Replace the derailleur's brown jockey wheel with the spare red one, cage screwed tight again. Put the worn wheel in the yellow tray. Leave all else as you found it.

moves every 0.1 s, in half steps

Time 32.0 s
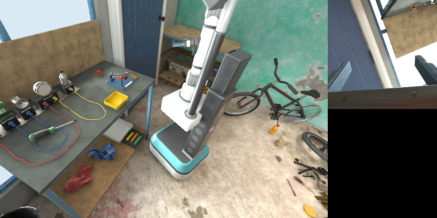C544 R532617564404527504489473404110e575536495

hold
R492500494505494496500
R479500483512486492500
R452498462530468488500
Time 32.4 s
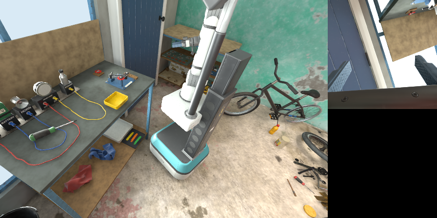C544 R529617561405530499494479402110e574536494

R427498439545446481500
R411498421559428481500
R408498409568418483500
R414496401572412490500
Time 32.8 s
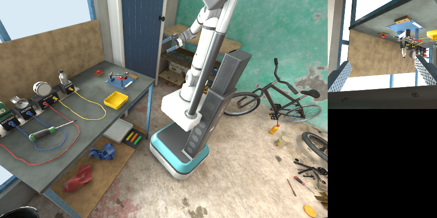C544 R512617545418549470543519412110e571535487

R422492399571408495500
R433488400571408501500
R440486403570406505500
R448482402569404510500
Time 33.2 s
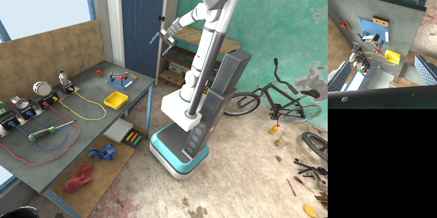C544 R498614525444569453583550474110e572535479

R453480407566404515500
R460476407563404518500
R464470410562404522500
R467464412561402524500
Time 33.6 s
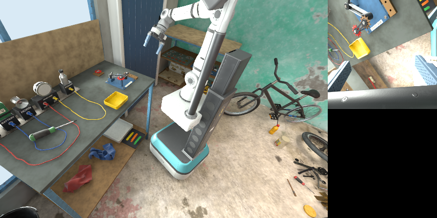C544 R490609506465584458566554552110e578535473

R471460411559402527500
R473454410556402528500
R477448409554402531500
R481444410552404531500
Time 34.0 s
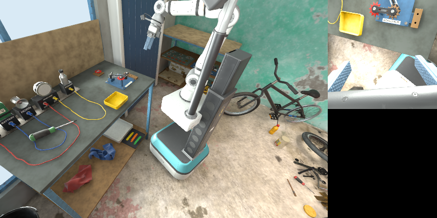C544 R484600488472592473503529596110e587536473

R486442413548408532500
R488450429539426527500
R492464450526448520500
R494480472513472511500
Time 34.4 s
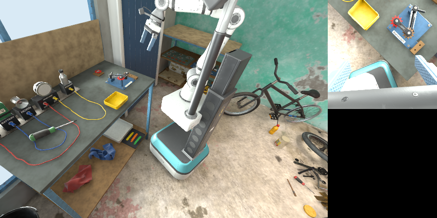C544 R482591474467593482455501589110e595538477

R499492490
R499500498500498500500
hold
R500500500
B500500502
B500500506
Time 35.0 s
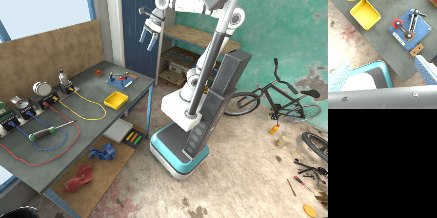C544 R482591474467593482453500588110e595538478

B500500512
B500500521
B500500530
R499500498 B500500538
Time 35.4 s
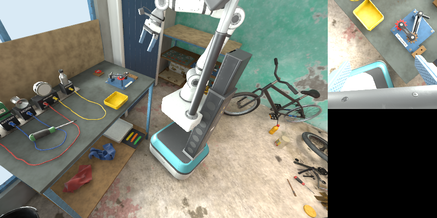C544 R482590470468593481450500586110e595538478

B500500547
B501500555
B501500563
B501499570
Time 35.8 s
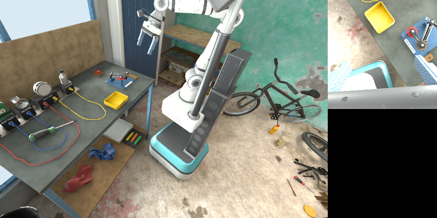C544 R482591460470593478441500581110e593538479

B500499577
R501500498 B500499583
B500499589
B501499597
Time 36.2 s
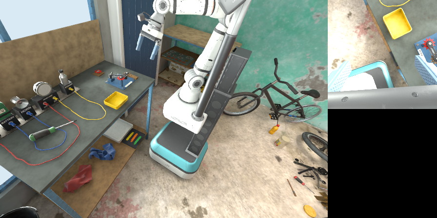C544 R485590443474593473429500570110e592538481

B501499604
B500498609
B500498613
R499500498 B501498616
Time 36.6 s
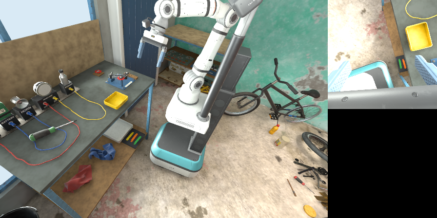C544 R493591423480593468416500553110e589538482

B500496620
B501496625
B502498628
R495504495500498500500 B501495629
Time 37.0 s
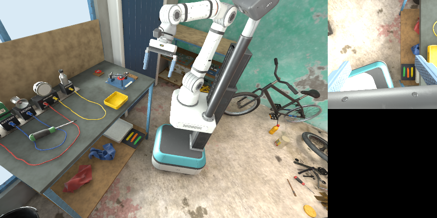C544 R506591401489593465405501531110e585538483

B500494629
B503498626
B502495624
B499491621
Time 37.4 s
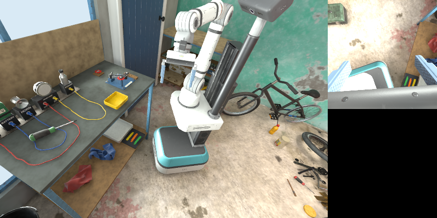C544 R528590385499593462400500504110e582538483

B503497619
B501493618
R503496510 B498490612
B502496606
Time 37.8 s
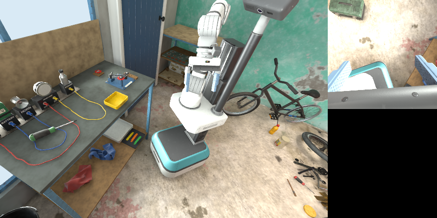C544 R552590372509592463403500476110e578538482

B500492605
B499490600
B502494596
B502492595
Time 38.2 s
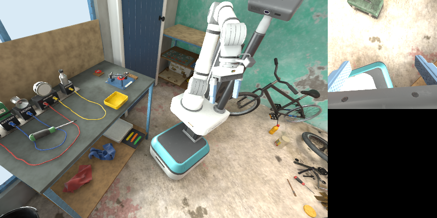C544 R575591366517593467411501455110e575538480

R498498507 B501489589
B504491588
B504489586
B503487579
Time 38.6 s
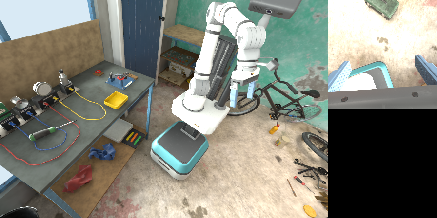C544 R594590369523593470420500440110e574538479

B505490574
B504488570
R499500502500502500500 B503486562
B504488555
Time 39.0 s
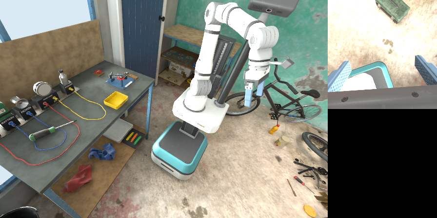C544 R608590371526593473428500430110e573538478

R500504494 B504487550
B503486542
B503486535
B502486528
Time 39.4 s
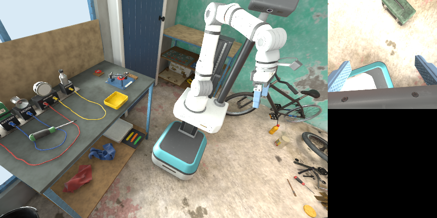C544 R615591372528593475433500425110e572538476

B502486520
R498498501 B505486514
B511486511
B518486510
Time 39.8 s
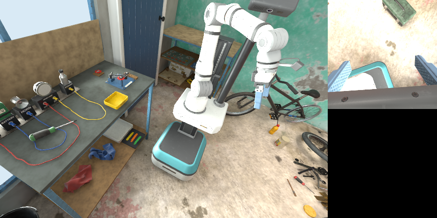C544 R614590370528593475434500425110e571538475

B527486512
B535487515
B542488517
B547489518
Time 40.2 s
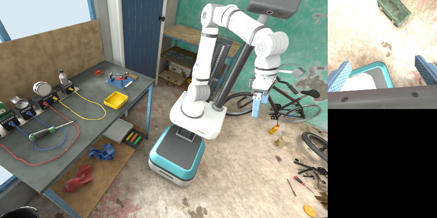C544 R606590356528593475433500426110e565538463

B552490518
B557491518
B560491519
B561492519
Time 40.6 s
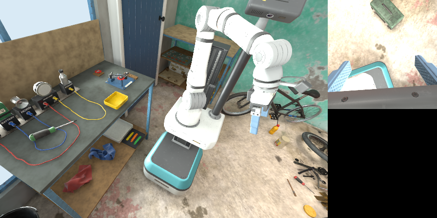C544 R595591336528593475433500426110e555538443

B560493519
B559494519
B557495520
B553495520
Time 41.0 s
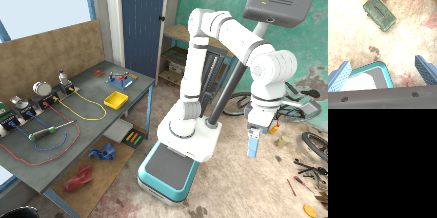C544 R585591315528593475433500426110e544538422

B548496520
B541497520
B534497520
B527497520
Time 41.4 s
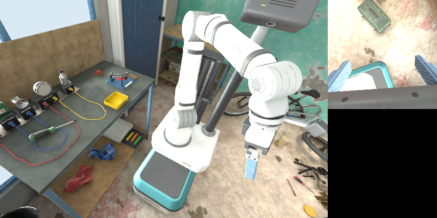C544 R578590301528593475433500426110e536538406

B519497520
B509497520
B502498514
B500499503
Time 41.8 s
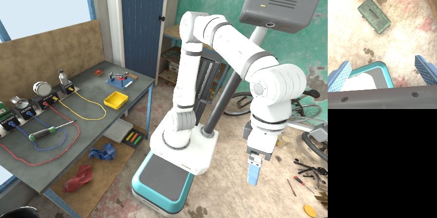C544 R578590299529593475435500424110e534538402

B500499490
B500499478
B500498463
R498500499 B500498449
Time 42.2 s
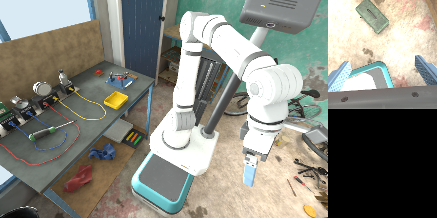C544 R574590297528593474432500427110e534538402

B499499438
B499499428
B499499419
B500499410
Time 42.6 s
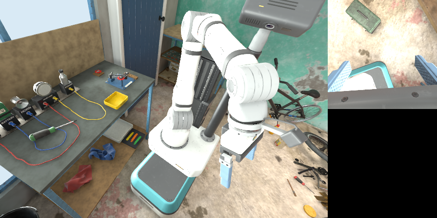C544 R559590294524593471422500437110e535538404

B499500404
R500500500 B499500397
R496500499500502500500 B499500390
R500500500 B498501383
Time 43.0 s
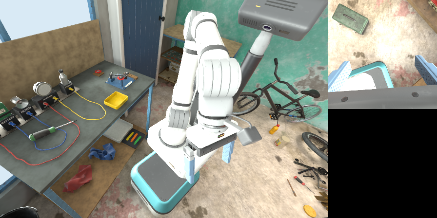C544 R540590293517593467411500455110e537538406

B500500379
B499501377
B497503375
B499500375
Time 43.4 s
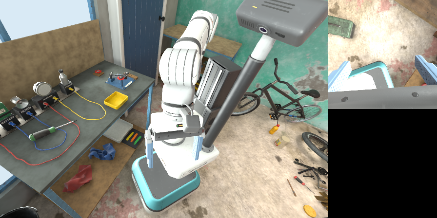C544 R515590299508593463402500479110e541538408

R489500505 B500501375
B498505380
B500501385
B499502388
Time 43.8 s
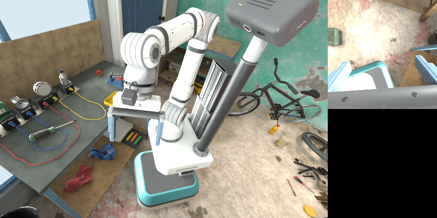C544 R490590312499592462400501504110e544538410

R503500497 B498505392
B501500401
B500503406
R507500494 B498505413
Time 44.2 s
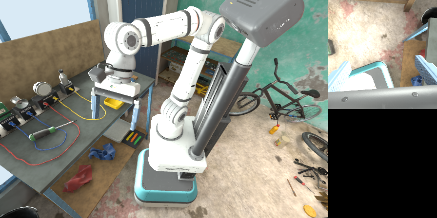C544 R475591324490593464404500527110e549538409

B501500424
B500502428
B499504433
B501501443
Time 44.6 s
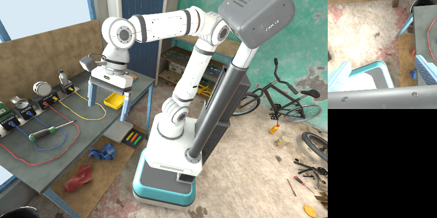C544 R466591337485593466409500541110e552538409

B502502451
R503500495500498500500 B501503459
B501503468
B500503477
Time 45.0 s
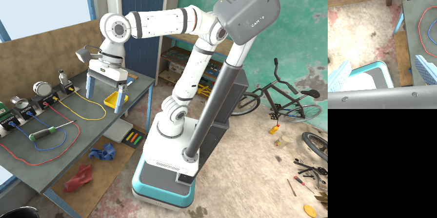C544 R461590344483593466412500547110e553538409

R501500496
R501500498
R498500501
hold
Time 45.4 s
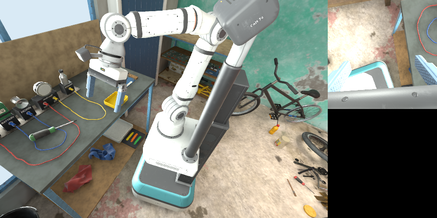C544 R461591344482593467412500548110e553538409

hold
hold
R484510502502502499460 B500500500
R466526505504504499460
R434548508506506498460
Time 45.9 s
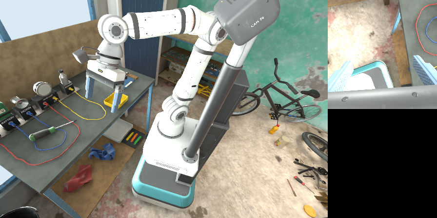C544 R458593344482593468413500549099e551537407

R408566513508510500461
R390580516510512499500
R386584517510512499500
R385584518510512499500
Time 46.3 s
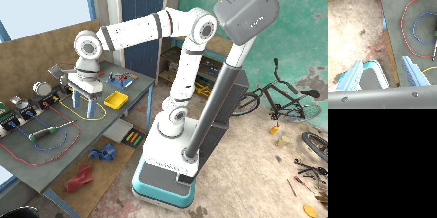C544 R438608347481595475417498555063e533535398

R385584518513514501500
R385584518513514501500
R385584518511514501500
R385584518511512501500
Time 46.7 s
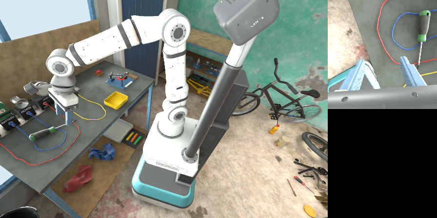C544 R414625351480597485422494562060e510538389

R385582518512512499500
R385580518510512493500
R385580518511512487500
R389576519511510480500
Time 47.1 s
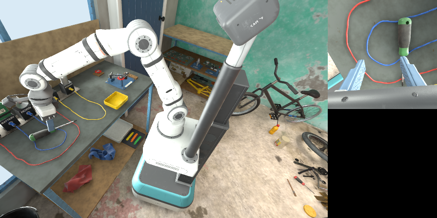C544 R391642355485599494427493568060e484549383

R399570516510508476500
R423552513507506479500
R450534508504504486500
R478512504502502493500
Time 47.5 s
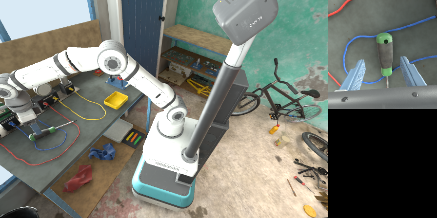C544 R375653357499600499429500571060e462566380

hold
hold
hold
hold
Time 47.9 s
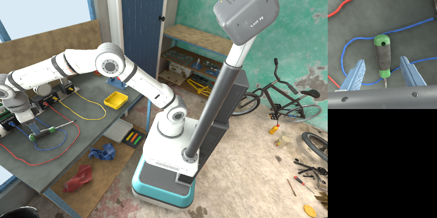C544 R374654358500600500430500571060e461568379

hold
R495514495
R490530493
R489550491
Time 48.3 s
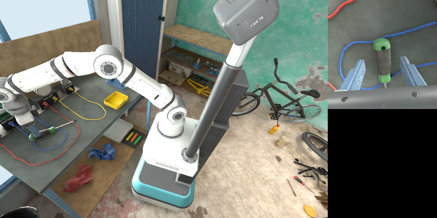C544 R373658357500600500430500571060e459569379

R492556494501502502500
R497552497
R498540499
R500522500
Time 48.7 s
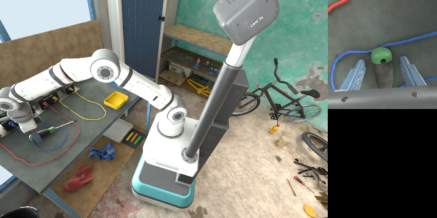C544 R372667356500600500430500572060e456573378

R500508500
hold
R500498500500500500460
R500500500500500500460
R500500500500500500460
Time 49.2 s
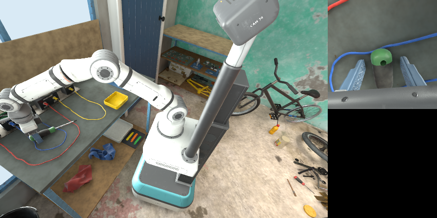C544 R372668356500600500430500572058e456574378

R500498500500500500460
R500498500500500500460
R502498499500500500460
R502500499
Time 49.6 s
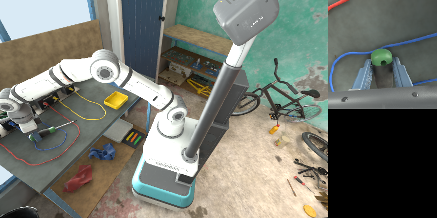C544 R372668356500600500430500572033e456574378

hold
R500500500
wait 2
R500482500495500505500
R502458499487498512500
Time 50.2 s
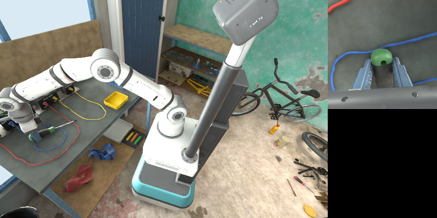C544 R372666356497600498430500572033e457573378

R507422496468492519500
R514400492449486525500
R521392492435478529500
R528396496431474528500
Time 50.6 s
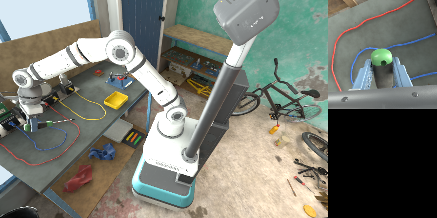C544 R375647355482591462422511562033e469558387

R531404508430472530500
R535408521429472535500
R540416539428474539500
R543426550428478541500
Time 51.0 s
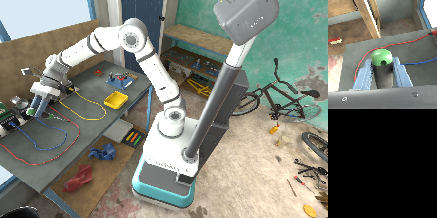C544 R382629360474556421409515540033e478551399

R544442562428482541500
R545458572429486543500
R545482579431490542500
R541504580436494537500
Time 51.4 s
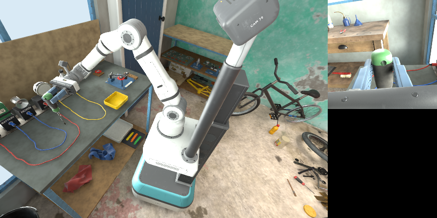C544 R391622375472505404404503528033e475554412

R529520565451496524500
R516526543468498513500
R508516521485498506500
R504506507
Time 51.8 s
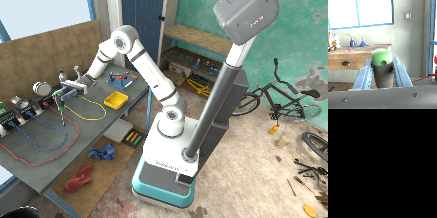C544 R394625383473483405404499527031e467563420

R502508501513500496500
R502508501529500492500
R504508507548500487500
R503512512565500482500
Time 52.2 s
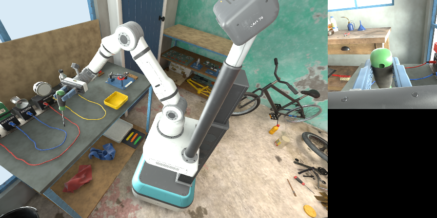C544 R395627384473508404404500527031e472559419

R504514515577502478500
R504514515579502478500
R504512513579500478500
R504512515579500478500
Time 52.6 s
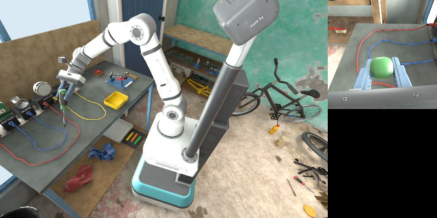C544 R396630387479560423404500526031e485548412

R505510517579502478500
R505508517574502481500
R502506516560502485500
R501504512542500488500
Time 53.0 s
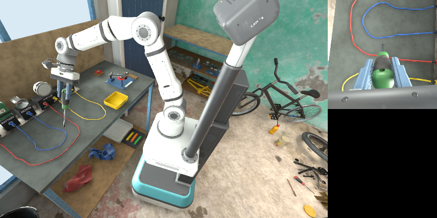C544 R396632390488590459404499527031e490545404

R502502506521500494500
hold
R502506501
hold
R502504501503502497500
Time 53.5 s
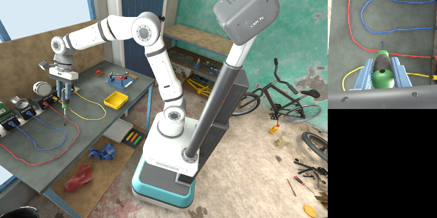C544 R396631390489592463404499527031e490545402

R502496501502514493500
R502482501498532486500
R502458499494560477500
R501438502491586469500
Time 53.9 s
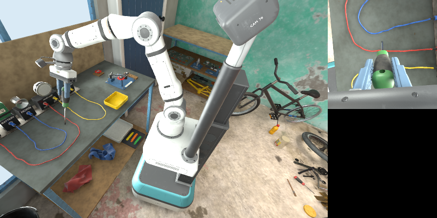C544 R396627390489593465412508547031e491544402

R502426501490604463500
R502422501487612460500
R503422503487614460500
R508426512489614460500
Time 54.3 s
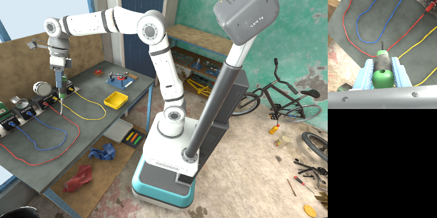C544 R397612391488593466473530592031e495542401

R523440537493614460500
R541456563497612461500
R555474586501604466500
R562486597505596472500
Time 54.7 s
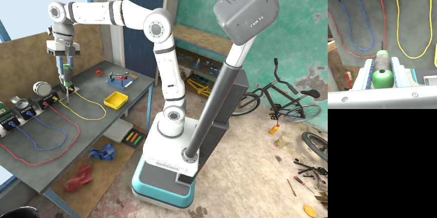C544 R404603402489596473552529581031e502540403

R566494602506592476500
R566494602506590478500
R566494604505590480500
R566494604505592482500
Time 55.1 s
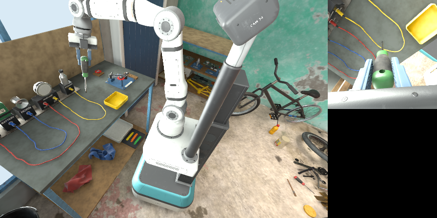C544 R417601423490598483593515533031e511538404

R566496602506594484500
R565496600506594486500
R564496603507592488500
R566496602507592490500
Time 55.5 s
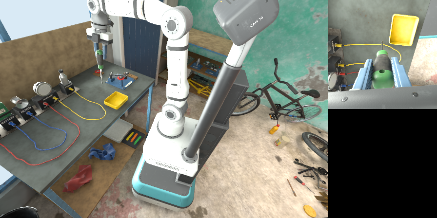C544 R430600444492599492595505469031e518536405

R564498603507594494500
R563498601507594496500
R564498603508594498500
R563500601508596498500
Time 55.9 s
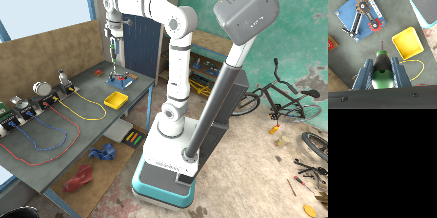C544 R443600464494600501556504418031e521536407

R554504597504604499500
R544510590498612499500
R525520576493614498500
R513524561490606494500
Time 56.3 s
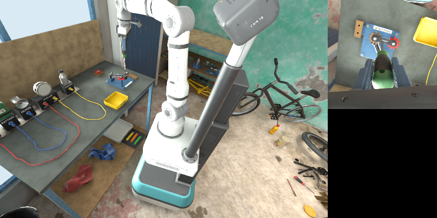C544 R453602482498600503484502401031e518537413

R503520541492582494500
R501512527495554495500
R501504510498526499500
hold
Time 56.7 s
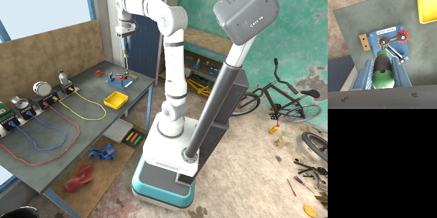C544 R453605489501600498444499417031e514539419

R500500500
hold
R500502500
R494508502
R488516503
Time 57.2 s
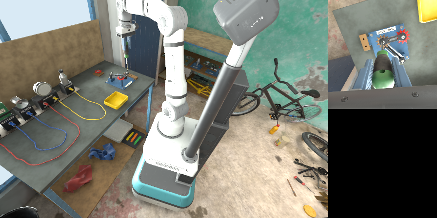C544 R453606489501600498444499417031e513539419

R490520503
R496518501
R499510498
hold
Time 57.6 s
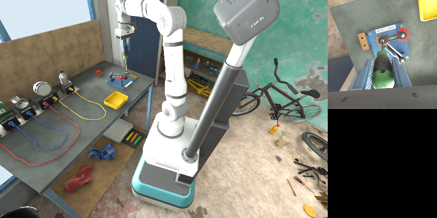C544 R452608489501600499444499417031e513540420

hold
R500508500
hold
R500498500
R500490500
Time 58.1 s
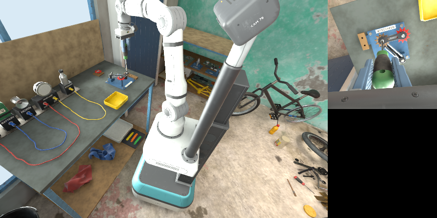C544 R452608489501600499444499417031e513540420

R500488500
hold
hold
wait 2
R500502500
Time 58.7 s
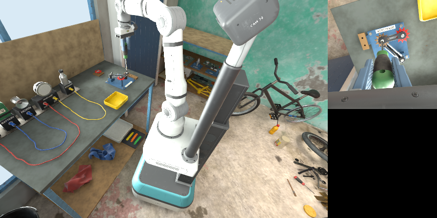C544 R452607489501600498444499417031e512540420

R500510500
R500516500
hold
R500508500499500498500
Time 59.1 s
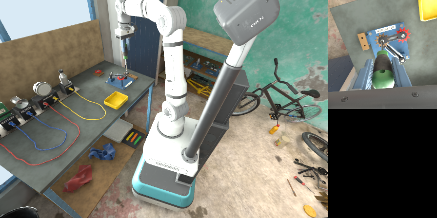C544 R452608489501600499444499417031e512540420

R500508500
hold
R502508499499492498500
R502508499499452498500
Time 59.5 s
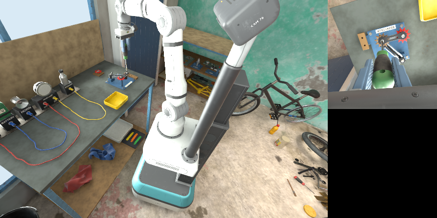C544 R452608489501600499446499416031e512540420

R500508500499406498500
R501506502499380498500
R501506502499374498500
R501506502499370498500
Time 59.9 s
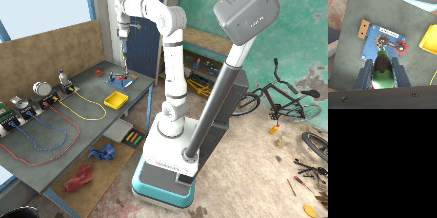C544 R452608489502600500516500401031e513540420

R501506502499370498500
R501506502501372498500
R501506502501374498500
R499506502501372498500
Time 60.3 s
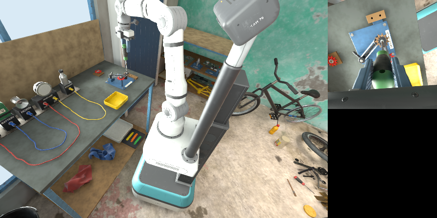C544 R452608489501600502587500450031e513539419

R499506502499372498500
R499506502499372498500
R499506502501372498500
R498506501501372498500
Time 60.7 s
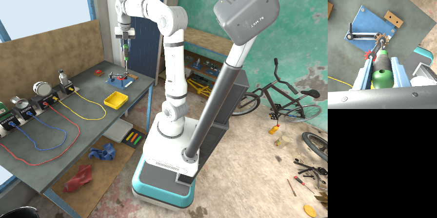C544 R452608489500600502593500536031e513539419

R498506501499374498500
R500506500500374500500
R500506500500372500500
R498506501500372500500
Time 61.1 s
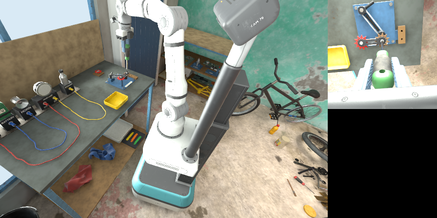C544 R451608489498600501531499595031e514539419

R498506501499372498500
R498506501499372498500
R500506500500372500500
R500506500500374500500
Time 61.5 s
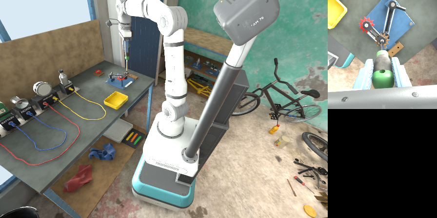C544 R451608489498600500446499584031e513539419

R500506500500374500500
R500506500499372498500
R500506500498372499500
R500506500498372499500
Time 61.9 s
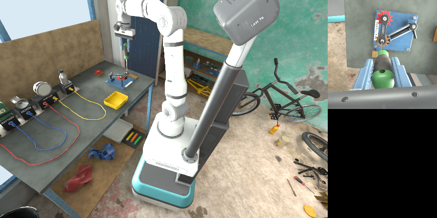C544 R451608489499600498401500512031e513540420

R502508499498380499500
R502508499499422498500
R500508500499468498500
hold
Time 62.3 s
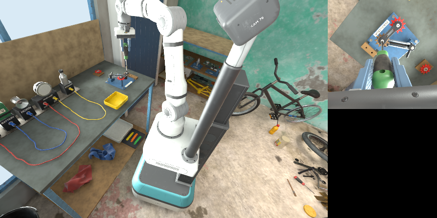C544 R451608489500600499410500457031e513540420

hold
R502498499
R502492499500508500500
R502490499500548500500
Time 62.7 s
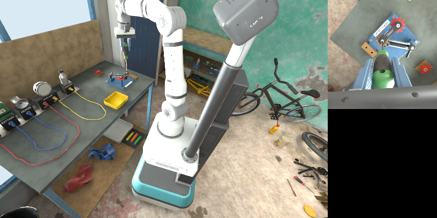C544 R451608489501600498409500458031e513540420

R500492500500594500500
R498498501500622500500
R498500501501628502500
R500500500501628502500
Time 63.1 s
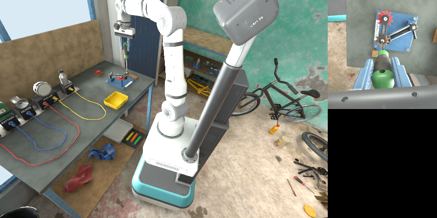C544 R451607489499600498405500531031e513540420

R501498502501626502500
R501500502500626500500
R500500500500628500500
R500498500500628500500
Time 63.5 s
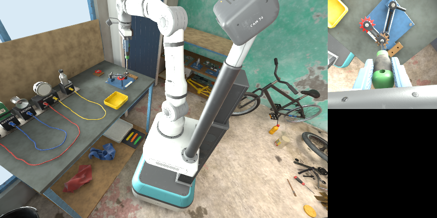C544 R451607489498600500465500594031e514539419

R501498502501628502500
R501498502502626501500
R500500500500626500500
R500500500500628500500
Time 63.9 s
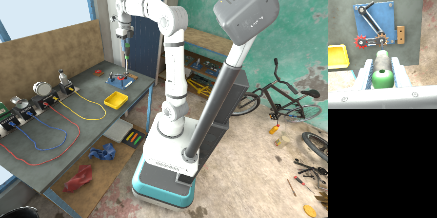C544 R451607489499600502550499586031e514539419

R501500502501628502500
R502498499502628501500
R502498499501628502500
R502500499501628502500
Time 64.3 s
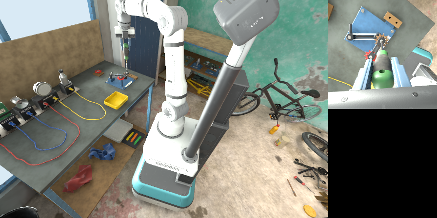C544 R452607489500600503599499514031e514539419

R500500500501628502500
R501498498500626500500
R499498498500626500500
R500500500501628502500
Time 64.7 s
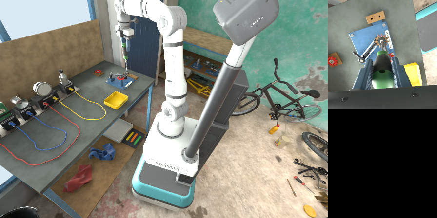C544 R452607489502600501573499432031e513539419

R500502500501620502500
R502508499501578502500
R502514499500532500500
R499512498
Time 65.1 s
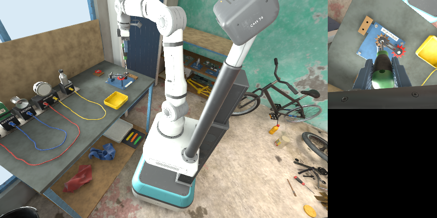C544 R452608489502600500525500403031e513540420

hold
hold
hold
R501506502499450498500
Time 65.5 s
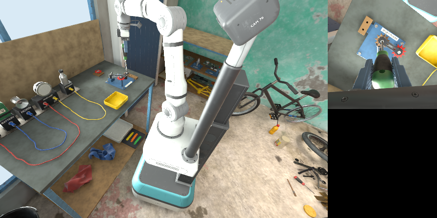C544 R452608489502600500524500403031e513540420

R501506502501400498500
R501506502502374499500
R499506502502370499500
R499506504502370499500
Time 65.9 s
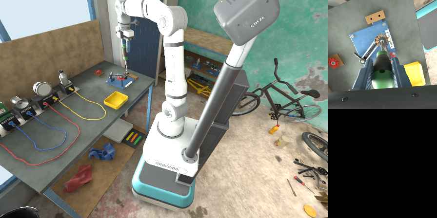C544 R452608489501600502585500447031e513539419

R497506503504370499500
R497506503504370501500
R497506503504370501500
R495506504502370501500
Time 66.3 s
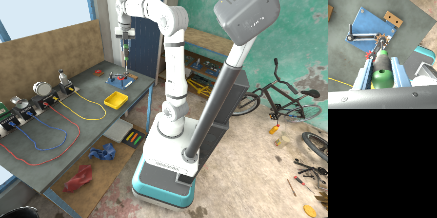C544 R452608489499600502595500533031e514539418

R494506502502370501500
R494506502503370503500
R496506499503370503500
R496506499501370504500
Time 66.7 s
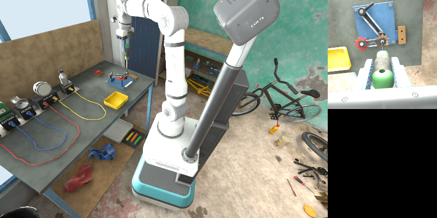C544 R451608489497600501534500594031e514539418

R496506499501370502500
R496506499501370502500
R498506499501370502500
R498506499499370502500
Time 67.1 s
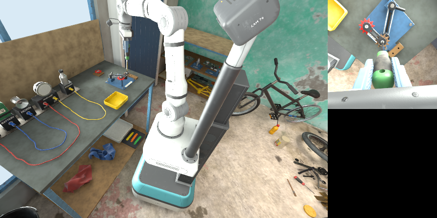C544 R451608489497600499448499585031e514539419

R498506499499370502500
R499506498499370502500
R499506498499370502500
R499506498499370502500
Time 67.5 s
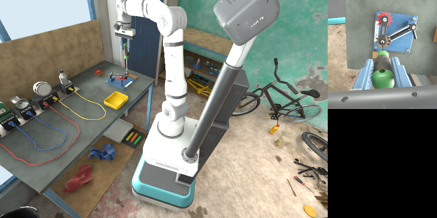C544 R452608489499600497401499512031e513540420

R500506500499378502500
R502498499499420502500
R504490501499474502500
R504490501499542502500
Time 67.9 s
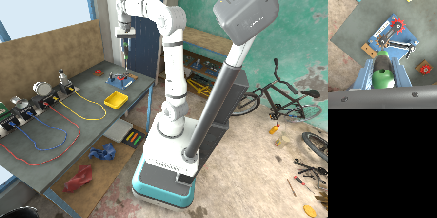C544 R452608489500600497409499458031e513540420

R502492499498594501500
R498498501498620501500
R498500501498626501500
R500500500498628501500
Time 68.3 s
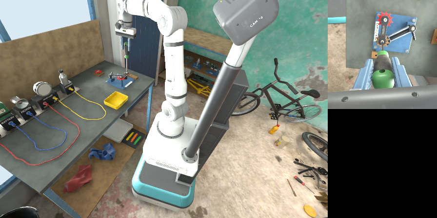C544 R452607489497600496405498531031e514539420

R498500501498628501500
R499498502500626500500
R501498502500626500500
R501498502498628501500
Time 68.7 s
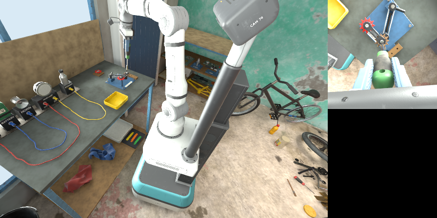C544 R452607489495600499464499593031e515539418

R498500501498628501500
R500500500498628501500
R502500499498628501500
R502498501498628501500
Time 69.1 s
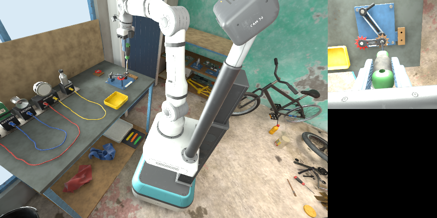C544 R452607489496600502551500586031e515539418

R501500504498628501500
R501500502498628501500
R502500499498628501500
R502498499498626501500
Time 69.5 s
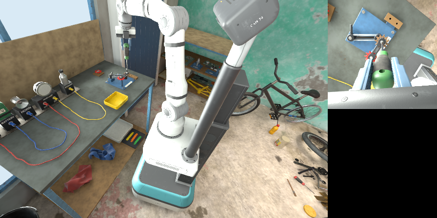C544 R452607490499600503599501514031e514539418

R502498499500626500500
R502500499500628500500
R501500498498628501500
R501498498499628502500
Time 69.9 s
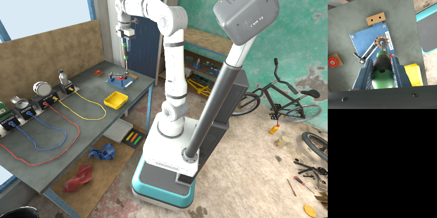C544 R453607489502600502573500432031e513539419

R502500499498620501500
R500508500500578500500
R500516500500532500500
R499512498
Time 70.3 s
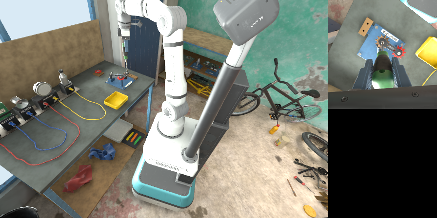C544 R453607489502600500524500403031e513539420

R500512500
hold
hold
R498512501500450500500
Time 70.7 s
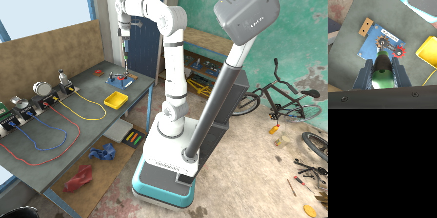C544 R453607489502600500524500403031e513539419

R499512502499400498500
R499512502499372498500
R498512501499370498500
R500512500499370498500
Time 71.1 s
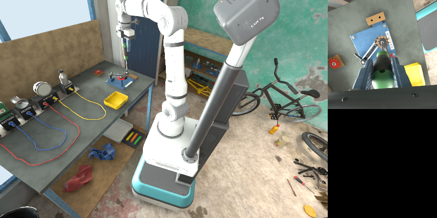C544 R452607490501600503585501447031e514539419

R498512501499370498500
R500512500499370498500
R500512500499370496500
R499512498499370496500
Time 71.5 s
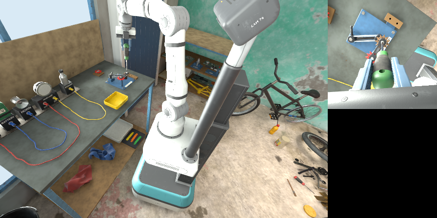C544 R452608489497600503595502532031e515539418

R498508501501370496500
R500504500502370499500
R500504500502370499500
R500504500501370498500
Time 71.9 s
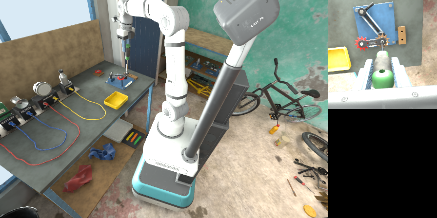C544 R452608489495600501534501594031e515539418

R499504498501370498500
R501504498502370499500
R502504499500370500500
R502504499499370498500
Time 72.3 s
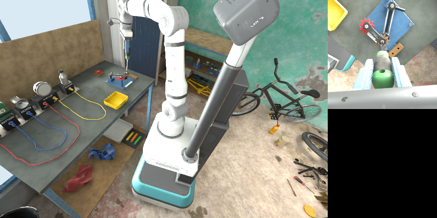C544 R452608489495600498447499585031e514539419

R501504498501372498500
R501504498501372498500
R504504499501370498500
R502504499499370498500
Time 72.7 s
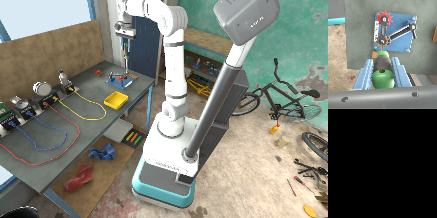C544 R452608489498600497401498513031e513539420

R504502499499378498500
R502494499499420498500
R500488500499474498500
R500488500499542498500
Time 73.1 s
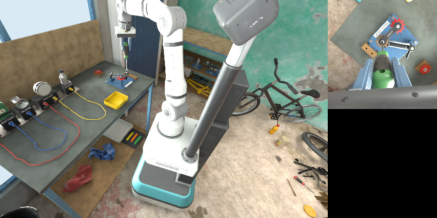C544 R452607489500600496409498458031e513540420

R498494501500594500500
R498498501500622500500
R498498501500626500500
R498498501500626500500
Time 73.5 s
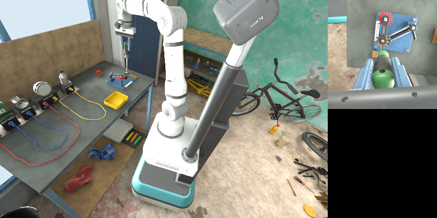C544 R452606489498600497405499531031e513540420

R498500501498628501500
R500500500498628501500
R500500500500628500500
R500498500500628500500
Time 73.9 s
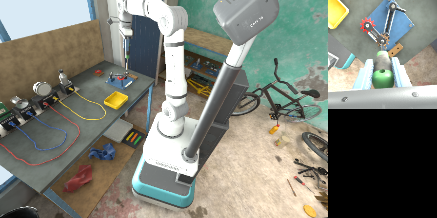C544 R452606489496600499465500594031e514539419

R501498502500628500500
R501498504500626500500
R501500502500626500500
R500500500501628502500
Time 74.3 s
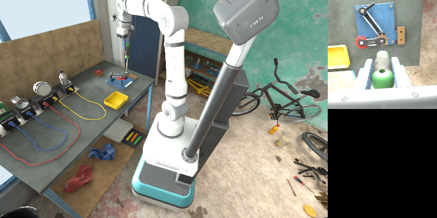C544 R452606490497600502550500586031e515539418

R502500499499628502500
R502498501498628501500
R502498501498628501500
R502500499500628500500
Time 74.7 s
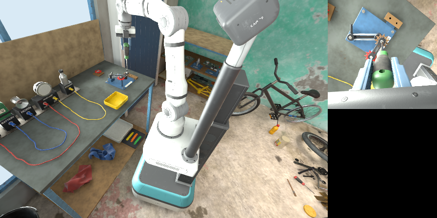C544 R452606490499600503599501514031e514539418

R502500499500628500500
R502500499500628500500
R500498500498626501500
R501498498498626501500
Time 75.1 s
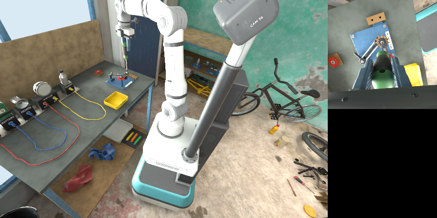C544 R452606490502600502573500432031e513539419

R501500498500620500500
R499510498500578500500
R499514498500532500500
R500512500
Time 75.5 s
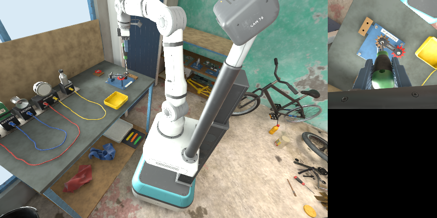C544 R452608489502600500525499403031e513540420

hold
hold
R501504502502450499500
R501504502502400499500
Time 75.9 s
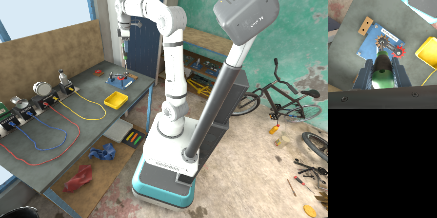C544 R452608489502600500535500406031e513539420

R501504502502374499500
R499504502502372499500
R499504502502370499500
R499504502504370499500
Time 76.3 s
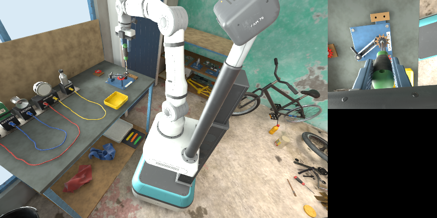C544 R452608489500600503594501467031e514539418

R499506502504370499500
R499506502502370499500
R497506503502370499500
R496506501502370499500
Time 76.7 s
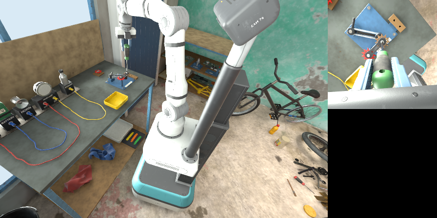C544 R452608489497600502585501553031e515539418

R498506501504370501500
R498506501502370501500
R498506501502370501500
R498508499502370499500
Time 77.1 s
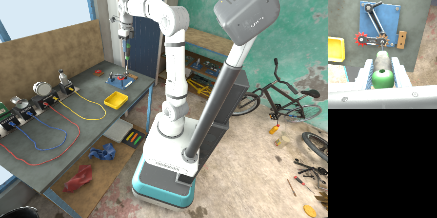C544 R452608489495600500512500599031e515539418

R498508499502372501500
R498508499502372499500
R498508501500370500500
R499508498500370500500
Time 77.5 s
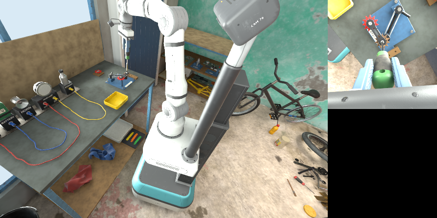C544 R452608489496600497430499572031e514539420

R502508499501370502500
R501508498501370502500
R500510500500370500500
R500508500501378498500
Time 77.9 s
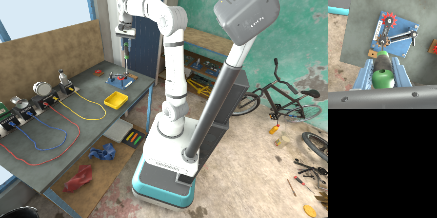C544 R452608489498600496401498490031e513540420

R500500500500420500500
R502494499500474500500
R502492499498542501500
R501492498498594501500
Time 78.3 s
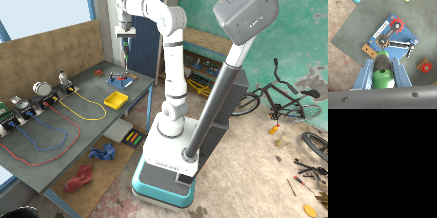C544 R452607489499600496405498468031e513540420

R500498500498620501500
R498500501498626501500
R498500501498628501500
R498498501500628500500
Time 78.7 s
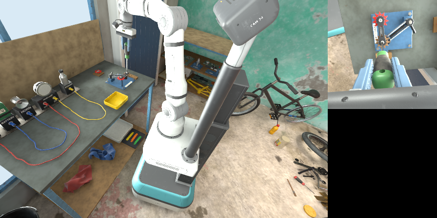C544 R452607489496600496414498551031e514539420

R499498502499626498500
R499498502498626499500
R501500502498628501500
R500500500498628501500
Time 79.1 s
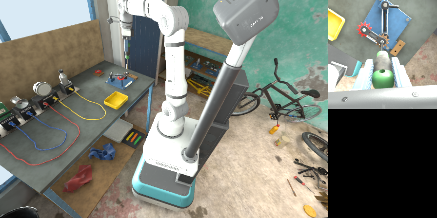C544 R452607489495600499486500599031e515539418

R500498500498628501500
R501500502498628501500
R502500501500628500500
R502500501500628500500
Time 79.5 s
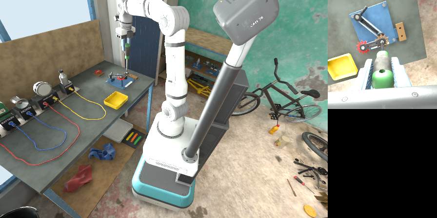C544 R452607489496600503569501573031e515539418

R502498501498628501500
R502500501498626501500
R502500499498626501500
R501500498498628501500
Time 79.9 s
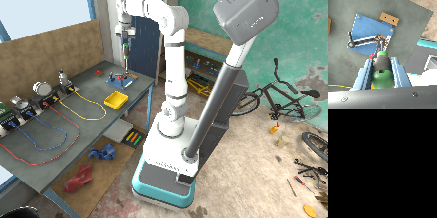C544 R452607490500600503600501492031e514539418

R502498499498628501500
R502498499500628500500
R501498498500628500500
R499500498500620500500
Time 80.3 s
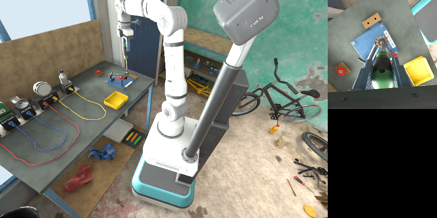C544 R453607489502600501556500417031e513539419

R499508498500578500500
R500516500500532500500
R502514499
R500514500498500501500
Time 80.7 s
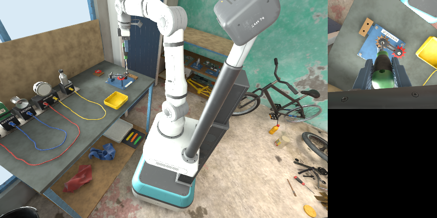C544 R453607489502600501524500403031e513539419

hold
hold
R498504501
R498496501
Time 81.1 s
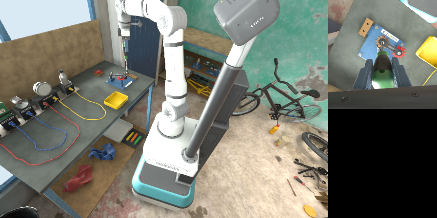C544 R453607489503600500524500403031e513539419

R500494500
hold
hold
hold
R495500497494500502500
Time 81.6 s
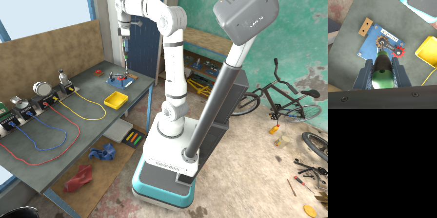C544 R453606489502600500524499403031e513539419

R491502496491500505500
R491510498
R498514499
R501510498500500500500
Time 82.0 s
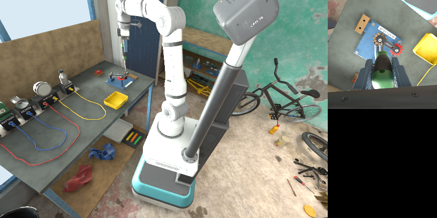C544 R451608489500600496524496403031e512540421

hold
hold
R500490500
R500480500
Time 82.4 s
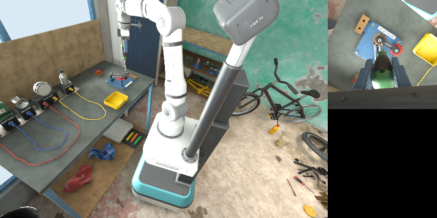C544 R451608488501600496524496403031e512540421

R500482500
hold
hold
hold
R503502503505500496500
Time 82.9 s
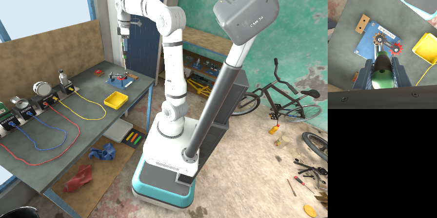C544 R451606489501600496524496403031e512540421

R504504505509500493500
R501510504507500494500
R501514502503500497500
R500512500
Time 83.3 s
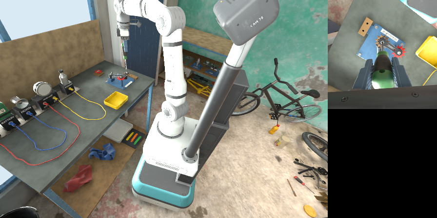C544 R452608489504600500524499403031e512540420

hold
hold
R501506502499450498500
R501506502499400498500
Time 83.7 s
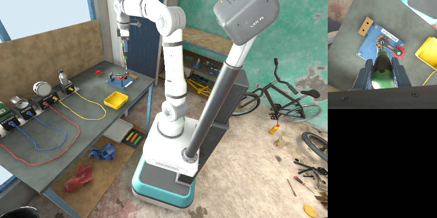C544 R452608489503600500534499406031e512540420

R501506502499374498500
R501506502499372498500
R499506502499372498500
R499506502499372498500
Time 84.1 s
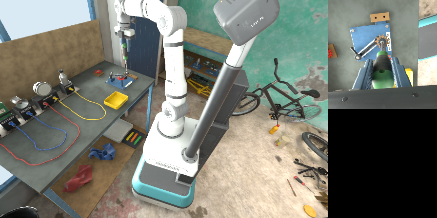C544 R452608489501600503594500467031e513539419

R498506501499370498500
R498506501500370500500
R498506501500372500500
R498506501500372500500
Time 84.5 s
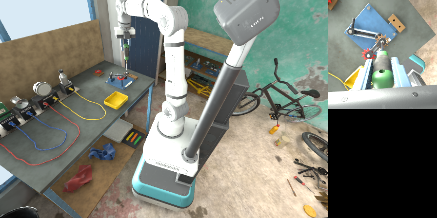C544 R451608489498600503585500553031e514539418

R498506501500370500500
R498506499500370500500
R499506498500372500500
R499506498500372500500
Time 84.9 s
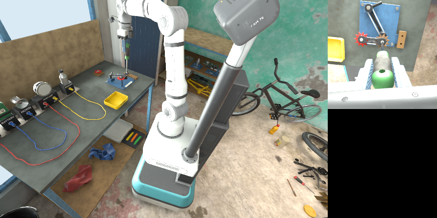C544 R451608489497600500512500599031e514539419

R500506500500370500500
R500506500500370500500
R500506500500372500500
R500506500500372500500
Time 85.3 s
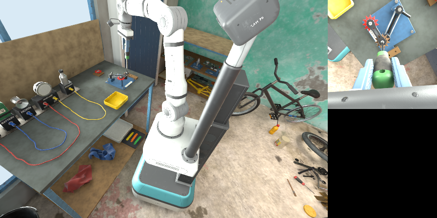C544 R451608489497600497430500571031e513539420

R500506500499370498500
R500506500499370498500
R502506499500372500500
R502506499500380500500
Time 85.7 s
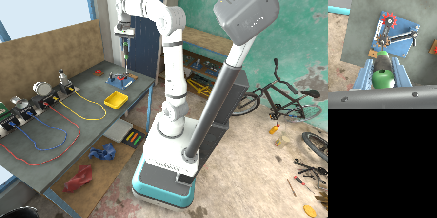C544 R451608489500600496401500490031e512540421

R502506499500420500500
hold
hold
hold
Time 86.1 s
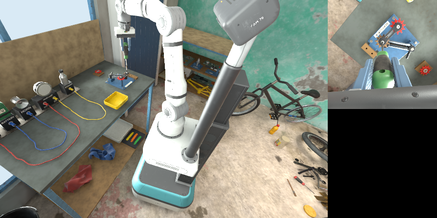C544 R452607489501600497410500456031e512540421

R501494502
R500482500499504498500
R499480496500526500500
R495490491500556500500
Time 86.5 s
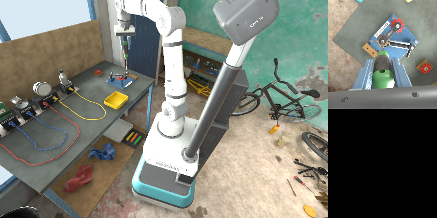C544 R451605489501600497407500462031e512540421

R493498490500586500500
R492500488500606500500
R492500486501614502500
R494500485501616502500
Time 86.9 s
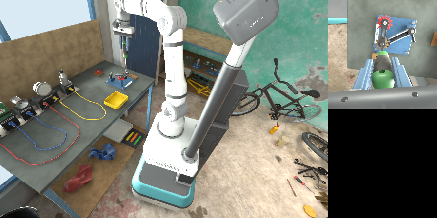C544 R450605486499600496405500530031e513539419

R492500486500618500500
R492500486500618500500
R492498486500618500500
R494498487501618502500
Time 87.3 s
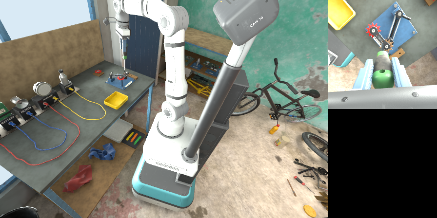C544 R448605483497600498457500590031e514539417

R494500487500618500500
R494500487500618500500
R492500488500618500500
R494498487500618500500
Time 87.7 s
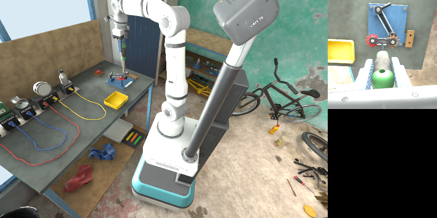C544 R447605481497600501538500593031e515538414

R496500487500618500500
R496500485500618500500
R496500487501618502500
R494498485501618502500
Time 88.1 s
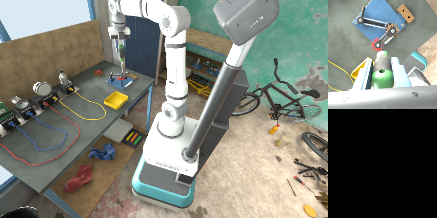C544 R446605478499600503594500535031e515538413

R494500485500620500500
R496500485500616500500
R497500488500600500500
R499498490500578500500
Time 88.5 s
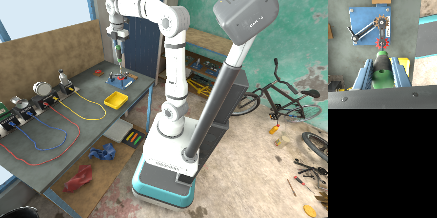C544 R445605475502600503591499459031e515538413

R498500494500546500500
hold
hold
R500498500
R500500500
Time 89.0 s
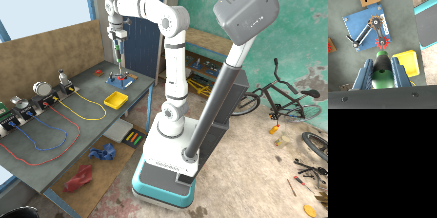C544 R445605474503600502581499441031e514538413

R499506498
R497514497
R497518497
R499518498
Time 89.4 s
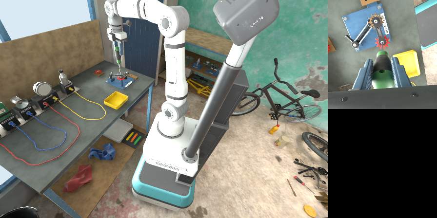C544 R444608474503600502581499441031e514538413

R500512500
R500508500502502499500
hold
hold
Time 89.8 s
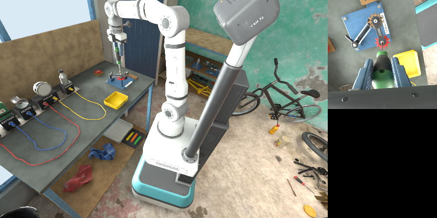C544 R444608473503600503580500441031e514538413

R501508502500454500500
R499508502500408500500
R499506502500384500500
R498506501500382500500
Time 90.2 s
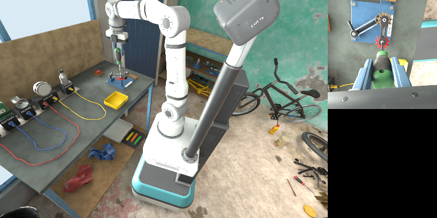C544 R444608473501600503599500486031e515538412

R498506501499380498500
R498506501502380499500
R498506501500380500500
R498506501500380500500
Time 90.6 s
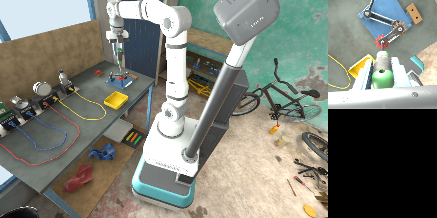C544 R444608473497600503577500564031e516537412

R498506501501382498500
R498506499502382499500
R498506499500382500500
R498506501500380500500
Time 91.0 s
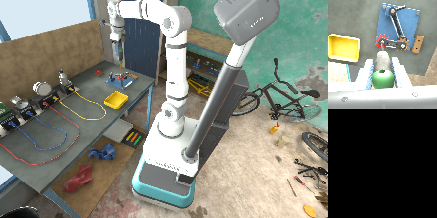C544 R444608473496600500506500600031e516538412

R498506499500380500500
R499506498500382500500
R499506498500382500500
R500506500500382500500
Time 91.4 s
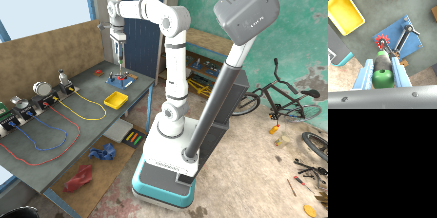C544 R444608473497600498430500572031e515538413

R500506500500382500500
R502506499500382500500
R502504499500380500500
R500504500500388500500
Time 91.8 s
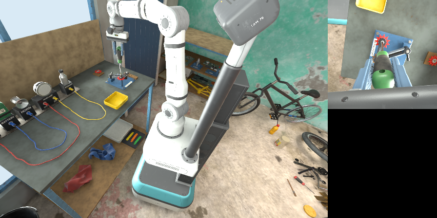C544 R444608473500600496400499498031e514538414

R500504500500426500500
hold
R500506500500494500500
hold
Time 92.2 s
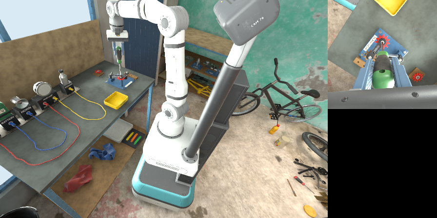C544 R444608473501600496406499466031e514538414

R498502501
R500486500
R498470492500502500500
R484464457501518504500
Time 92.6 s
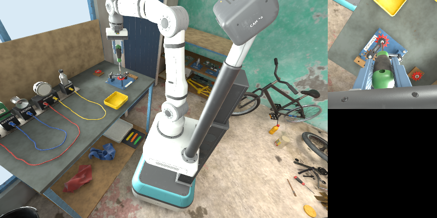C544 R444605472501600496406499467031e514538414

R468474415502536506500
R456488386500550508500
R452496374498556509500
R449502371496558509500
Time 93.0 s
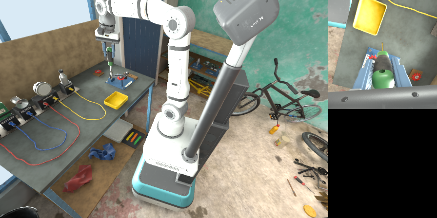C544 R435603449495600498400495502031e519536406

R449502369496556509500
R447504370496556509500
R445508370498554507500
R440522376498548501500
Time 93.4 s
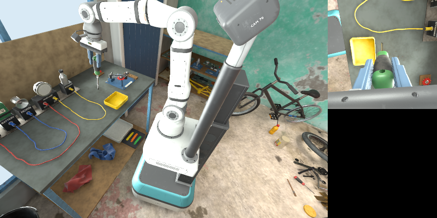C544 R424604422489599500408490539031e521536401

R434538383500540494500
R428548391503534489500
R426554392504530486500
R427556394506528486500
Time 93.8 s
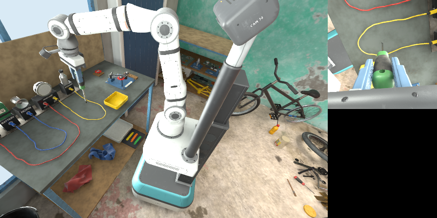C544 R410614400498600504420496559031e506539398

R430556399506526486500
R438556411507522488500
R451554431506518490500
R472550460503512495500
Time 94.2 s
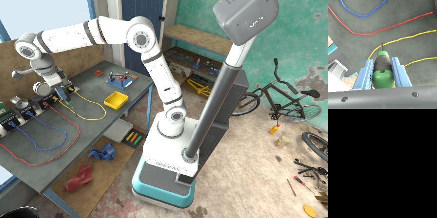C544 R399625383508599509429499570031e486546391

R487542483
R488528487
R476520474498500501500
R451530451495500504500
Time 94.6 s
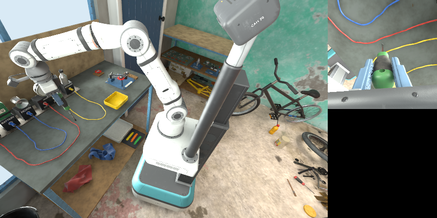C544 R395630379509599509430499571032e481550389

R431550432490500509500
R423576426487500512500
R426598427485500513500
R432606436
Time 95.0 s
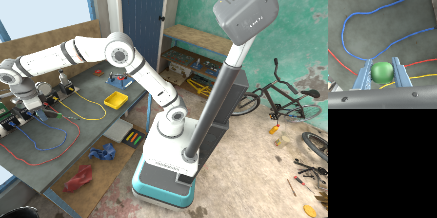C544 R380645365502600502430500572032e469559384

R443606445493498506500
R458600460
R472584473
R486560485
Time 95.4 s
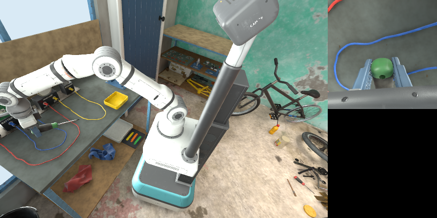C544 R373663357501600500430500571032e458571379

R495544495499500502518
R498524501
hold
hold
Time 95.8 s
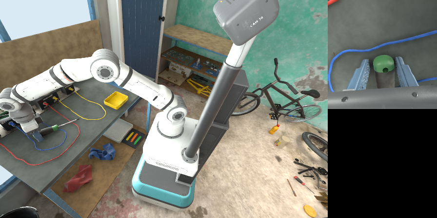C544 R373668357500600500430500571049e456573378

hold
hold
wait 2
R502482499
R502458499
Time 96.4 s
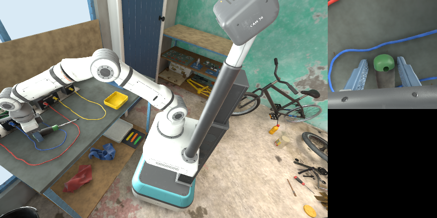C544 R373667357500600500430500571050e457573378

R503420503500502500500
R507394510501508502474
R521388538501526504500
R540402568500546506500
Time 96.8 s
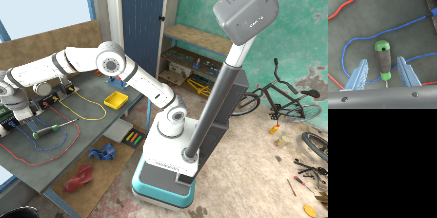C544 R374648360499600500435499576046e463565381

R554434597498566509500
R564460611499576511500
R568476616498582509500
R568478618496582509500
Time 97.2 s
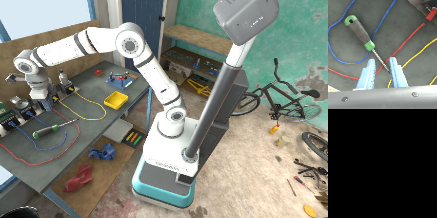C544 R386638381492600501481497598024e479551391

R568478618493582512500
R568478618493582512500
R570480617491582511500
R568484618490582509500
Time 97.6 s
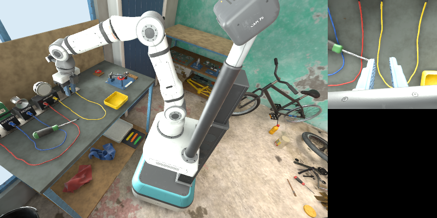C544 R400634405485599502538504592024e496542399

R571488619490584507500
R571494619488584503500
R571502619485586500500
R571508619487588497500
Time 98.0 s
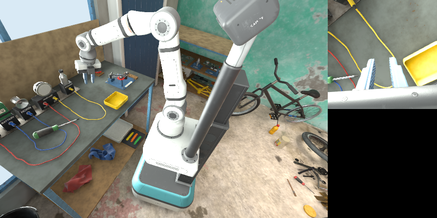C544 R415632429483599503583512554024e507538404

R573514619488590493500
R574518616487590489500
R575522618489590489500
R573522619490590488500
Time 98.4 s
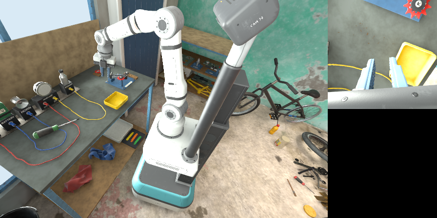C544 R430636453491600502599509493024e509539411

R572522617492588488500
R570522617495584489500
R569524614497572490500
R563522607500560494500
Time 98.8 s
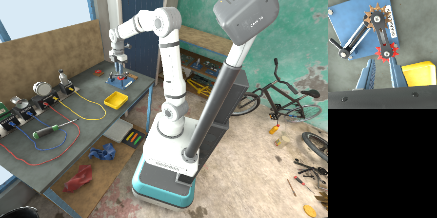C544 R444640477498600500579501439024e508541420

R548520582501540496500
R532514553501524498500
R513506525
hold
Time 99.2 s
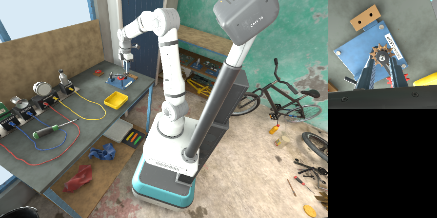C544 R452643489500600500565500424024e507543426

R498500501500500500500
hold
hold
R502510499
R502522499
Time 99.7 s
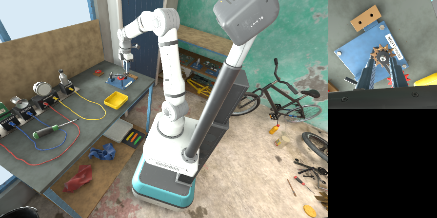C544 R452644489500600500565500424024e507543427

R502526499
R502522499500500500476
hold
R500504500
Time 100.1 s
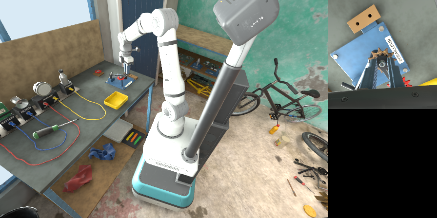C544 R452648489500600500565500424013e506544428

hold
hold
hold
R500500500500492500500
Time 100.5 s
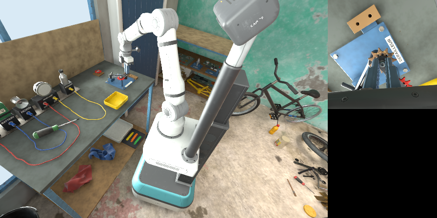C544 R452648489500600500565500424010e506544428

R500500500500450500500
R500500500500404500500
R500500500500378500500
R500500500500374500500
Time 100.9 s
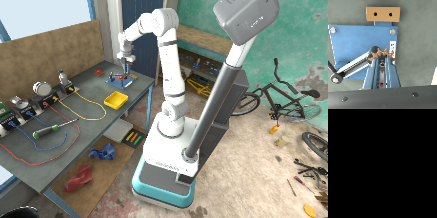C544 R452648489500600500598500480010e506543428

R500500500499374498500
R500500500499372498500
R500500500499372498500
R500500500500372500500
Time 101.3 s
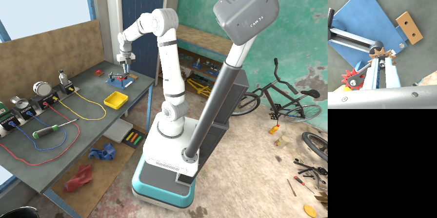C544 R452648489500600500577500563010e506544428

R500500500500374500500
R500500500500374500500
R500500500499372498500
R500500500499372498500
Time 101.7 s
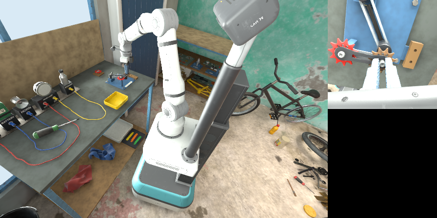C544 R452648489500600500499500600010e506544428

R500500500500372500500
R500500500500372500500
R500500500500372500500
R500500500500374500500
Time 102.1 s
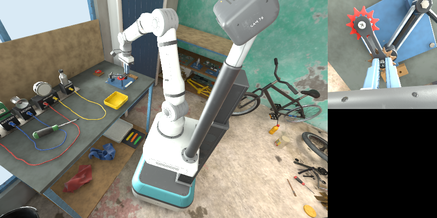C544 R452648489500600500421500562010e506544428

R500500500500374500500
R500500500500372500500
R500500500500372500500
R500500500500380500500
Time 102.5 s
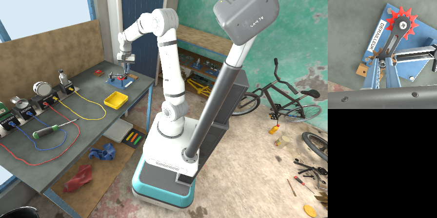C544 R452648489500600500402500478010e506544428

R500494500500422500500
R500490500
R500486500
R500486500500500500500
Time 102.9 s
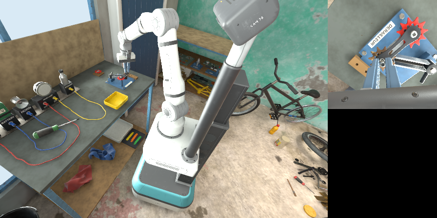C544 R452646489500600500410500456010e506543427

hold
hold
hold
R506490507500508500500
R514484519500520500500
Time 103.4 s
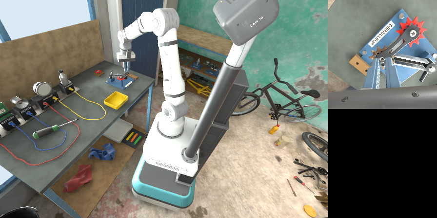C544 R452645489500600500410500457010e507543427

R532494547500550500500
R547518570500574500500
R548550576502574499500
R540572561502556499500
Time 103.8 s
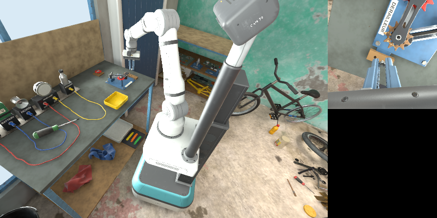C544 R460648501500600499400500498010e507545434

R522570535502532499500
R508550514
R501524502500502500500
hold
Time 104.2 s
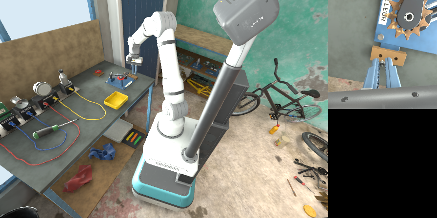C544 R463659506500600500401500512010e505549440

hold
hold
hold
hold
R501508498
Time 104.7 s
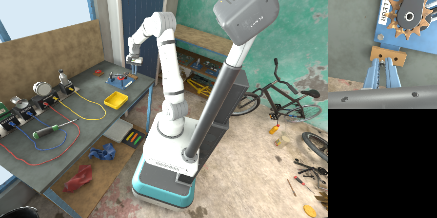C544 R463659506500600500401500512010e505549440

R503516497
R505520496
R504518499
R503516497
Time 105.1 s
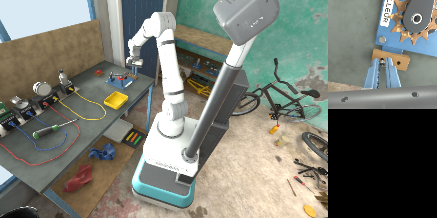C544 R464663505500600500401500512010e505549441

R502514499
R500508500
hold
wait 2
R500504500
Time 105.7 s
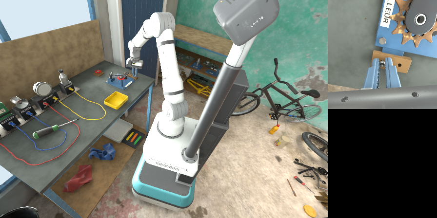C544 R464664505500600500401500512010e504550442

R500510500
hold
R500502500500500500512
R500502500
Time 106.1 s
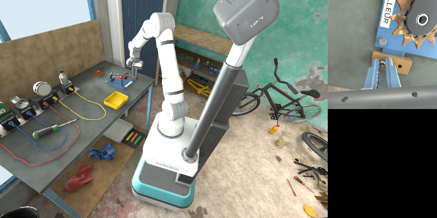C544 R464665505500600500401500512010e504550442

hold
hold
hold
hold
R498486501
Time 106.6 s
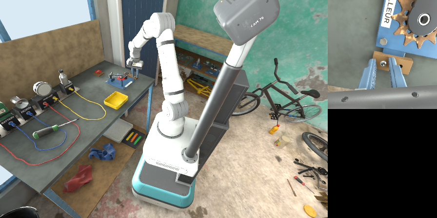C544 R464665505500600500401500512021e504550442

R498464499
R496426493500502500500
R491400484500506500514
R472402454502518499500
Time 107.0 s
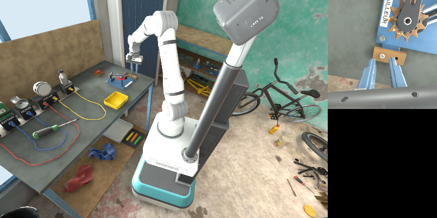C544 R463652504500600500401500514022e507546436

R452426424500528500500
R440462405500534500500
R440490405500536500500
R455512428500526500500
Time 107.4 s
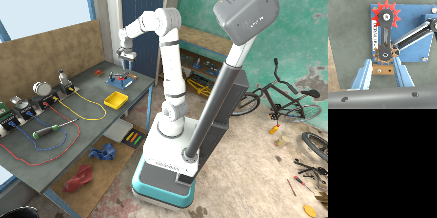C544 R452643487500600501406500535036e508542424

R471520456498514501500
R489518482
hold
hold
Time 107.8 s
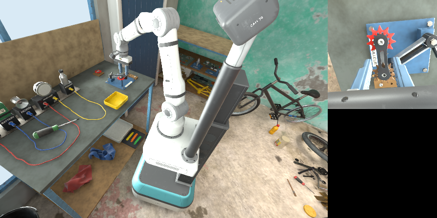C544 R448646481500600500409500541036e507542423

hold
R498508501
R498516501
R498520501
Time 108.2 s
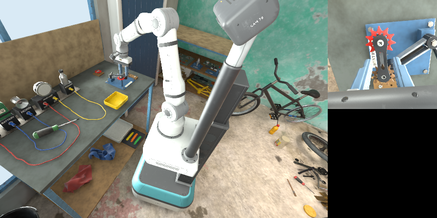C544 R448648481500600500409500541036e506542424

R500518500500502500500
R500512500
hold
hold
R502500499500500500474
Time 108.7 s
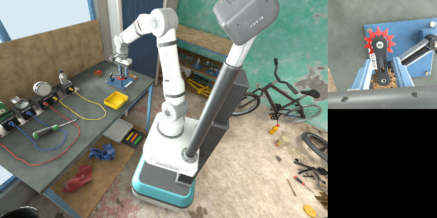C544 R448650481500600500409500542036e505543425

hold
hold
hold
hold
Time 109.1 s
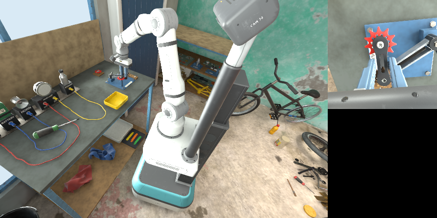C544 R448650481500600500409500542022e505543425

hold
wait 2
R500496500508500498500
R500494500513500494500
hold
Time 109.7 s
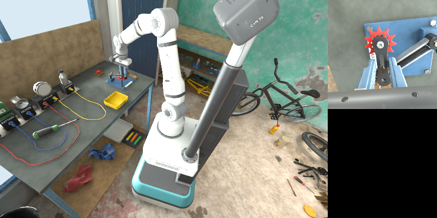C544 R448649481502600504409500542022e505542423

R500498500504504499500
R505498496501520502500
R510500493499544502500
R517502485494574508500
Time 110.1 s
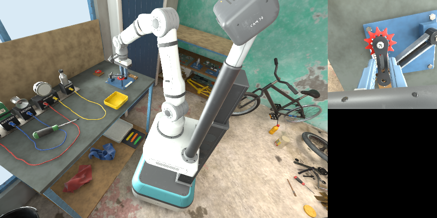C544 R449649480503600505416499554022e506542422

R519504480491594513500
R515504479490586515500
R510504483487562514514
R504504491492534508500
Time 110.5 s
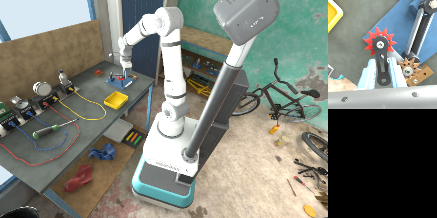C544 R453650477494600499458499591022e510540421

R501500496
hold
hold
hold
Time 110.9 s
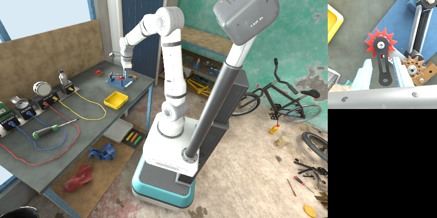C544 R453650476493600498464500593035e511540421

R501496502
R501480502500500500500
R501464504502510499527
R500460515508546500500
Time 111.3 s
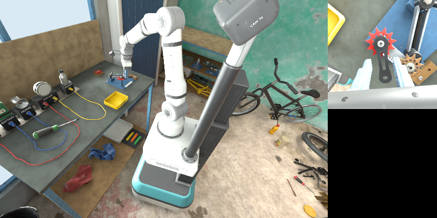C544 R453647476493600498466500594036e512540419

R500468521513584501500
R499482525516608506500
R497492528517614510500
R499498527518614514500
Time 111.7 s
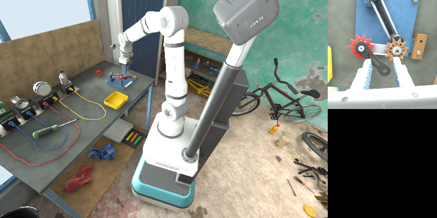C544 R452642481494599513532490594036e514539416

R497498528517614518500
R497498528519612524500
R499498527518610528500
R498504523516594527500
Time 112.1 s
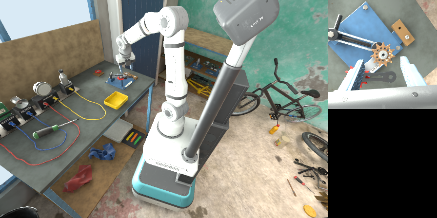C544 R452642487496596529590491542062e514538415

R499514517510568522500
R499518511504540513500
R500512506500518508500
hold
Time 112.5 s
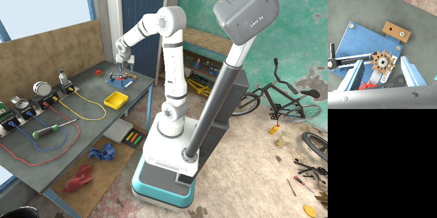C544 R452645489497594534600500510062e512539416

hold
hold
R500512500
R500524500
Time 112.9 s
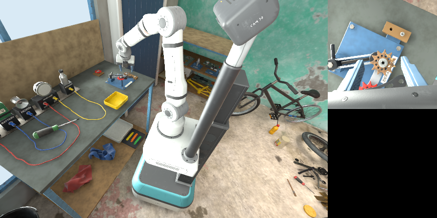C544 R452645489496594534600501510062e512539416

R500532500
R499530498
R499518498
hold
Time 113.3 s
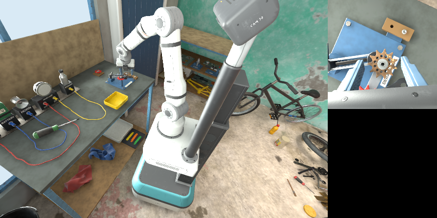C544 R452651489496594534600500510062e509540418

R502500499
R502500499500500500474
hold
hold
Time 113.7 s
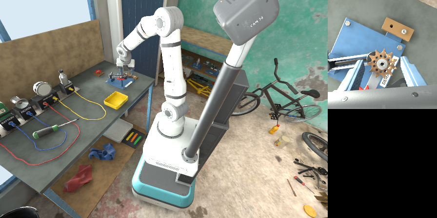C544 R452651489496594534600500510057e510540418

hold
hold
hold
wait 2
R500490500
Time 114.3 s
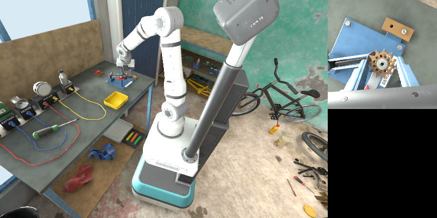C544 R452651489496594534600500510048e510540418

R499478496500498500500
R498462480498486499500
R496456455498468499500
R489464418498444499500
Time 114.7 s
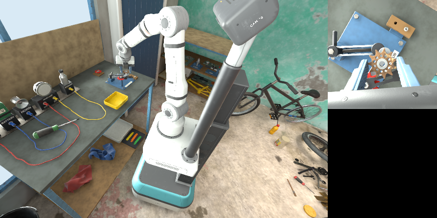C544 R451644483492594533597500524048e514538414

R485478388498422499500
R483492372498414499500
R485506371498418499500
R486528375498430499500
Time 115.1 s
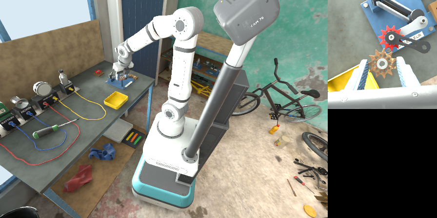C544 R448643458477594523569499573048e525535402

R483548380498440499500
R486560390497452497500
R487560402496462495500
R490548428495472497500
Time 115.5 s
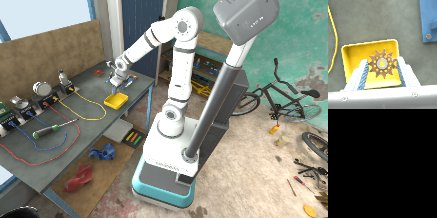C544 R446654437473595514543499590048e526535401

R493532452496482499500
R498516478
hold
hold
hold
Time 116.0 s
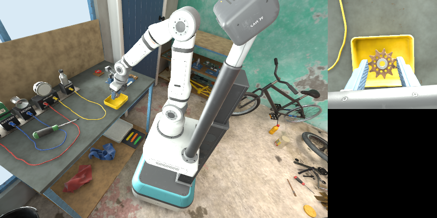C544 R445657433472596511538500593048e523536401

R498508501498500492500
R498518501496500487500
R496532501494500487500
R499540502495500491500
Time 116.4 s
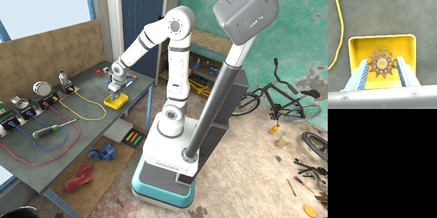C544 R445660433479597509538500593048e518536403

R501538502
R500532500
hold
R500506500500500500510
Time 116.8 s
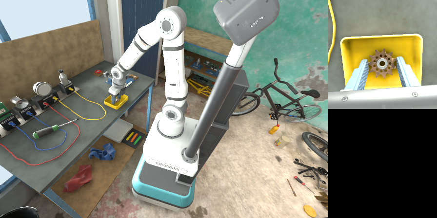C544 R445667433481598508538500593048e512538406

hold
hold
hold
hold
hold
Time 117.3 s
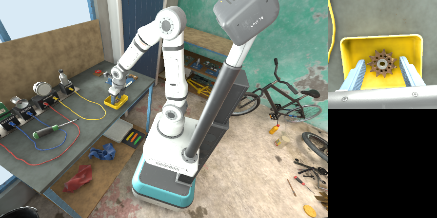C544 R445667433481598508538500593058e512538406

R500484500
R500462500
R499428502
R494402510501500502506
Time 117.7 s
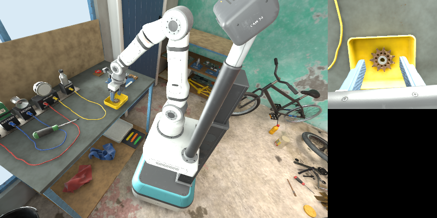C544 R444657433481598508538500593058e517536404

R478394533503504503500
R460406559503508503500
R439438586504510505500
R429464603506510507500
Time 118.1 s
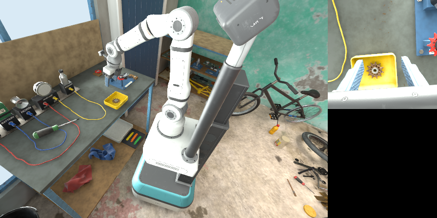C544 R435640446478597511542500591064e522536403

R425482610506512507500
R423490611506512507500
R423496611504514507500
R423500609504514507500
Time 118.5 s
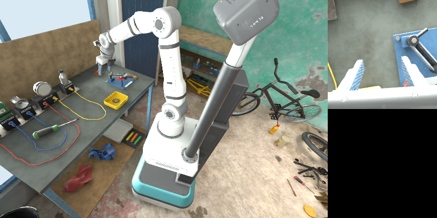C544 R420638469475596516550499586064e507540413

R423506611504514505500
R423512611504512505500
R423522609504512505500
R427532603504512505500
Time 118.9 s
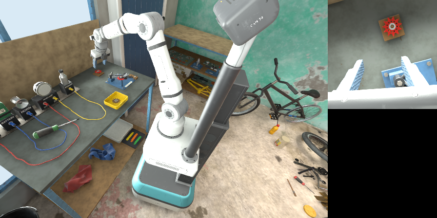C544 R404641491474595519558499582064e492549427

R434550591501510504500
R447566577501508504500
R463562554
R477544529
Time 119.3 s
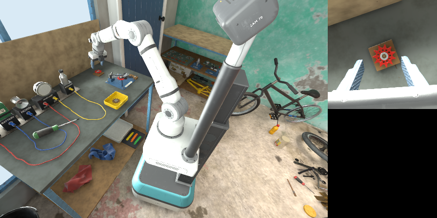C544 R395652505473594521561500579064e480561439

R491520511
R497508503
hold
hold
R500512500
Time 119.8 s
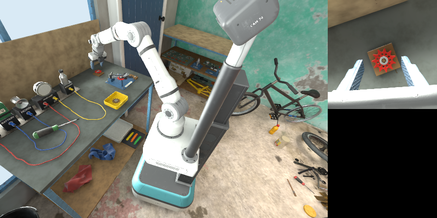C544 R394654506473594521561500579064e478563440

R501522502
R501536502
R501542502
R501538502
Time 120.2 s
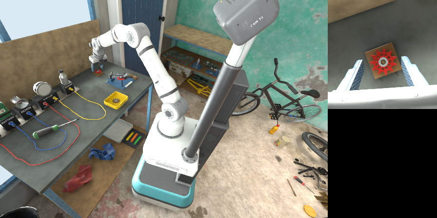C544 R394660506473594521561500579064e476565442

R501528502
R500516500
hold
hold
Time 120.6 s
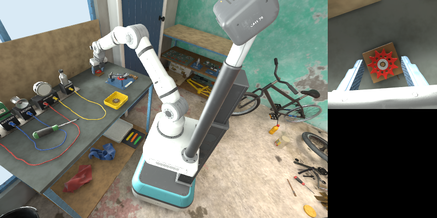C544 R394664506473594521561500579064e475566442

R500498500500500500472
hold
hold
hold
hold
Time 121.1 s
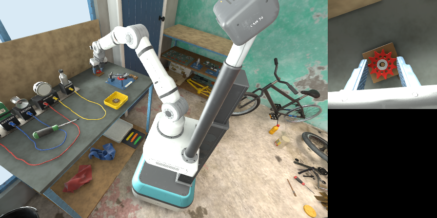C544 R394664506473594521561500579048e475566442

hold
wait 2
R502486499
R504470499500502500500
R512442497500504500500
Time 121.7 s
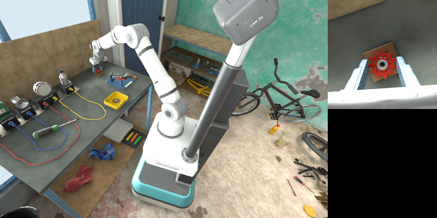C544 R394662506473594521562500579048e476565442

R526424495500510500500
R560414485500524500500
R597422475499538498500
R620436468499548498500
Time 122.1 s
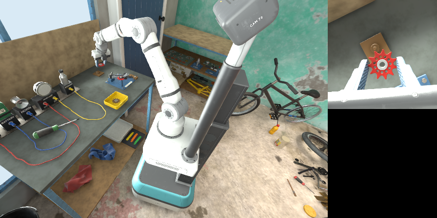C544 R405646503477594525573500568048e486555435

R628452468498552499500
R632474467498554501500
R633490465500556500500
R631504465501554498500
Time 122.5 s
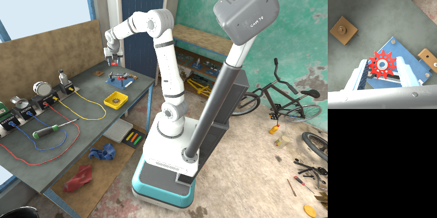C544 R431639497487594531593501537048e503543423

R622512468501550498500
R591520477500538500500
R558522486500524500500
R525516493499512498500
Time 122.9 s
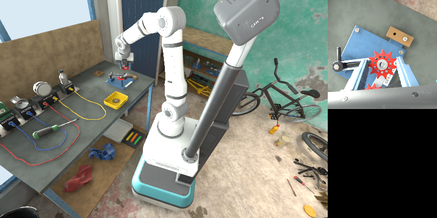C544 R451643491496594534599501511048e512539417

R508506498
hold
hold
R499510496489500499500
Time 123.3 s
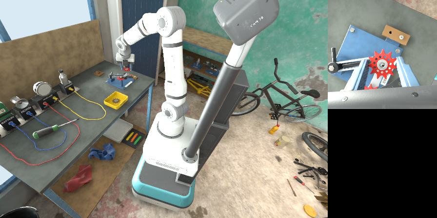C544 R452643491497594534600500509048e512539417

R500520494479500498500
R500526494472498497500
R500522494473498499500
R500516494483500499500
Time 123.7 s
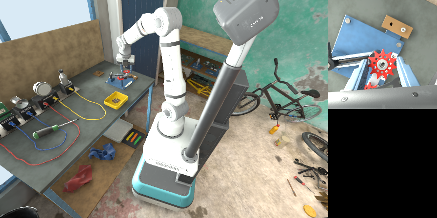C544 R452648490498598518600500510048e508541422

R501512498
R501506498
R501504496
hold
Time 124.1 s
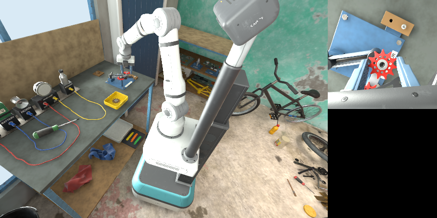C544 R452649489499599515600499509048e508542423

R501502496502500501500
R501502498518500503500
R500502500532500503500
R499500502528500503500
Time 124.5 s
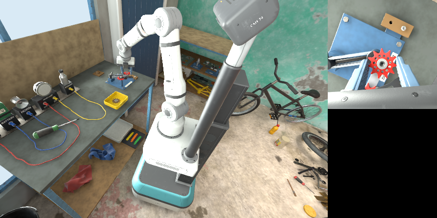C544 R452650489498596526600500509047e509540420

hold
hold
hold
R499504502504500501500
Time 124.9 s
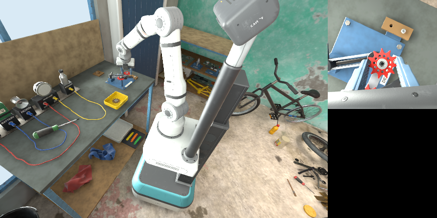C544 R452650489497595531600500509046e509540419

R499508502
hold
R499504502500500500514
hold
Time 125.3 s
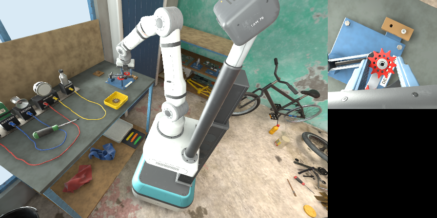C544 R452651489497594533600500509046e509540419

hold
R500500500
hold
hold
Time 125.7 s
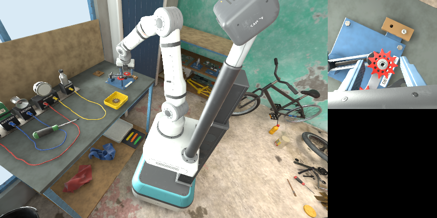C544 R452651489497594533600500509060e509540419

hold
hold
R500486500
R500470500499494498476
R500454494495472491500
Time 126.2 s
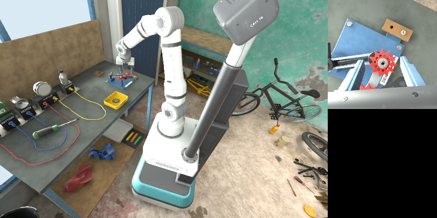C544 R452647489497594533599499512060e510540418

R503454487491444484500
R502470479486418479500
R501488475483404476500
R501500475481396478500
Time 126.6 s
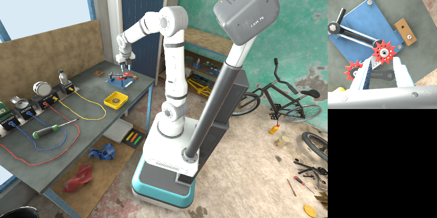C544 R452642485495598521575490565036e513539416

R501502475483392482500
R503502474482390488500
R503502472483390490500
R501504475486396494500
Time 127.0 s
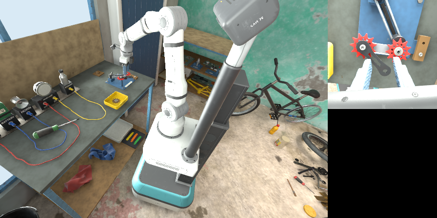C544 R453643479494600504509496600036e513539417

R500504477489406499500
R501512483492428502500
R503518489496454501500
R502516493500478500500
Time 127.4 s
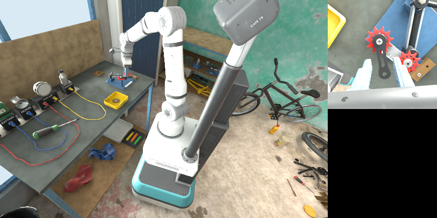C544 R453645476493600497465500594036e512539419

hold
R500500500
R500498500500500500500
R500500500
R500508500
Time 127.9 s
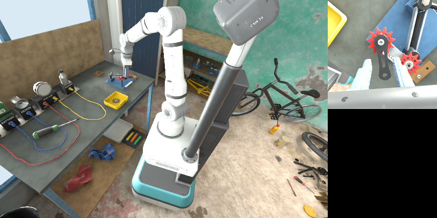C544 R453645476493600497463500593036e512539419

R499518502500498500500
R499524502
R500522500
R500512500500498500500
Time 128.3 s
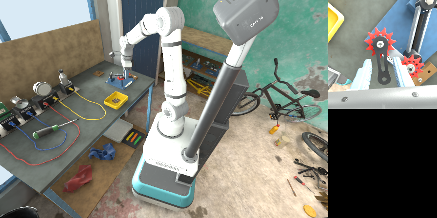C544 R453650476493600497463500593036e511540421

R500504500
hold
R500500500500500500474
hold
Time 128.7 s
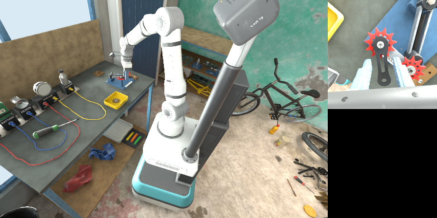C544 R453650476493600497462500592033e510540421

hold
hold
hold
hold
R499496504506484490500
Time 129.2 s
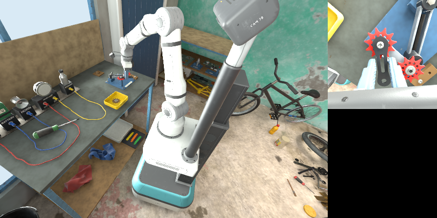C544 R453650476493600497462500592022e510540421

R494494510510462485500
R486494518512428484500
R481494522509404487500
R480496518506410492500
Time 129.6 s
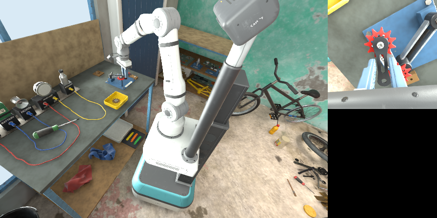C544 R450649479503600503425500566022e506542422

R484498511503436497500
R491498507501468502500
R497500503501488502500
hold
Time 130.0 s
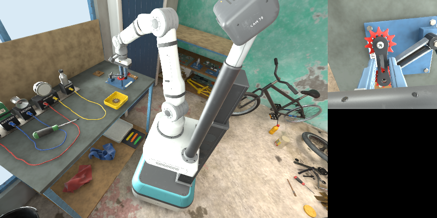C544 R448649481502600505409500541022e505542423

hold
R500500500498500501500
R500500500496500501500
R500502500494500502500
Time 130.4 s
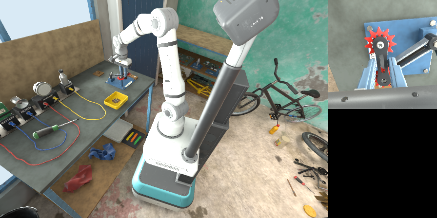C544 R448649481502600504409500541022e505542423

R500502500493500504500
R500502500493502504500
R500502500
R502502499496504501500
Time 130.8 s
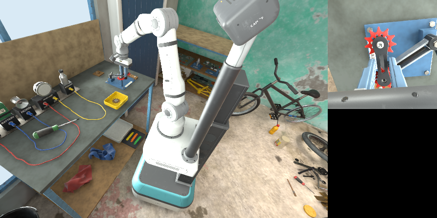C544 R448649481500600500409500542022e505543424

R502502499498504501500
R500500500498504501500
hold
hold
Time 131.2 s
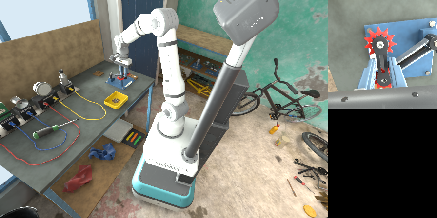C544 R448650481500600499410500543022e505543425

R500500500500502500514
hold
hold
hold
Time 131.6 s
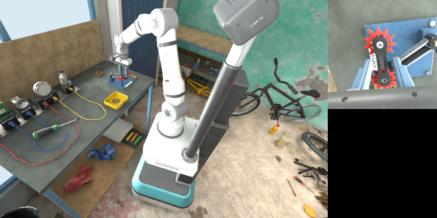C544 R448650481500600499410500543036e505543425

hold
hold
R502484499
R506468507500498500486
R522460535500486500500
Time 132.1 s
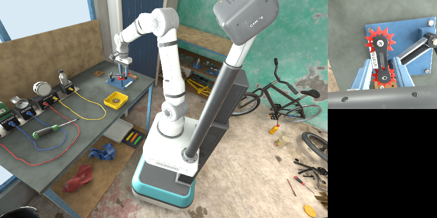C544 R449647481500600499410500543036e506542424

R544468569500472500500
R559492593500462500500
R563520599502460499500
R549560580501470498500
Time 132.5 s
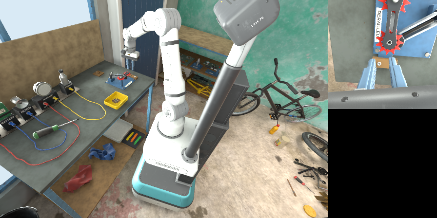C544 R459645498499600499402500521022e508544431

R532584553502482499500
R515580525500490500500
R508554512
R501526504
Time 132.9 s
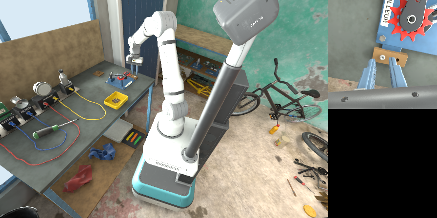C544 R464659505500600499401500512022e506549440

hold
hold
hold
hold
R500510500
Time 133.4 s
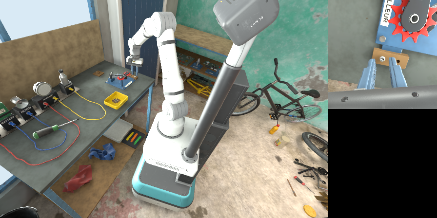C544 R464660505500600499401500512022e505549440

R500522500
R500528500
R500522500
R500512500
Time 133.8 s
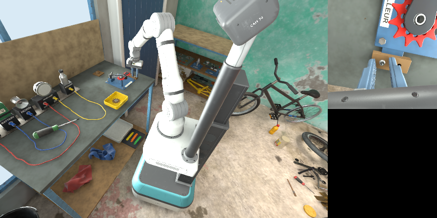C544 R464665505500600499401500512022e504550442

hold
R500502500500500500478
hold
hold
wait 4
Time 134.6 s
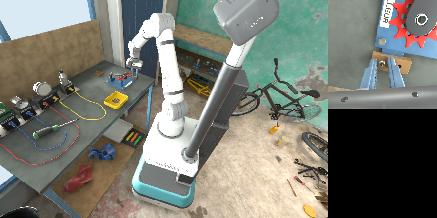C544 R463665505500600500401500512013e504550442

hold
hold
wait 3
R500488500
R499472498500498500500
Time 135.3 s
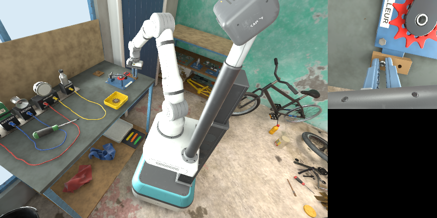C544 R464665505500600499401500512010e504550442

R496442493502488499500
R492420486500474500500
R482404474500458500500
R473408462500448500500
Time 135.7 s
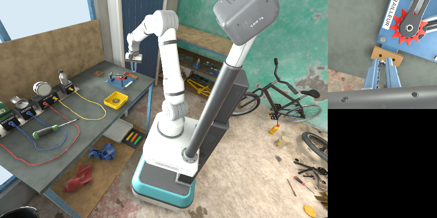C544 R462650502500600500400500495010e507546435

R460438445500450500500
R453472434499456498500
R460496445498470499500
R475502463498482501500
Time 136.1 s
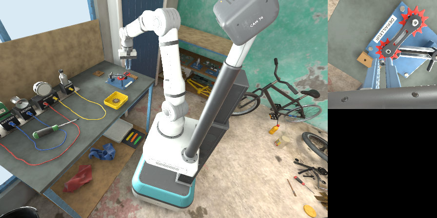C544 R453642491501600500406501465010e508543427

R489502484499492502500
R496500495
R499500498500500500500
hold
R500502500
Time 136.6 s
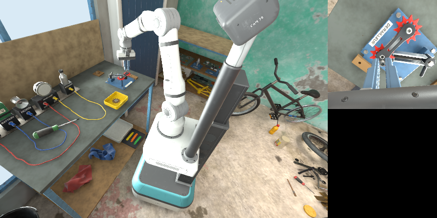C544 R452642489500600500408500462010e508542426

R500508500
R500514500
R500520500
R501520502
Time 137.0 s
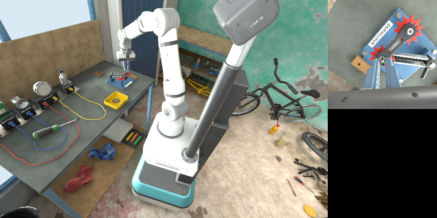C544 R452645489500600500407500462010e507543427

R501516502
R500512500
hold
hold
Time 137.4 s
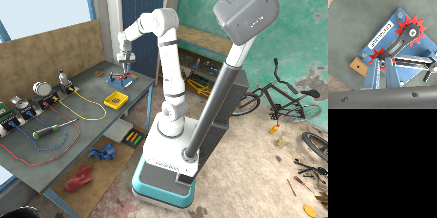C544 R452647489500600500407500462010e506543428

hold
R500502500
R500504500500508500500
R500504500500546500500
R500504500500590500500
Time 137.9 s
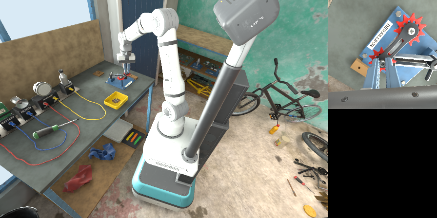C544 R452648489500600500404500473010e506543428

R500504500500616500500
R500504500500622500500
R500504500500624500500
R500504500500624500500
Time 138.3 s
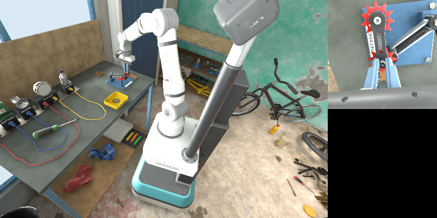C544 R452648489500600500415500553010e506543428

R500504500500622500500
R500504500500622500500
R500504500500622500500
R499504498500624500500
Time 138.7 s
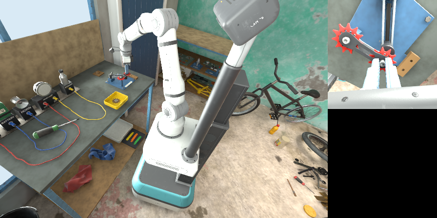C544 R452648489500600500484500599010e506544428

R499504498500624500500
R499504498500622500500
R499504498500622500500
R499504498501622502500
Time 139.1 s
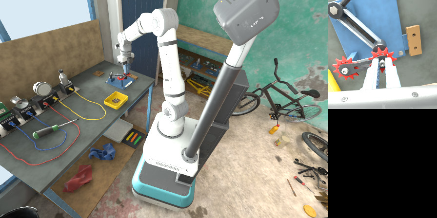C544 R452648489500600500564500577010e506544428

R499504498501624502500
R499504498498624501500
R499504498498622501500
R499504498500622500500
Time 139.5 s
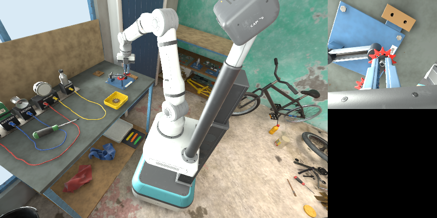C544 R452648489500600500600500503010e506544428

R499504498501622502500
R499504498501622502500
R499504498501624502500
R499504498498624501500
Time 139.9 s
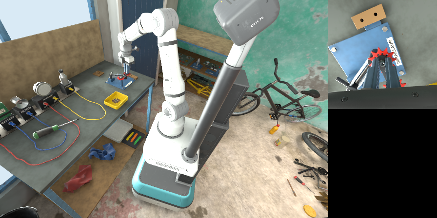C544 R452648489500600500568500426010e506543428

R498504499498622501500
R498504499500622500500
R498504501500622500500
R500504500501616502510
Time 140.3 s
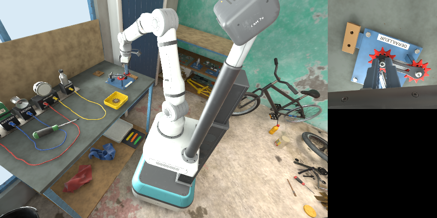C544 R452648489500600500489500401010e506544428

R500504500501576502500
R500504500500532500500
hold
hold
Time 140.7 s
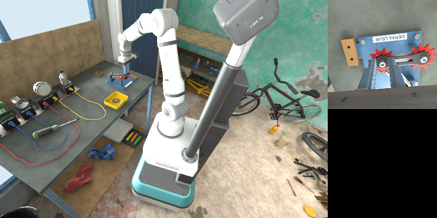C544 R452648489500600500457500410020e506544428

hold
R500500500500452500500
R500500500500406500500
R500500500500380500500
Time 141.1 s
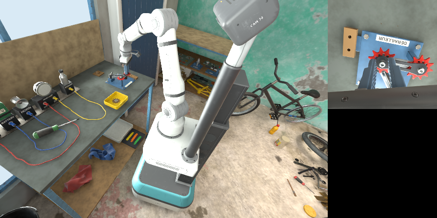C544 R452648489500600500497500400020e506544428

R500498500500378500500
R500498500500378500500
R500500500500378500500
R500500500500378500500
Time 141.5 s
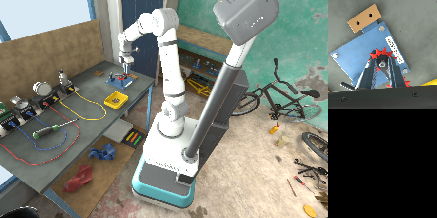C544 R452648489500600500574500432020e506544428

R500500500499378498500
R500500500499380498500
R500500500499380498500
R500500500500378500500
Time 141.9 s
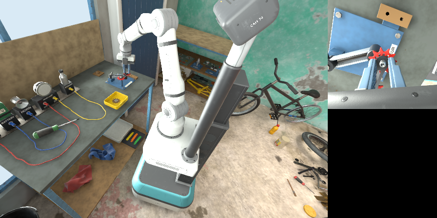C544 R452648489500600500599500510020e506544428

R500500500500378500500
R500500500500378500500
R500500500499378498500
R500500500499378498500
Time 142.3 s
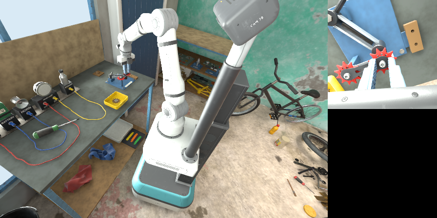C544 R452648489500600500557500582020e506544428

R500500500499378498500
R500500500500378500500
R500498500500378500500
R500498500499380498500
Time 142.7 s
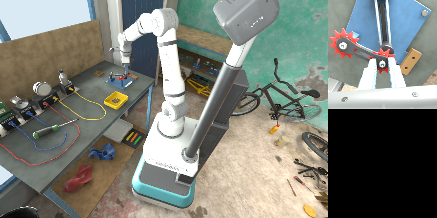C544 R452648489500600500476500597020e506544428

R500500500499380498500
R500500500500378500500
R502500499500378500500
R502500499500378500500
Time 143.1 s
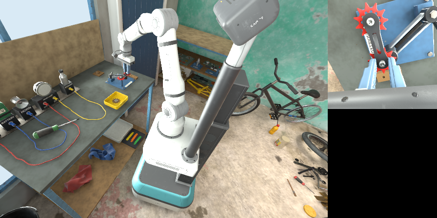C544 R452648489500600500411500546020e506544428

R500500500499378498500
R500500500499378498500
R500500500500386500480
R500500500500426500500
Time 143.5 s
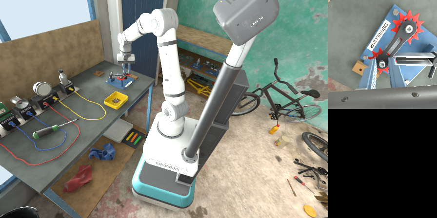C544 R452648489500600500406500467019e506544428

R500498500500470500500
hold
hold
hold
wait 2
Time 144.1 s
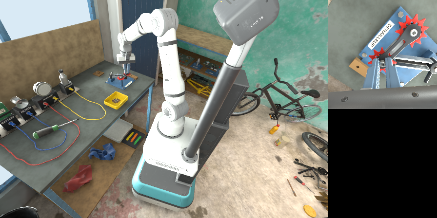C544 R452648489500600500407500462010e506544428

R500500500500546500500
R500500500501594502500
R500500500501620502500
R500500500501622502500
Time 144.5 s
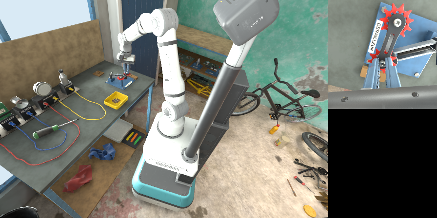C544 R452648489500600500401500513010e506544428

R500500500500622500500
R500500500500622500500
R500500500501622502500
R500500500501622502500
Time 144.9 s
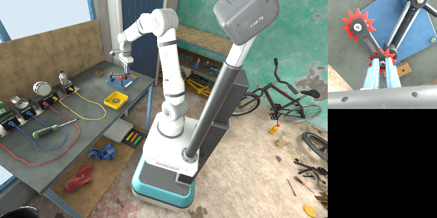C544 R452648489500600500445500583010e506544428

R500500500501622502500
R500500500500622500500
R500500500500620500500
R500500500500620500500
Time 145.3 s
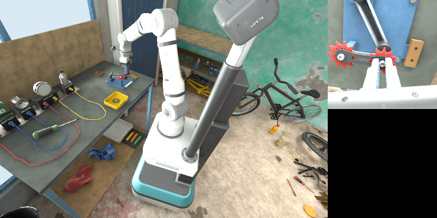C544 R452648489500600500527500596010e506544428

R500500500501622502500
R500500500501622502500
R500500500501622502500
R500500500500622500500
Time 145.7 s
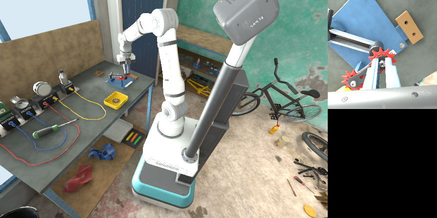C544 R452649489500600500590500543010e506544428

R500500500500622500500
R500500500500622500500
R500500500501622502500
R500500500502622501500
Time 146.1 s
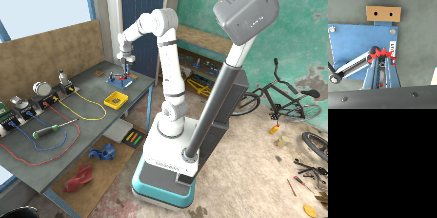C544 R452649489500600500592500460010e506544428

R500500500502622499500
R500500500500622500500
R500500500501620502500
R500500500501620502500
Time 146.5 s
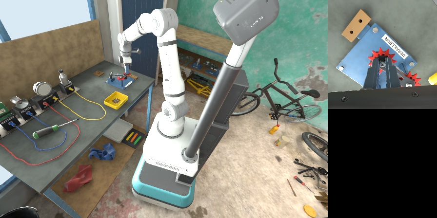C544 R452649489500600500531500405010e506544428

R500500500501622502500
R500500500500614500510
R500500500500574500500
R500500500500532500500
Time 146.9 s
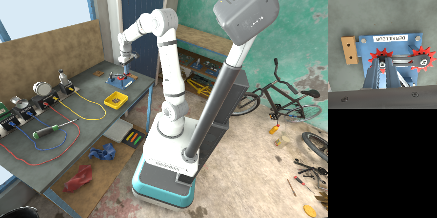C544 R452649489500600500459500409010e506544428

hold
hold
hold
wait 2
R500500500500452500500
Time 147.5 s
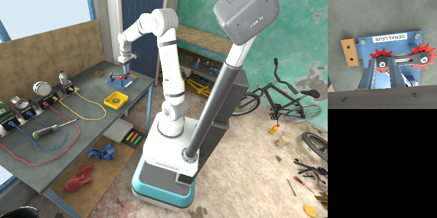C544 R452649489500600500458500409020e506544428

R500500500500404500500
R500500500500380500500
R500500500500378500500
R500500500499378498500
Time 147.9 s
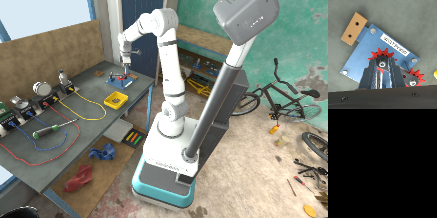C544 R452649489500600500539500408020e506544428

R500500500499378498500
R500500500500378500500
R502500499500378500500
R502500499500378500500
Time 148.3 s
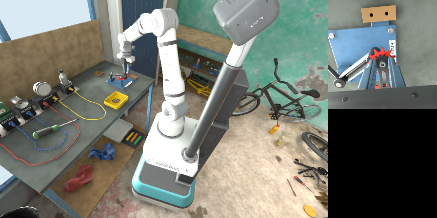C544 R452649489500600500595500469020e506544428

R500500500499378498500
R500500500499380498500
R500500500499380498500
R500500500499378498500
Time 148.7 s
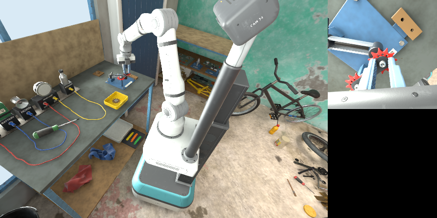C544 R452649489500600500586500550020e506544428

R500500500500378500500
R500500500500378500500
R502500499499378498500
R500500500499378498500
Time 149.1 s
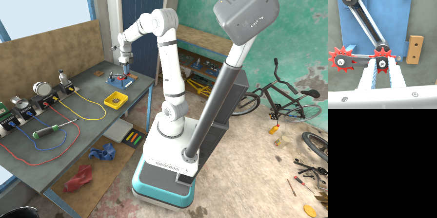C544 R452649489500600500518500598020e506544428

R500500500499378498500
R500500500500378500500
R500500500500378500500
R500500500499378498500
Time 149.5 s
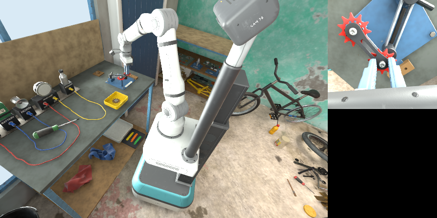C544 R452649489500600500438500578020e506544428

R500500500499378498500
R500500500500378500500
R502500499500380500500
R502500499499380498500
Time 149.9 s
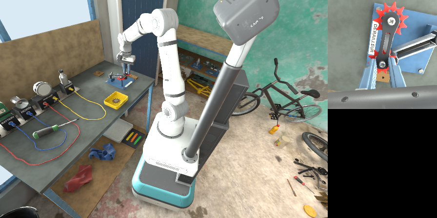C544 R452649489500600500400500505020e506544428

R500500500499386498480
R500500500500424500500
R500500500
hold
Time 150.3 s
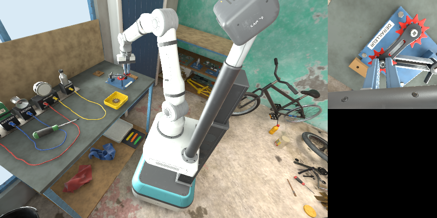C544 R452649489500600500408500462010e506544428

hold
hold
R500500500500548500500
R500500500500594500500
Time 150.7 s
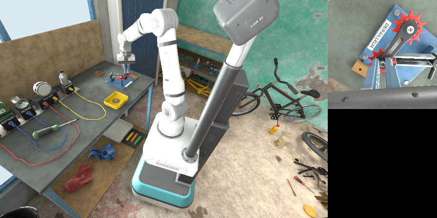C544 R452649489500600500402500482010e506544428

R500500500500618500500
R500500500501620502500
R500500500501622502500
R500500500500622500500
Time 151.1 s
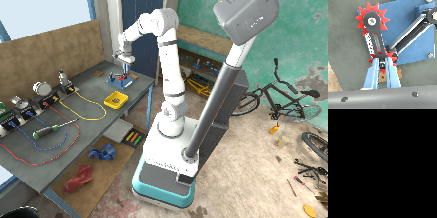C544 R452649489500600500421500561010e506544428

R500500500500622500500
R500500500500622500500
R500500500500622500500
R500500500502622499500
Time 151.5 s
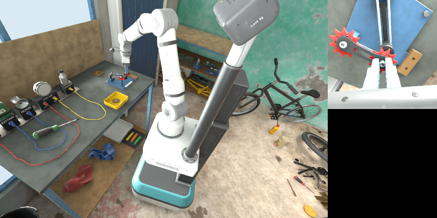C544 R452649489500600499494501600010e506544428

R500500500502622499500
R500500500502622499500
R500500500500622500500
R500500500500622500500
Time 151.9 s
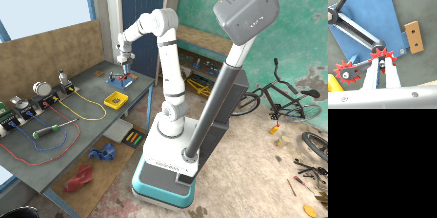C544 R452649489500600499571500570010e506544428

R500500500502622499500
R500500500502622499500
R500500500502624499500
R500502500501624502500
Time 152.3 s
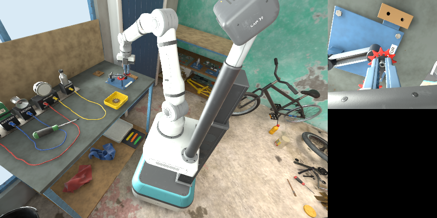C544 R452649489500600500600500491010e505544428

R500502500502622501500
R500502500502622499500
R500502500500622500500
R500502500500622500500
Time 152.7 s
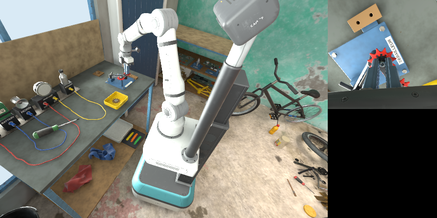C544 R452649489500600500559500419010e506544428

R500502500502622499500
R500502500502622499500
R500502500502622499500
R500502500502614499510
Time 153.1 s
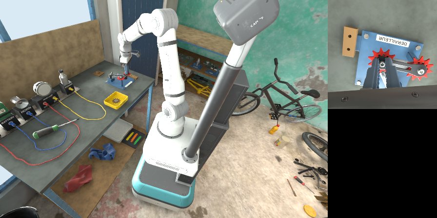C544 R452649489500600500479500402010e505544428

R500502500502574499500
R500502500500532500500
hold
hold
hold
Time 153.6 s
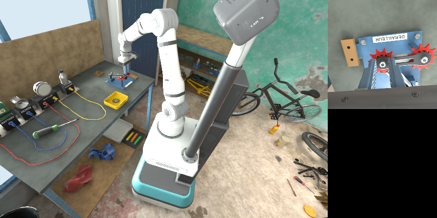C544 R452649489500600500456500410019e506544428

R499502498500452500500
R499502498500404500500
R500502500500378500500
R502502499499376498500
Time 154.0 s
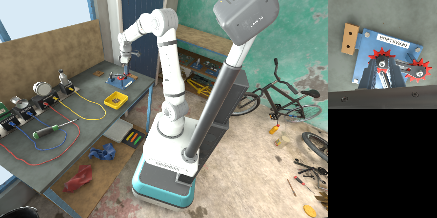C544 R452649489500600500507500400020e506544428

R502502499499376498500
R502502499499378498500
R502502501500378500500
R501502502500378500500
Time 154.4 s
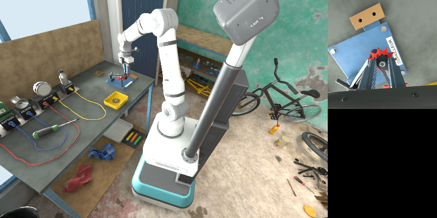C544 R452649489500600500580500440020e506544428

R500500500500378500500
R500500500499378498500
R500500500499378498500
R500500500500378500500
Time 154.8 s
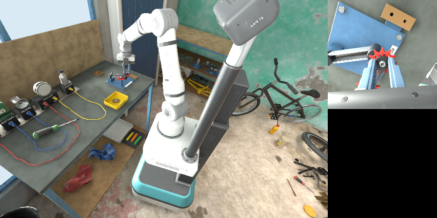C544 R452649489500600500598500521020e505544428

R500500500500378500500
R502500499500378500500
R500500500499378498500
R500500500499378498500
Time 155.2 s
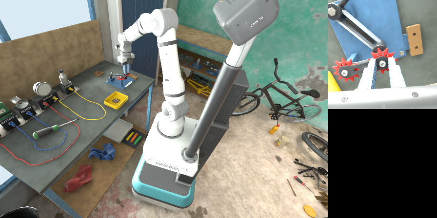C544 R452649489500600500548500588020e506544428

R500500500500378500500
R500500500500378500500
R502500499500380500500
R500500500499380498500
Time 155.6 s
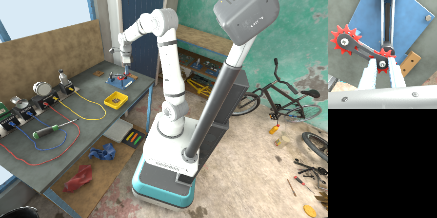C544 R452649489500600500466500594020e506544428

R500500500499378498500
R500500500500378500500
R500500500500378500500
R500500500500378500500
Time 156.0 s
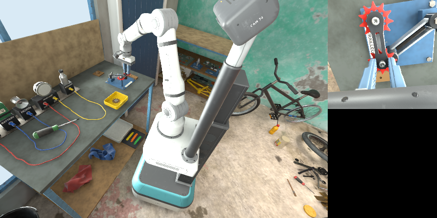C544 R452649489500600500407500536020e506544428

R500500500500378500500
R500500500500386500480
R502500499500426500500
R500500500500470500500
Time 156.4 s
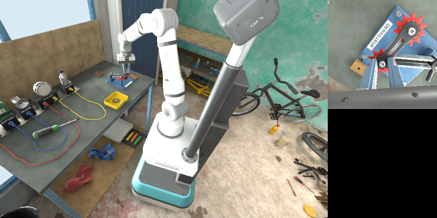C544 R452649489500600500407500464013e506544428

hold
hold
hold
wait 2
R500500500500546500500
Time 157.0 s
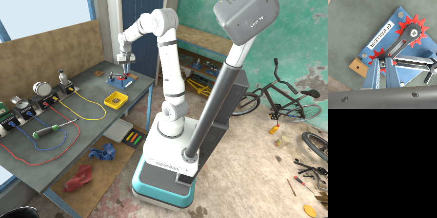C544 R452649489500600500407500462010e506544428

R500500500500594500500
R500500500500620500500
R500500500500622500500
R500500500500622500500
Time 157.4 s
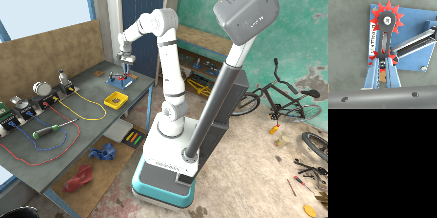C544 R452649489500600500406500534010e506544428

R500500500502622499500
R500500500502622499500
R500500500502622499500
R500500500501622502500
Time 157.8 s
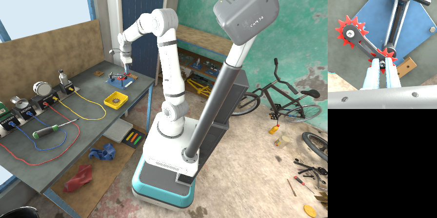C544 R452649489500600500464500593010e506544428

R500500500501622502500
R500500500500622500500
R500500500500622500500
R500500500502622499500
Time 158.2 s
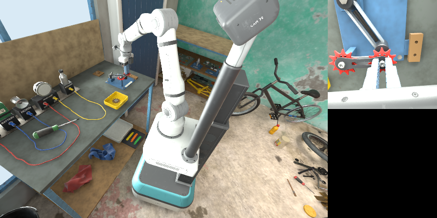C544 R452649489500600500546500589010e506544428

R500500500502622499500
R500500500500622500500
R500500500501622502500
R500500500502622499500
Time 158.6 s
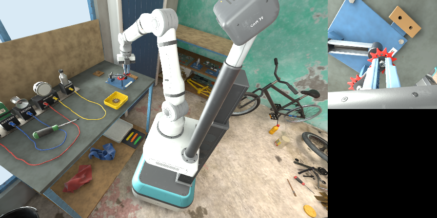C544 R452649489500600500597500523010e506544428

R500500500502622499500
R500502500500622500500
R500502500501622502500
R500502500502622499500
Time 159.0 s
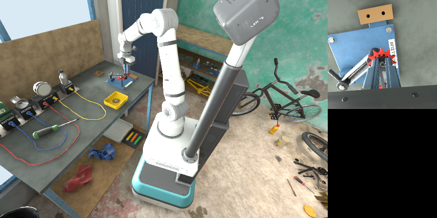C544 R452649489500600500582500442010e506544428

R500502500502622499500
R500502500502622499500
R500502500500622500500
R500502500502622499500
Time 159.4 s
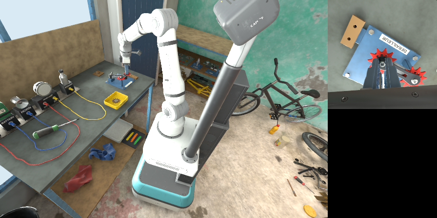C544 R452649489500600499510499401010e505544428

R500502500502614499510
R500502500502576499500
hold
R500502500500506500500
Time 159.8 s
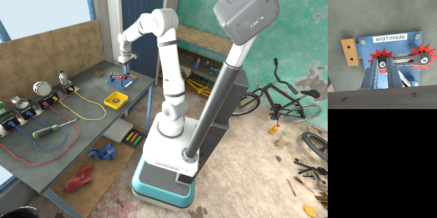C544 R452649489500600500457500410018e506544428

hold
hold
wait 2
R499484498500498500500
R495468491500492500540
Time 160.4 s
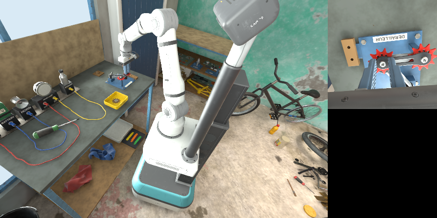C544 R452648489500600500456500410020e506544428

R477458461501462502500
R454462426501430504500
R436478397502404506500
R431490386502392508500
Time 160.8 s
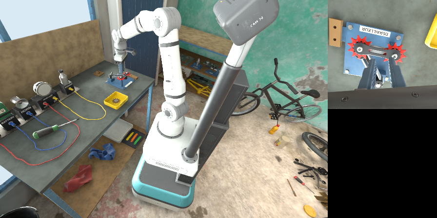C544 R444641476498600500497500400025e508541420

R427498381502388508500
R427500379504386507500
R425500380504386507500
R427498379507386509500
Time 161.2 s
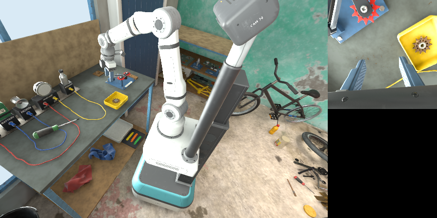C544 R429641452493600500569505428059e506540412

R427498379508388508500
R427498379509388510500
R425500382511388509500
R425500382513386509500
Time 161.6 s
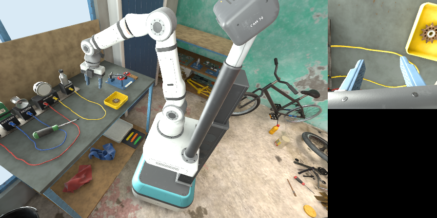C544 R415640428487599499599513498059e503540406

R425498380515386508500
R425498380515388508500
R425498380517388510500
R427500379517388510500
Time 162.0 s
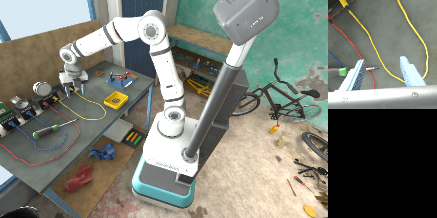C544 R400640403483598498569513571059e495542400

R427504381519388509500
R428510383520388505500
R430522385520390498500
R435538387520390490500
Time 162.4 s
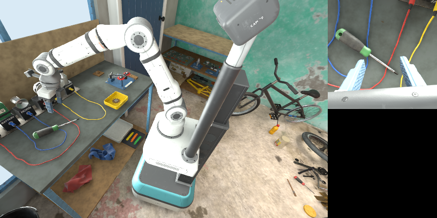C544 R386642379482598497498502600059e482549391

R442552396517396481500
R451558408514406475500
R464548431509428479500
R479532456503452487500
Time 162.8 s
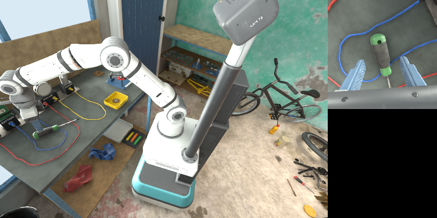C544 R375653361497600500437498578059e463564381

R493512481500478494500
R496504495
hold
hold
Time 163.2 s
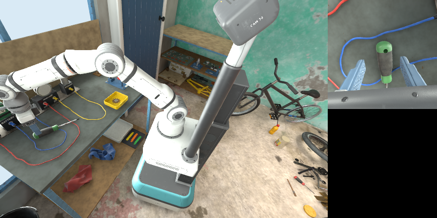C544 R374655358500600500430500571059e460568379

R501514504
R500530506
R498548509498500501500
R498554507
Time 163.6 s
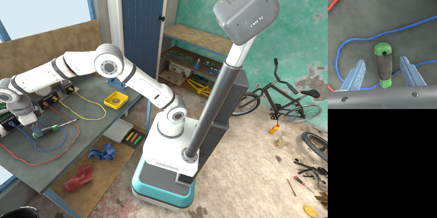C544 R374660359500600500430500571059e459569380

R499548504
R500538500
R501522498
hold
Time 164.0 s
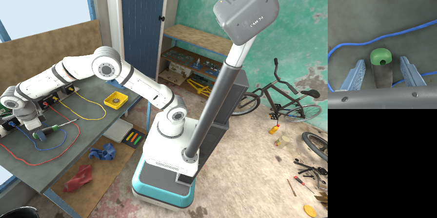C544 R374668360500600499430500571059e457572380

hold
R501498502500500500460
R501498502500500500460
R500498500500500500460
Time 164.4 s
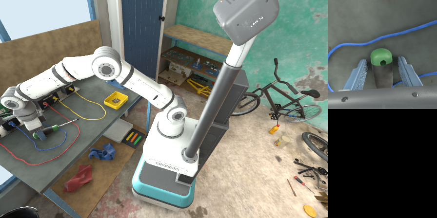C544 R374668360500600499430500571048e457571380

R500500500500500500460
R500500500500500500461
hold
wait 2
R500482500495500505500
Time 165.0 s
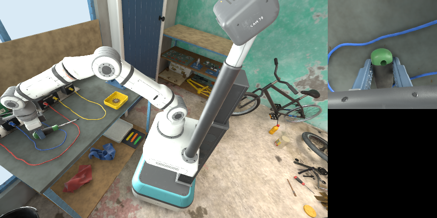C544 R374668360500600499430500572033e457571380

R502460499487500512500
R507424496469494521500
R514400490451486526500
R521390492437478528500
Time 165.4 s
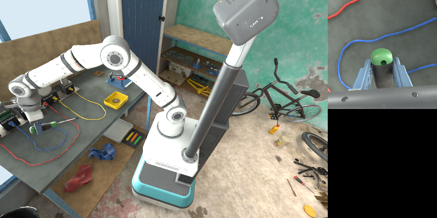C544 R375655358488597479427505568033e467560386

R528396496431472528500
R532404510428470531500
R536408523426472533500
R540416539427476537500
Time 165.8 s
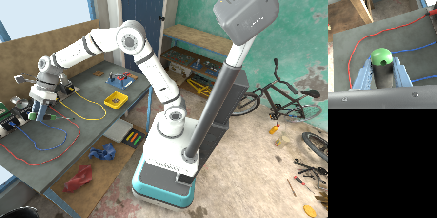C544 R381635360477572434414517548033e478551398

R543428550428480541500
R544442562429482543500
R545456572429486545500
R543482579431490542500
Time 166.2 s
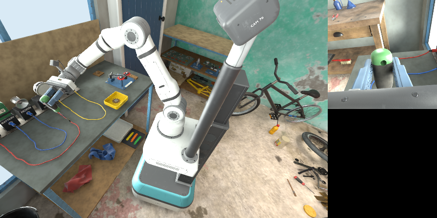C544 R390623372472524407405508531033e478552410

R541504580436494537500
R530520564451496524500
R518524543468498513500
R510516520485498506500
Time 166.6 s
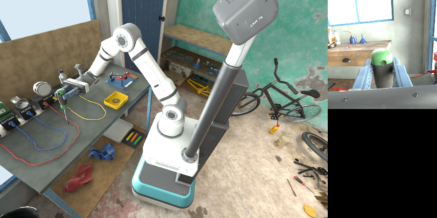C544 R396625385473485405404500527033e468562421

R504510507496500501500
R500510500513500494500
R501512502530500489500
R502518506551500484500
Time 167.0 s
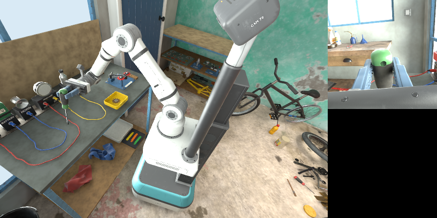C544 R397626387473490404404500527033e470561421

R501522510569500481500
R501524512581502479500
R502524514583502479500
R504520515583502477500
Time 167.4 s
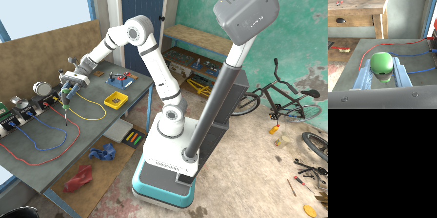C544 R398629389475540412404500527032e483550415

R503516518583502477500
R502514516581500477500
R503512518577500478500
R502508514562502483500
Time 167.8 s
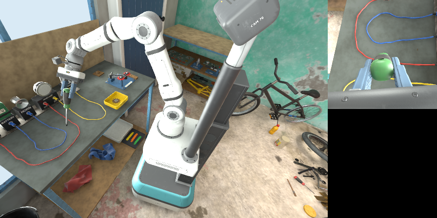C544 R399632393485583446404500527032e490545406

R501506512542502488500
R500504508524500495500
R499504504512500499500
hold
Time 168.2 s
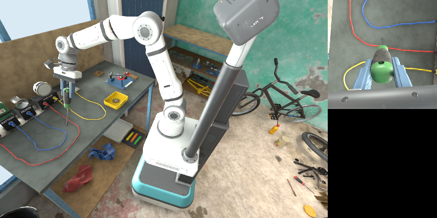C544 R399632394490592463404500527031e491544403

hold
R501486502502502499500
R501462502501506498500
R502420499499508496500
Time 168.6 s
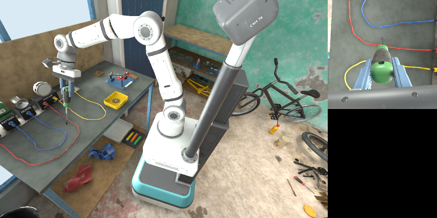C544 R398629394490593464404500529031e492544403

R507390504498512494500
R518382526500514494500
R535398550507514494500
R549434578511512495500
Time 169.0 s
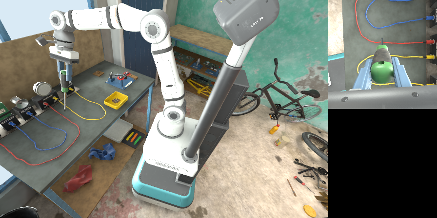C544 R402607399490594466407504537031e499541403

R559468593513510496500
R562490603515508496500
R565494604515508496500
R564494603515508496500
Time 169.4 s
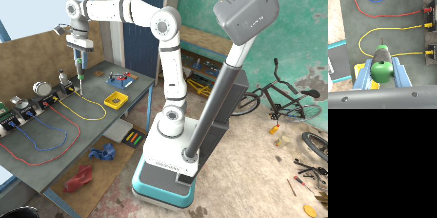C544 R414603419491597476410502544031e508538405

R564494603517508495500
R564494603518508497500
R564496603518508497500
R564496603516508498500
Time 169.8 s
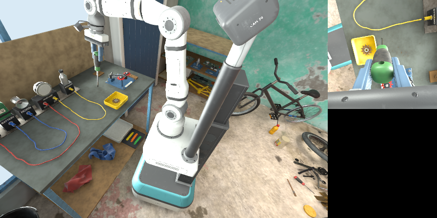C544 R427601440492599488413499549031e516537406

R562496603516508498500
R564498603516508498500
R564498603518506497500
R564498603518506497500
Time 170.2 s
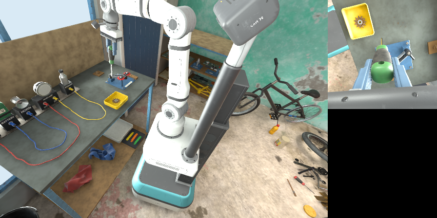C544 R440600460493600499416494553031e520536406

R560502604516508498500
R552512606509510493500
R540524605501512489500
R522528587495510489500
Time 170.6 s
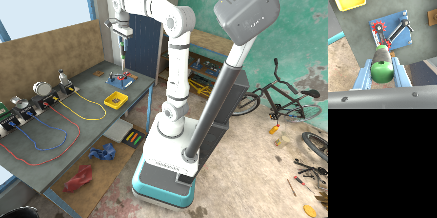C544 R450602481497600506419494559031e518537412

R510524557493508490500
R503512526
R500506508
hold
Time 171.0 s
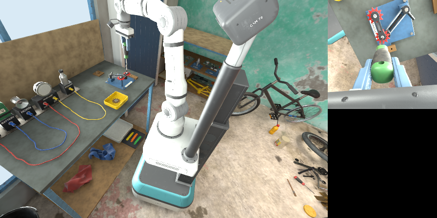C544 R452606489502600503421500562031e513539419

hold
R498504501
R498510501
R498516501
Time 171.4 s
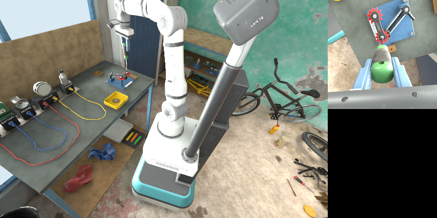C544 R452607489502600503421500561031e513539419

R498518501
R500512500
hold
hold
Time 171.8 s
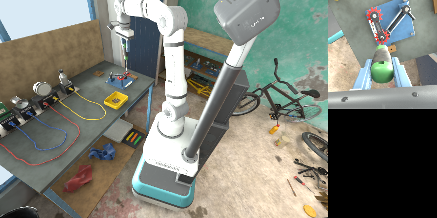C544 R452608489502600503421499561031e513539419

R498512501498500501500
R498512501498508501500
R498512501498544501500
R500512500498586501500
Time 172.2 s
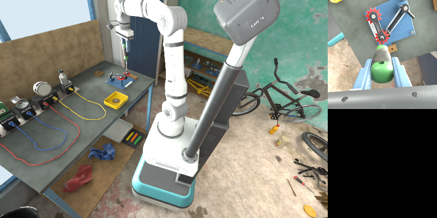C544 R452608489502600503429500570031e513539419

R499512498498610501500
R499512498498616501500
R499512498498616501500
R499512498498618501500
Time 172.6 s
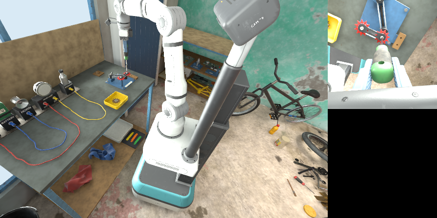C544 R452608489503600501498500600031e512540420

R498512499498618501500
R498512499498618501500
R498512499498616501500
R498512499498616501500
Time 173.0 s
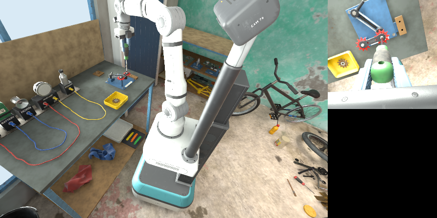C544 R452608489503600498572500570031e512540421

R498512499498616501500
R498512499498618501500
R498512499498618501500
R498512501498616501500
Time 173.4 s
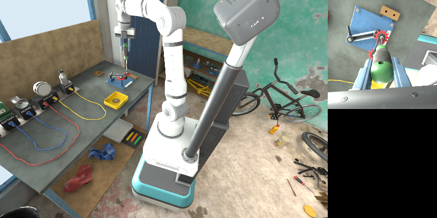C544 R451608489500600496600500496031e512540421

R498512501498616501500
R498512501498618501500
R498512501498618501500
R498512501498612501500
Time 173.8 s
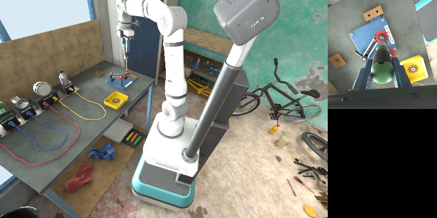C544 R451608489497600497566500425031e513540420

R498512501498586501500
R498510501500556500500
R498510501498540501500
R498510501498536501500
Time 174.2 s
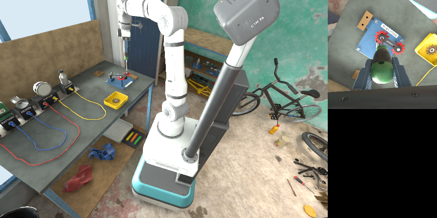C544 R451608489496600499525500403031e514539419

R498510501498536501500
R498510499498536501500
R500510500498530501500
R500510500498520501500
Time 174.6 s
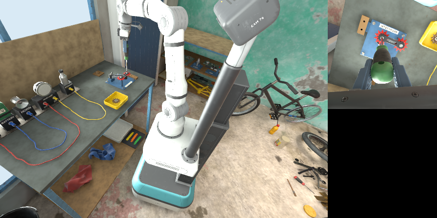C544 R451608489496600500504500400031e514539419

R500510500498516501500
R498510501498514501500
R499510498498514501500
R499510498498514501500
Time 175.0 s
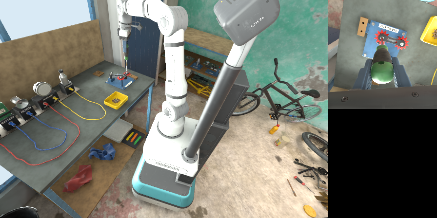C544 R451608489496600500496500400031e514539419

R500500500500500500500
hold
hold
hold
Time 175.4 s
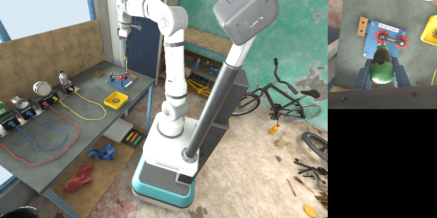C544 R451608489496600500496500400031e514539419

R500500500
hold
R500492500
R500482500500498500500
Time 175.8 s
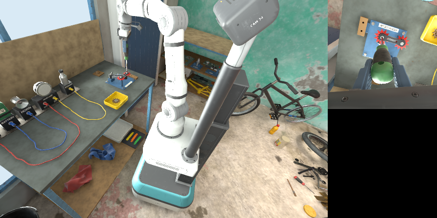C544 R451608489496600500496500400031e514539419

R499482498500476500500
R498490494500446500500
R497498488499414498500
R496500487499392498500
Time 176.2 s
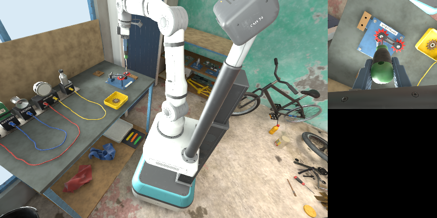C544 R451605488497600499530500405031e514539419

R496500485500382500500
R496498487500380500500
R496498485500378500500
R496498487499378498500
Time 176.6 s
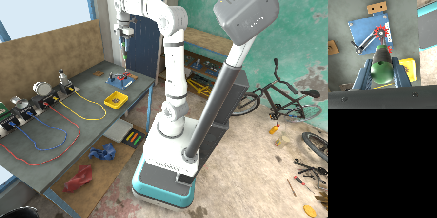C544 R450605485498600497591500458031e513539418

R496500487499378498500
R497498488499378498500
R496498487499376498500
R496498487500376500500
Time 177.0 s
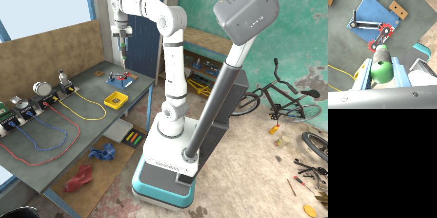C544 R449605482502600497591499542031e513539418

R496500487498378501500
R497498488499378498500
R495498489499378498500
R495498489500378500500
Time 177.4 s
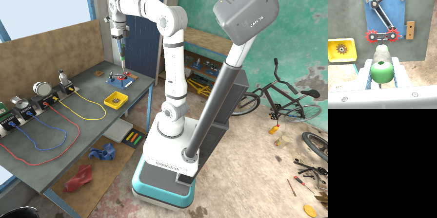C544 R448605480504600499527500596031e513539416

R495498489500378500500
R495498489500378500500
R492500488499378498500
R494500487499376498500
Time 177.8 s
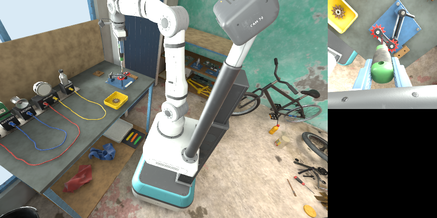C544 R447605477503600502445500584031e514538414

R494498487500376500500
R494496487498378501500
R492498488498378499500
R492500488499378498500
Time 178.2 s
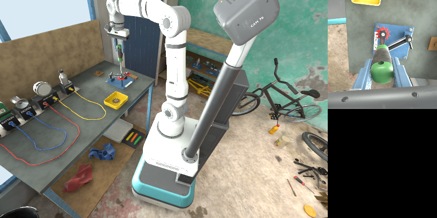C544 R445605475501600503401500513031e515538412

R494500487500392500500
R495498489500412500500
R496498495498446501500
R498498499500476500500
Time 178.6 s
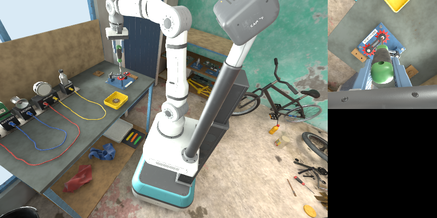C544 R444605473499600503412500453031e516537411

hold
hold
R501508502
R499516504501500502500
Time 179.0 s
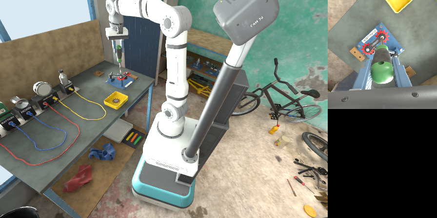C544 R444605473498600503413500450031e516537411

R499520504
R501518502
R500512500
hold
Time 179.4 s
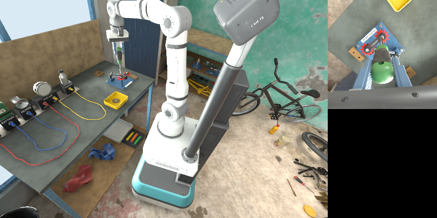C544 R444608473497600504413499450031e516537411

hold
R500508500499546498500
R500508500500592500500
R502508499500616500500
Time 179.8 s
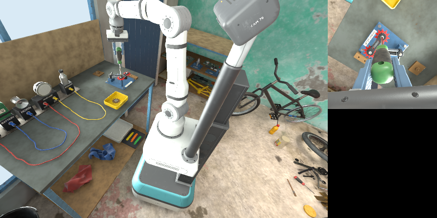C544 R444608473499600504402500478031e516537411

R502506499500618500500
R502506499500618500500
R500506500500618500500
R502506499500618500500
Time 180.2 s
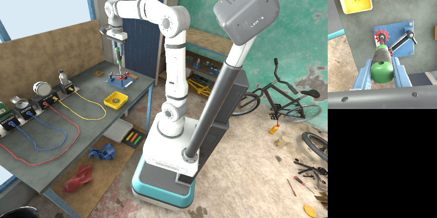C544 R445608473502600504417500556031e515538412

R502506499500618500500
R502506499500618500500
R499506498500618500500
R499506498500620500500
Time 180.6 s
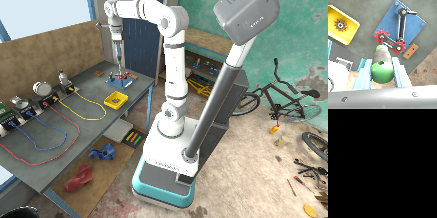C544 R445608473504600501485500599031e513538413

R499506498500620500500
R500506500500618500500
R499506498500618500500
R499506498500618500500
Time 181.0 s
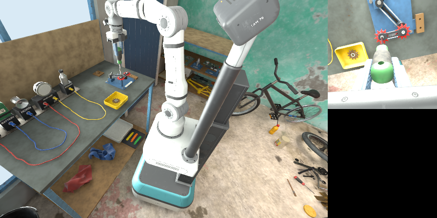C544 R445608473504600497562500578031e513538414

R499506498500618500500
R498508501500618500500
R498508501500614500500
R498508501500588500500
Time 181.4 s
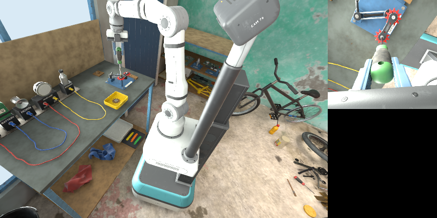C544 R444608473500600495600500509031e514538414

R498506501500560500500
R498506501499542498500
R498506501499538498500
R500506500500538500500
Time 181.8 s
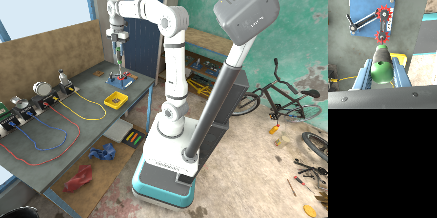C544 R444608473499600495597500474031e514538414

R500506500500538500500
R500506500500530500500
R500506500500522500500
R500506500500518500500
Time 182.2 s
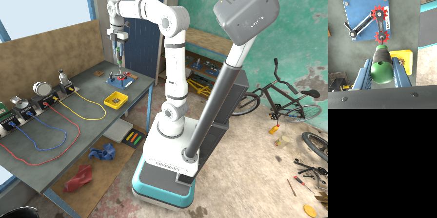C544 R444608473498600496590500456031e515538413

R500506500500516500500
R498506501499516498500
R500506500499516498500
R500506500500516500500
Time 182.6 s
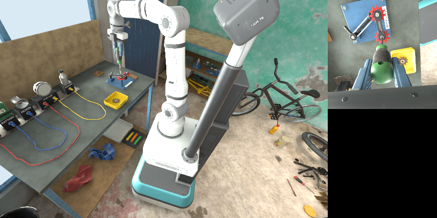C544 R444608473498600496586500449031e515538413

R500500500500500500500
hold
hold
hold
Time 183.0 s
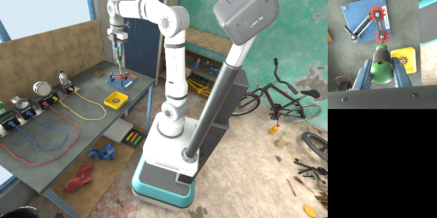C544 R444608473498600496586500449031e515538413

hold
R500482500
R498466494500494500500
R488464464501462502500
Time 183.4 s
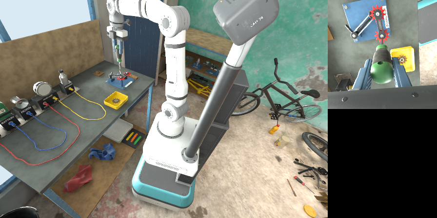C544 R444604472498600496588500452031e515538413

R476478430501424504500
R465490406504396505500
R463496396504386505500
R462500394505382505500
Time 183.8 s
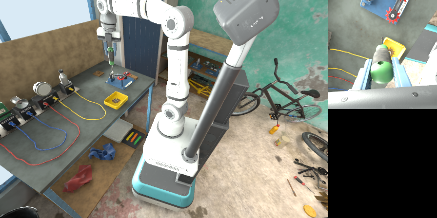C544 R437602453497600497597504522031e518537407

R462502392505382505500
R460502395507382504500
R460502395509382504500
R458506393511382501500
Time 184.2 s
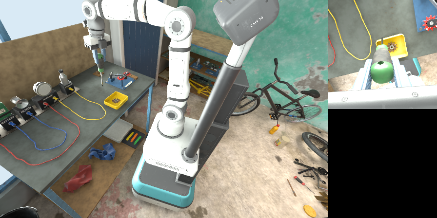C544 R429603431495600500549502587031e520536402

R453512391510386499500
R443526391510400493500
R435540396509416487500
R432548399507428481500
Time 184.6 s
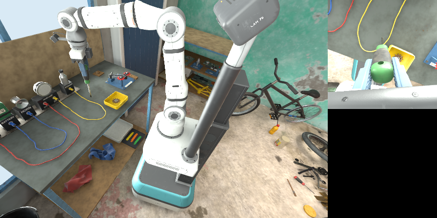C544 R417609409500600506483494598031e512537399

R433552400507434479500
R433552400507436479500
R433554402504438478500
R442552419501446481500
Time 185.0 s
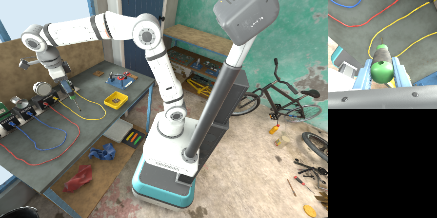C544 R404620389512599512441497581031e491544393

R458552439500458485500
R478544465498476494500
R489538482
R486528487497500503500
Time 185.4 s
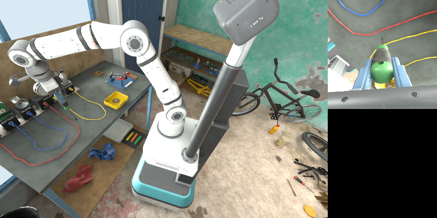C544 R399629382514598514430500571031e481550389

R475522476493500506500
R451532451488500510500
R431552430482500516500
R420578423482500517500
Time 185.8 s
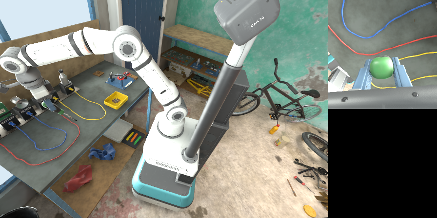C544 R388635372507600506429500571032e475554386

R423594426484500517500
R432600434489502511500
R443606443491502507500
R457602458
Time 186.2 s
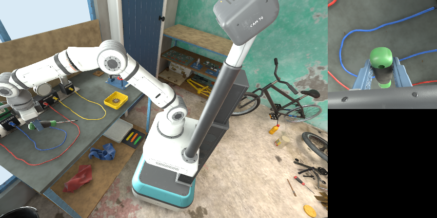C544 R376656359501600500430501571032e462565381

R471584471
R486560485
R492544494499500502518
R498524499
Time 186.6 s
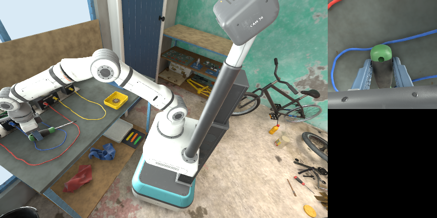C544 R373667356501600501430500571039e456573378

hold
hold
hold
hold
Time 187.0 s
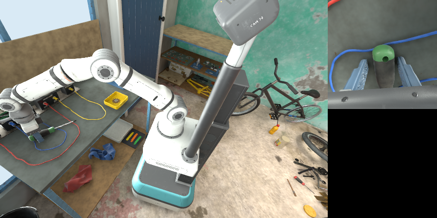C544 R373668356500600500430500571050e456573378

hold
R502484499
R502464501
R507430502499504502500
R516406504499508504500
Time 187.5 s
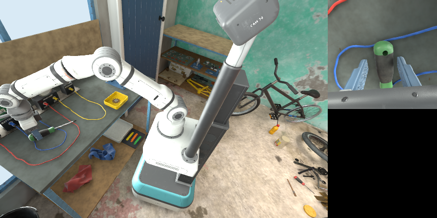C544 R373661357500600500430500572050e459570379

R538394510497520511500
R561400516493530519500
R581408521489540522500
R589416523488544524500
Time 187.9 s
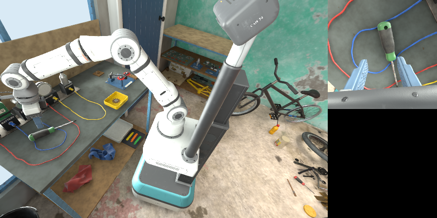C544 R384641360488599496445496584050e477553383

R587424521486544523500
R581430521485540521500
R561448516488530516500
R538468508492520508500
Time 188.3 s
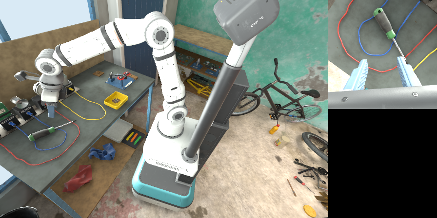C544 R400627364472596493471499596050e502540390

R516486504495510504500
R504496501
hold
hold
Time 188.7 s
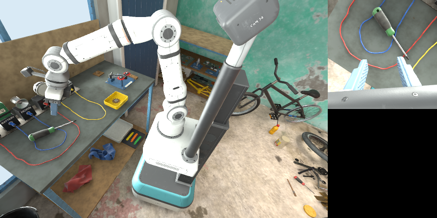C544 R402625364470595492476501597050e506539391

hold
hold
hold
hold
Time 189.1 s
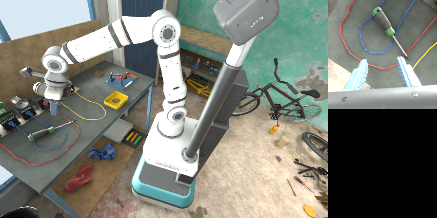C544 R402625364470595492475501597050e506539391

hold
hold
hold
hold
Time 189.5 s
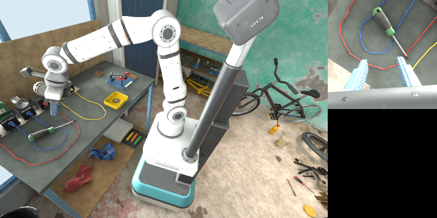C544 R402625364470595492475501597050e506539391

done
